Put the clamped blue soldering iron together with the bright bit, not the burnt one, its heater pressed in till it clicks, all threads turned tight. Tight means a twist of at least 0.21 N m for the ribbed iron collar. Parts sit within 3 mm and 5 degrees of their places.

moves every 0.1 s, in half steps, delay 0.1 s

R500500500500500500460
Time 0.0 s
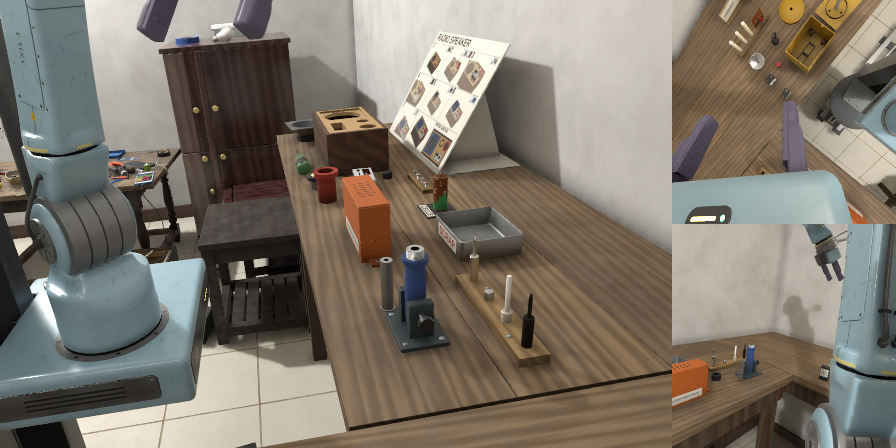C524 R467506340468579448416501554072e417472412

R505504504500498500460
R513512510498494501460
R527524519498486504469
R542536528498480504500
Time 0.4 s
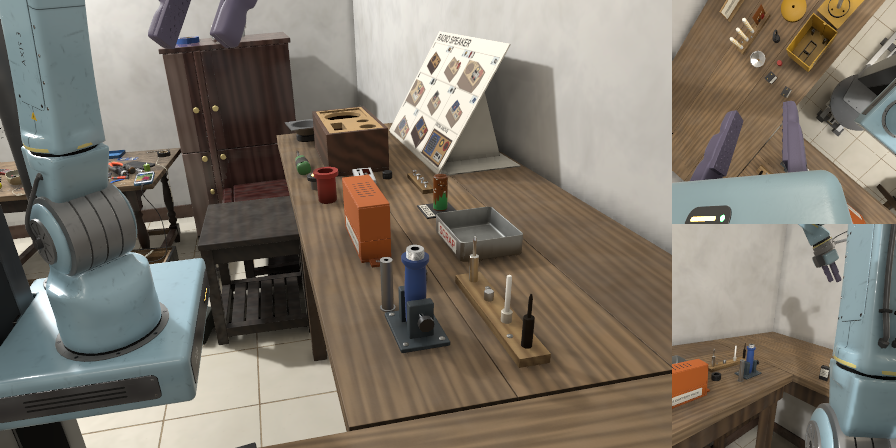C524 R469507341469578446414501551037e417472412

R555548536498474504500
R568558546496466505500
R576566553495462504500
R582572558497460502500
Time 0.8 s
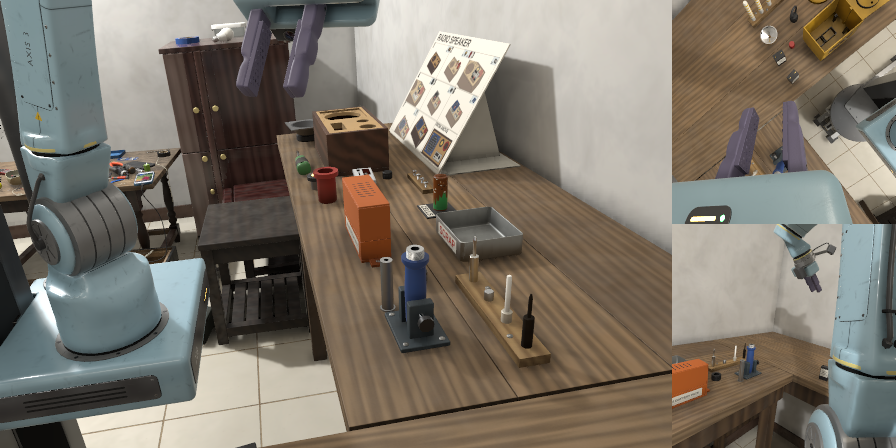C524 R483519350479576439405498531026e418472413

R582572558500460503500
R584572557500460503500
R582572558500460500500
R582572558502460499500
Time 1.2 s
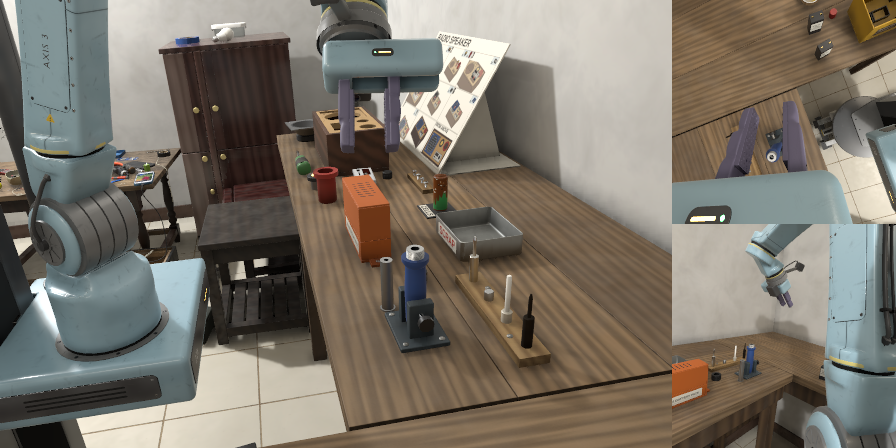C524 R501535363497575434400496501026e425474413

R585574561503458500500
R585572561506458501500
R581570559506460498500
R578570556506462498500e553524480
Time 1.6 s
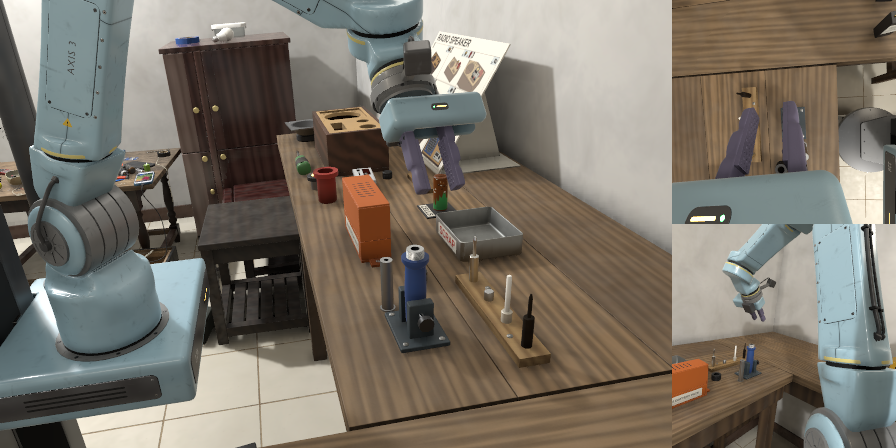C524 R519551377517577438405497470026e435477412

R570564552507466500500
R560552542507472500500
R545536533504478499500
R530524520504486499500
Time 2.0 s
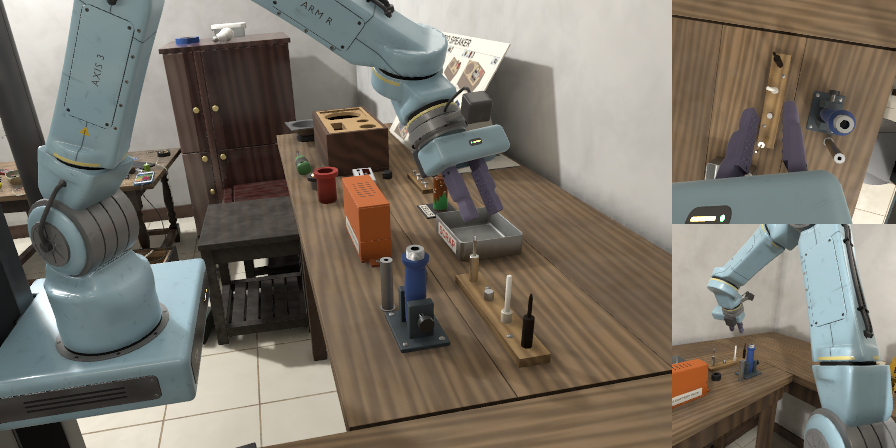C524 R533563388531579448414499448026e446482408

R516514511503492500500
R505506504
hold
hold
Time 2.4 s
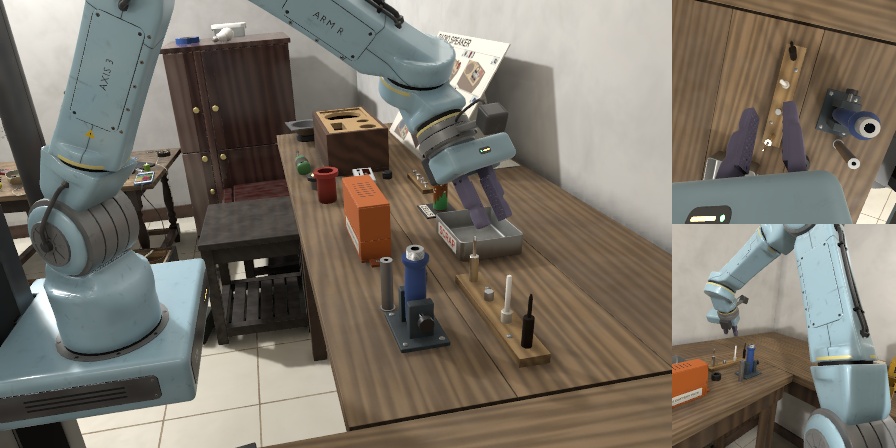C524 R536566390533580450417500444026e449484407

hold
R500504500
R502524496
R504550492
R507570487
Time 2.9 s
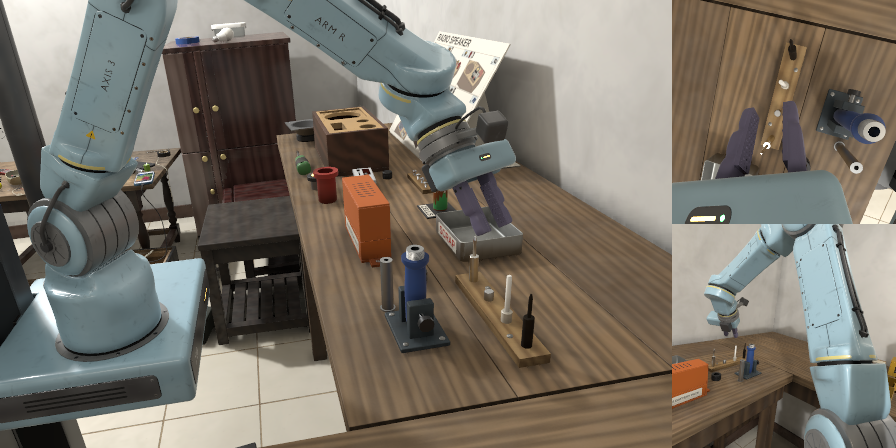C524 R537572389533580450417500444026e452486407

R511578484500498500500
R515570476
R517558472
R516538478
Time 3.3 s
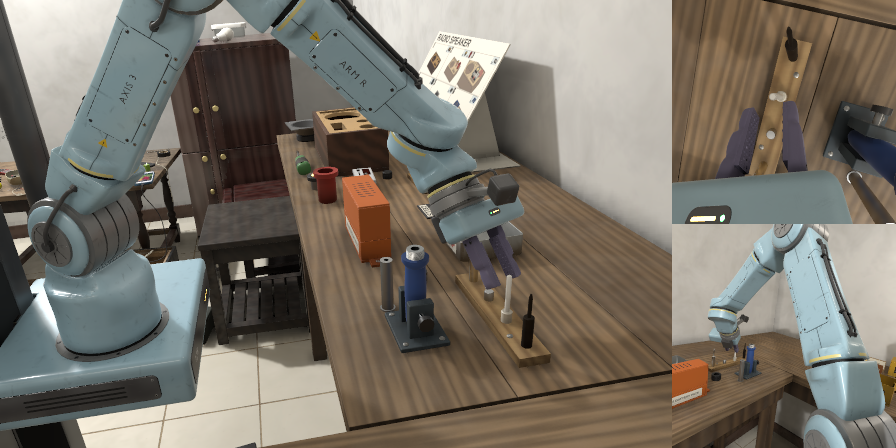C524 R539586385533580451417499444026e460491404

R511526484
R506512491
hold
hold
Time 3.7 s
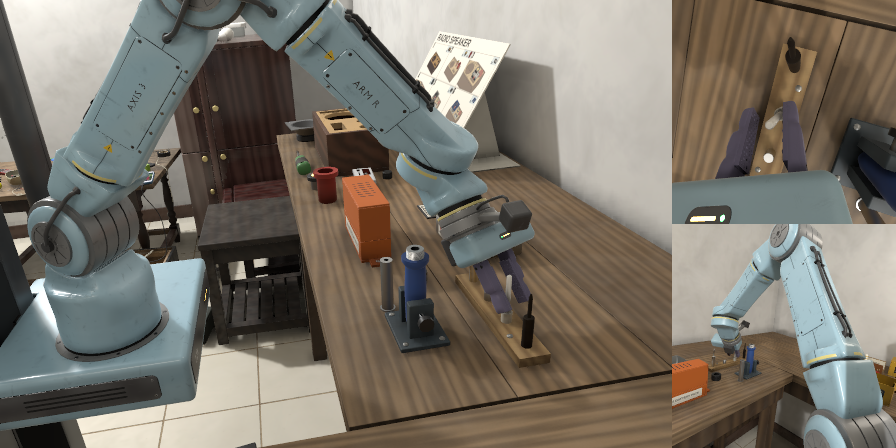C524 R541590382533580451417500444026e464495402

hold
R501500502
R502502503500500500474
R502502503
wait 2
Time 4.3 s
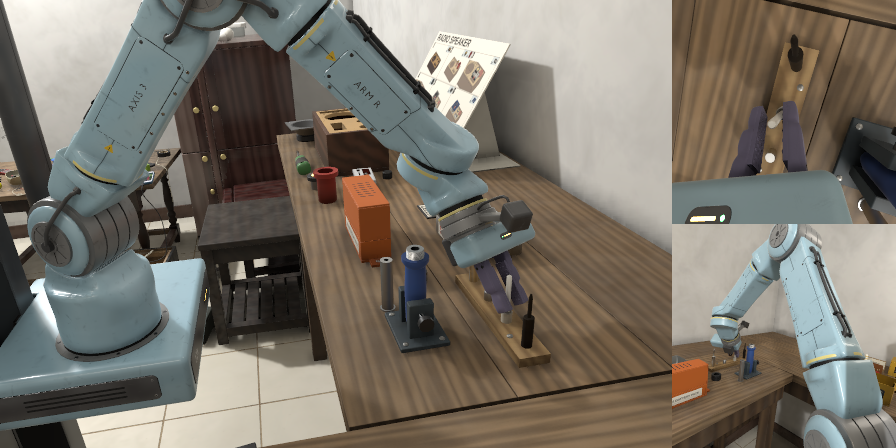C524 R542591382533580451417500444012e464495402

hold
hold
R499496498
R499476498e487490493
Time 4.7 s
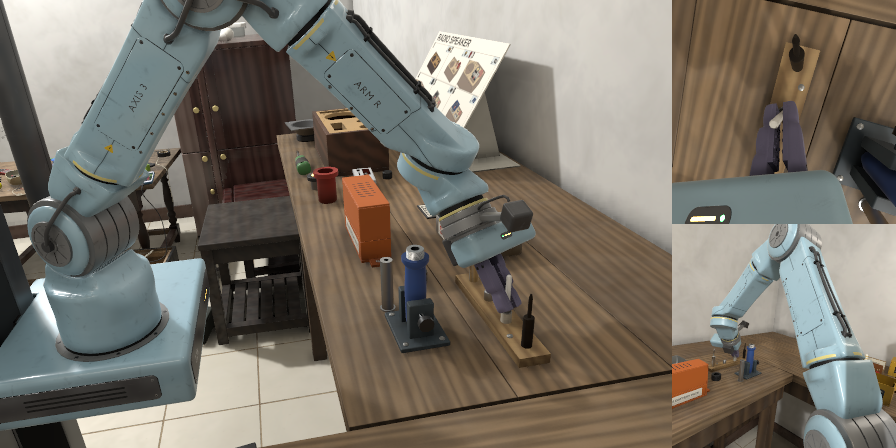C524 R542591382534580451418500443004e464495402

R500452500
R498434501
R495428506
R472432519
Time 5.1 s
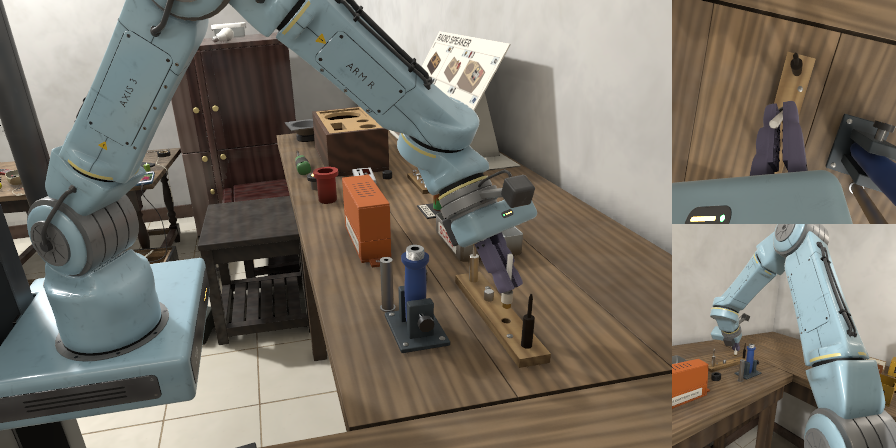C524 R542582383534580451418500443004e460491402

R448446537
R426454544500498500500
R413460541
R409460522
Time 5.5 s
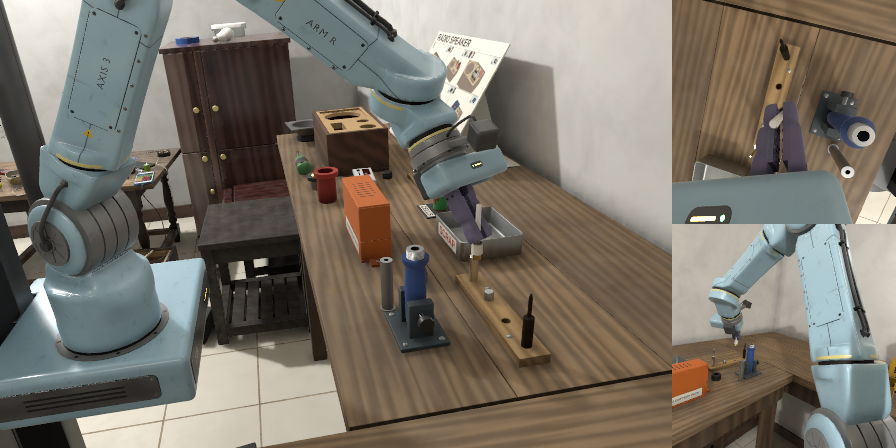C524 R531569389534580451418500443004e447482408

R416462502501498502500
R437472487
R461482485
R480492487
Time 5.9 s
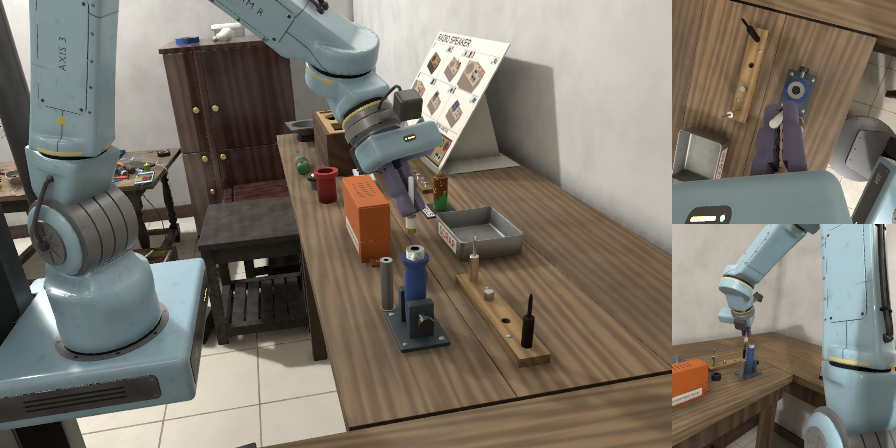C524 R514561391535580452419500441004e429474414

hold
hold
hold
R509502488
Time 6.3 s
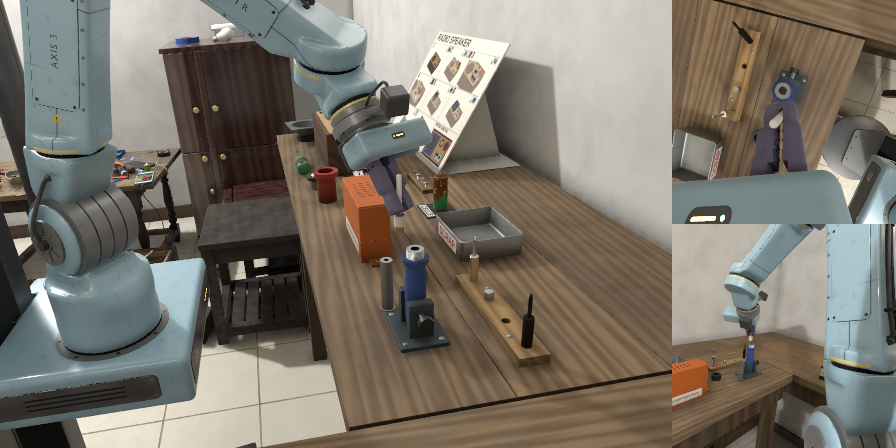C524 R511560389534580452419499441004e426474415

R519504478
R519506475
R512506483
R507508492
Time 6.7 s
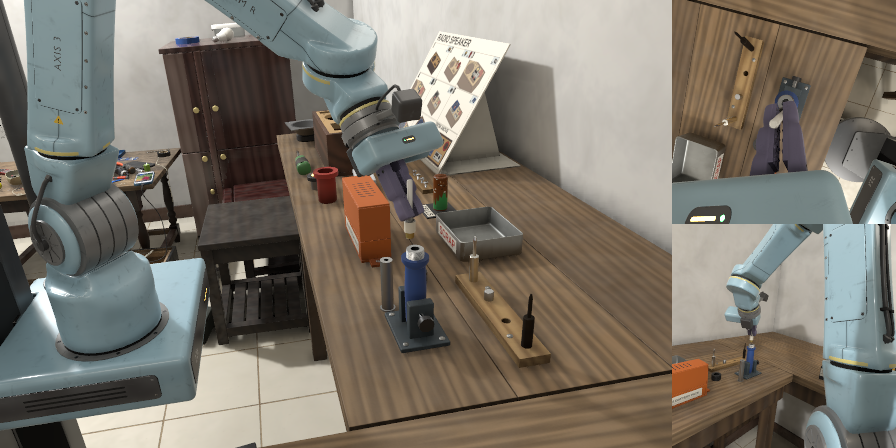C524 R514561386534581452419499442004e429474413

R503510498
R500510500
R500510500
R500510500
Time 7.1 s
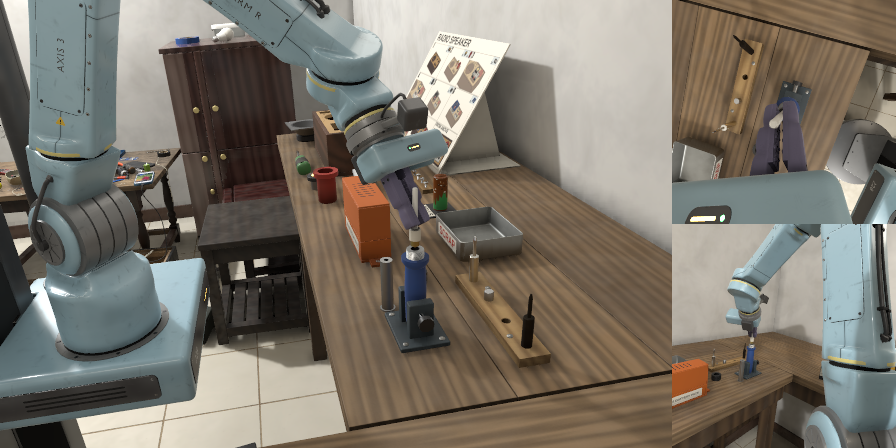C524 R515563385534580452419500442004e431475411

R500508500
hold
R500502500
hold
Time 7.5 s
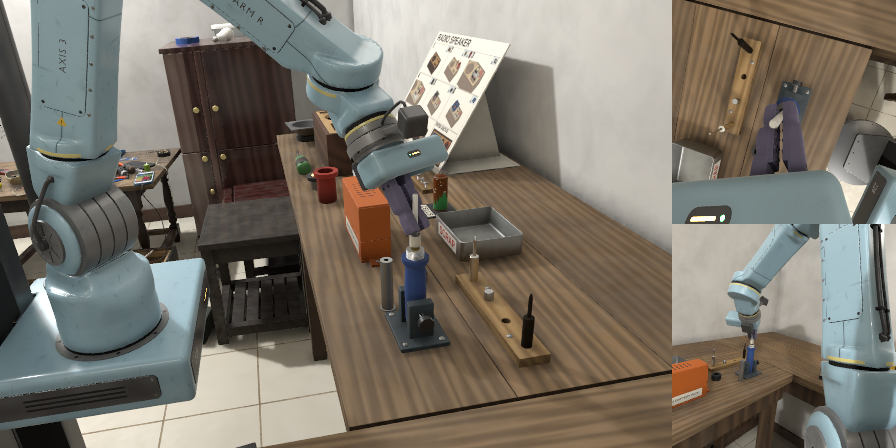C524 R515564385534580452419500442004e431475411

hold
R500506500
R500512497
R502514496
R502516496
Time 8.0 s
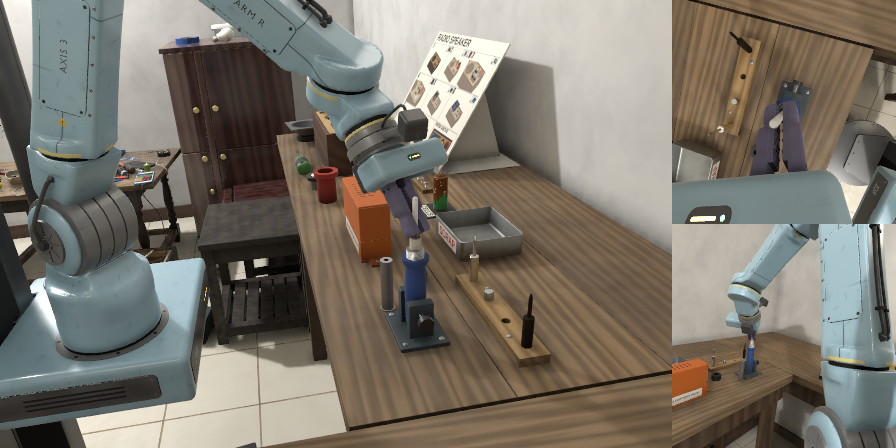C524 R515565385535580452419500442004e432476411

R504522495
R504524495
hold
R504524495501500502500
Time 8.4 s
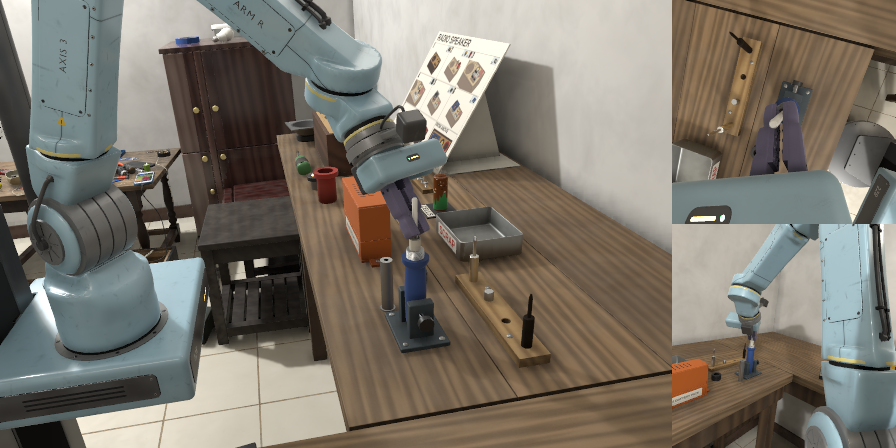C524 R515565385535580451419500441004e432476411

hold
hold
R502518496
R503510498
R502504499
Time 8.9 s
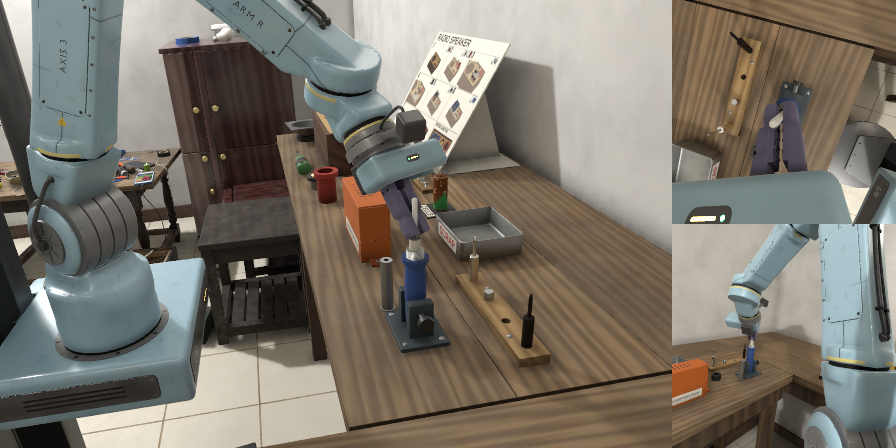C524 R515565385535580451419500441004e432476411

R500498500
hold
hold
R500496500500500500511
hold
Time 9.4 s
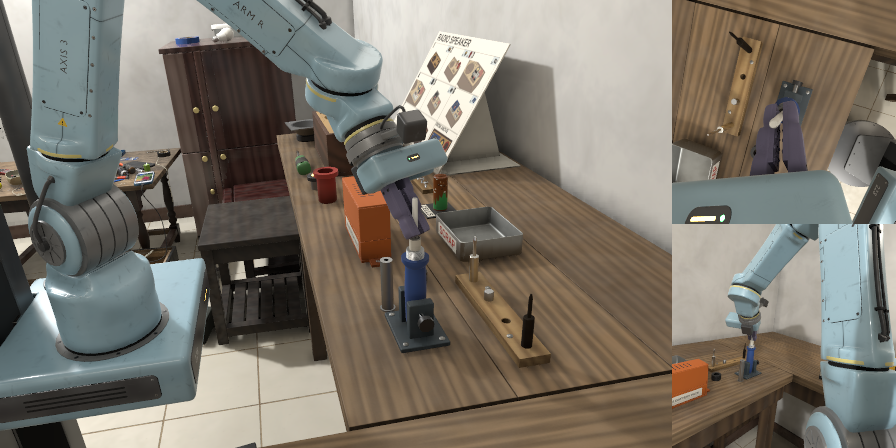C524 R515565385535580451419500441004e432476411

hold
R501500502501500502500
hold
R497498500
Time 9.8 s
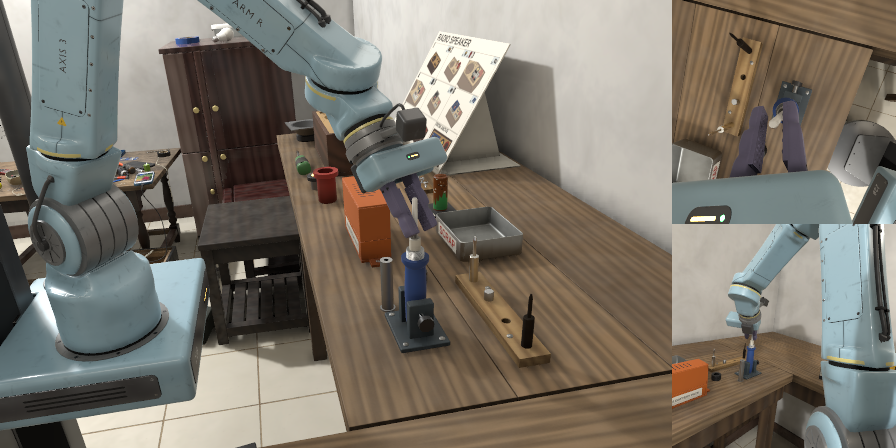C524 R515565384535580451419500442017e432475411

R493494498
R487484510
R485476524500500500513
R490472536
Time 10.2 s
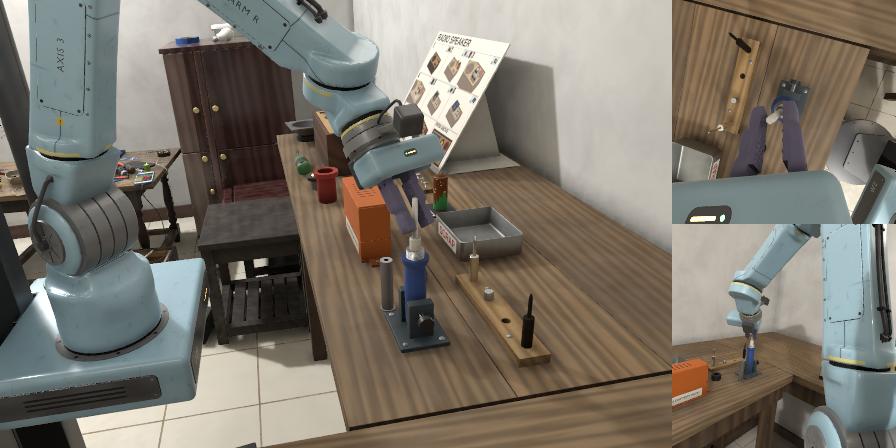C524 R514563385535580452419500442017e429475412

R503480543500498500500
R527504555
R548530559501496502500e557518486
R559546561
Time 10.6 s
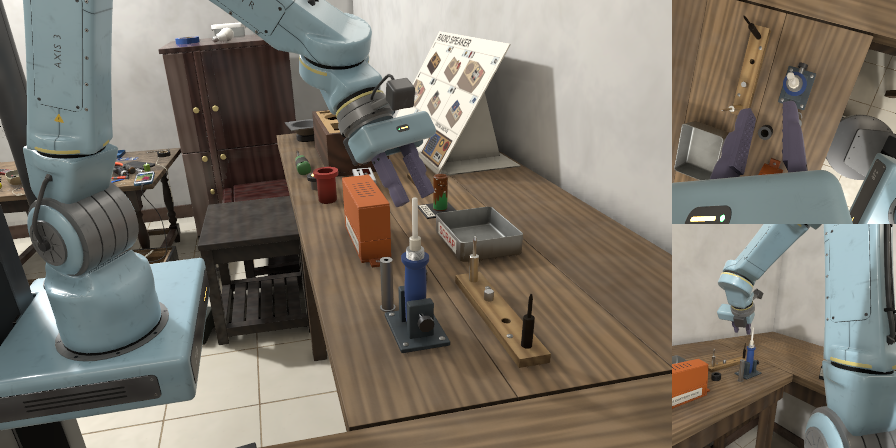C524 R514560395535580452419500441030e428474415

R554546557500496500500
R551548557
R545544549500496500500
R534534535
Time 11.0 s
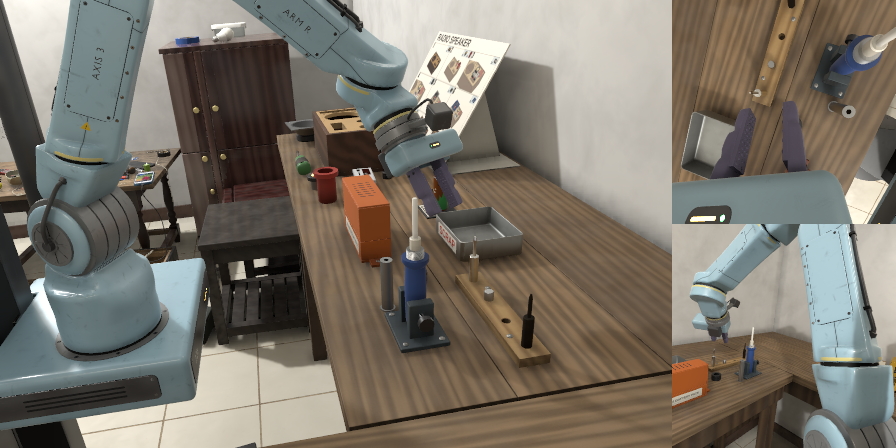C524 R526570408536581453421500439030e445480414

R521522524
R508510511502498499500
hold
hold
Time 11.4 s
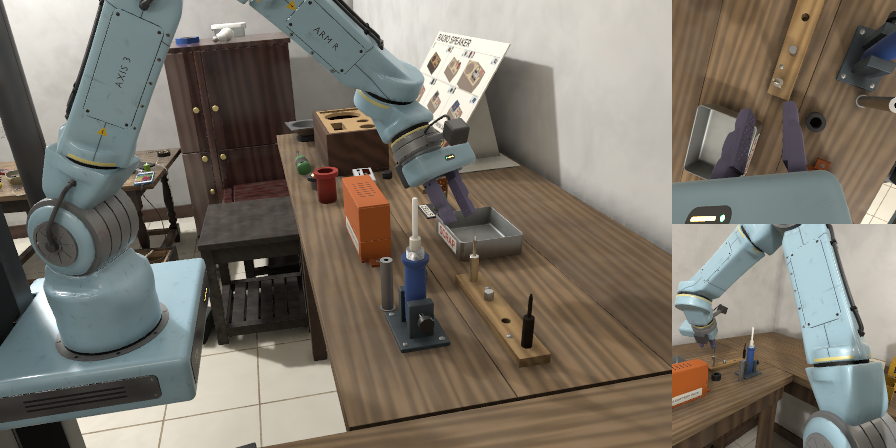C524 R531575414537581454422500437030e452484415

hold
R504518495
R507536490
R512550483
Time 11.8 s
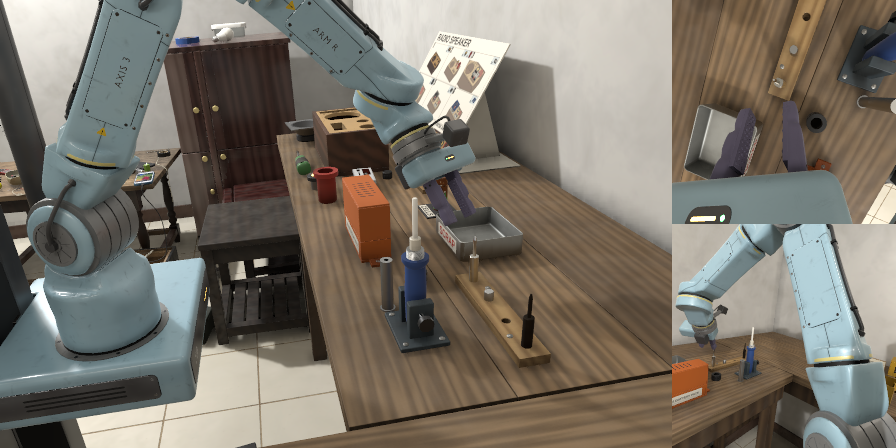C524 R532576413537581455422501437030e453484414

R514554479
R516550478
R515540481
R512528483
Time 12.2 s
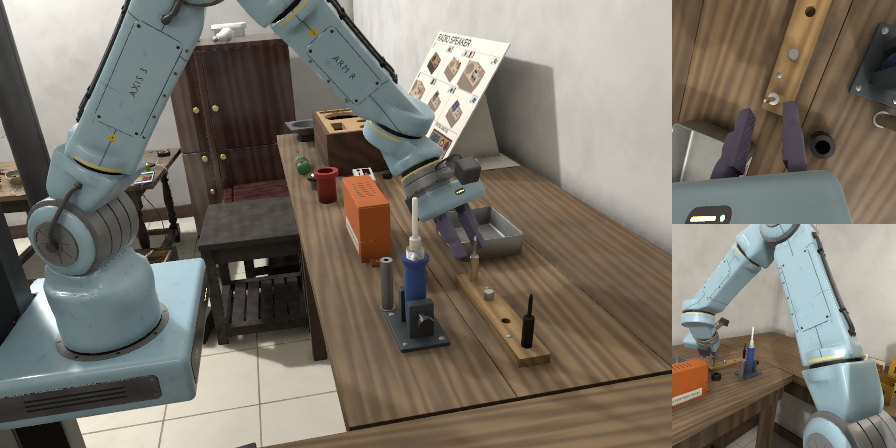C524 R535587409537581455422500437030e460490412

R509520488
hold
R502502499
hold
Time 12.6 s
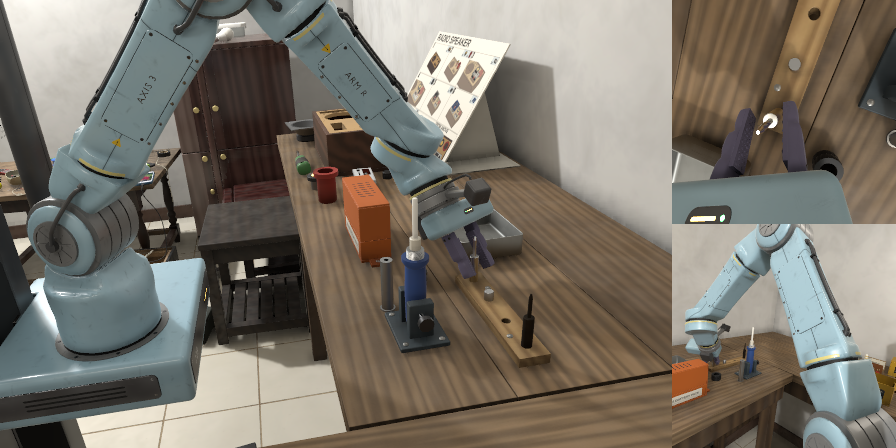C524 R537592406537581455422500437030e464492411

hold
R501502502
R502502503498500501470
hold
R501500502500500500500
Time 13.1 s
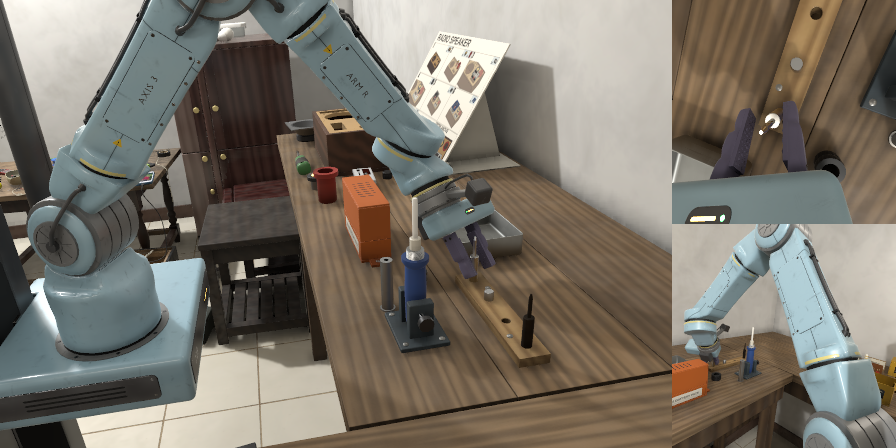C524 R537592407537581454422500437028e464493412

hold
hold
hold
R500496500
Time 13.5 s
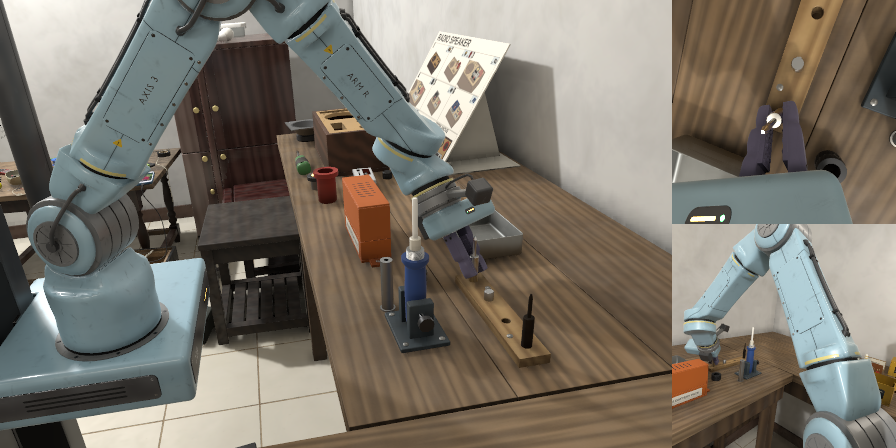C524 R537592407537581454422500437011e464493412

R500480500e488494491
R500460500
R498446497
R491436494
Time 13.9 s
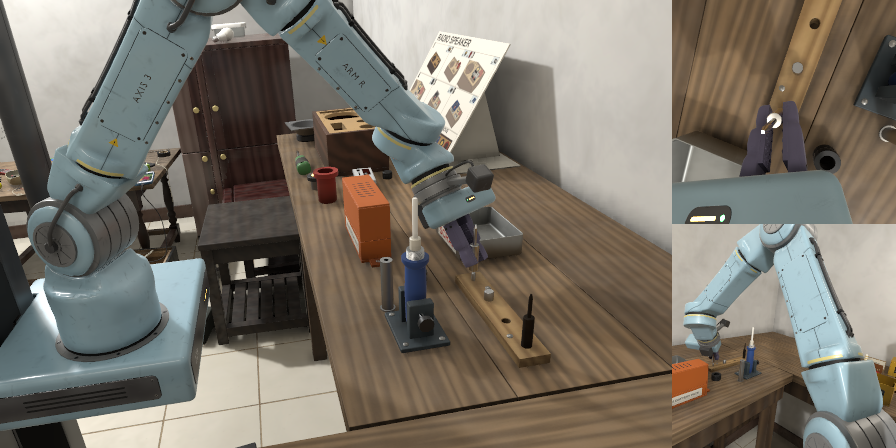C524 R537586407537581454422500437011e462491411

R474430482500502500500
R457428470500504500500
R449428463500504500500
R446430463500504500500
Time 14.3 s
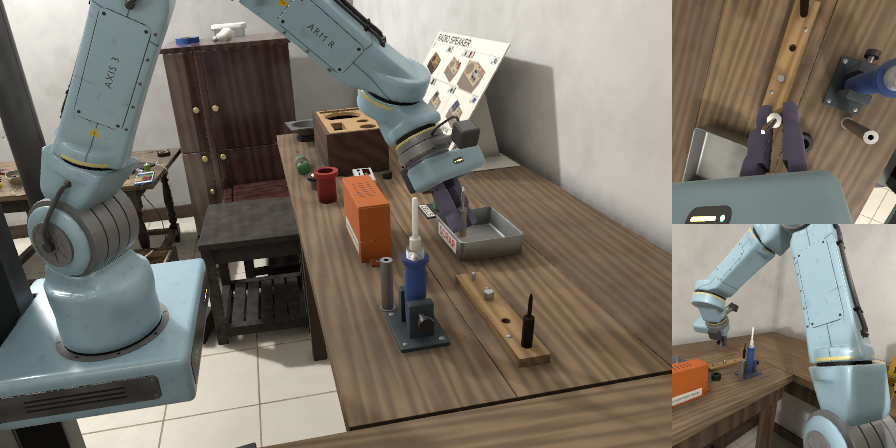C524 R530571402536581454421500438011e450483411

R445432461501504502500
R445436461501504502500
R446440463500504500500
R451446469
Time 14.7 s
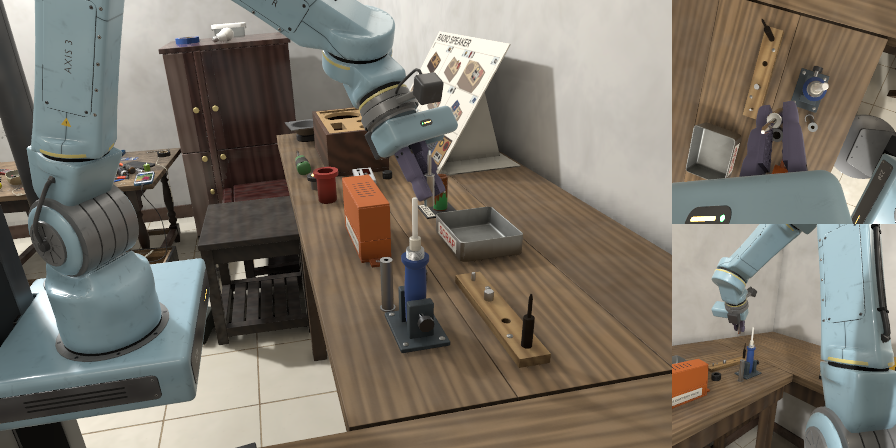C524 R518556393535581453420500440011e432476413

R463460475500502500500
R475474481
R490488490
R498498497
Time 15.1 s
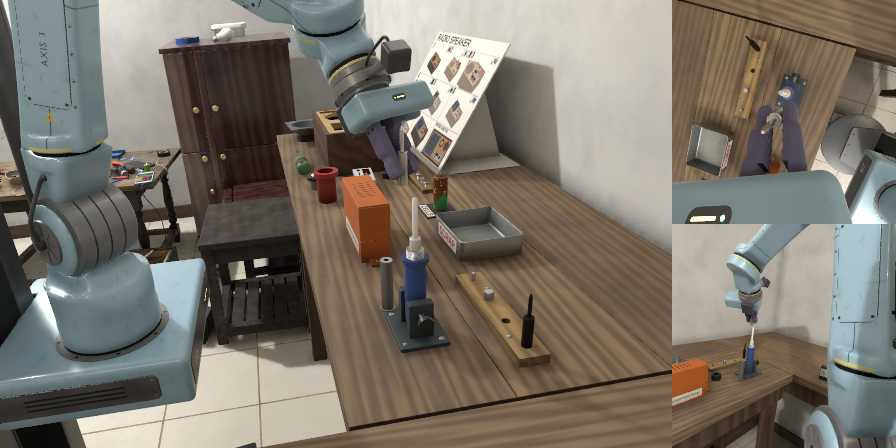C524 R511549388535581453419500441011e420472417

hold
hold
R510502487
R519504475
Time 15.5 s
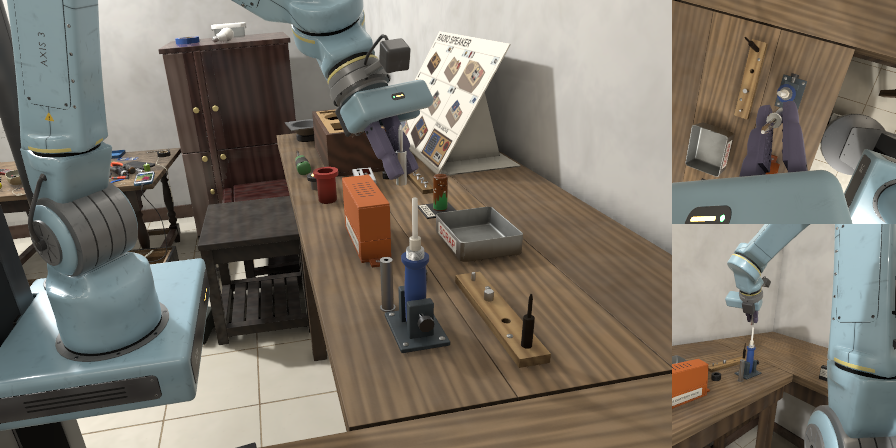C524 R511549388535581452419500441011e420472417

R516508478
R507508490
R503510498
R502512499
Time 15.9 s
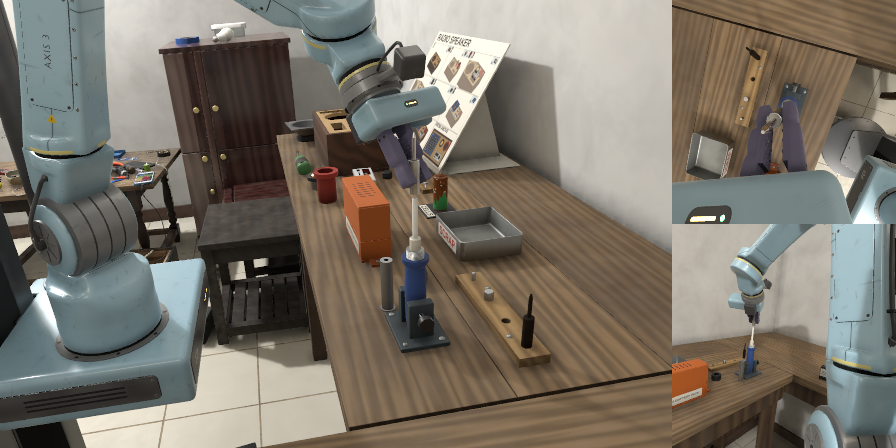C524 R514550384534581453419500441011e423473414

R500512500
R498510501
hold
hold
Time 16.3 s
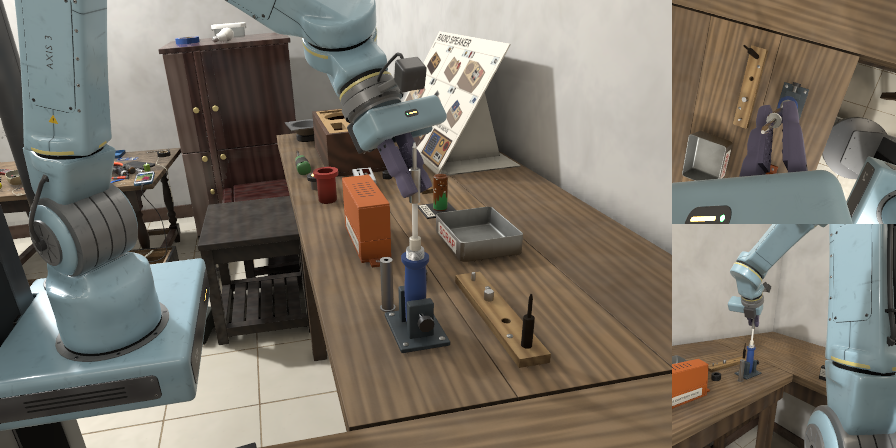C524 R514553384535581453419500441011e425474414

R500500500
hold
R500502500
R500514500
R500524500
R500526500
R500520500
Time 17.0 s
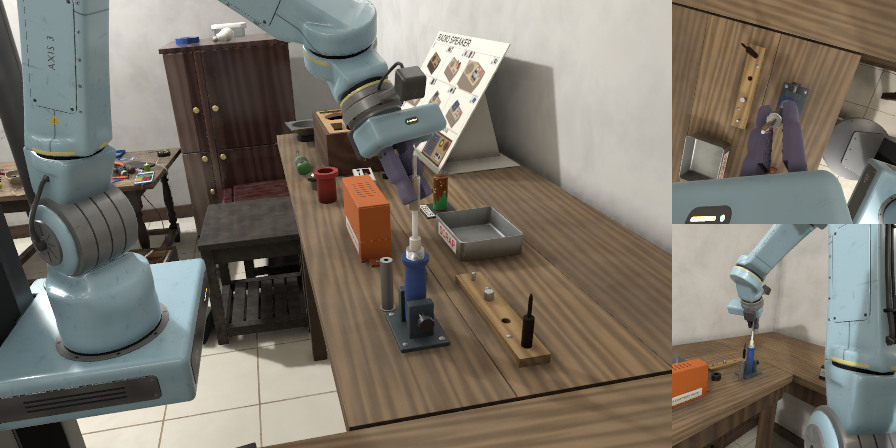C524 R514556384534581453419500441011e427474413

R500514500
R500510500
hold
hold
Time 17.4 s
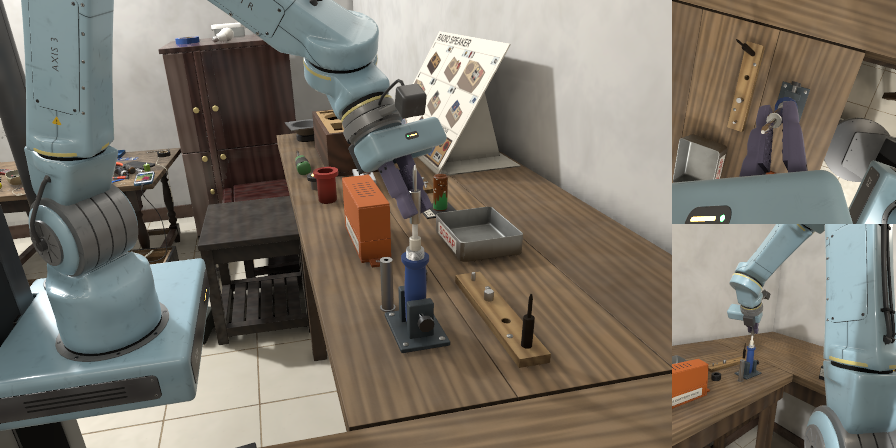C524 R514559384535581453419500441011e428475412

R500502500500500500512
hold
hold
hold
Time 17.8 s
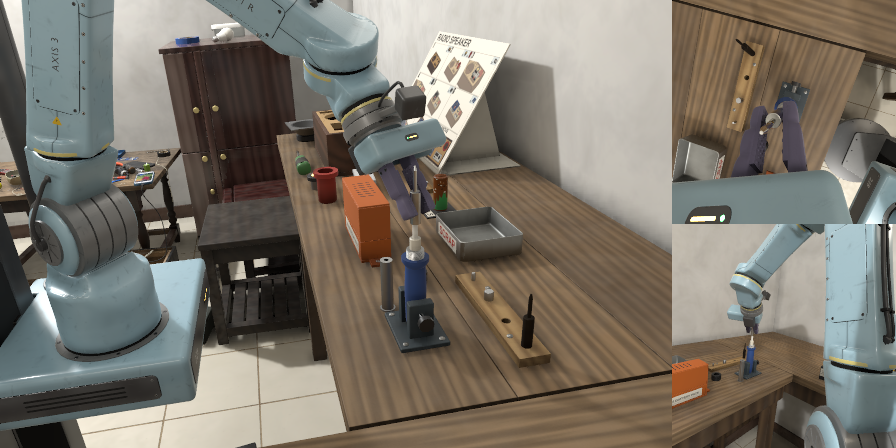C524 R514559384535581452419500441022e428475412

hold
R497496500
R493496500500502500511
R486504518500510500500
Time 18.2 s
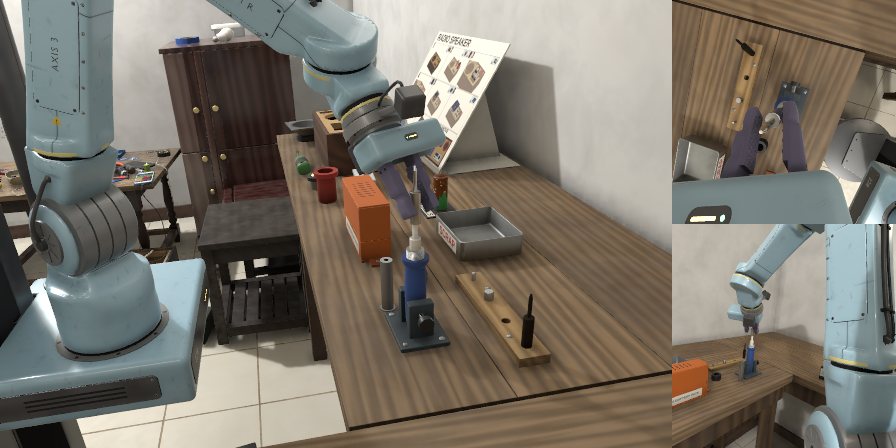C524 R514559384535581452419500441023e428474412

R482516539501518502500
R475532557501528502500
R470546563503534500500
R470554566504534502500e541512501
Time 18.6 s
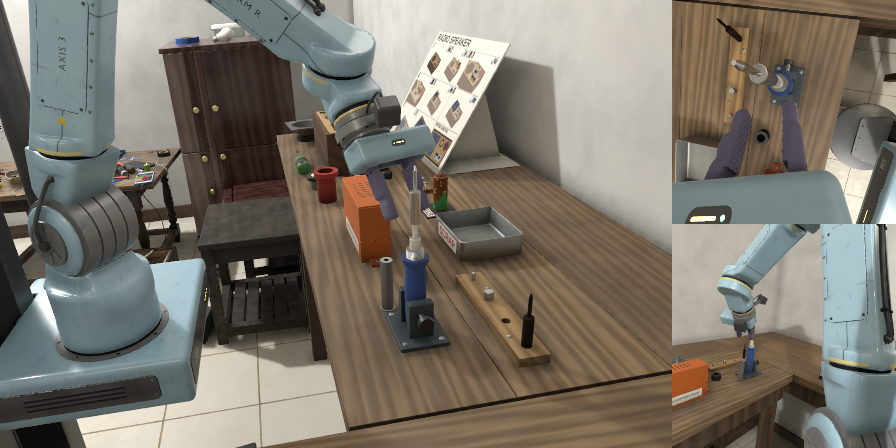C524 R508565395524582448409500459034e431475415

R471554560504532502500
R477544545501526502500
R486530531501518502500
R494516515501510502500
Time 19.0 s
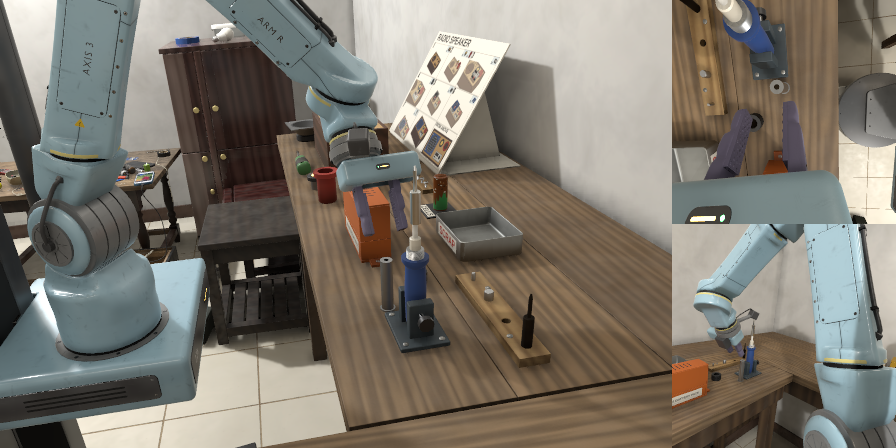C524 R503574405514583446403500476034e438477415

hold
R498500501
hold
R500502497
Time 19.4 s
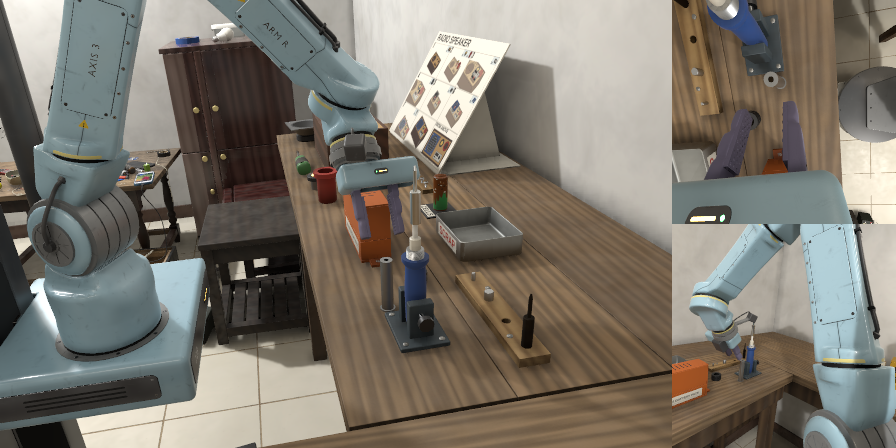C524 R503576406512583446402500479034e440478416

R503516485
R505534474
R507544467
R507546470
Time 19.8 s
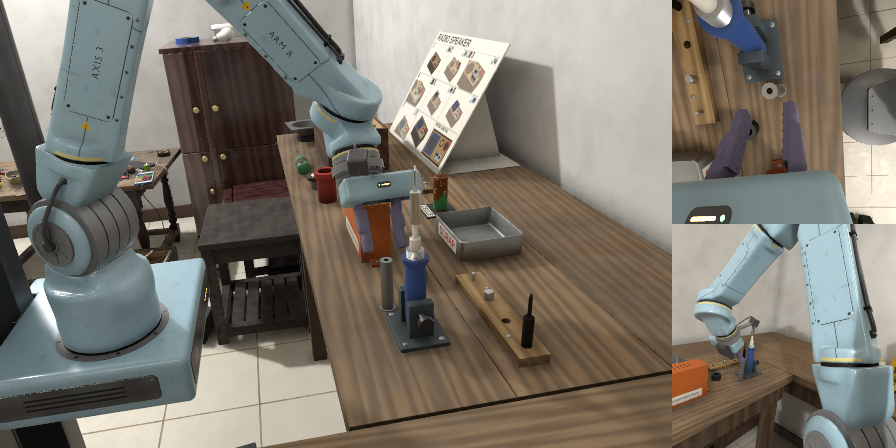C524 R504581402511583446402500479034e442479414

R505536476
R502524483
R501514492
hold
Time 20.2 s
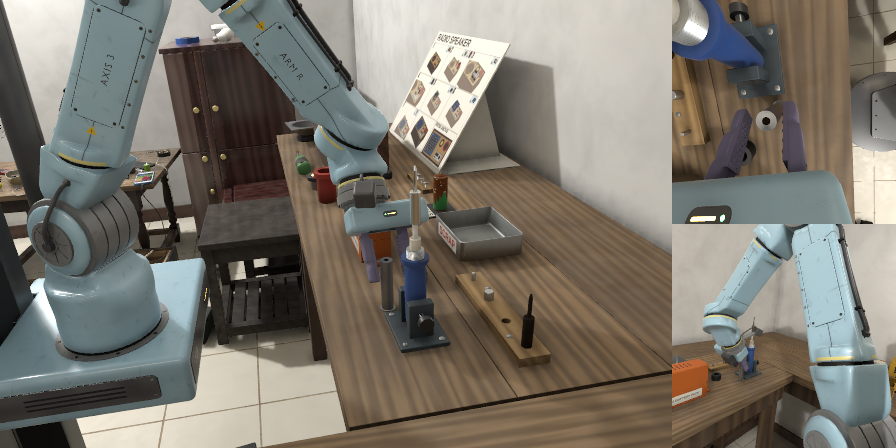C524 R505588397511583446402500479034e448482411

hold
hold
R503500500
R504500499500500500466
hold
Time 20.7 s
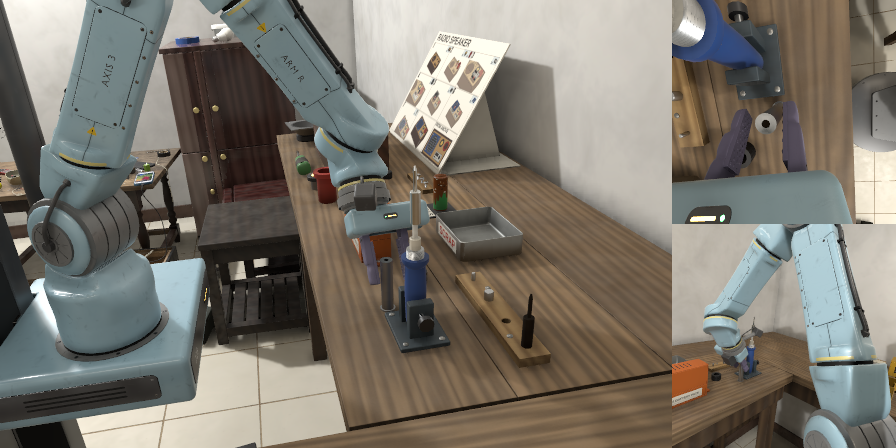C524 R505588397512583446402500479034e449483411

hold
R501500502
hold
R500500500
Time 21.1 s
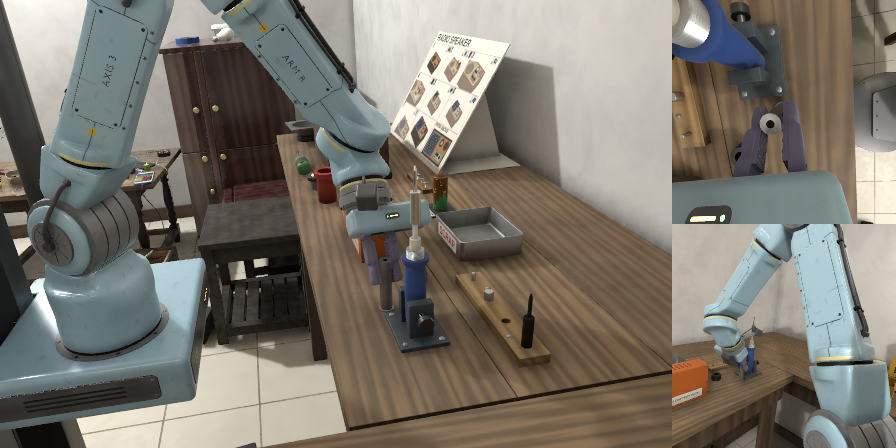C524 R505588397512583446402500479015e449483411

R500498500
R500480500
R500460500
R499446498
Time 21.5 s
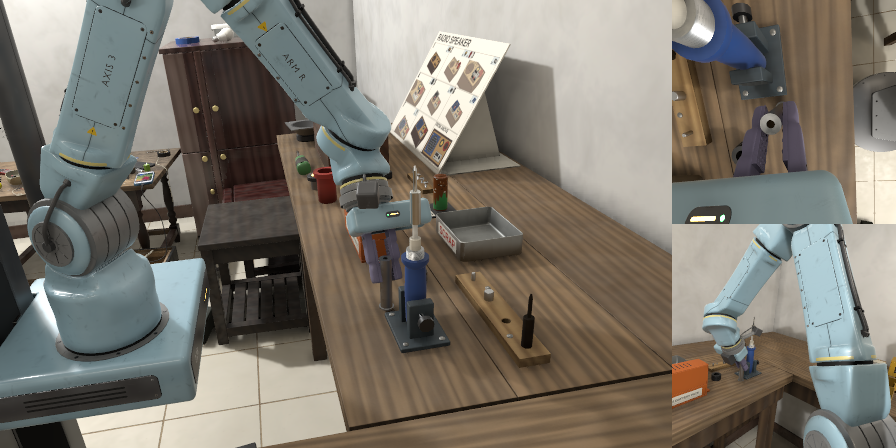C524 R506586398512583446402499478015e448482411

R502436496500496500500
R507424490500486500500
R511414484502480499500
R511412482500478500500
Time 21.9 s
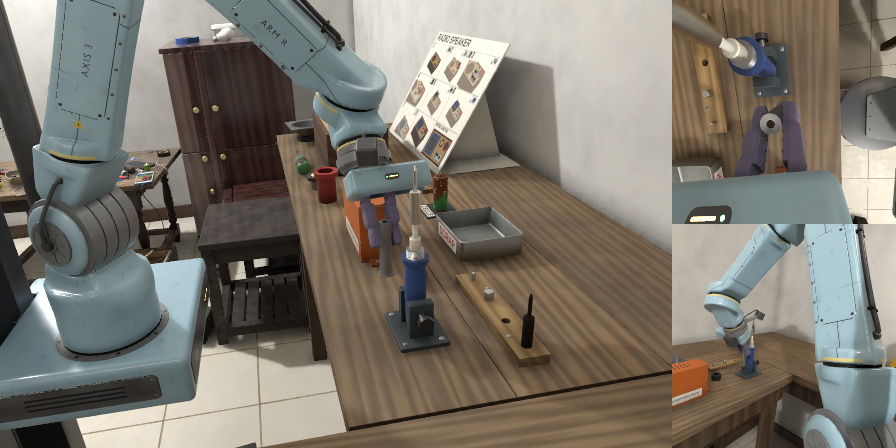C524 R506572396514583446404500474015e437477413

R510408480500476500500
R510408480500474500500
R510408480500474500500
R512416483500476500500
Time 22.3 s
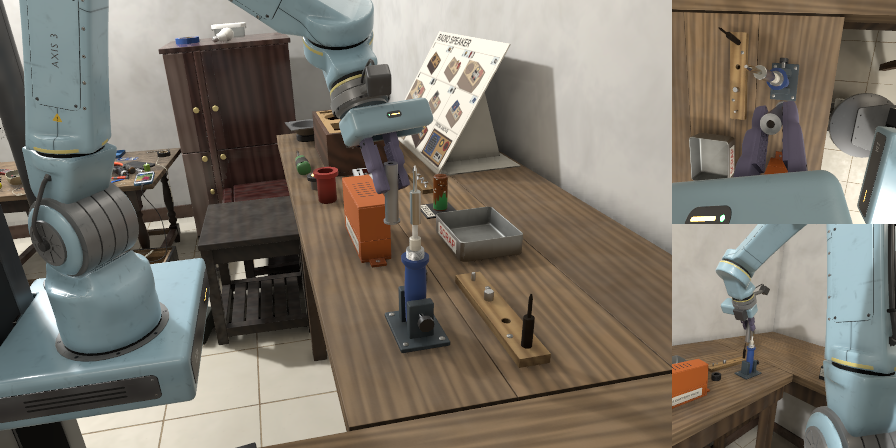C524 R508552392524583450410500457015e423473417

R511426484500480500500
R507446487500486500500
R504464492500490500500
R502482496
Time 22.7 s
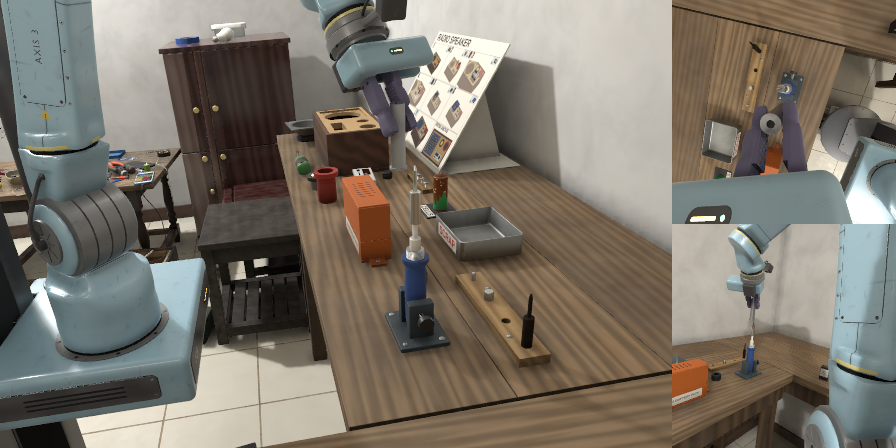C524 R510536389531583454417500444015e416471419

R500494497500498500500
hold
hold
R510502490
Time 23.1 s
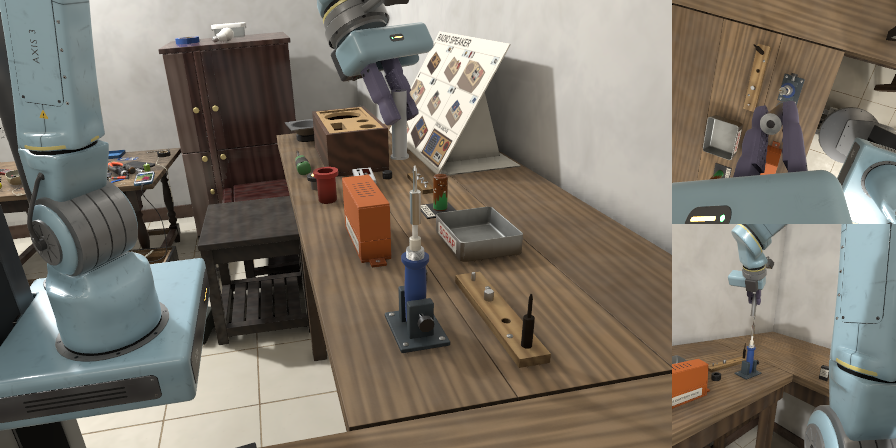C524 R511534388532583455419500441015e415471420

R519504478
R517514477
R510524487497500500500
R505532494
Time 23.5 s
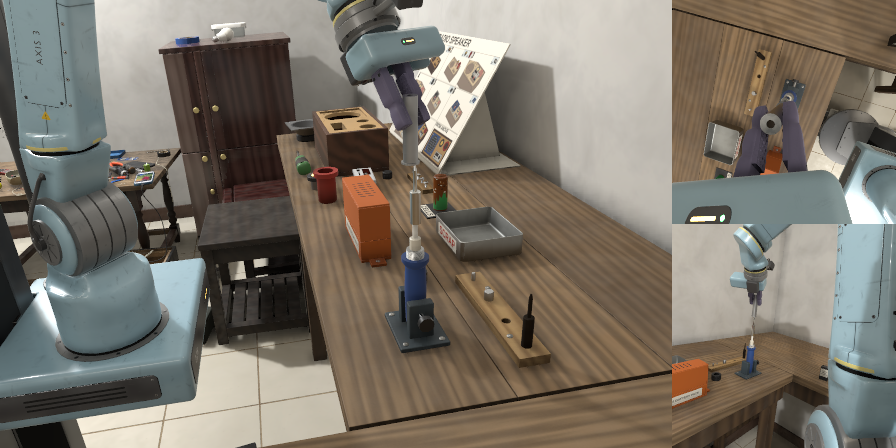C524 R514536384532583455419500442015e419472417

R502530499
R500524500
R500516500
R500512500
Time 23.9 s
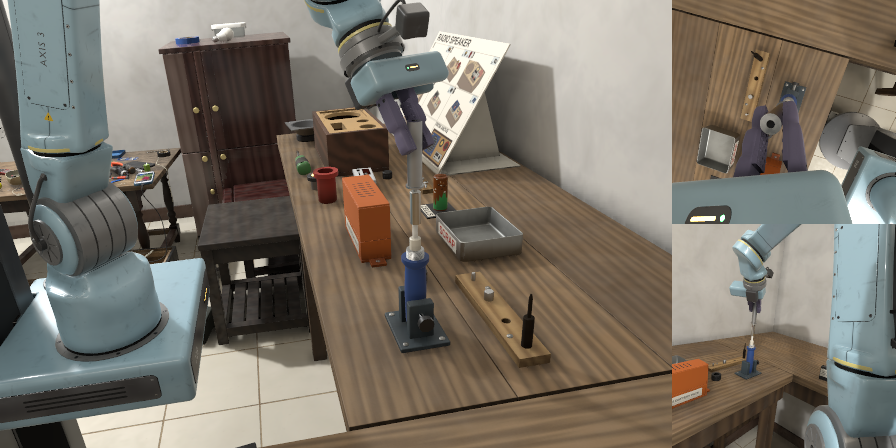C524 R514541384532583454419500442015e421472416

R500510500
R500506500
hold
hold
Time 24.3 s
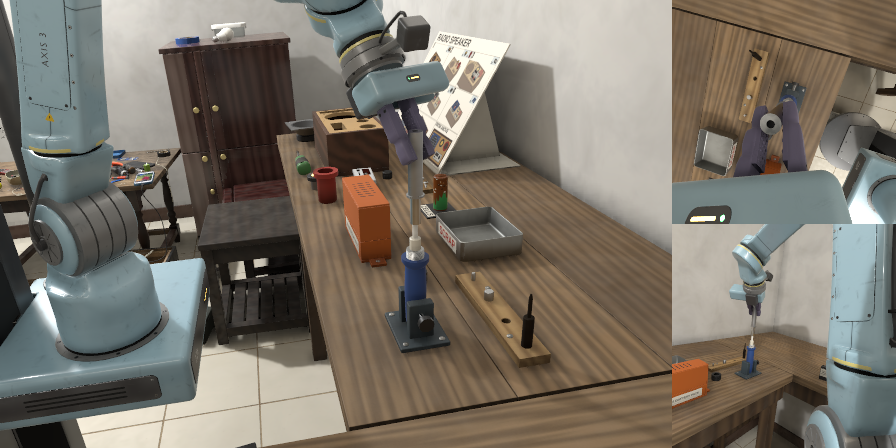C524 R514544384532583454419499442015e422473415

hold
R500520500
R500542500
R500554500
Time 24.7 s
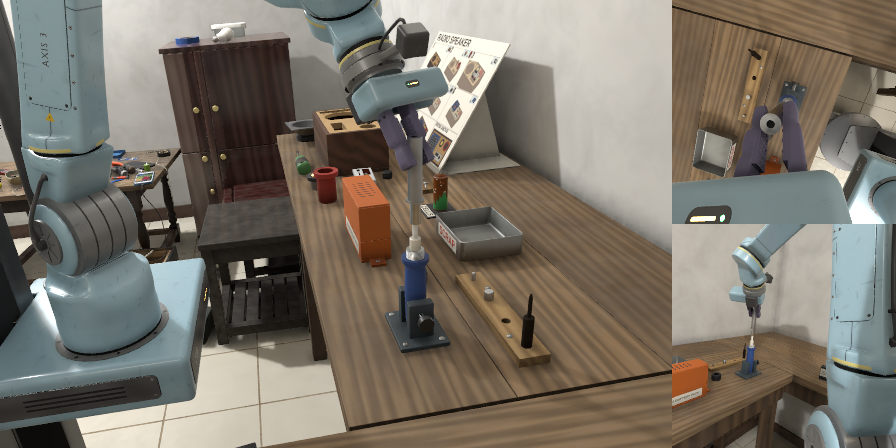C524 R514546384532583454419500442015e422473415

R498552501e518506484
R498544501
R499536498
R500526500
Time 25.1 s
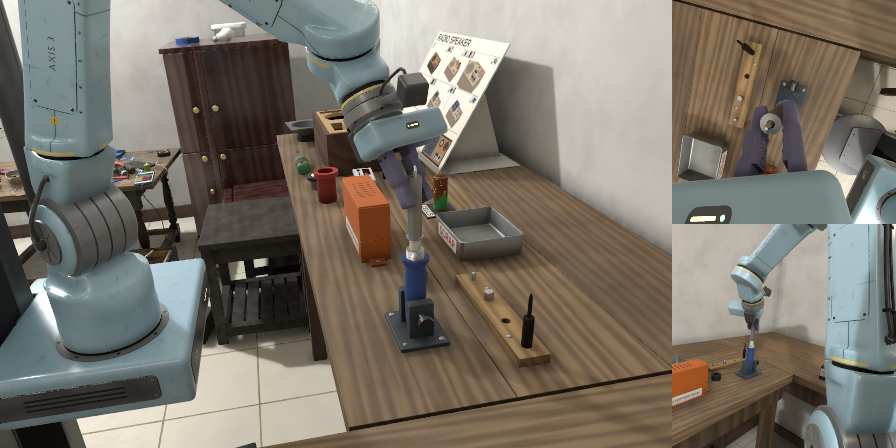C524 R514557384532583454419500442015e426474412

R500516500
R500508500
hold
hold
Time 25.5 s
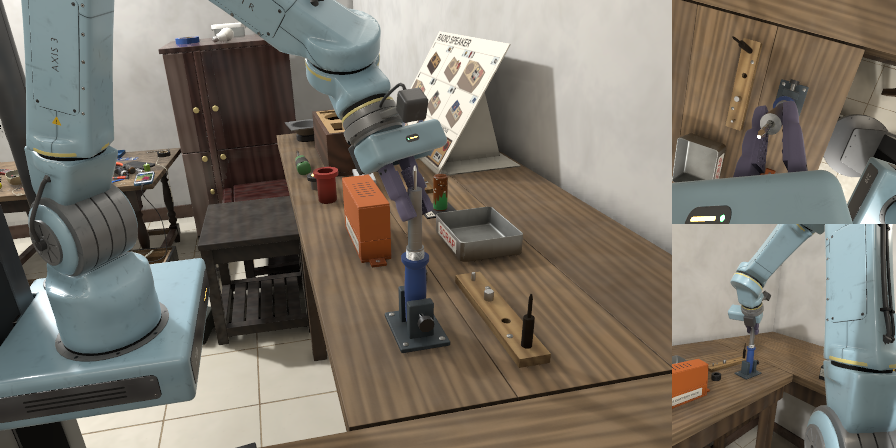C524 R514560384533583454419500442015e428475412

R500504500501500502512
hold
hold
hold
R499498498
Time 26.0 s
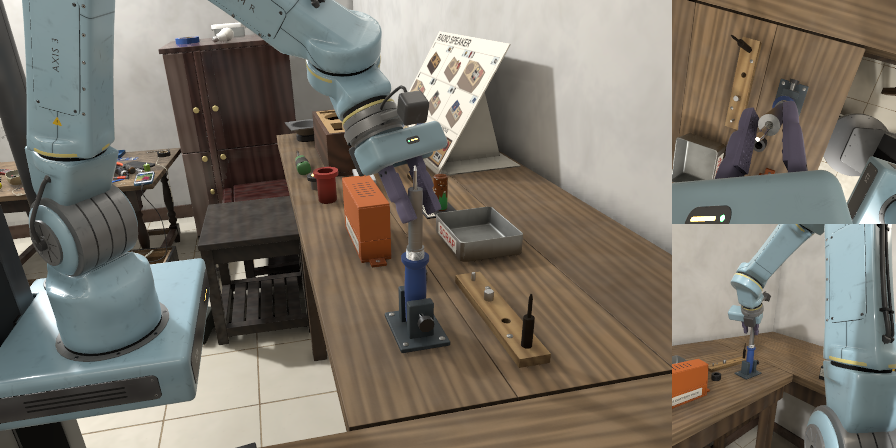C524 R514560384532583455419500442027e428475411

R496494498
R491500504499506498516
R487512515499520498500
R486526531498536501500
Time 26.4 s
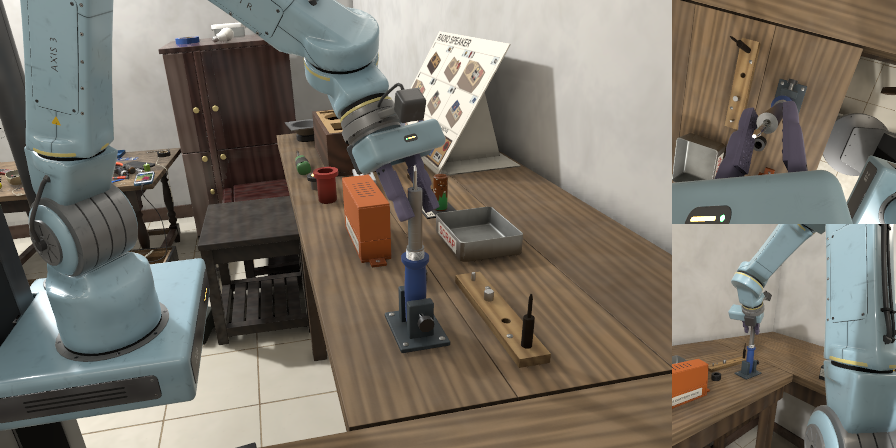C524 R513560384532583454418500443029e428474412

R486538548498552501500
R492544559497562500500
R499542561496564501500
R507542562496564501500
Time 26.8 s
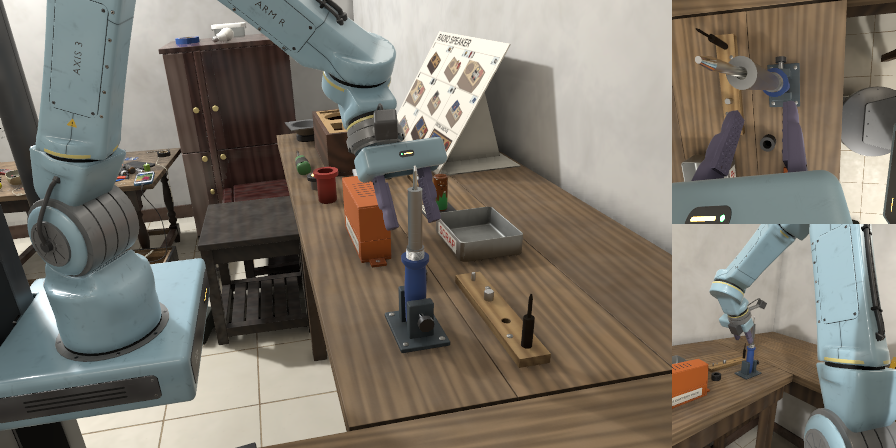C524 R510568395510582444402499482043e443479414

R514542565496564501500
R521544567497566500500
R527542568497566500500e591560516
R529538564497562500500
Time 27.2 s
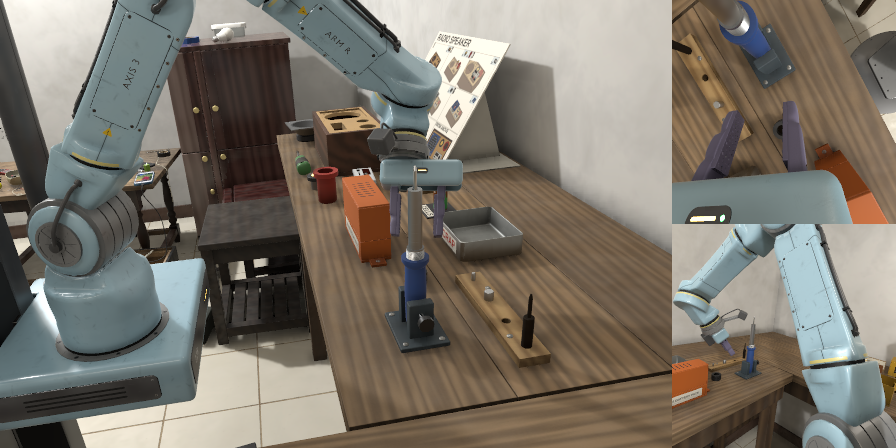C524 R513577408485581444403499526043e458487418

R527532555498552501500
R521524544498542501500
R518520534498532501500
R513514520500520500500
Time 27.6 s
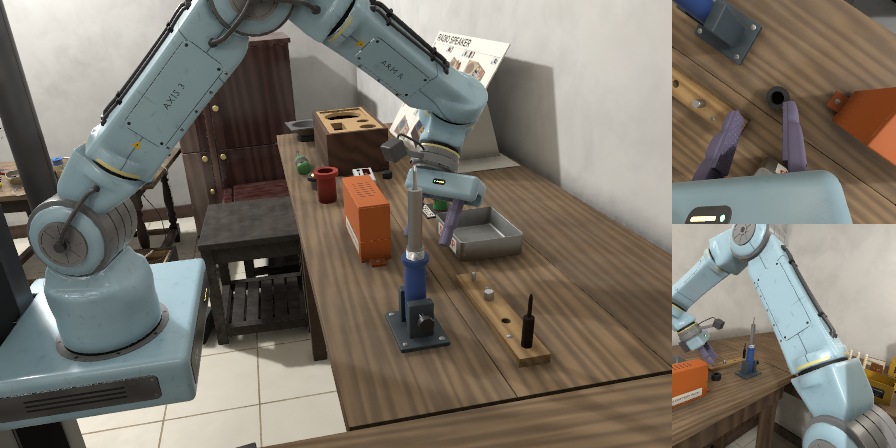C524 R519584420462580453422500563043e473499422

R506506508
R501500502
R500498500500500500500
hold
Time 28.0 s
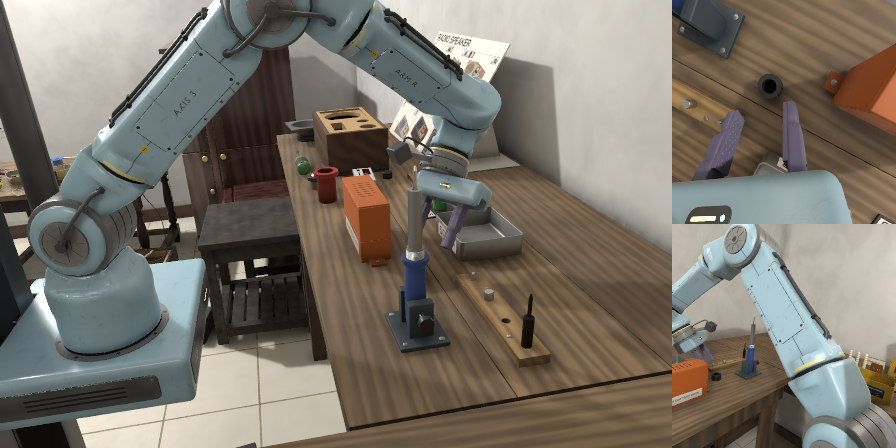C524 R520585423458580457428500569043e476502423

R500500500
R495508496
R487524487
R481534479
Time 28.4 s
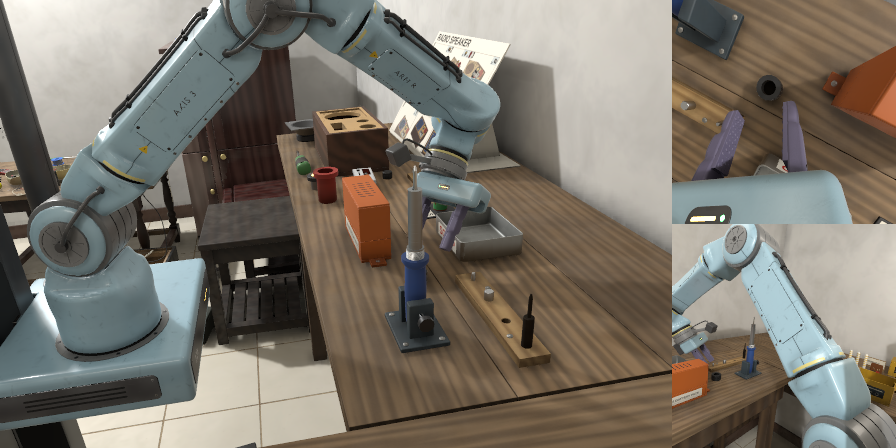C524 R520587422458580457428500569043e476502423

R479540479
R480536480
R485528487
R491516492
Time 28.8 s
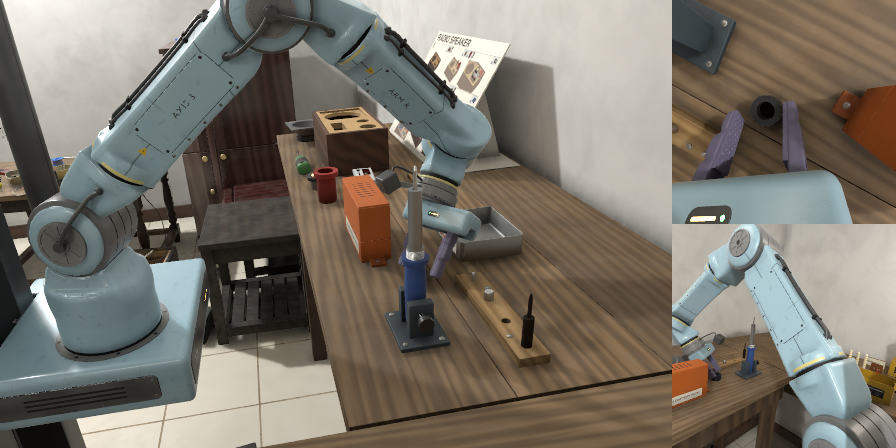C524 R515595418458580457428500570043e476503420

hold
R499500498
hold
R500500500
R502502499
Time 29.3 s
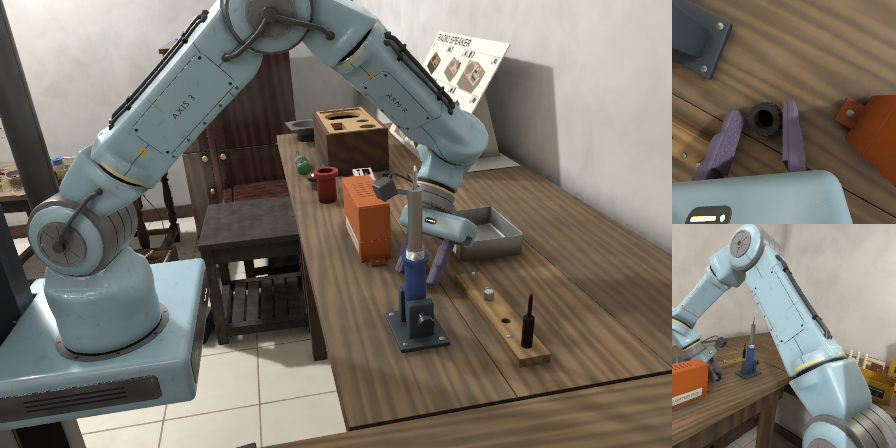C524 R514596417458580457428500569043e476503419

R503504498
R505504496500500500460
R503502498500500500460
R500500500500500500460
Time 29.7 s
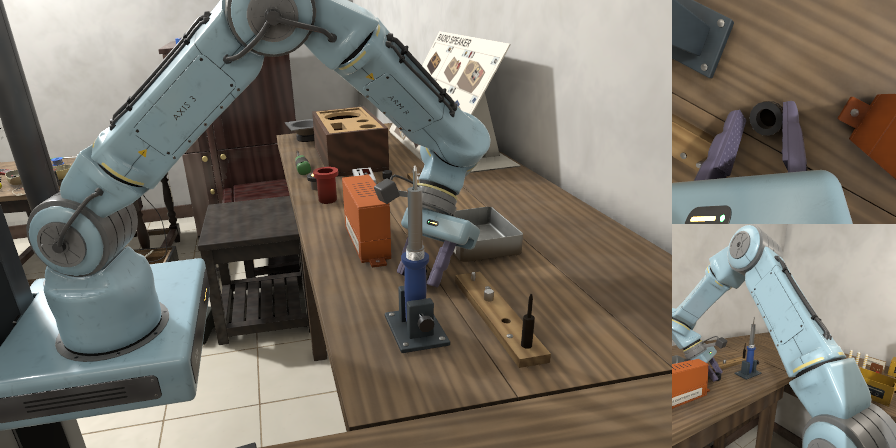C524 R515597417458580457428500569036e477504419

hold
hold
hold
R500488500
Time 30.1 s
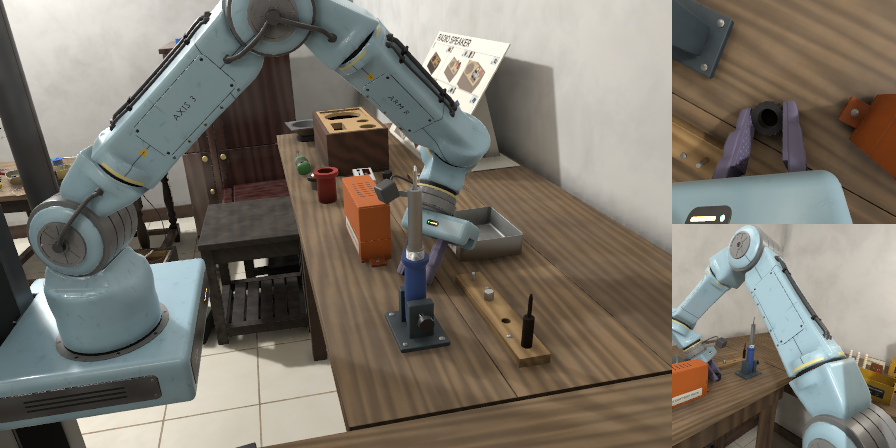C524 R515597417458580457428500569029e477504419

R500468500
R500448493500492500500
R499436483500480500500
R498426471500466500500
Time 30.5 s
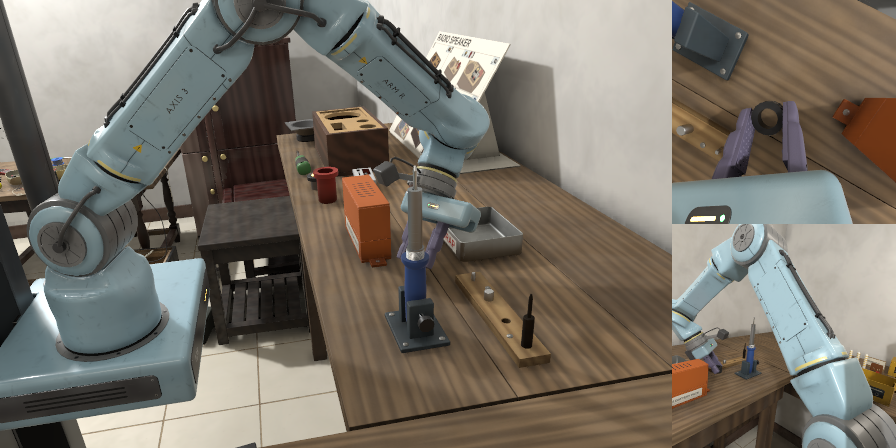C524 R515587415461580454423500564029e471498419

R497420460500452500500e436446491
R495418454500442500500e425444487
R496416452500438500500e416442489
R498418454500440500500
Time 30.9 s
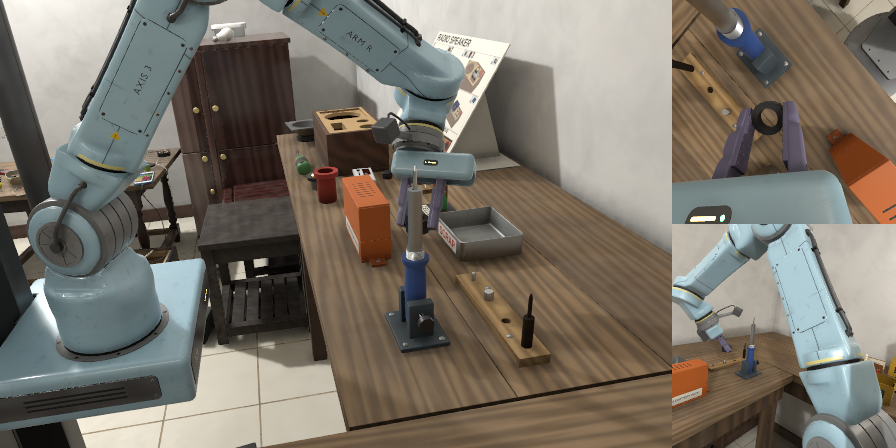C524 R514571407480580444406500533029e460489418

R496420452500440500500
R497420450500440500500
R495422451500440500500
R497428450500440500500
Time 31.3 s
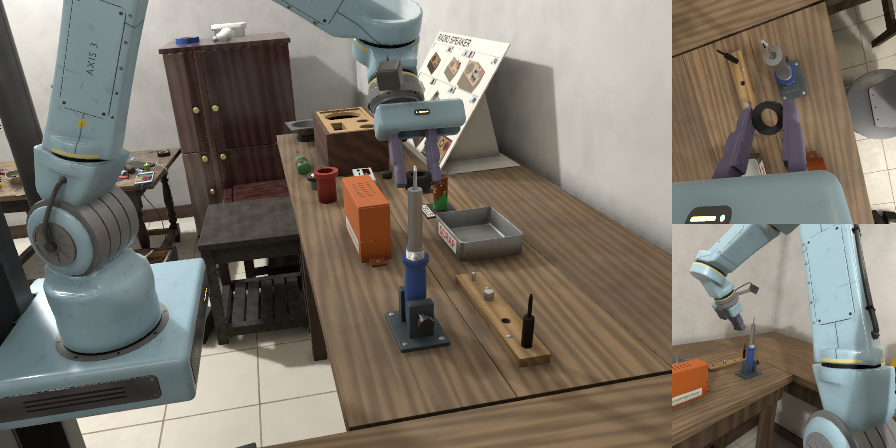C524 R514553396507580440401500488029e440478416

R496432448500440500500
R495452454500448500500
R494480459500460500500
R497510470502474499500
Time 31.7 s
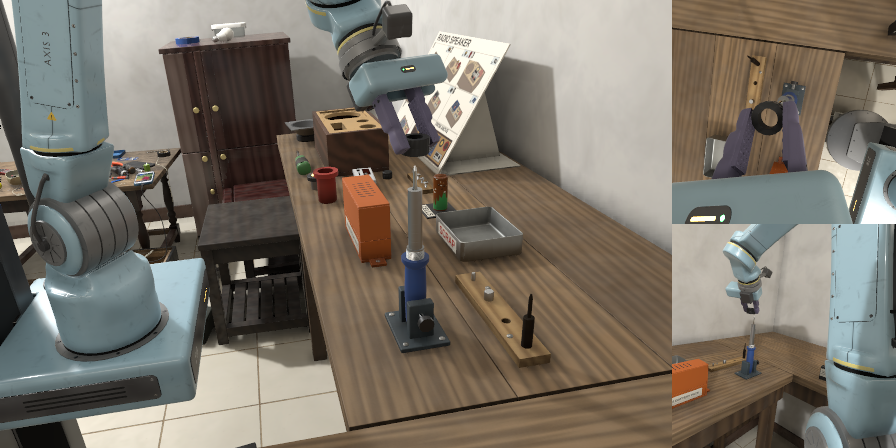C524 R513541386531580448414500448029e422472417

R500538487
R502544499500498500500
R498536501
R498520501
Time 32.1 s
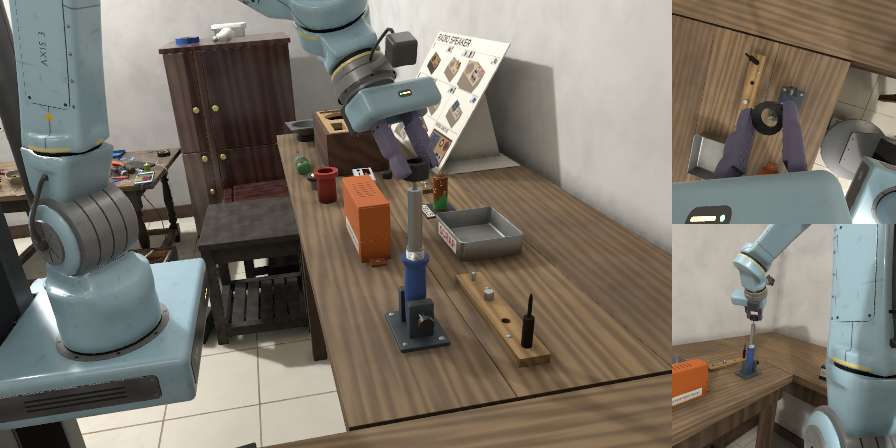C524 R513548383535580451419500442029e421472416

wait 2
R500500500
hold
R500502500
R500506500
R502510499
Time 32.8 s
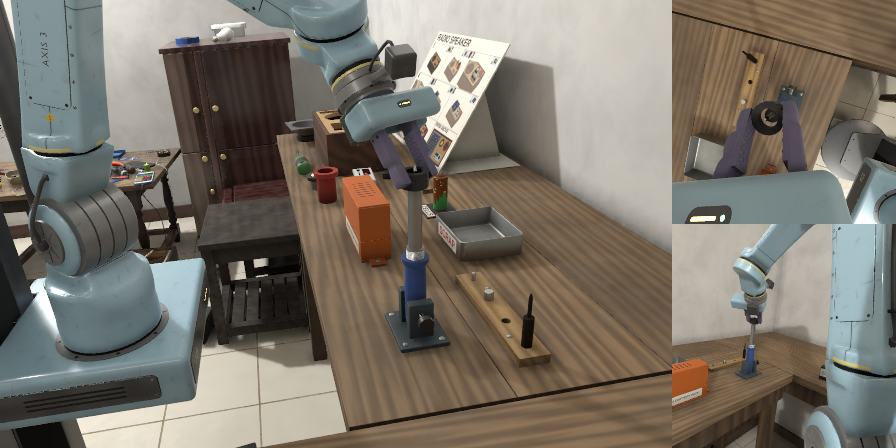C524 R512550383535580451419500442029e422473416

R502510499
R500510500
R498510501
R500510500
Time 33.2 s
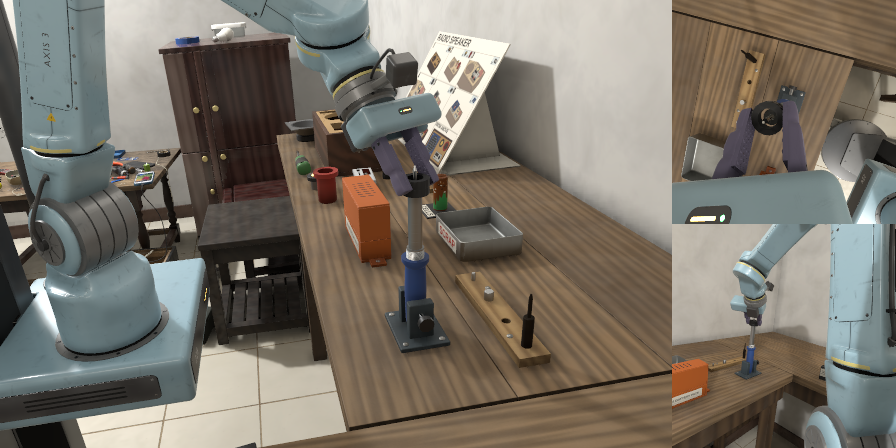C524 R513552383535580451419500442029e423473415

R500510500
R500508500
R500504500499500498500
R500500500
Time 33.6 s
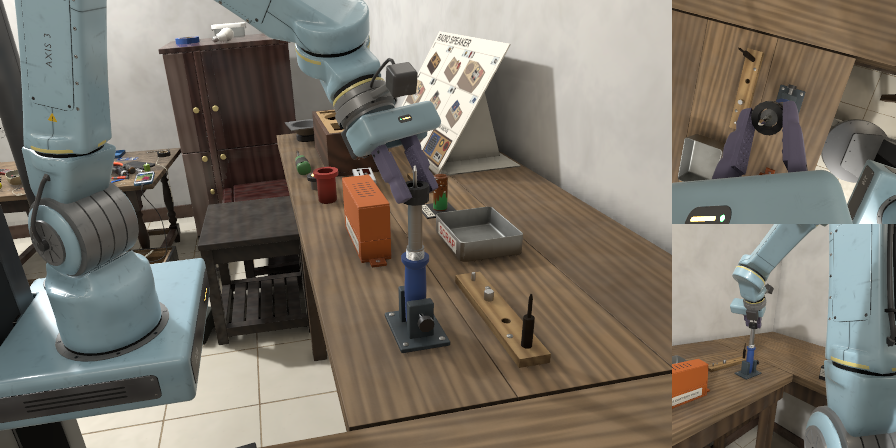C524 R513554383535580451419500442029e424473415

hold
hold
R500520500
R500538500
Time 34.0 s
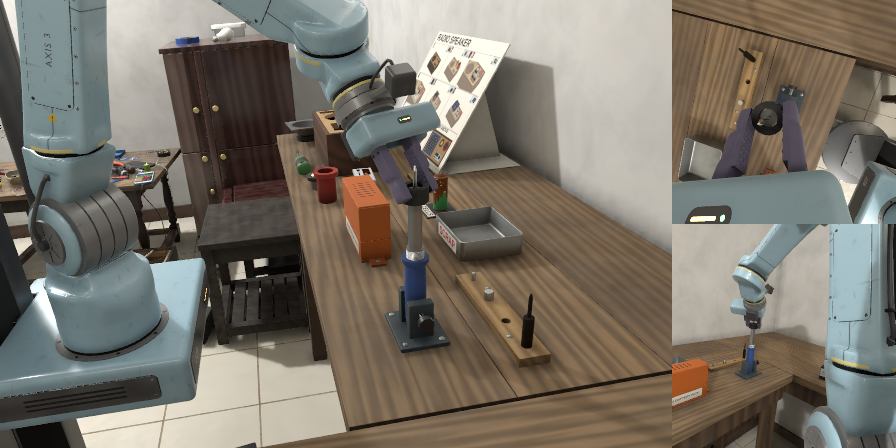C524 R513554383536579451419500442029e424473415

R500550500
R500548500
R500542500
R500530500
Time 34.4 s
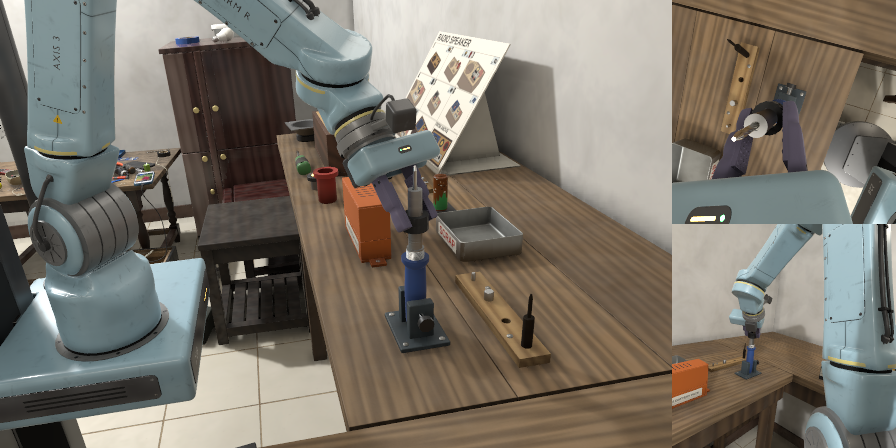C524 R513564383536579451419500442029e429475413

R498522501
R500514500
R500508500
hold
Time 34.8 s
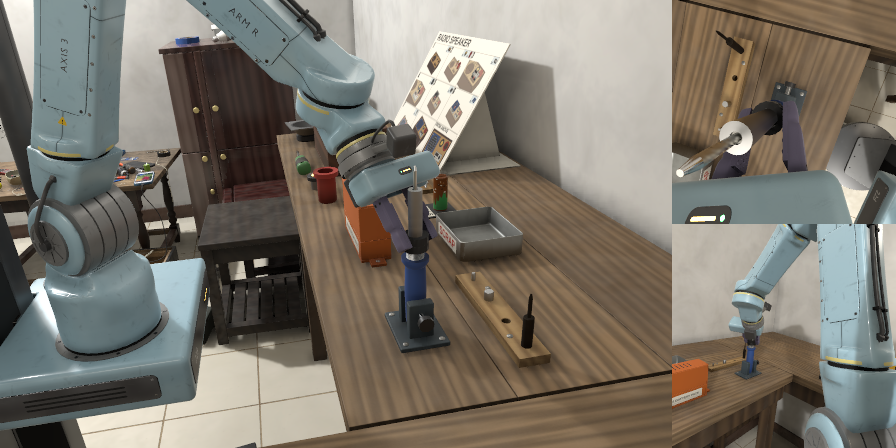C524 R513569383536579451419500442029e432476412

hold
R498502501500512500500
R497500502500526500500
R496500505500546500500
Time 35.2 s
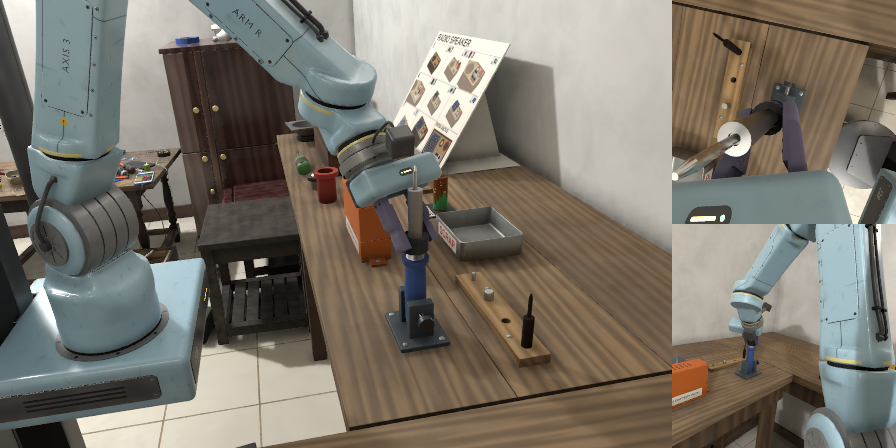C524 R512569383532579448415500447029e433476412

R495500506500564500500
R494500509500578500500e559524495
R496500511500588500500
R497500512500594500500
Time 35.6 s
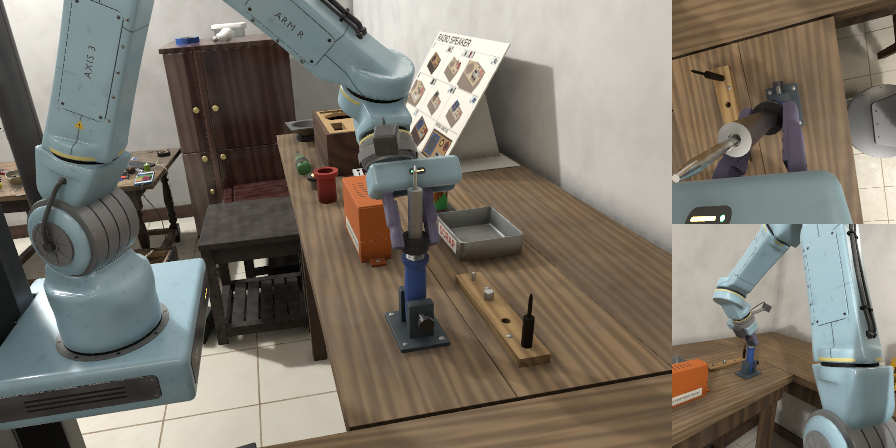C524 R511569384503580440400500495029e442479412

R500500513499592498500
R503500513499592498500
R504500515499592498500
R505500514499592498500
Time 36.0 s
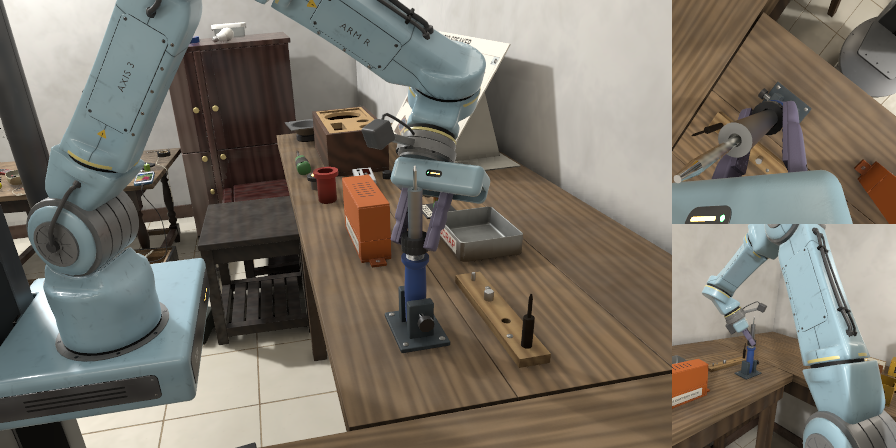C524 R511569387463580452421499561029e457487412

R507500512499592498500
R508500511497592500500e538538471
R510500510497594500500
R512500509499594498500
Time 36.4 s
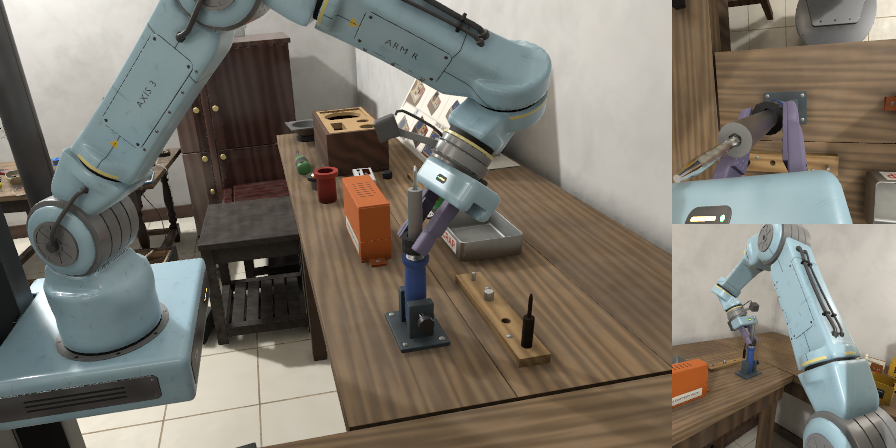C524 R512569389440579487479500598029e468496408

R513500507499594498500
R514500505499594498500
R514500502499592498500
R513500500500590500500
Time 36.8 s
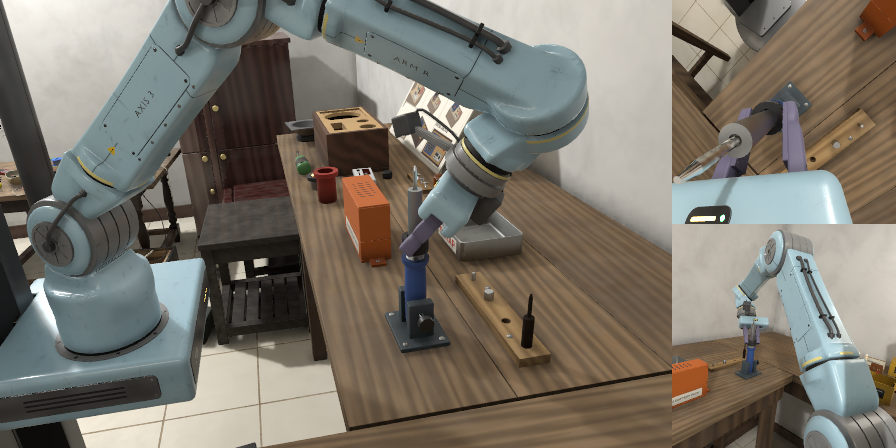C524 R515569390447579529548500588029e470500400

R513500497500592500500
R512500496500592500500
R511500494500592500500
R508500494500592500500
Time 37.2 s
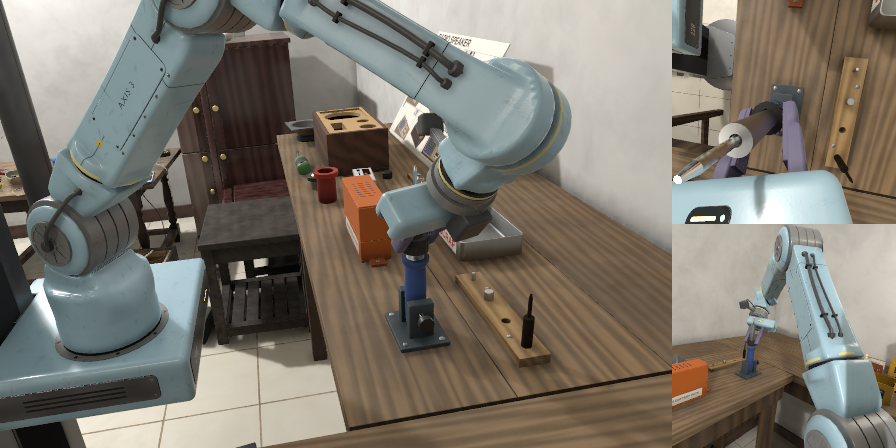C524 R518569388483579558596500529029e464495398

R507500492500594500500
R506500491500590500500
R503500490500592500500
R500500490500592500500
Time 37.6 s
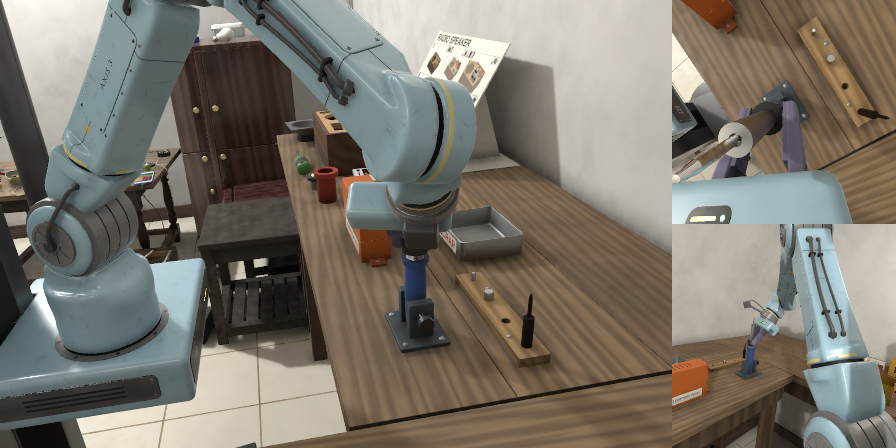C524 R518569386520579558595500468029e457489403

R498500491500592500500
R496500491500592500500
R494500492500590500500
R492500493500582500500
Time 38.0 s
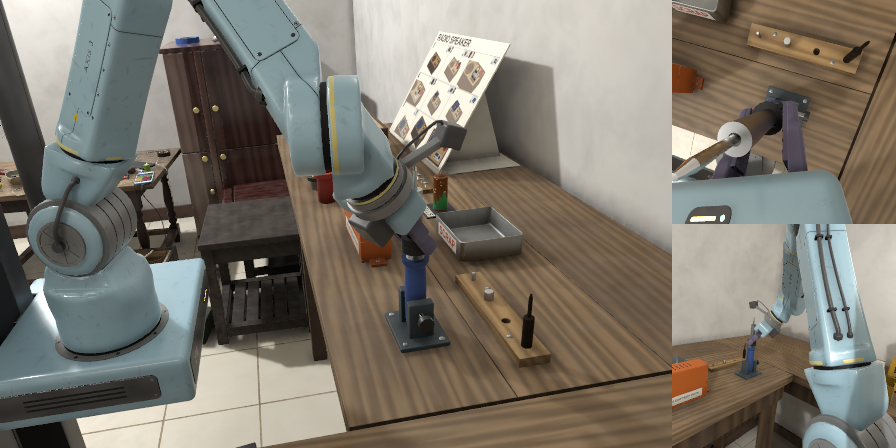C524 R518569384553579531551500414029e447481414

R494498495500570500500
R495498496500552500500
R496498498500534500500
R497498500500516500500
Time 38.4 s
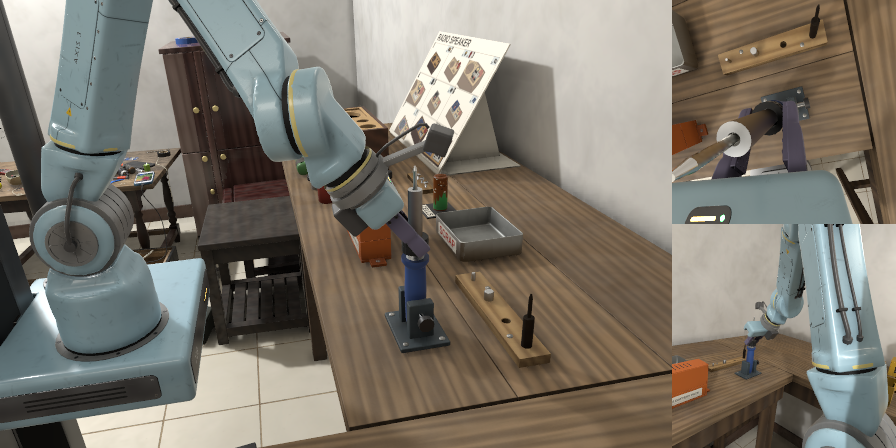C524 R516569383561579503505500400029e438477422

R500498500
hold
hold
R500498500500500500512
hold
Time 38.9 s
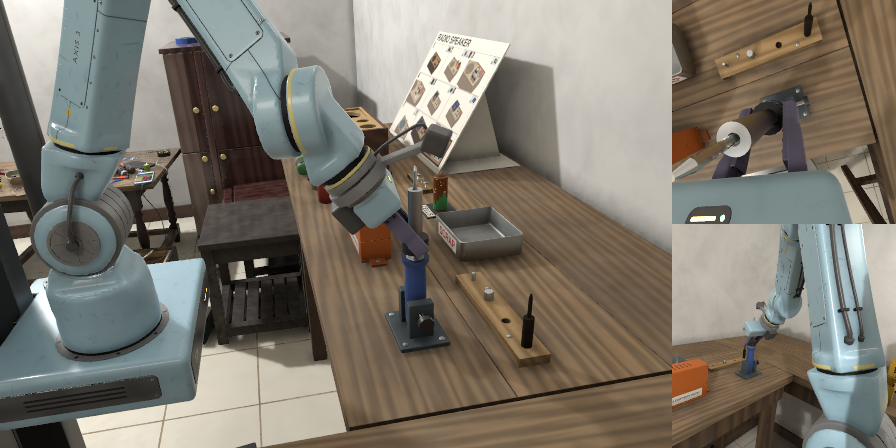C524 R516569382561579501501500400029e437477423

hold
hold
R502502499500492500500
R503502498500482500500
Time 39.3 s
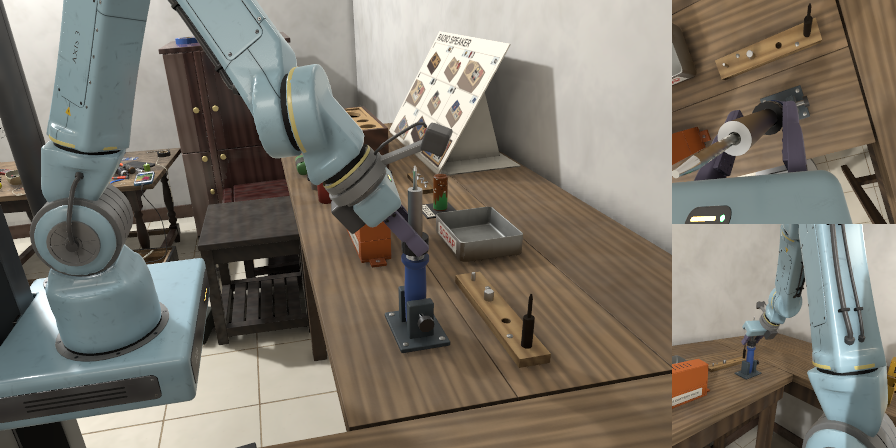C524 R516569382561579501502500400041e437477423

R505500496500464500500
R510500500500444500500
R514502505498424501500
R513502510500410503500
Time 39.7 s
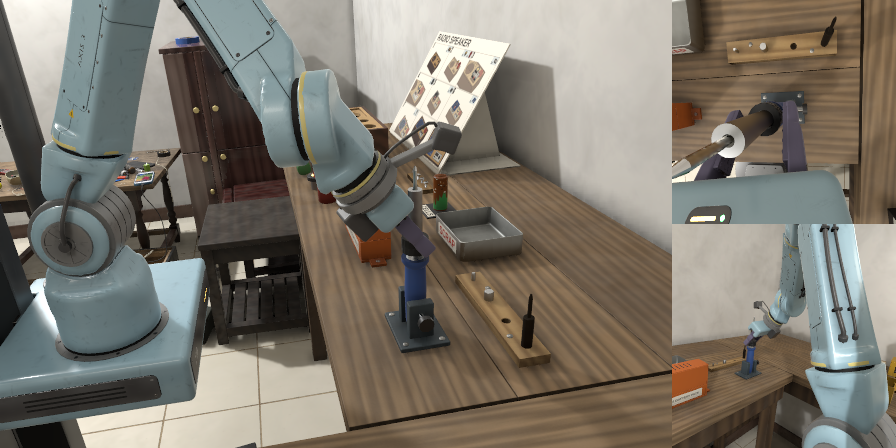C524 R518569383555579525543499410041e444480416

R508500514501400502500
R508502517503394500500
R505502519501392502500
R502502519500392500500
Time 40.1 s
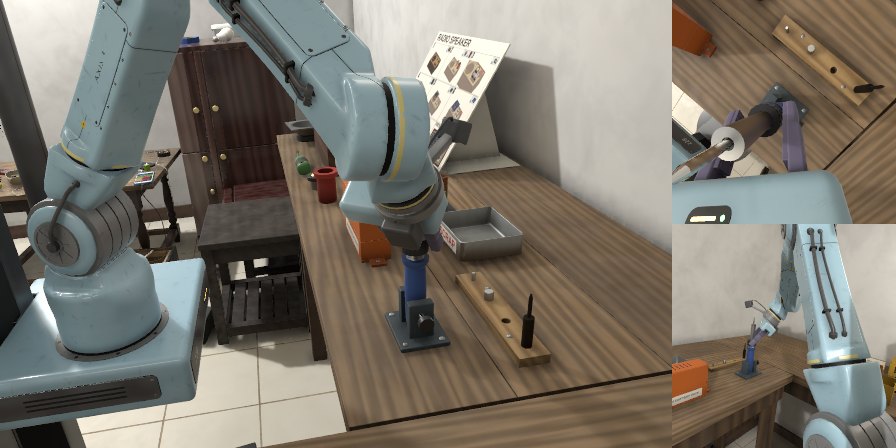C524 R520569386526579555591500458041e453486407

R497500520500392500500
R493502518501392502500
R491502517501392502500
R485500514501390502500
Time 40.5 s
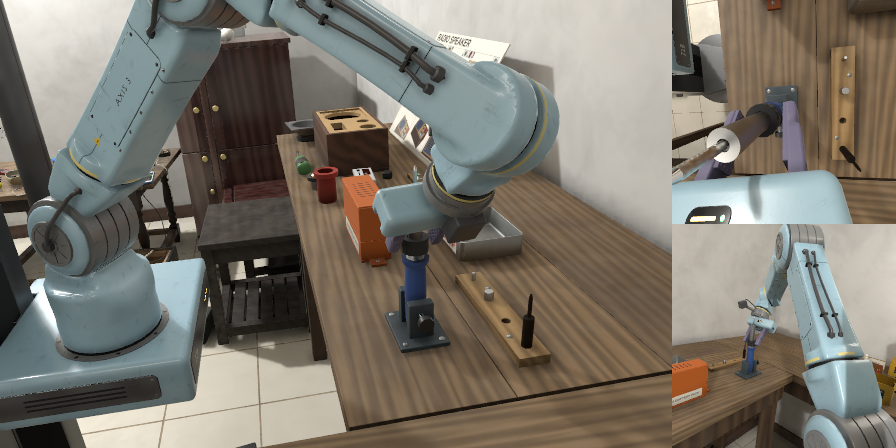C524 R519569389477579556593500538041e464496398

R483500511500390500500
R482500506500392500500
R481500505498390501500
R480500500498390501500
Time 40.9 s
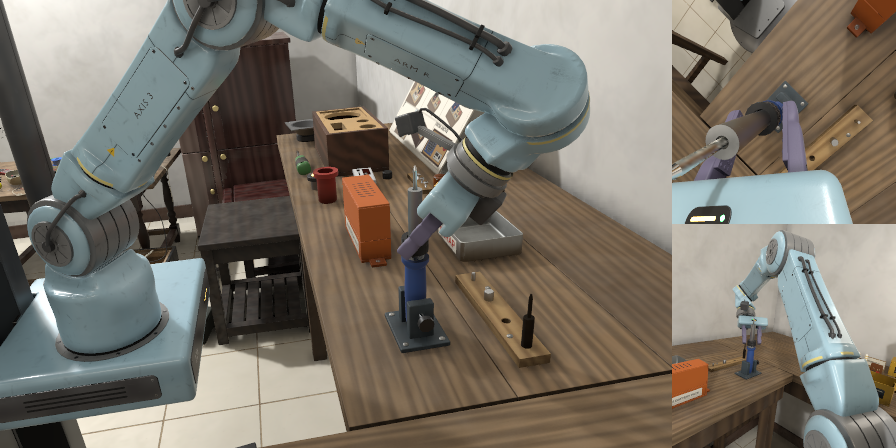C524 R515569391444580522536499593041e470501399

R481500495500390500500
R483498491500392500500
R485498487498392501500
R486500485498390501500
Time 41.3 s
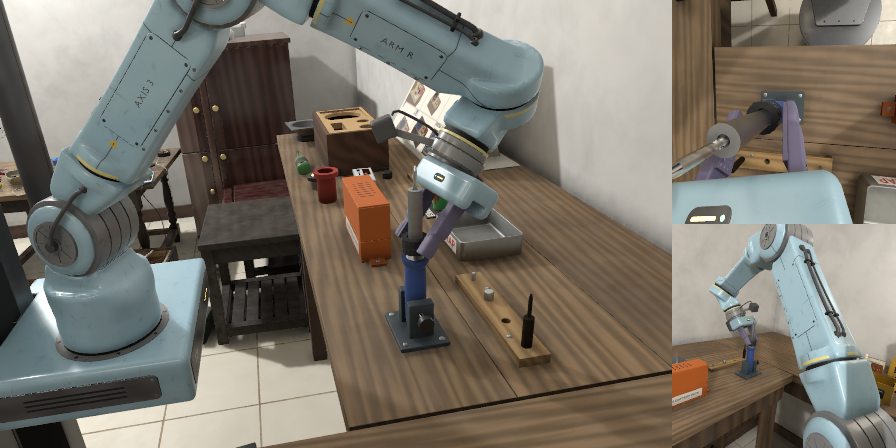C524 R511569390446580473455500589041e466495407

R489500483500390500500
R494500482500390500500
R499500483500396500500
R502500483502400499500
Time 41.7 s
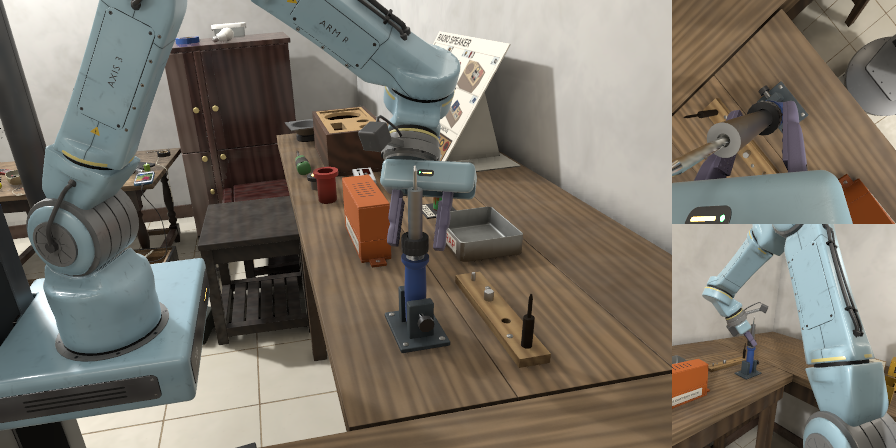C524 R510569386484579441403500526041e452485412

R503500485502406499500
R509500488502416499500
R511500492502430499500
R510500497500448500500
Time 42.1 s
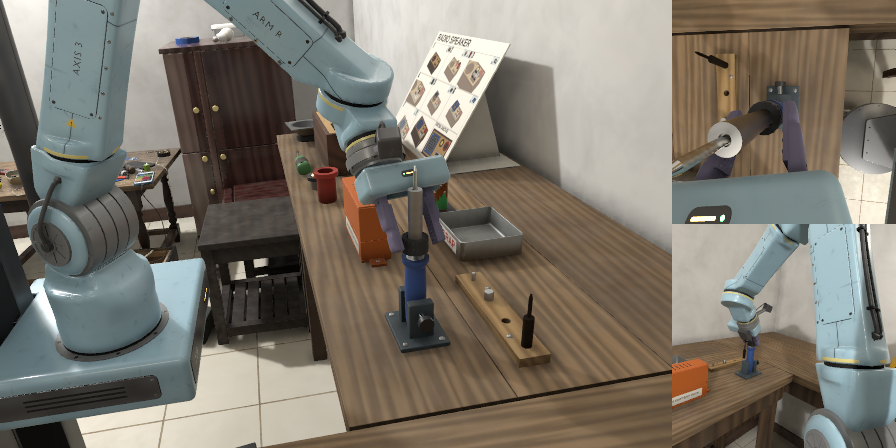C524 R511569383524579444409500460041e437477412

R507500500500468500460
R506500501
hold
R503500500502500499500
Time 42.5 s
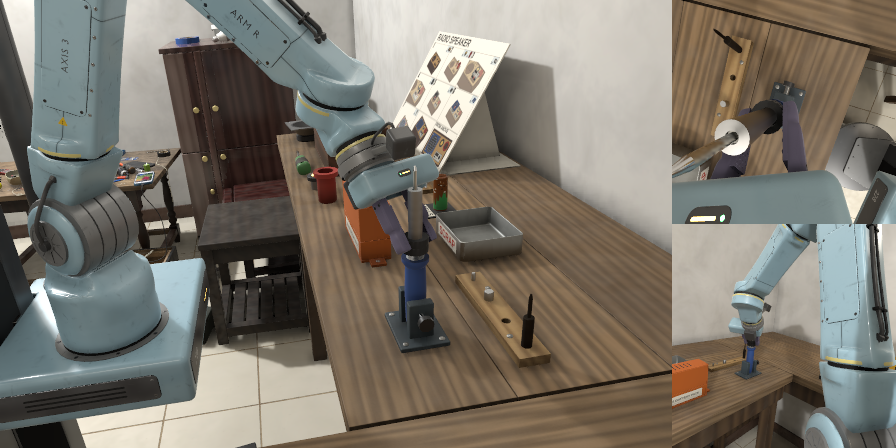C524 R512569383535579450419500442029e432476412

R502500499
R502500499500500500500
R500500500500504500500
R500500500500514500500
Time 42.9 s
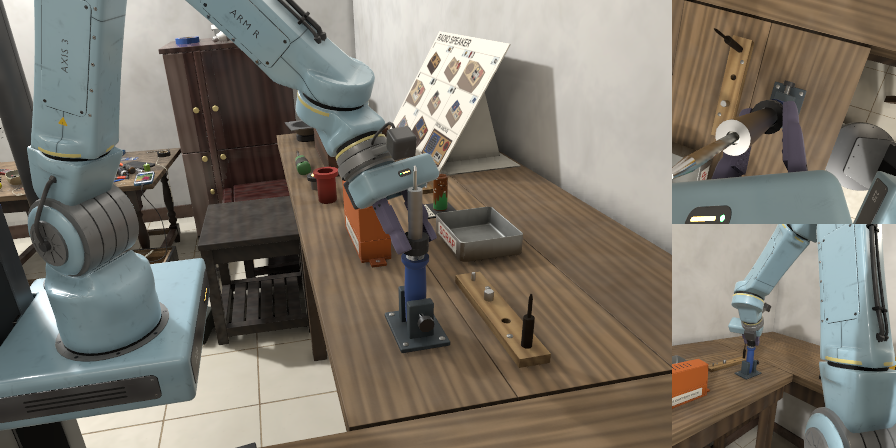C524 R512569383535579450419500442029e432476412

R498500501500530500500
R497500502500550500500
R496500505500568500500
R496500508499582498500e562526495
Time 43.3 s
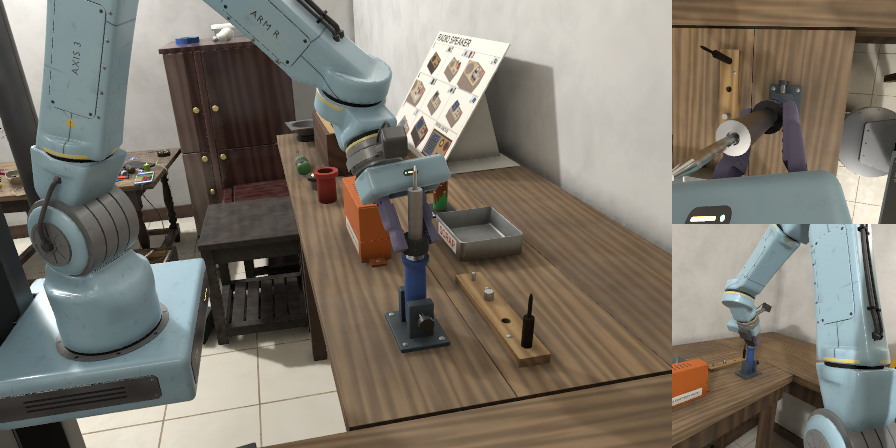C524 R512569384520580443406500467029e436477412

R497500510499590498500
R498500511499594498500
R500500510499594498500
R501500512499592498500
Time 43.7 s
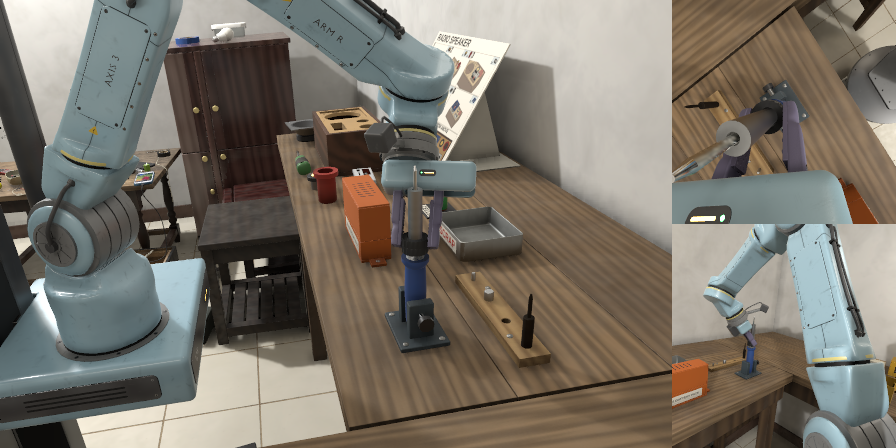C524 R511569386479580443406499533029e451484412

R504500512497594500500
R506500511497594500500
R506500511499592498500
R507500510499594498500e536536468
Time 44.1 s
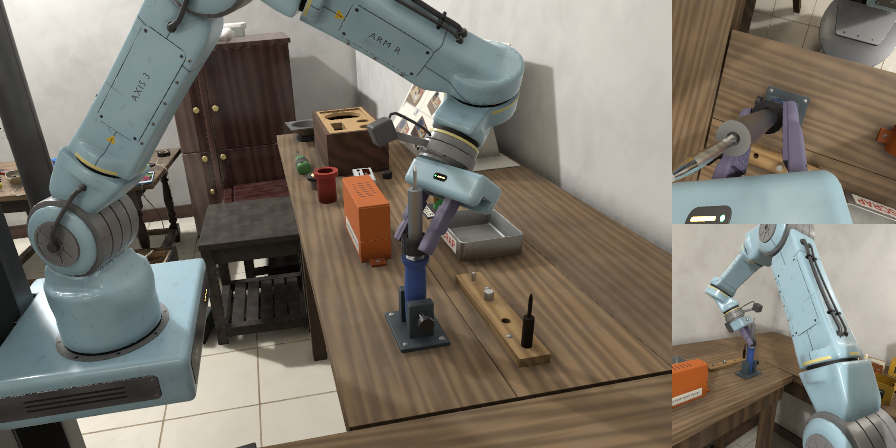C524 R512569388447579470449499586029e464493410

R509500508497596500500e526532462
R510500507497594500500
R512500506497594500500
R511500504497594500500
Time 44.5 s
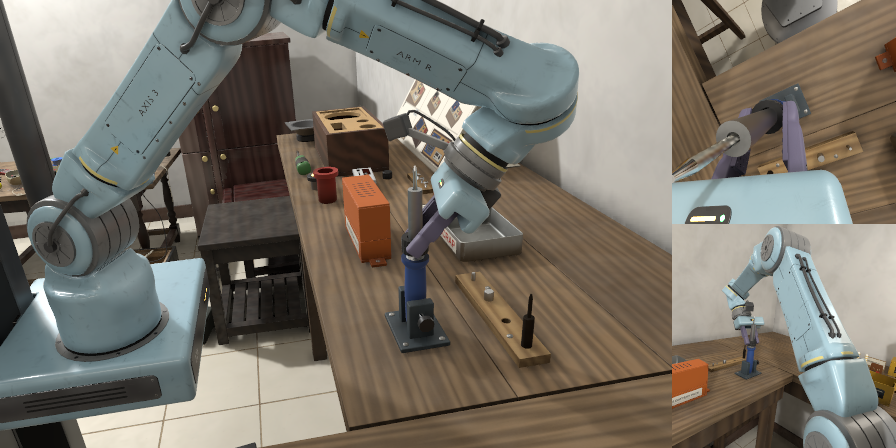C524 R514569390440579511517499599029e470500403

R511500502497594500500
R510500500498592501500
R512500499500592500500
R510500497500592500500
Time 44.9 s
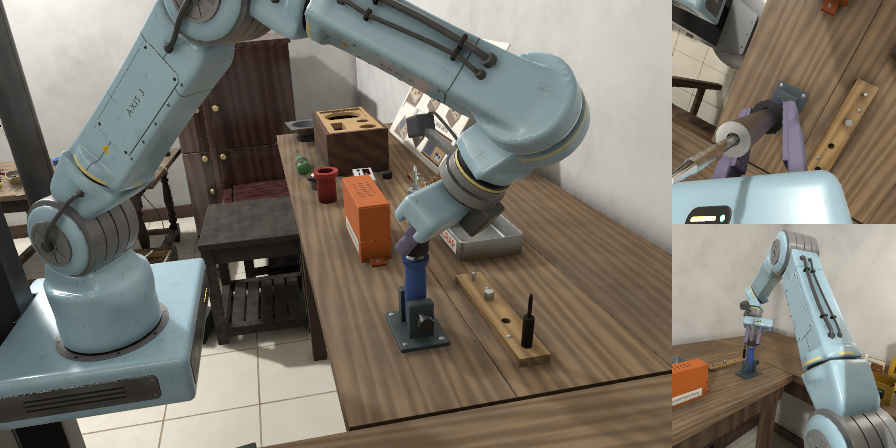C524 R517569389462579547577500564029e468500397

R509500496500592500500
R508500494500592500500
R505500494500592500500
R504500492500592500500
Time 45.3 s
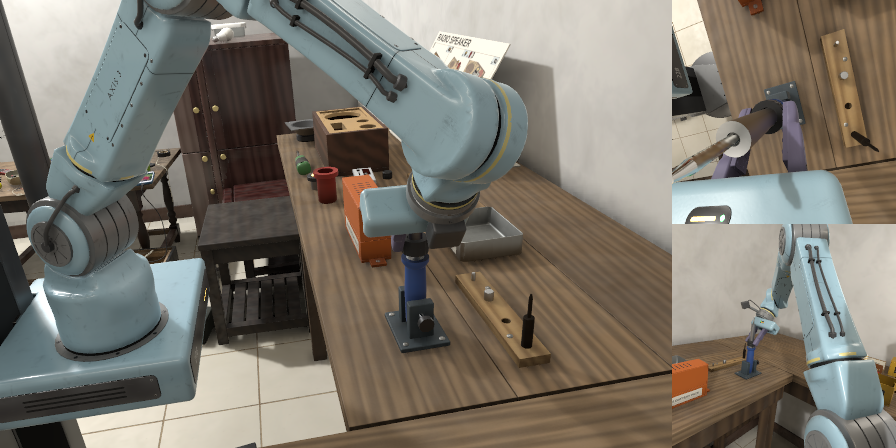C524 R518569387501579561600500498029e461493399

R502500493500592500500
R501500492500592500500
R498500491500592500500
R497500492500592500500
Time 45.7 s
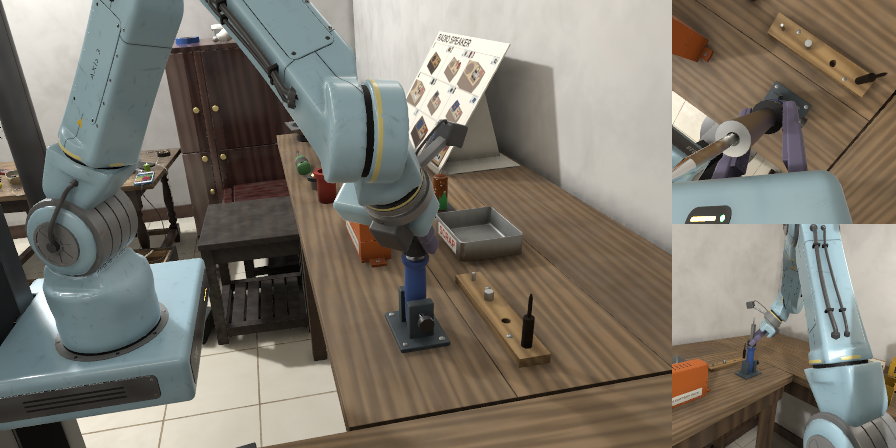C524 R518569385540579546576500435029e451485408

R495500494500592500500
R495500494500584500500
R495498496500568500500
R496498498500550500500
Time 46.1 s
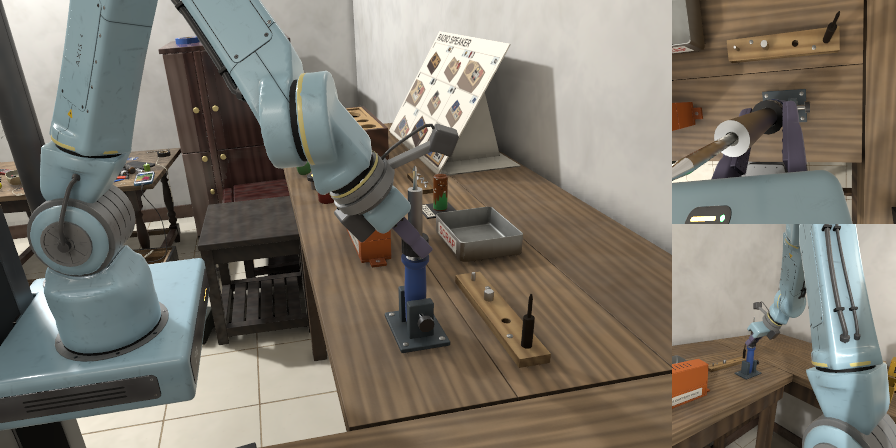C524 R517570383559580512520500402029e441478419

R499498498500530500500
R500498500500514500500
hold
hold
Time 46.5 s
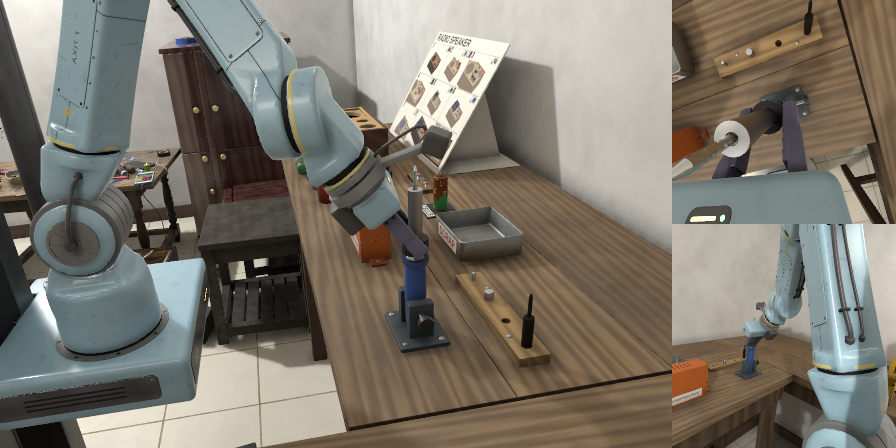C524 R516570382561580501501500400029e437477422

R503498500500500500512
hold
hold
hold
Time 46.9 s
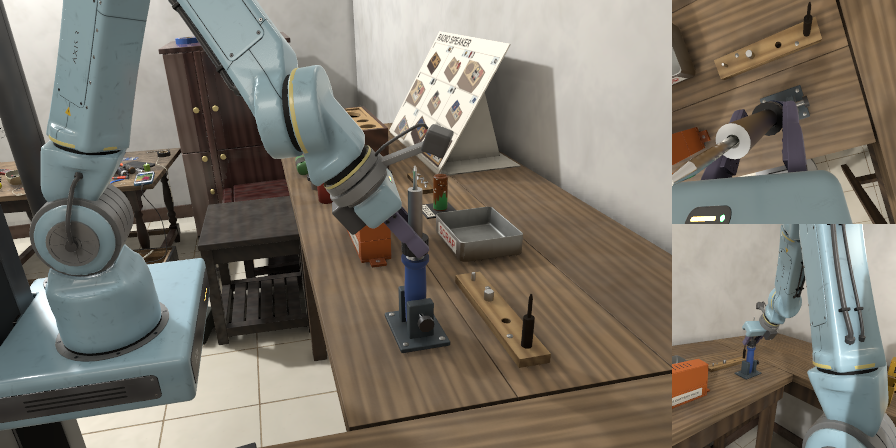C524 R516569382561580500501500400041e437477422

R500502500500496500500
R500502497500486500500
R505500496500470500500
R509500498500450500500
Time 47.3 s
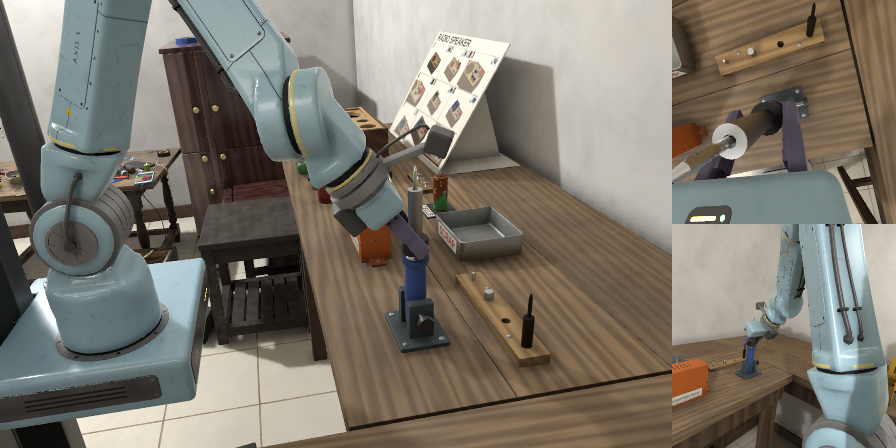C524 R517569382560579508512500401041e439477421

R512502503500430500500
R513502510500412500500
R511500514500400500500
R509500516501396502500
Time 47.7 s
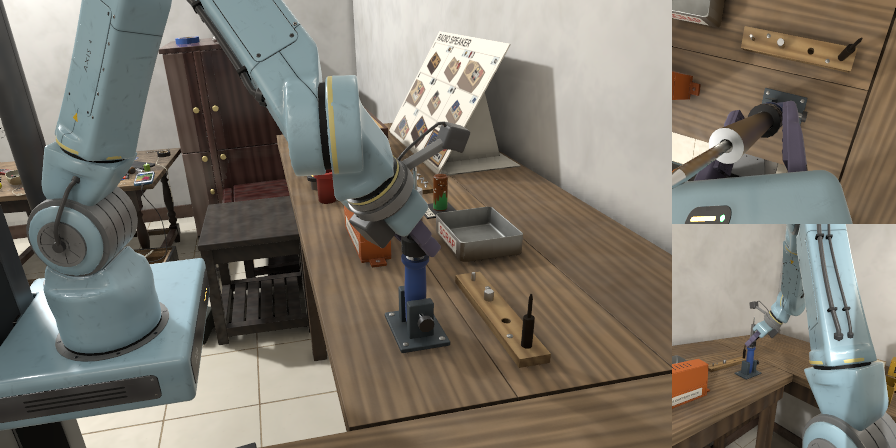C524 R519569383548580536561499421041e446481414

R506502518501390502500
R502502519501392502500
R497500520501390502500
R495502519501390502500
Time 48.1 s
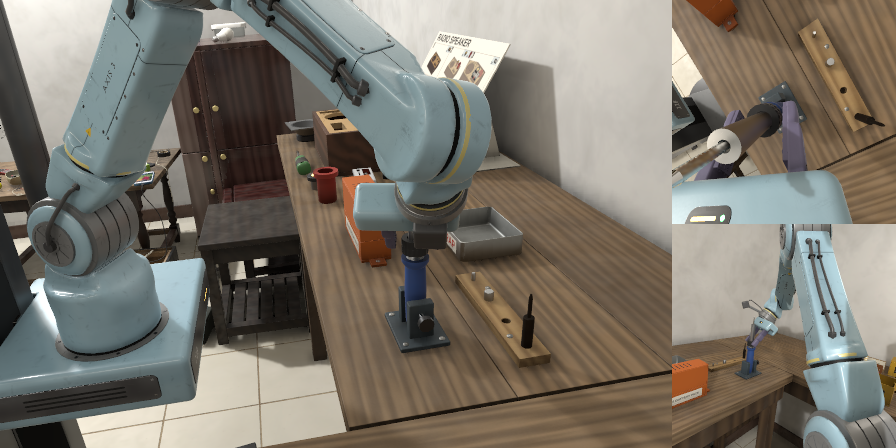C524 R520569387505580560600500491041e458490402

R491502517500392500500
R488500514500390500500
R484500512501390502500
R482502509501392502500
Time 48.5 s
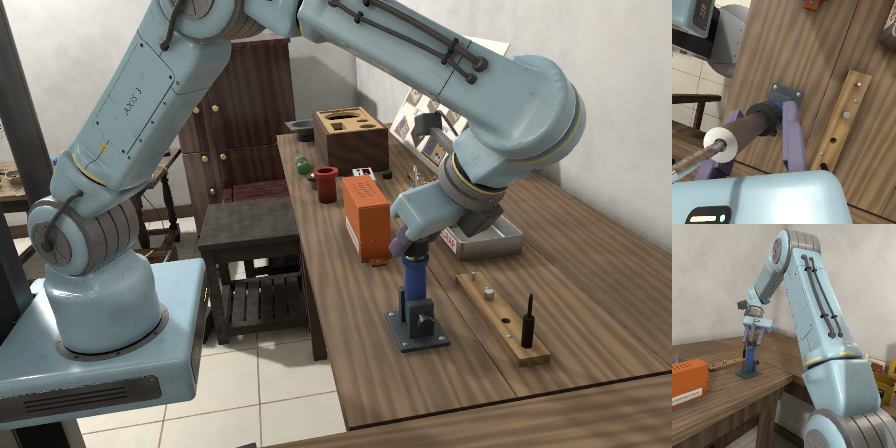C524 R517569390459580545574500567041e467499397

R481500505500392500500
R480500500500390500500
R481500495498390501500
R481498492498390501500
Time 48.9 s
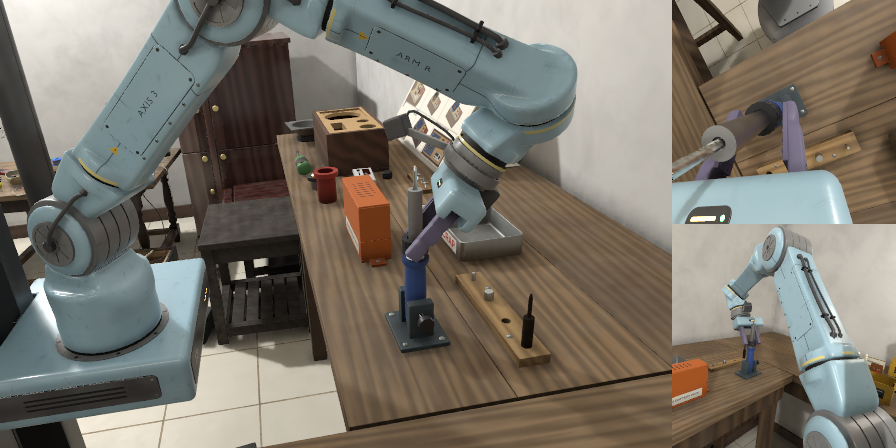C524 R513570391439580501501499600041e470500402

R484498489500392500500
R486498485500390500500
R489500483500390500500
R494500482500390500500
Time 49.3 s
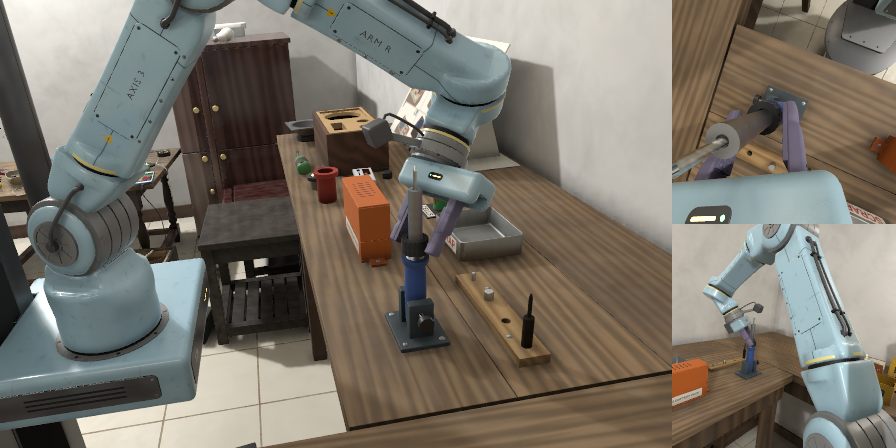C524 R510570388459579455426500567041e462491410

R498500481500394500500
R499500483502398499500
R502500483502404499500
R507500487502414499500
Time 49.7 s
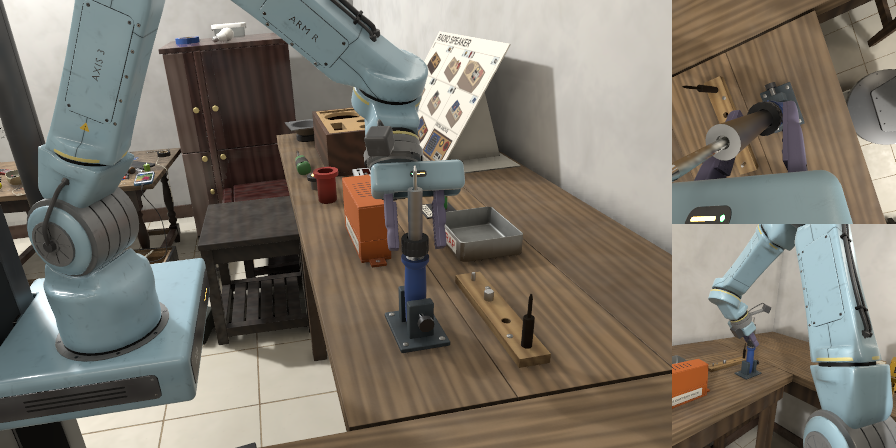C524 R510569384503579439400500494041e445481412

R511500492502424499500
R510500497502444499500
R509500498500464500460
R507500500500482500500
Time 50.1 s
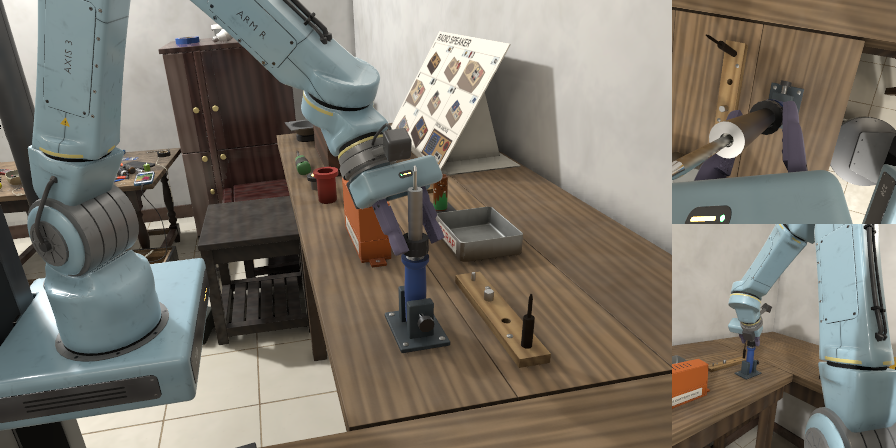C524 R512570383533579449416500446041e434476412

hold
hold
hold
hold
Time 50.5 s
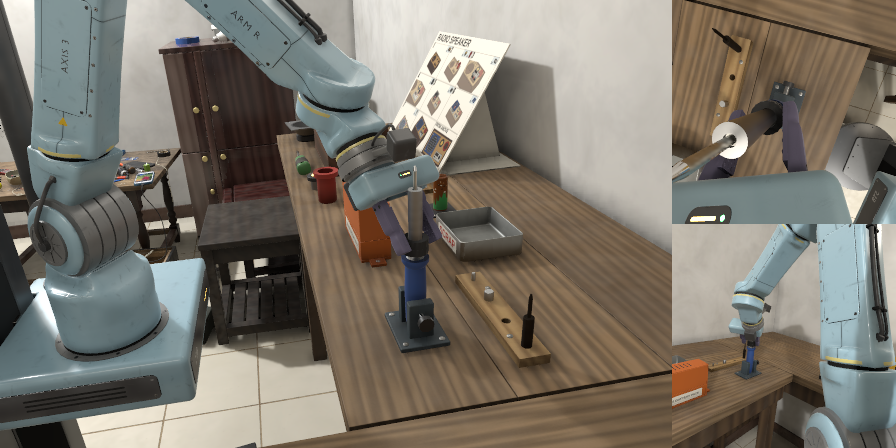C524 R512569383535579450419499442033e433476412

hold
hold
hold
R500500500502512499500
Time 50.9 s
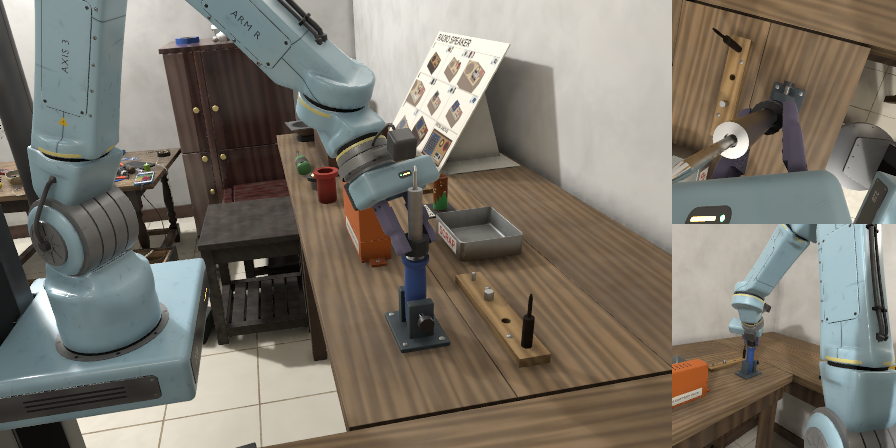C524 R512569383535579450419499442029e433476412

R500500503500524500500
R498500504500544500500
R496500505499564498500
R496500508499578498500e558524496
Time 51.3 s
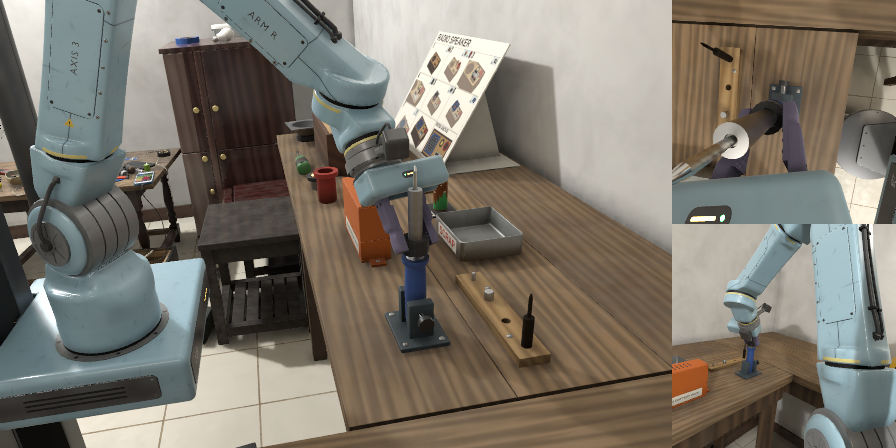C524 R512570383522579443407499463029e436477412

R497500510499588498500
R498500511499594498500
R500500513499594498500
R501500512498594497500
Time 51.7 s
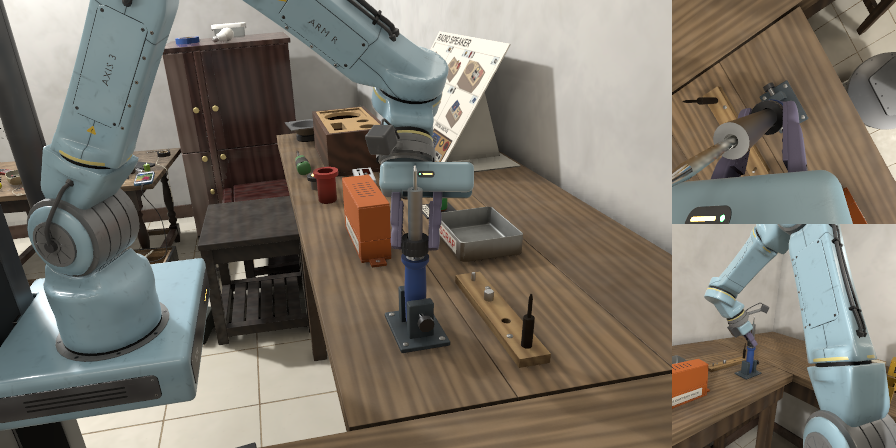C524 R511570386482580442404499528029e450483412

R504500512498594497500
R506500511499594498500
R508500511497596500500e549542475
R510500510497594500500
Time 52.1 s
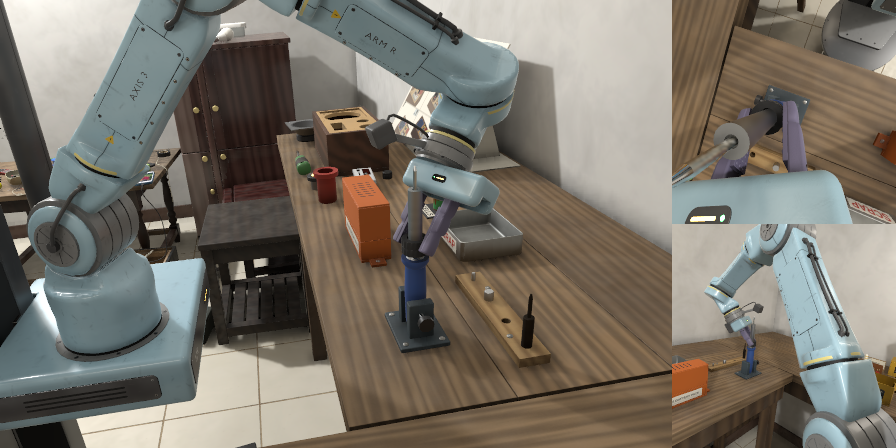C524 R511570388449579467445499583029e463492410

R510500510497594500500
R510500507497594500500
R512500506497596500500
R512500503497596500500
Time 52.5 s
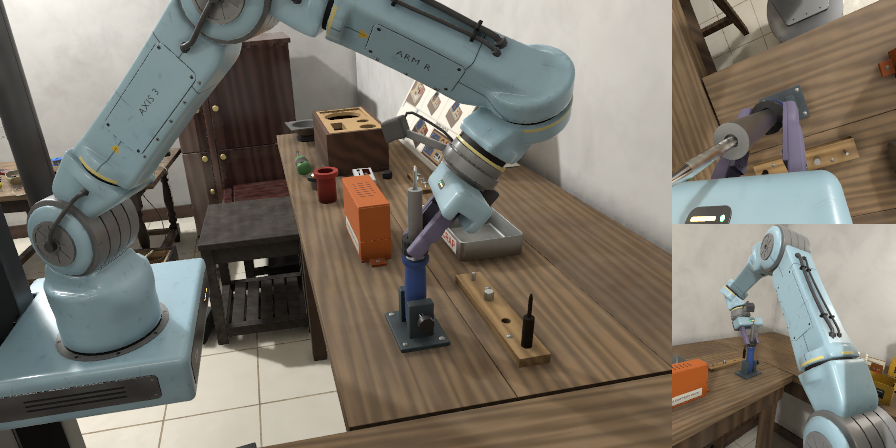C524 R514570390440579508511499599029e470499403

R514500502497596500500
R513500500498594501500
R512500499498592501500
R510500497498594501500
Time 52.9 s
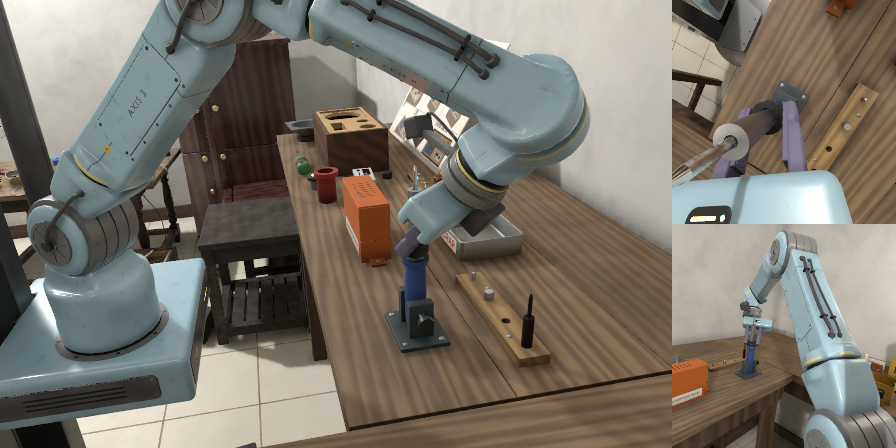C524 R516570389459580545574499568029e469500397

R509500496500592500500
R508500494500592500500
R507500492501594502500
R504500492501592502500
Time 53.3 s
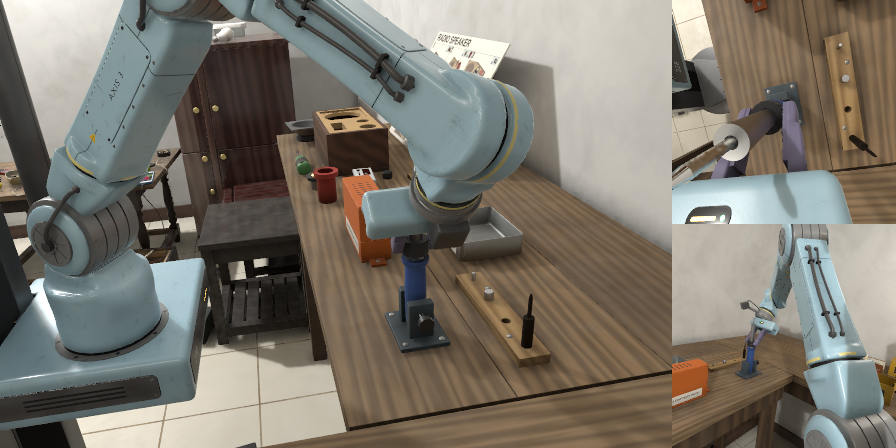C524 R518570387504580561600499495029e459491400

R503500490500592500500
R501500492500592500500
R498500491500592500500
R497498492500592500500
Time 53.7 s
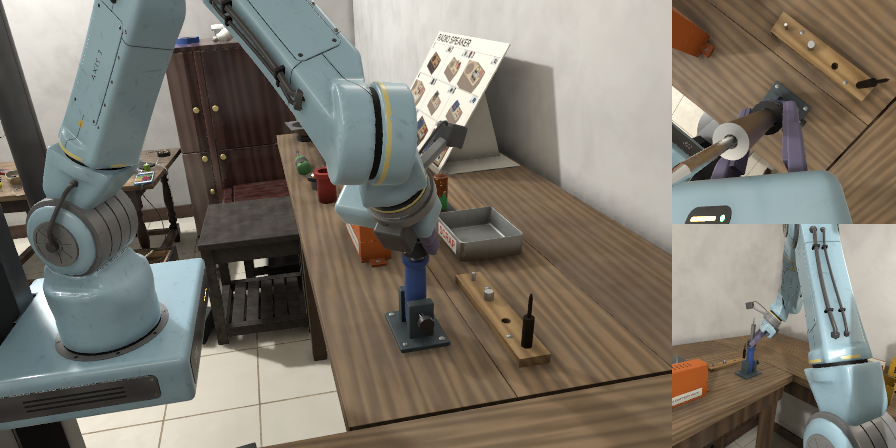C524 R518570385538579547578499438029e452485407

R494498492500590500500
R494498495500582500500
R494498495502574499500
R495498496502554499500
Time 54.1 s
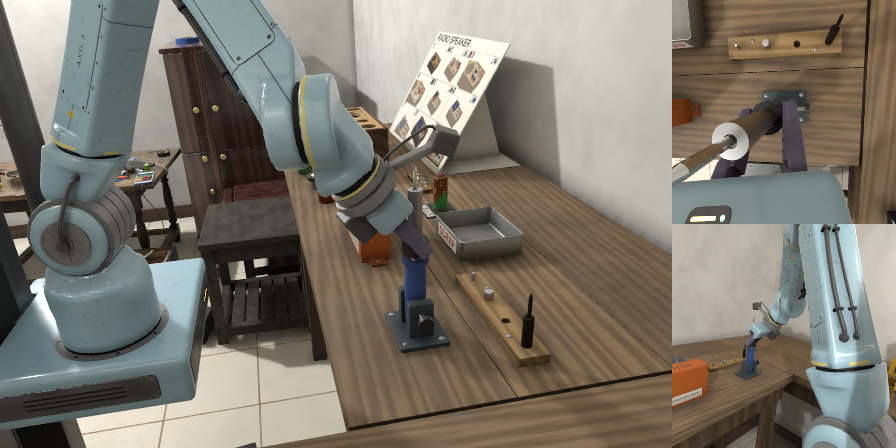C524 R517570383559579514524499403029e442479418

R497498500500536500500
R500498500500518500500
hold
hold
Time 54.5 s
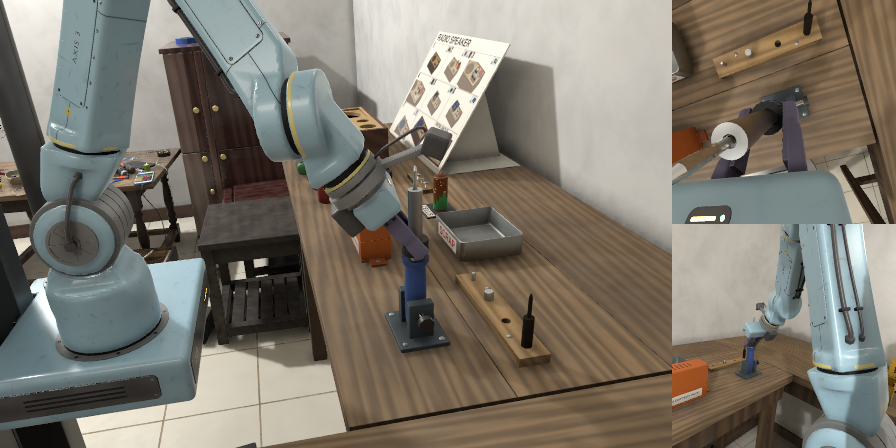C524 R516570382561579500501499400029e437477422

R501498502500500500512
hold
hold
R501500502
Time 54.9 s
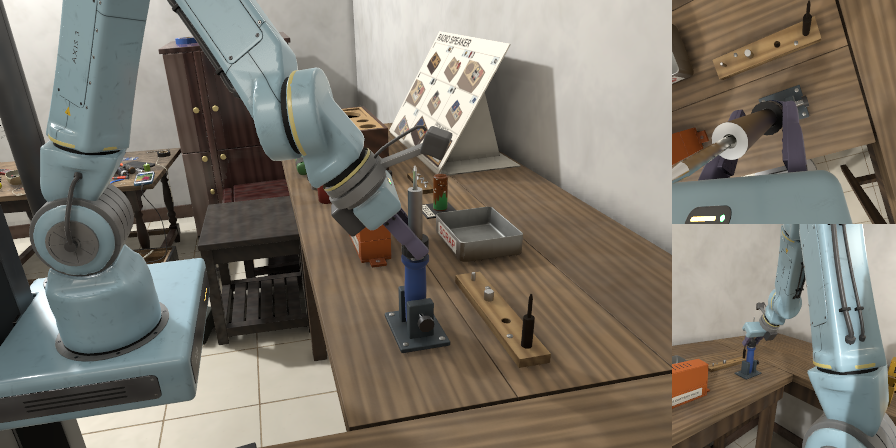C524 R516570382561579500501499400041e437477422

R503500500502494499500
R503500498500482500500
R505500496501466502500
R509502498501446502500
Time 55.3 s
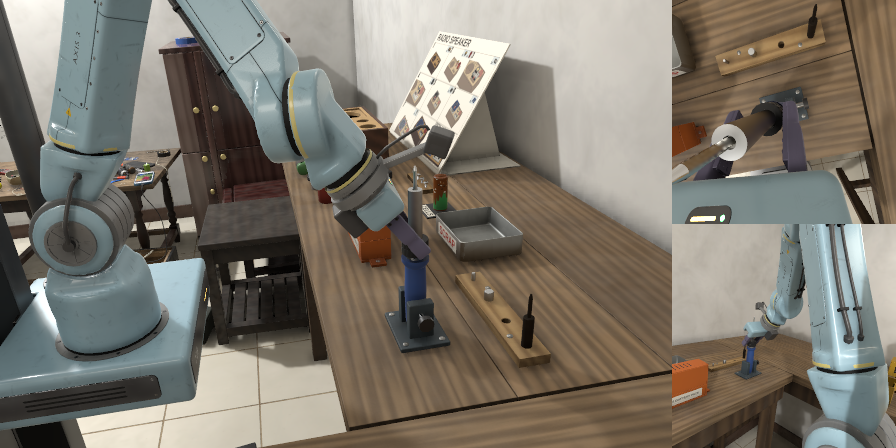C524 R517570382560579509515500401041e439478420

R512502503500426500500
R513502510500410500500
R511500514500402500500
R508500517501394502500
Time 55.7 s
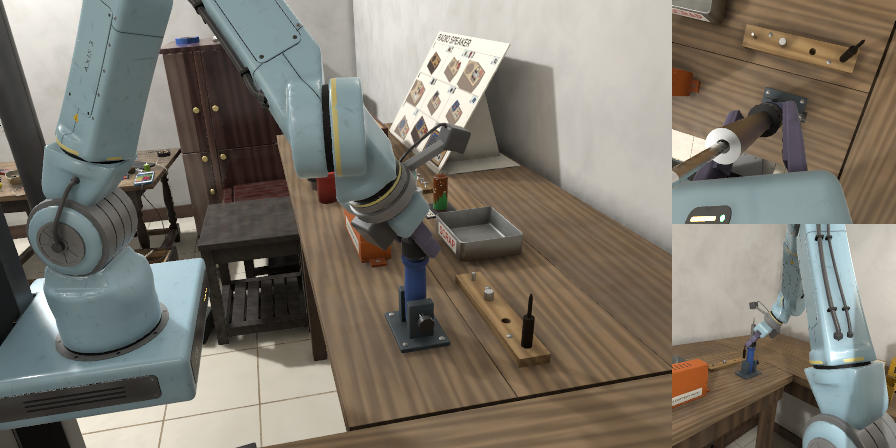C524 R519570384547580538564500423041e447481413

R505502519501390502500
R502502519501392502500
R497502520501390502500
R493502518500392500500
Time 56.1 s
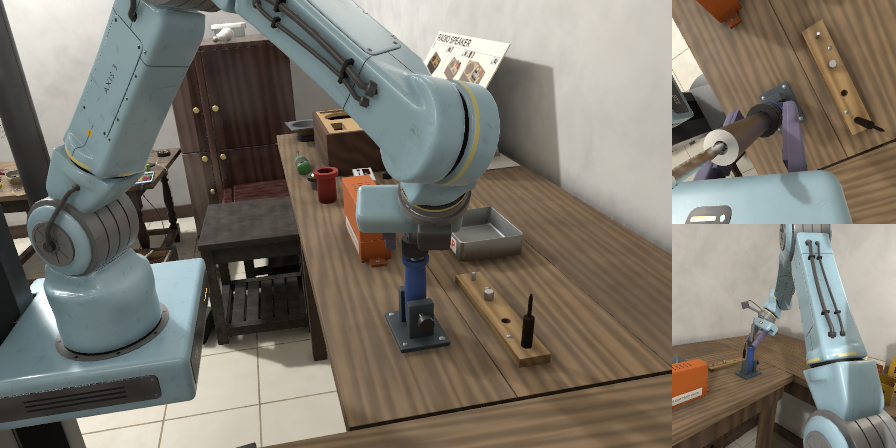C524 R520570387503580560600500495041e459491401

R491500517500390500500
R487500515501392502500
R484502512501394502500
R482500506500392500500
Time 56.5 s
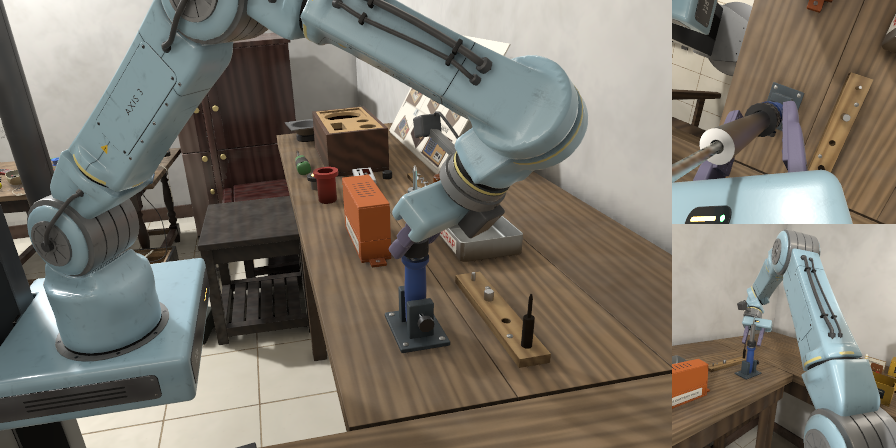C524 R517570391458579544572500570041e468499397

R480500503500390500500
R480500500498388501500
R481500495498392501500
R483498491500392500500
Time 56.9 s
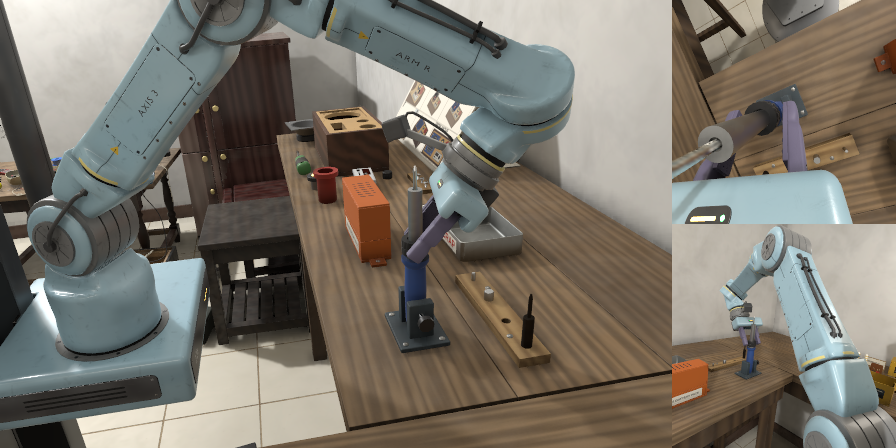C524 R513570391440580498497500600041e470499403

R483498488500390500500
R486498485500388500500
R489500483500390500500
R495500481500392500500
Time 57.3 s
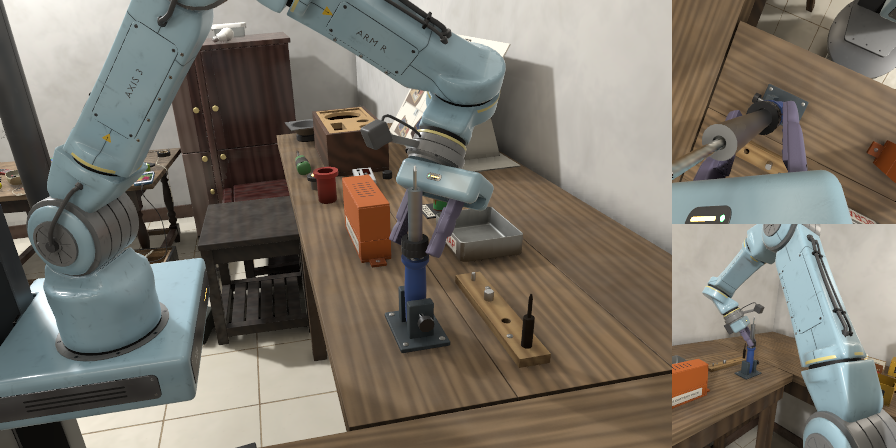C524 R510570388461580454423500564041e461490410

R498500481500396500500
R502500483500400500500
R503500485502406499500
R509500488502414499500
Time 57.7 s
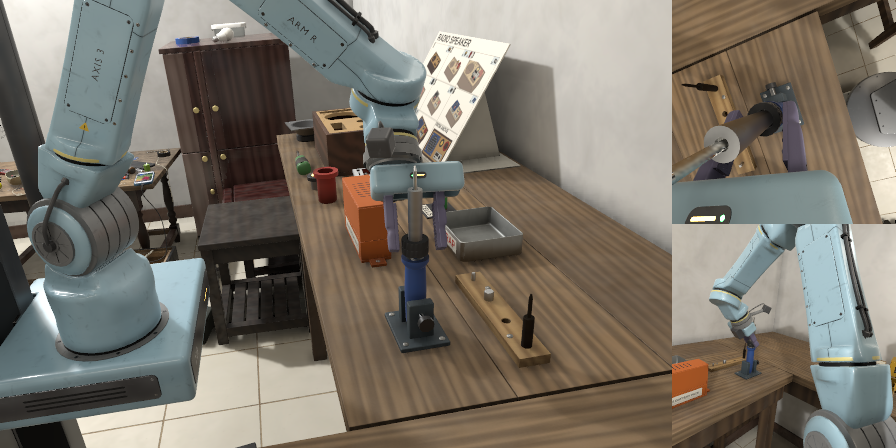C524 R510570384511579440402499481041e441479412

R511500492502428499500
R510500497502448499500
R507500500502468499460
R506500501500484500500
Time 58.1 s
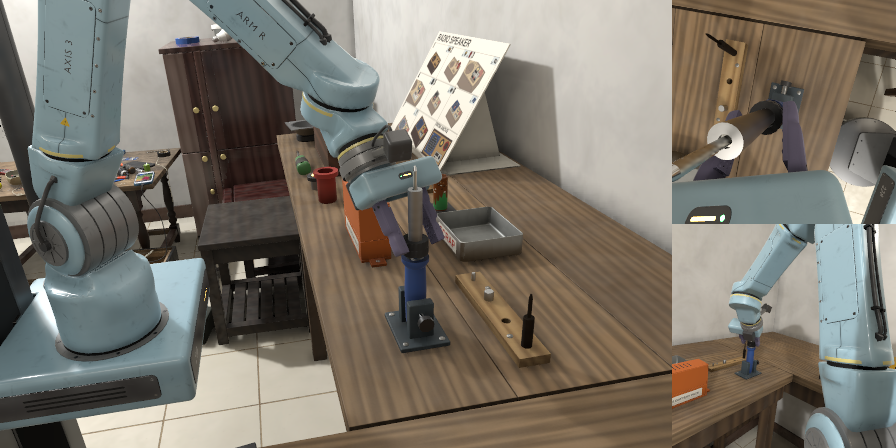C524 R512570383533579449416500445041e434476412

hold
R503500500
hold
hold
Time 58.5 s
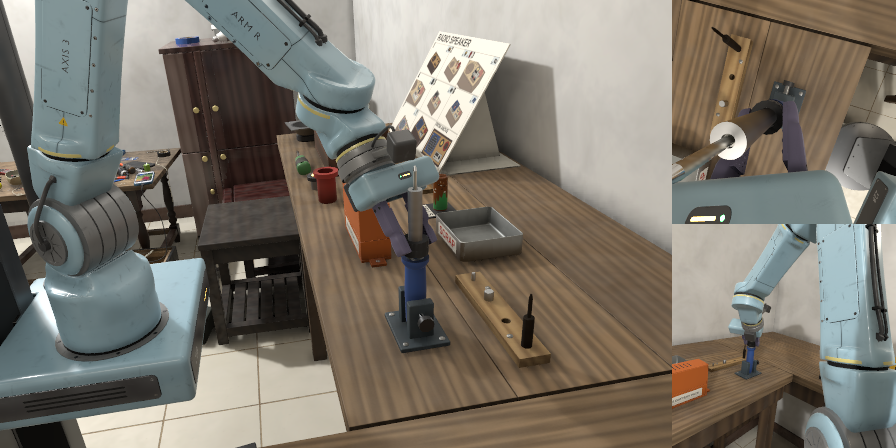C524 R512570383535579451419500442029e433476412

R502500499500504500500
R500500500500514500500
R498500501500528500500e516506495
R498500504500548500500
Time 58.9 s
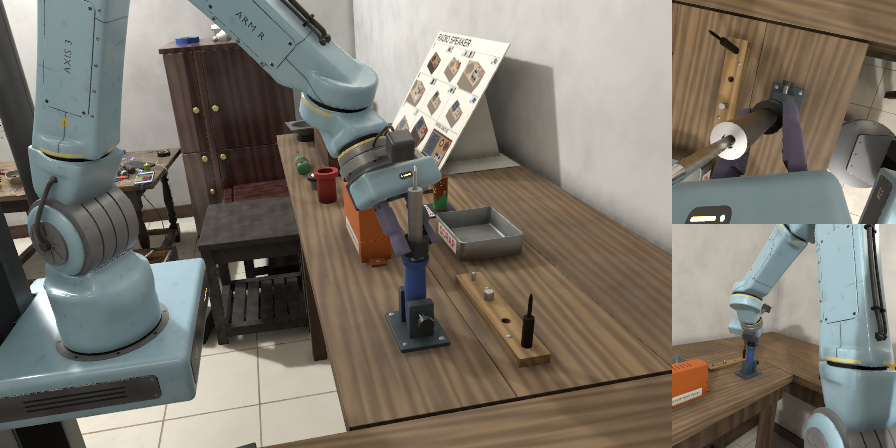C524 R512570383532579448415499447029e434476412

R496500505499566498500
R496500508499582498500
R497500510499590498500
R498500511499594498500
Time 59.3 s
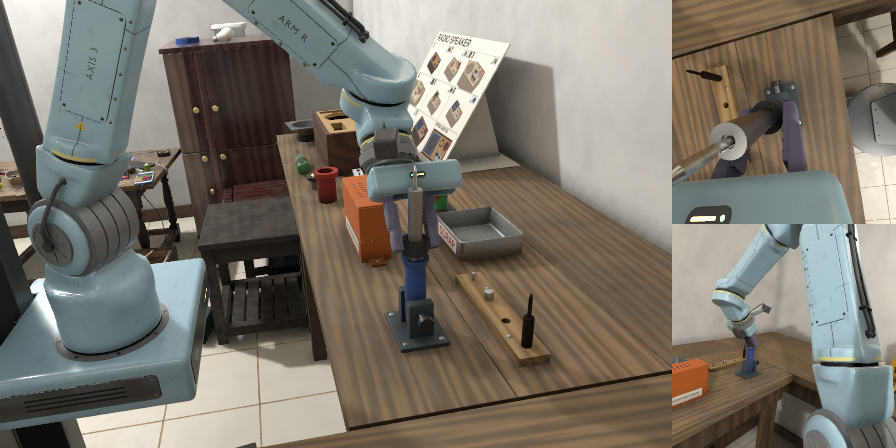C524 R511570385502580440400499496029e443480412

R501500512499594498500
R503500510499596498500e567544489
R504500512497596500500e561544484
R506500511497594500500e554542482
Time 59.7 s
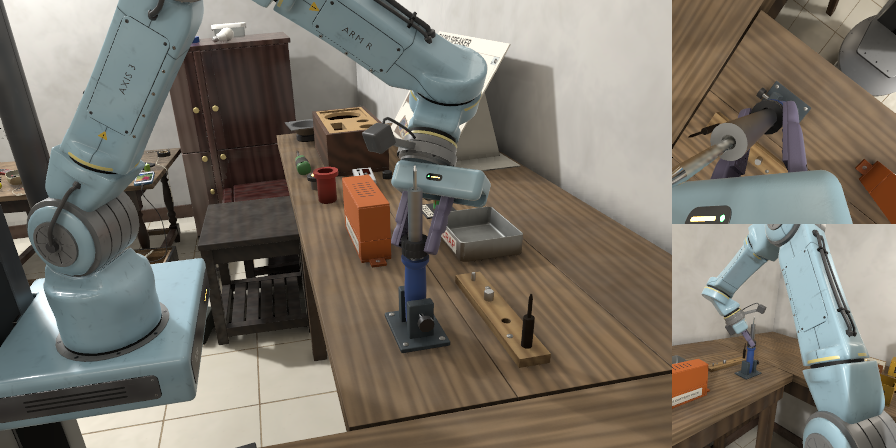C524 R511570387462580453422499562029e458488411

R507500510497594500500
R509500508497594500500
R510500507497594500500
R510500507497594500500
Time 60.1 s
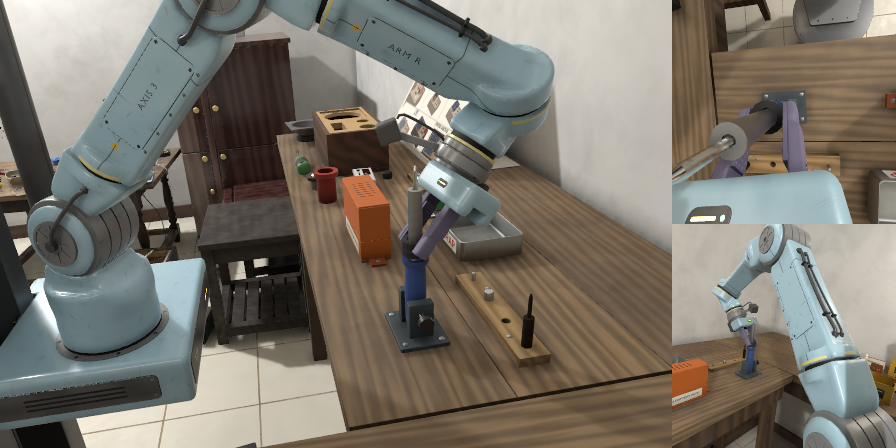C524 R513570389440579489481499598029e468497406

R512500506497594500500
R512500503497594500500
R511500502499594498500
R512500499500596500500
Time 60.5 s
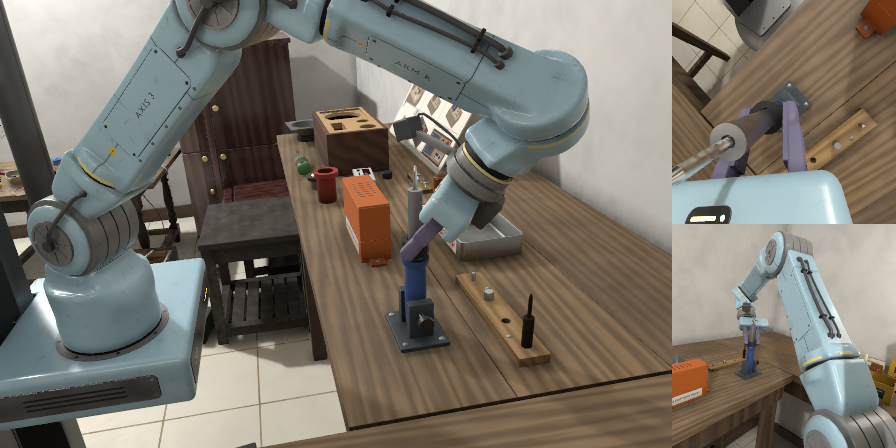C524 R515570390447580530549500587029e470501399

R510500497500592500500
R509500496500592500500
R509500496501594502500
R508500494501592502500
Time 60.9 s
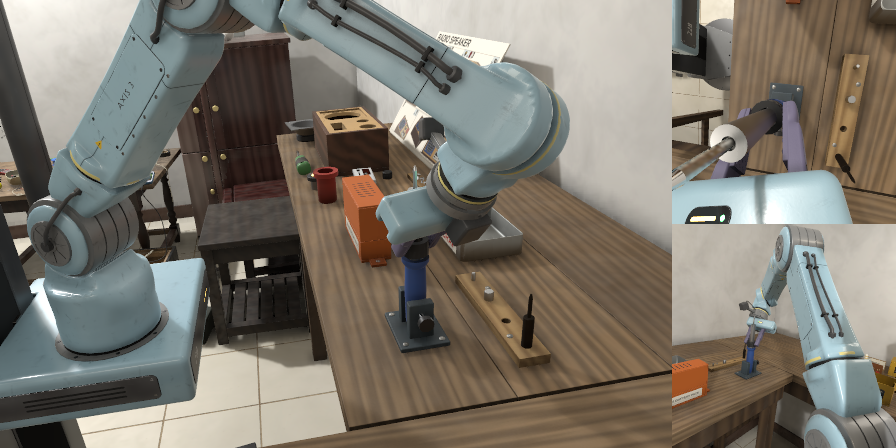C524 R518570388480580557594500534029e465497397

R505500494502592499500
R504500492502594499500
R501500492502592499500
R501500492500592500500
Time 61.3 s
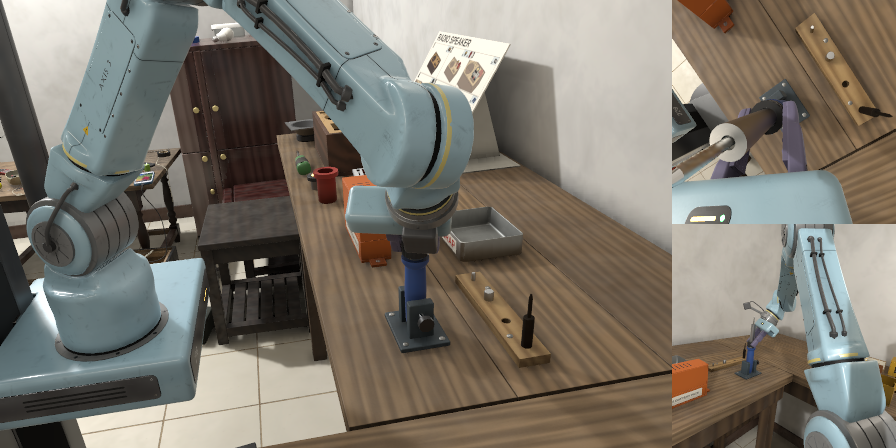C524 R518570386521580557594500466029e457489402

R498498491500594500500
R497498492502592499500
R494498492502592499500
R495498494500582500500
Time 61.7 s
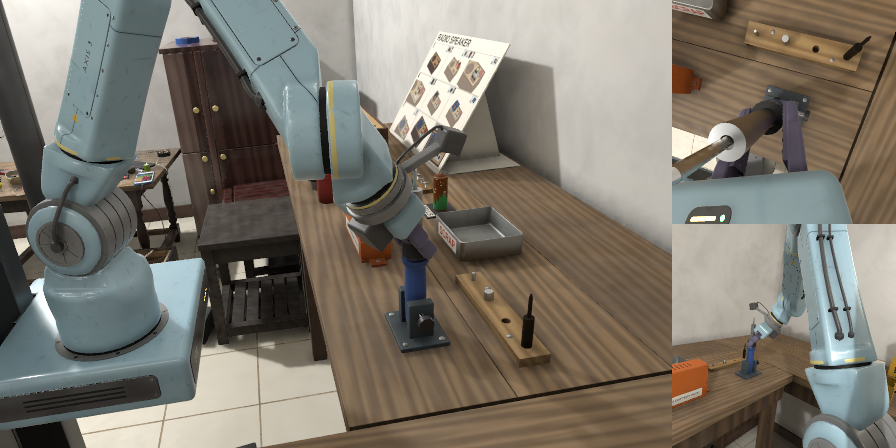C524 R518570383552580530550500413029e446481413

R494498495500572500500
R496498498499554498500
R497498500499534498500
R500498500499516498500
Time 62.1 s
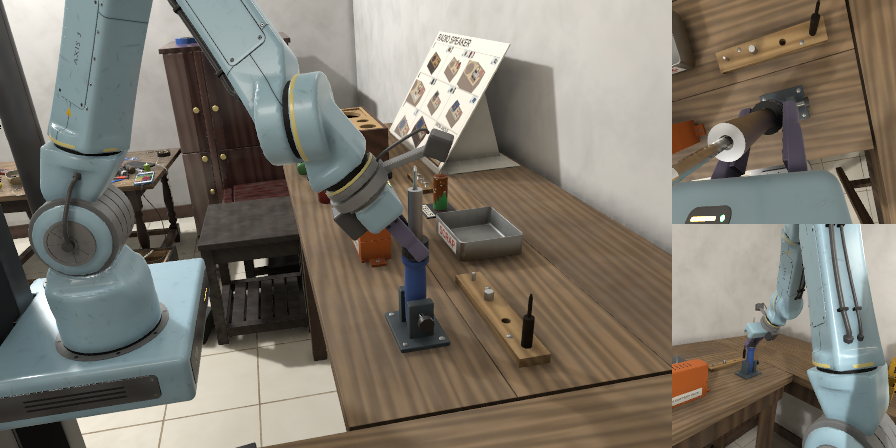C524 R516570382560580503505500400029e438477421

hold
hold
R503498500499500498512
hold
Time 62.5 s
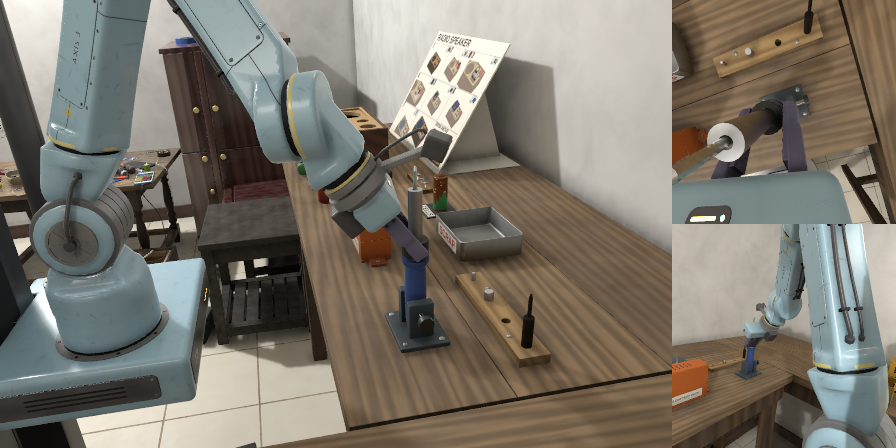C524 R516570382561580501501500400029e437477422

hold
hold
R500500500500498500500
R502500499500488500500
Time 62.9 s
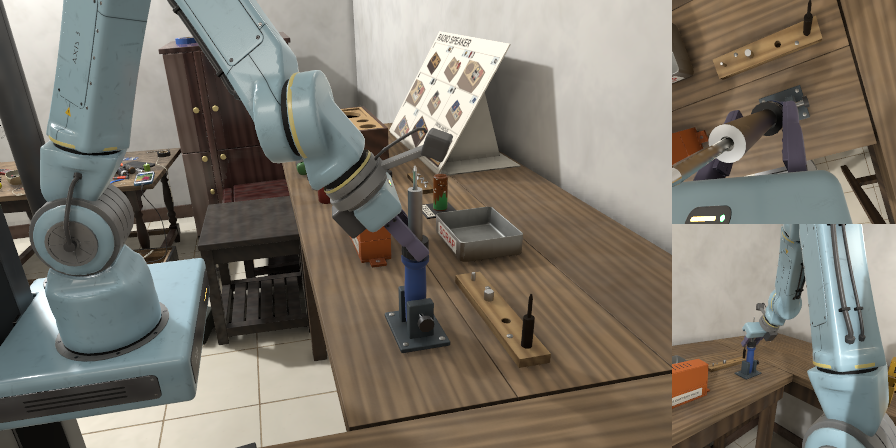C524 R516570382561579501501500400041e437477422

R505500496500472500500
R509500498500452500500
R511502502500432500500
R512502509501414502500
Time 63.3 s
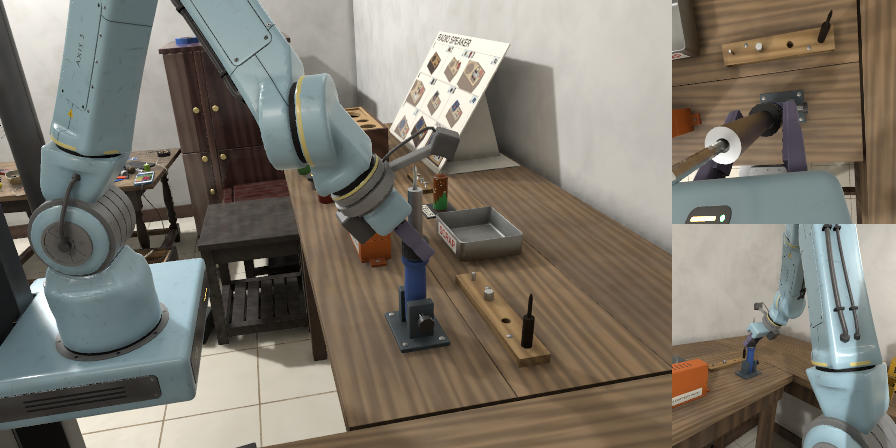C524 R518570382559579517528500404041e441478418

R513502513501402502500
R509500516500396500500
R506500518500390500500
R502502519501390502500
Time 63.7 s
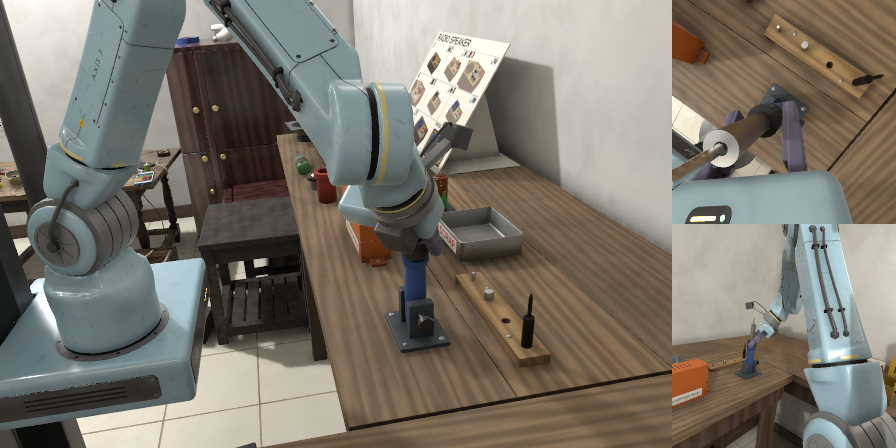C524 R520570385531579552586499450041e452485408

R499502518501392502500
R495502519501390502500
R491502517501392502500
R487500515500390500500
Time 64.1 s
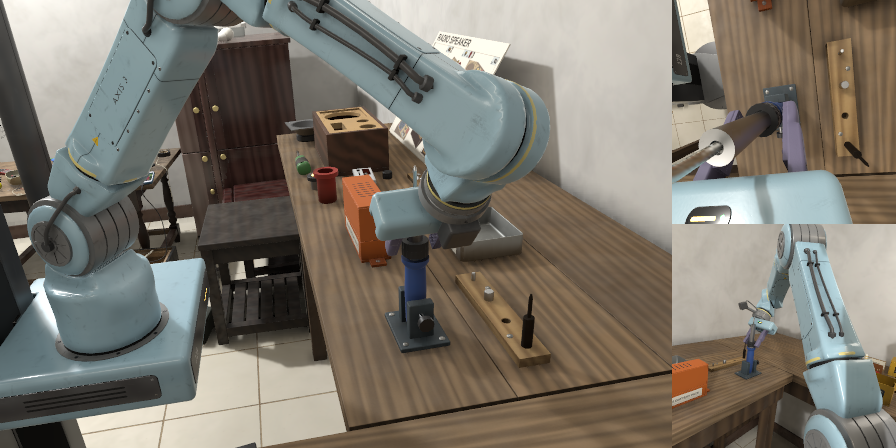C524 R519570389482579558596500529041e463495398

R484500512500390500500
R482500509500392500500
R484502505498392501500
R481500502498392501500
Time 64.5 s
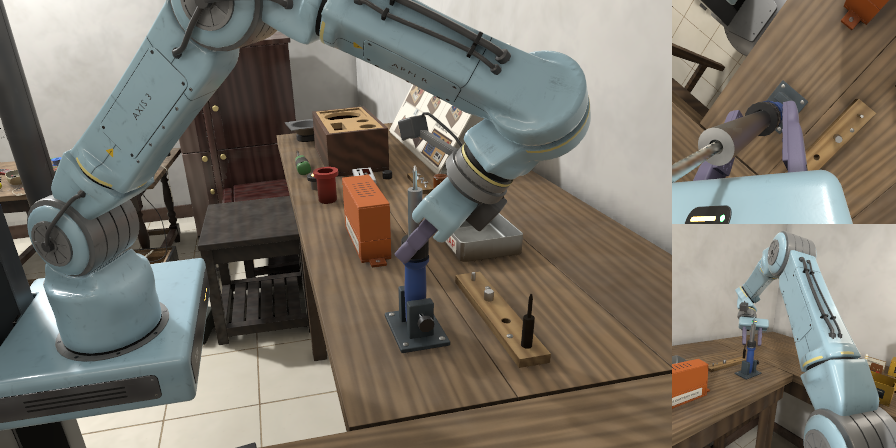C524 R515570391446580526543499590041e470501398

R480500497501392502500
R481498492501390502500
R483500488498388501500
R486500485499390498500
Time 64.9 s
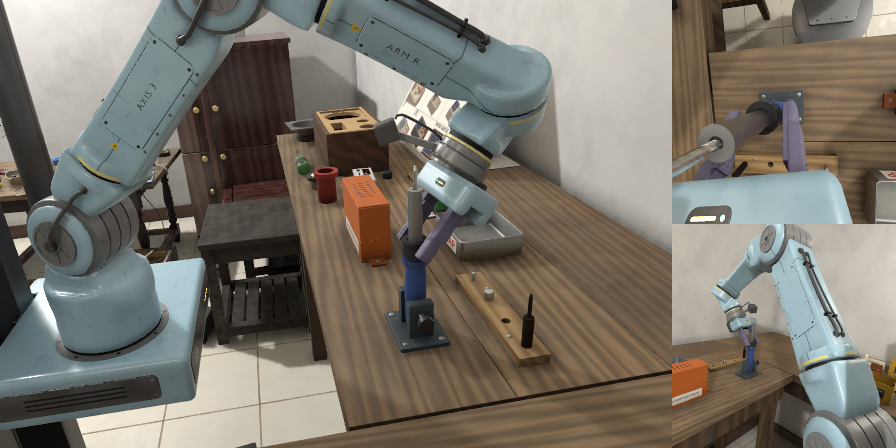C524 R512570390444579477462499592041e468497406

R489500483500392500500
R492498483500392500500
R497498482500394500500
R501500482502398499500
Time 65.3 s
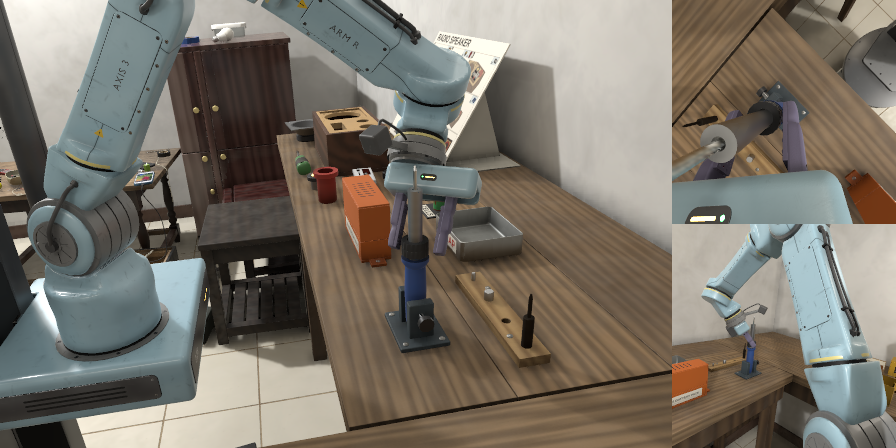C524 R510570386479579443406500534041e455486411

R503502485502404499500
R506500488502412499500e431472492
R508500491502424499500
R511500494500442500500
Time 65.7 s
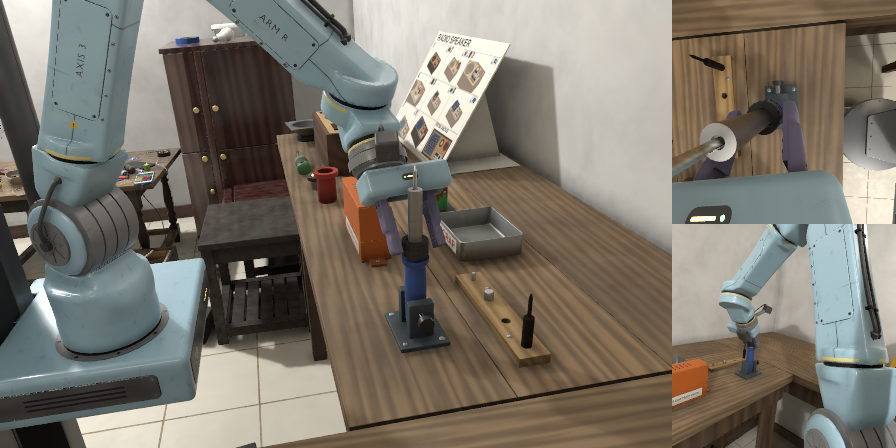C524 R511570383521579443407500464041e439478411

R512500499500460500460
R507500500502482499500
R504500499502494499500
hold
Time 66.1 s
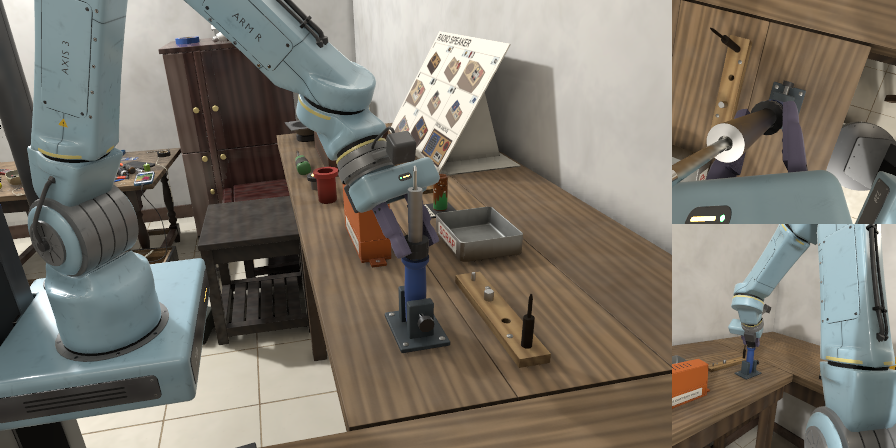C524 R512570383535579450418500442030e433476411

hold
hold
R500500500
R500500500500510500500
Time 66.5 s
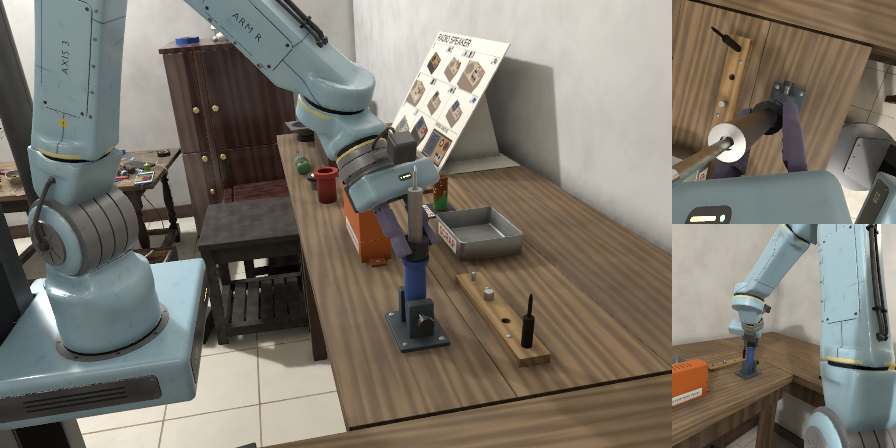C524 R512570383535579450419500442029e433476411

R498500501500524500500
R497500502500544500500
R496500505500566500500
R496500508499582498500
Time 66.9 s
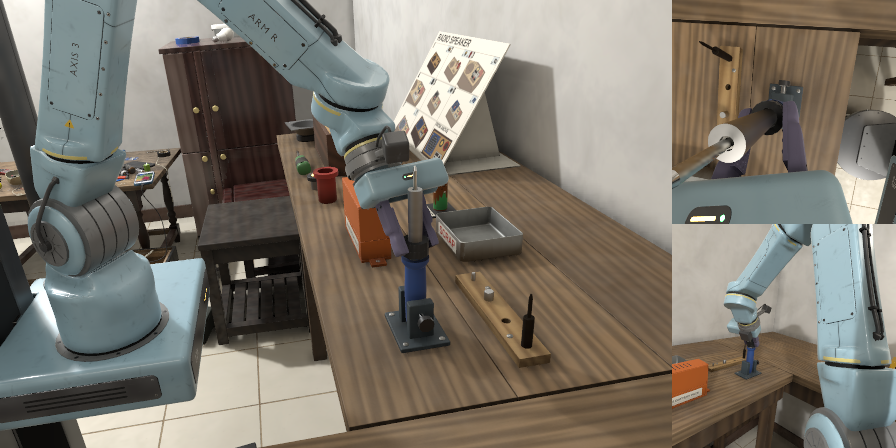C524 R512570383522580444407500463029e436477411

R497500510499590498500
R498500511499596498500
R500500513499596498500e571542491
R503500513499598498500
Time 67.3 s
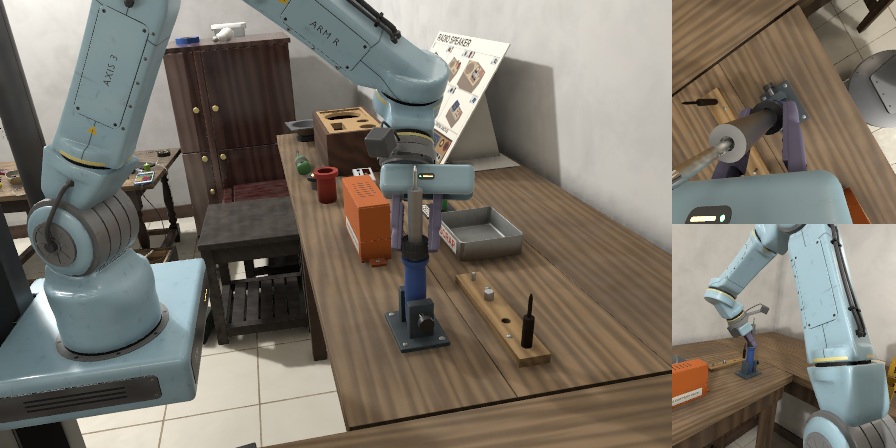C524 R511570386481580442405500530029e450484412

R504500512499596498500
R506500511499596498500
R508502511499598498500
R510502510499596498500
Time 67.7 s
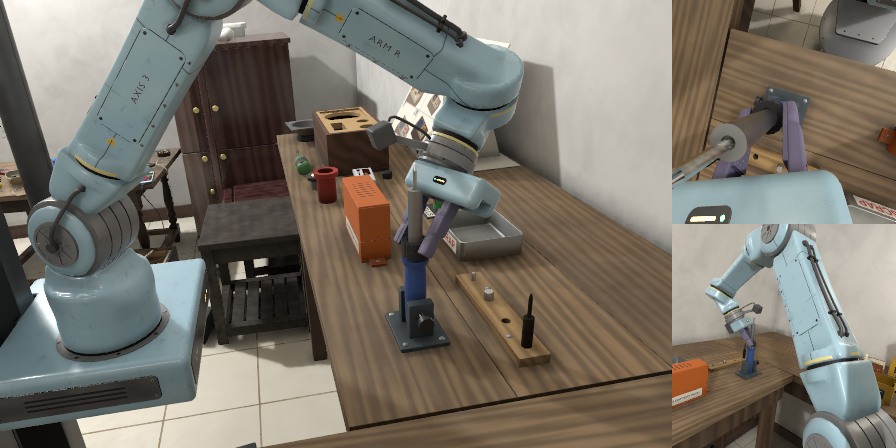C524 R512570388447580470449500586029e464493409

R512502509499596498500
R510502507500596500500
R512502506500598500500
R512502503500596500500
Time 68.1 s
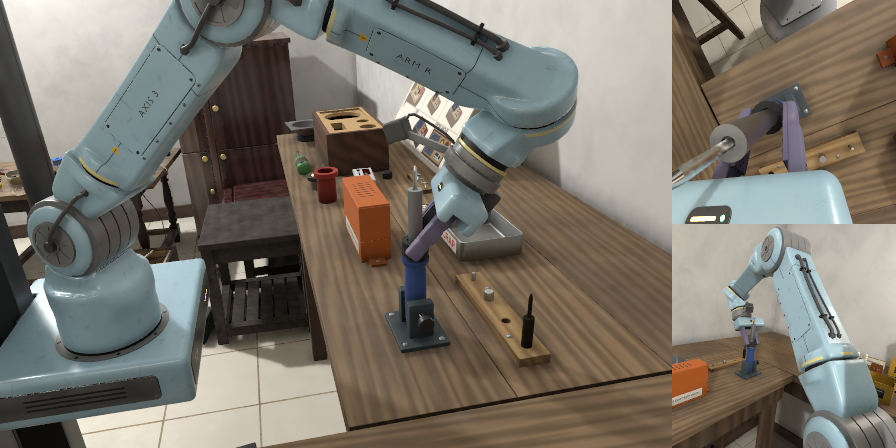C524 R514570390441580512520500598029e470500403

R514502502500596500500e486496468
R513502500500596500500
R510502497500594500500
R511502494500598500500
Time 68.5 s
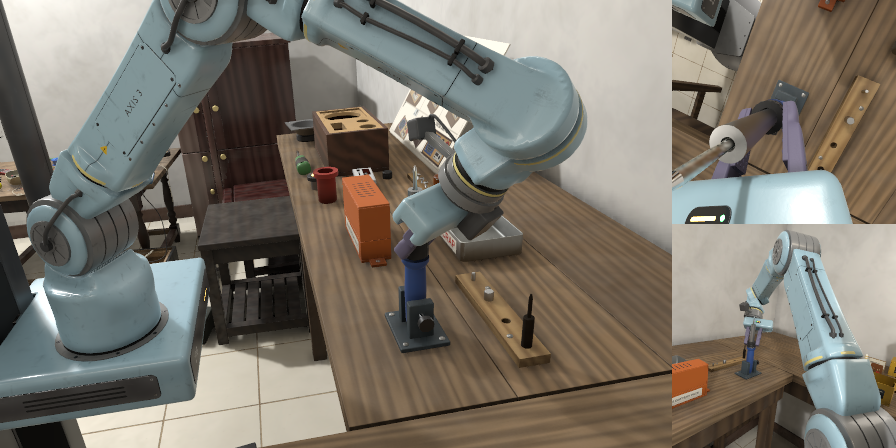C524 R517570389463580548579500561029e468499396

R510502493502596499500
R508502494502584499500
R505502494502570499500
R504502495502562499500
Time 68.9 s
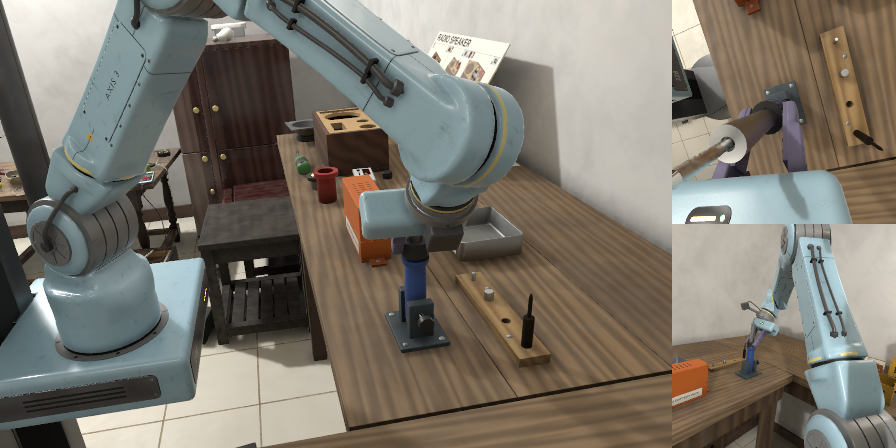C524 R518570387501580560600500497029e460493398

R504500495500556500500
R502500496500554500500
R502500496499556498500
R501500494499556498500
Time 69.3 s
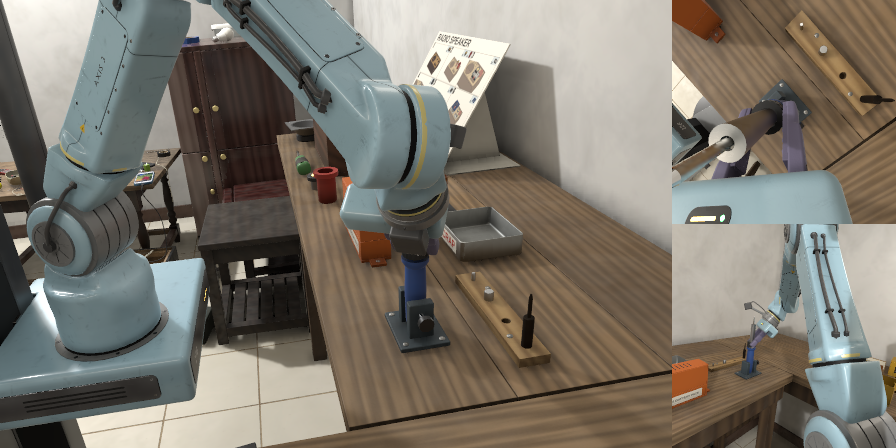C524 R518570386527580554590500456029e454487403

R501500494500554500500
R498500494502556499500
R498500494500558500500
R494500492500558500500
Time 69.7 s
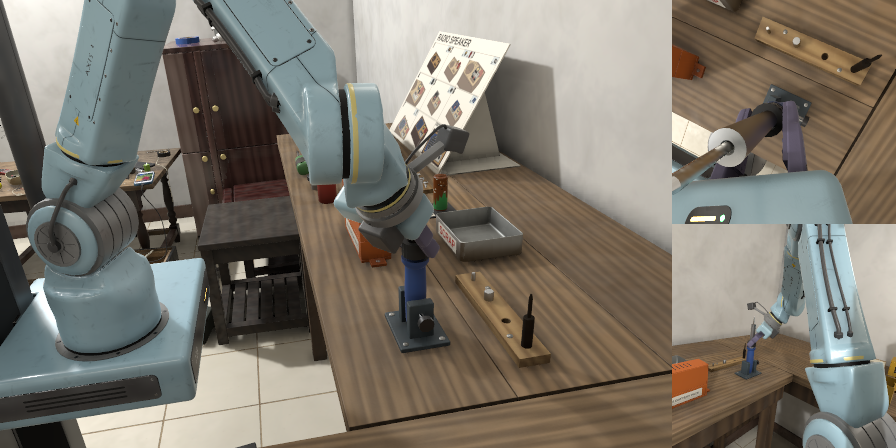C524 R519571384546579540565500424030e448483409

R492500493500556500500
R491498494500546500500
R492498496500534500500
R496498498500522500500
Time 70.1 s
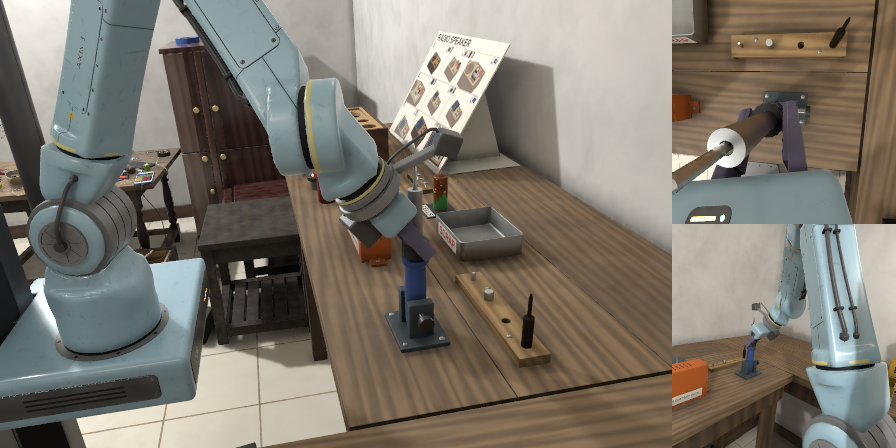C524 R517571383558579520533500406029e442479416

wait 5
R500496500
hold
hold
R500496500500512500500
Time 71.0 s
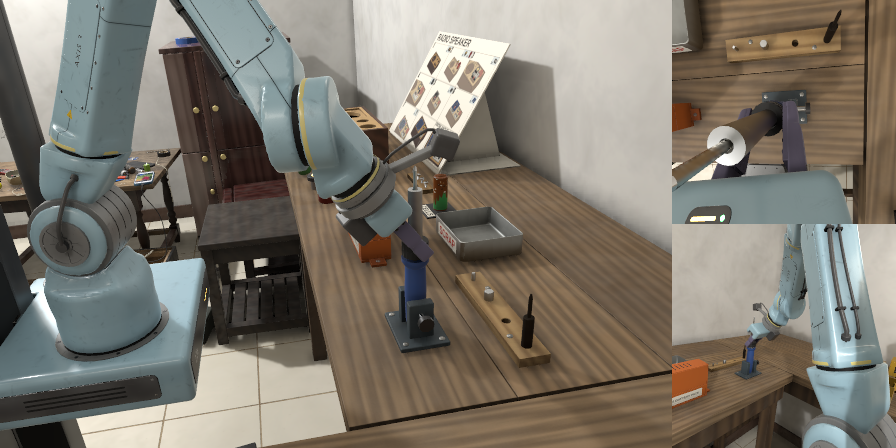C524 R517571383559579516527500404029e440478417

R499496498500522500500
R496496498499528498500
R496496498499526498500
R497496500500518500500
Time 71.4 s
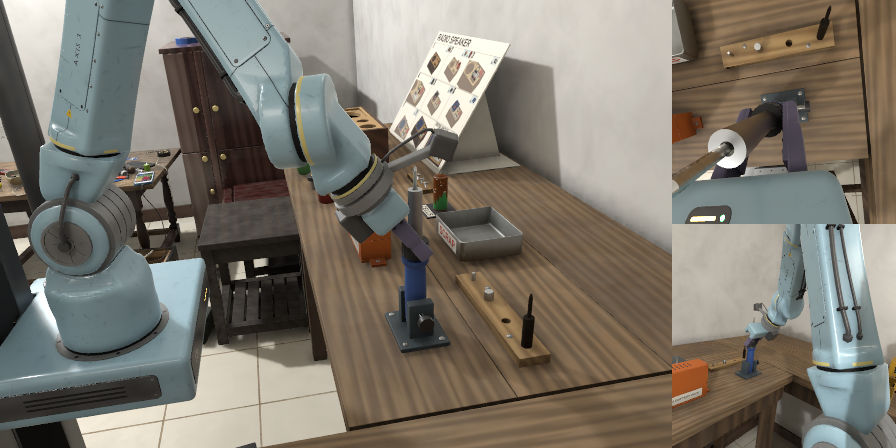C524 R517571383560579509515500401029e439477419

hold
hold
R497498500502502499512
hold
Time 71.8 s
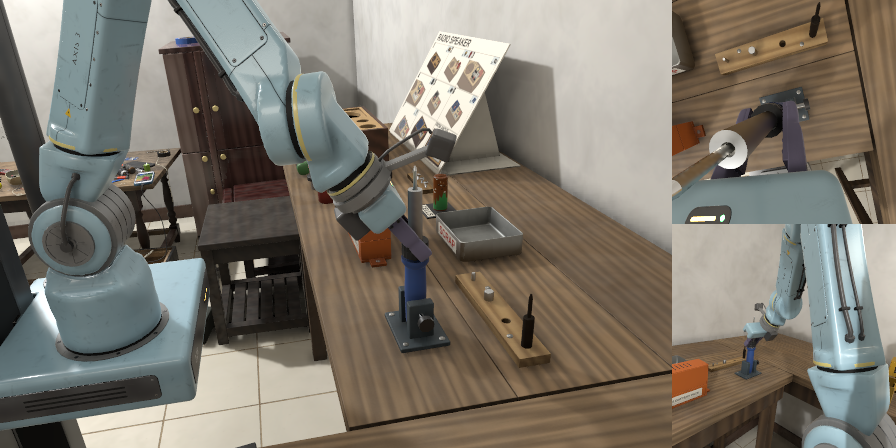C524 R517571383560580505508500400029e438477420

hold
R498500501
hold
R499498498
R498492494
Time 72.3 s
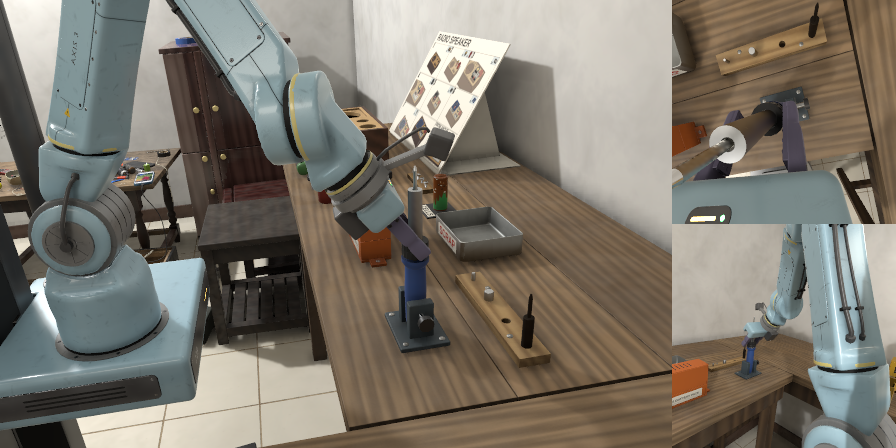C524 R517570382561579505507500400041e438477420

R490480493
R481468495
R470456497
R463444498
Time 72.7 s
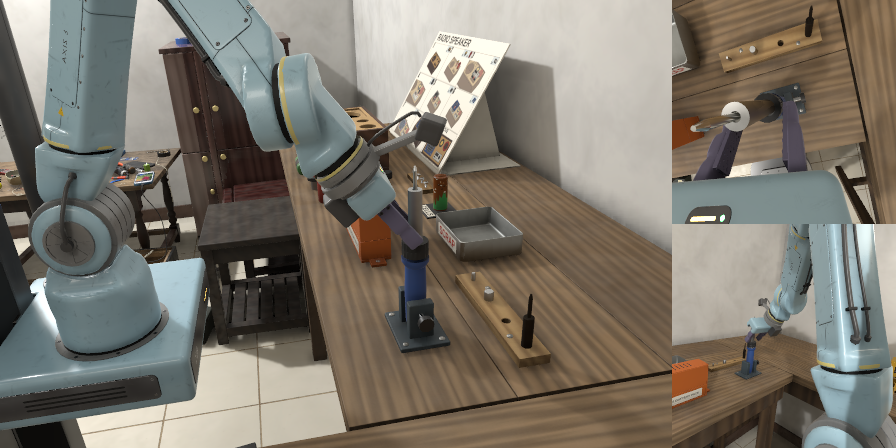C524 R513563381561579505507500400041e430474420

R458438497
R459438496
R462444496
R465446497
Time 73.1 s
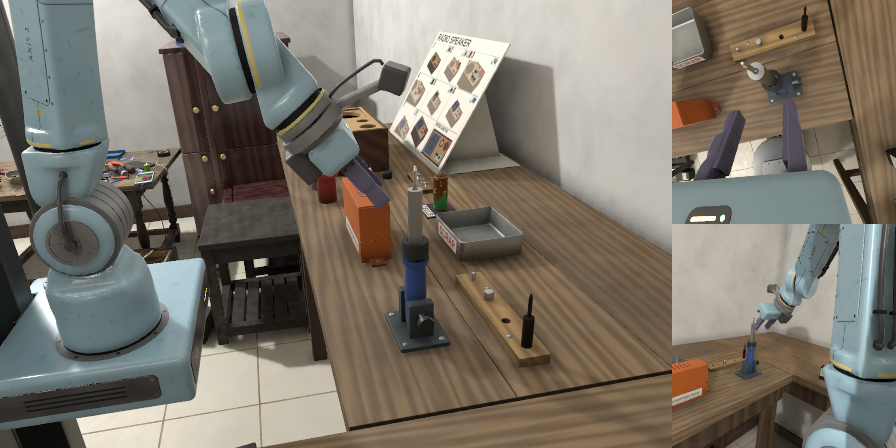C524 R505551380561579504508500400041e417472419

R473458498
R484474499
R491488502
R497496500
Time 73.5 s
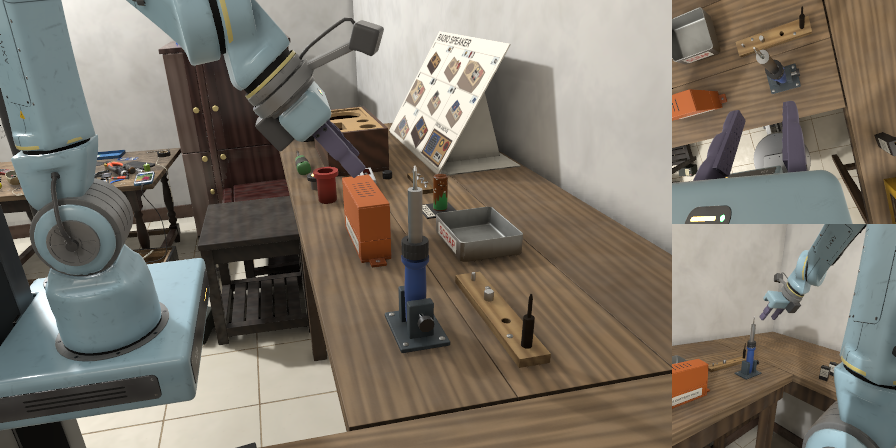C524 R499543380561579504507500400041e405470417

hold
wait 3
R500502500
hold
hold
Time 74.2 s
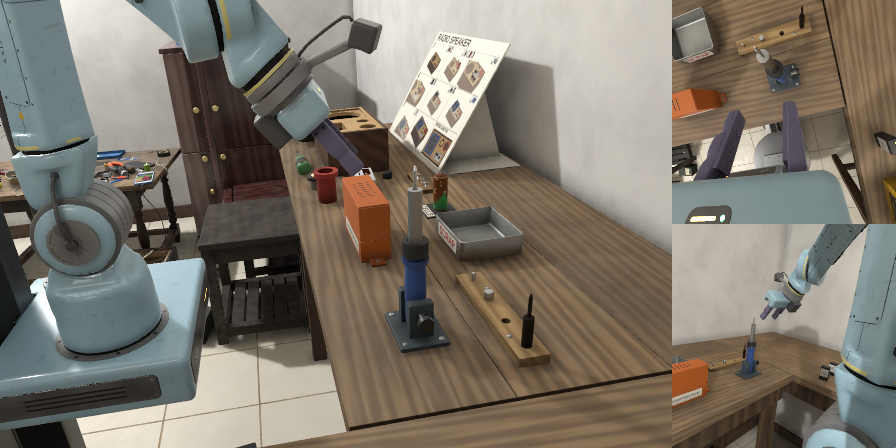C524 R499543380561579504507500400041e405470417

hold
hold
hold
hold
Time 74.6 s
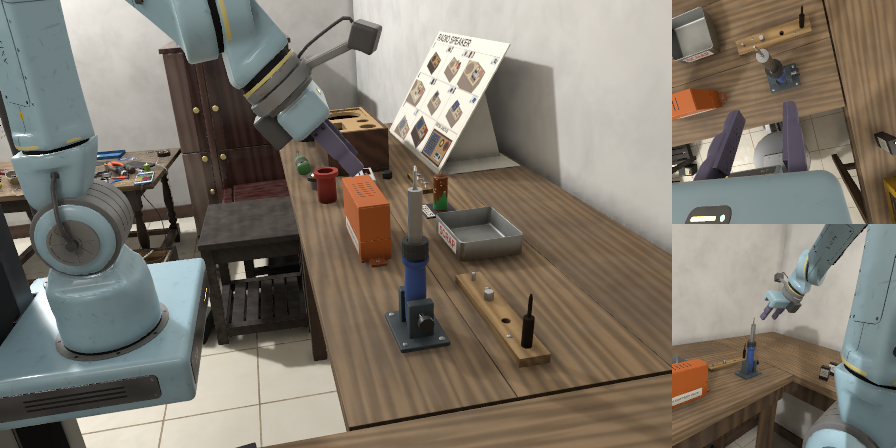C524 R499543380561579504507500400041e405470417

hold
hold
hold
hold
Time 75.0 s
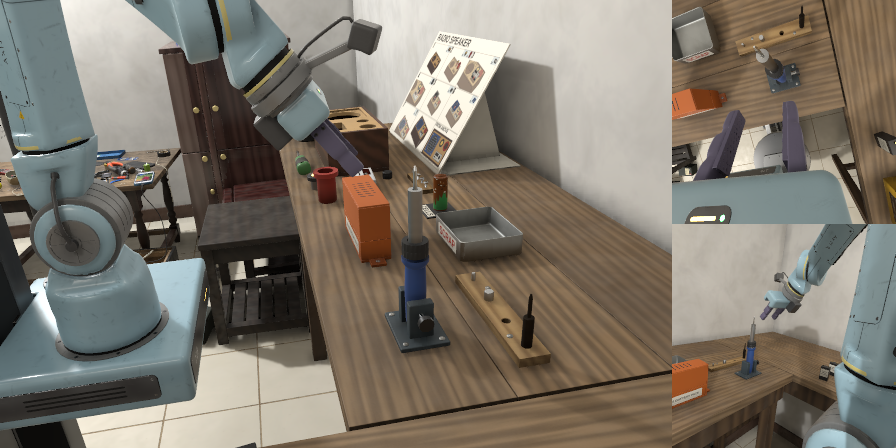C524 R499543380561579504507500400041e405470417

done
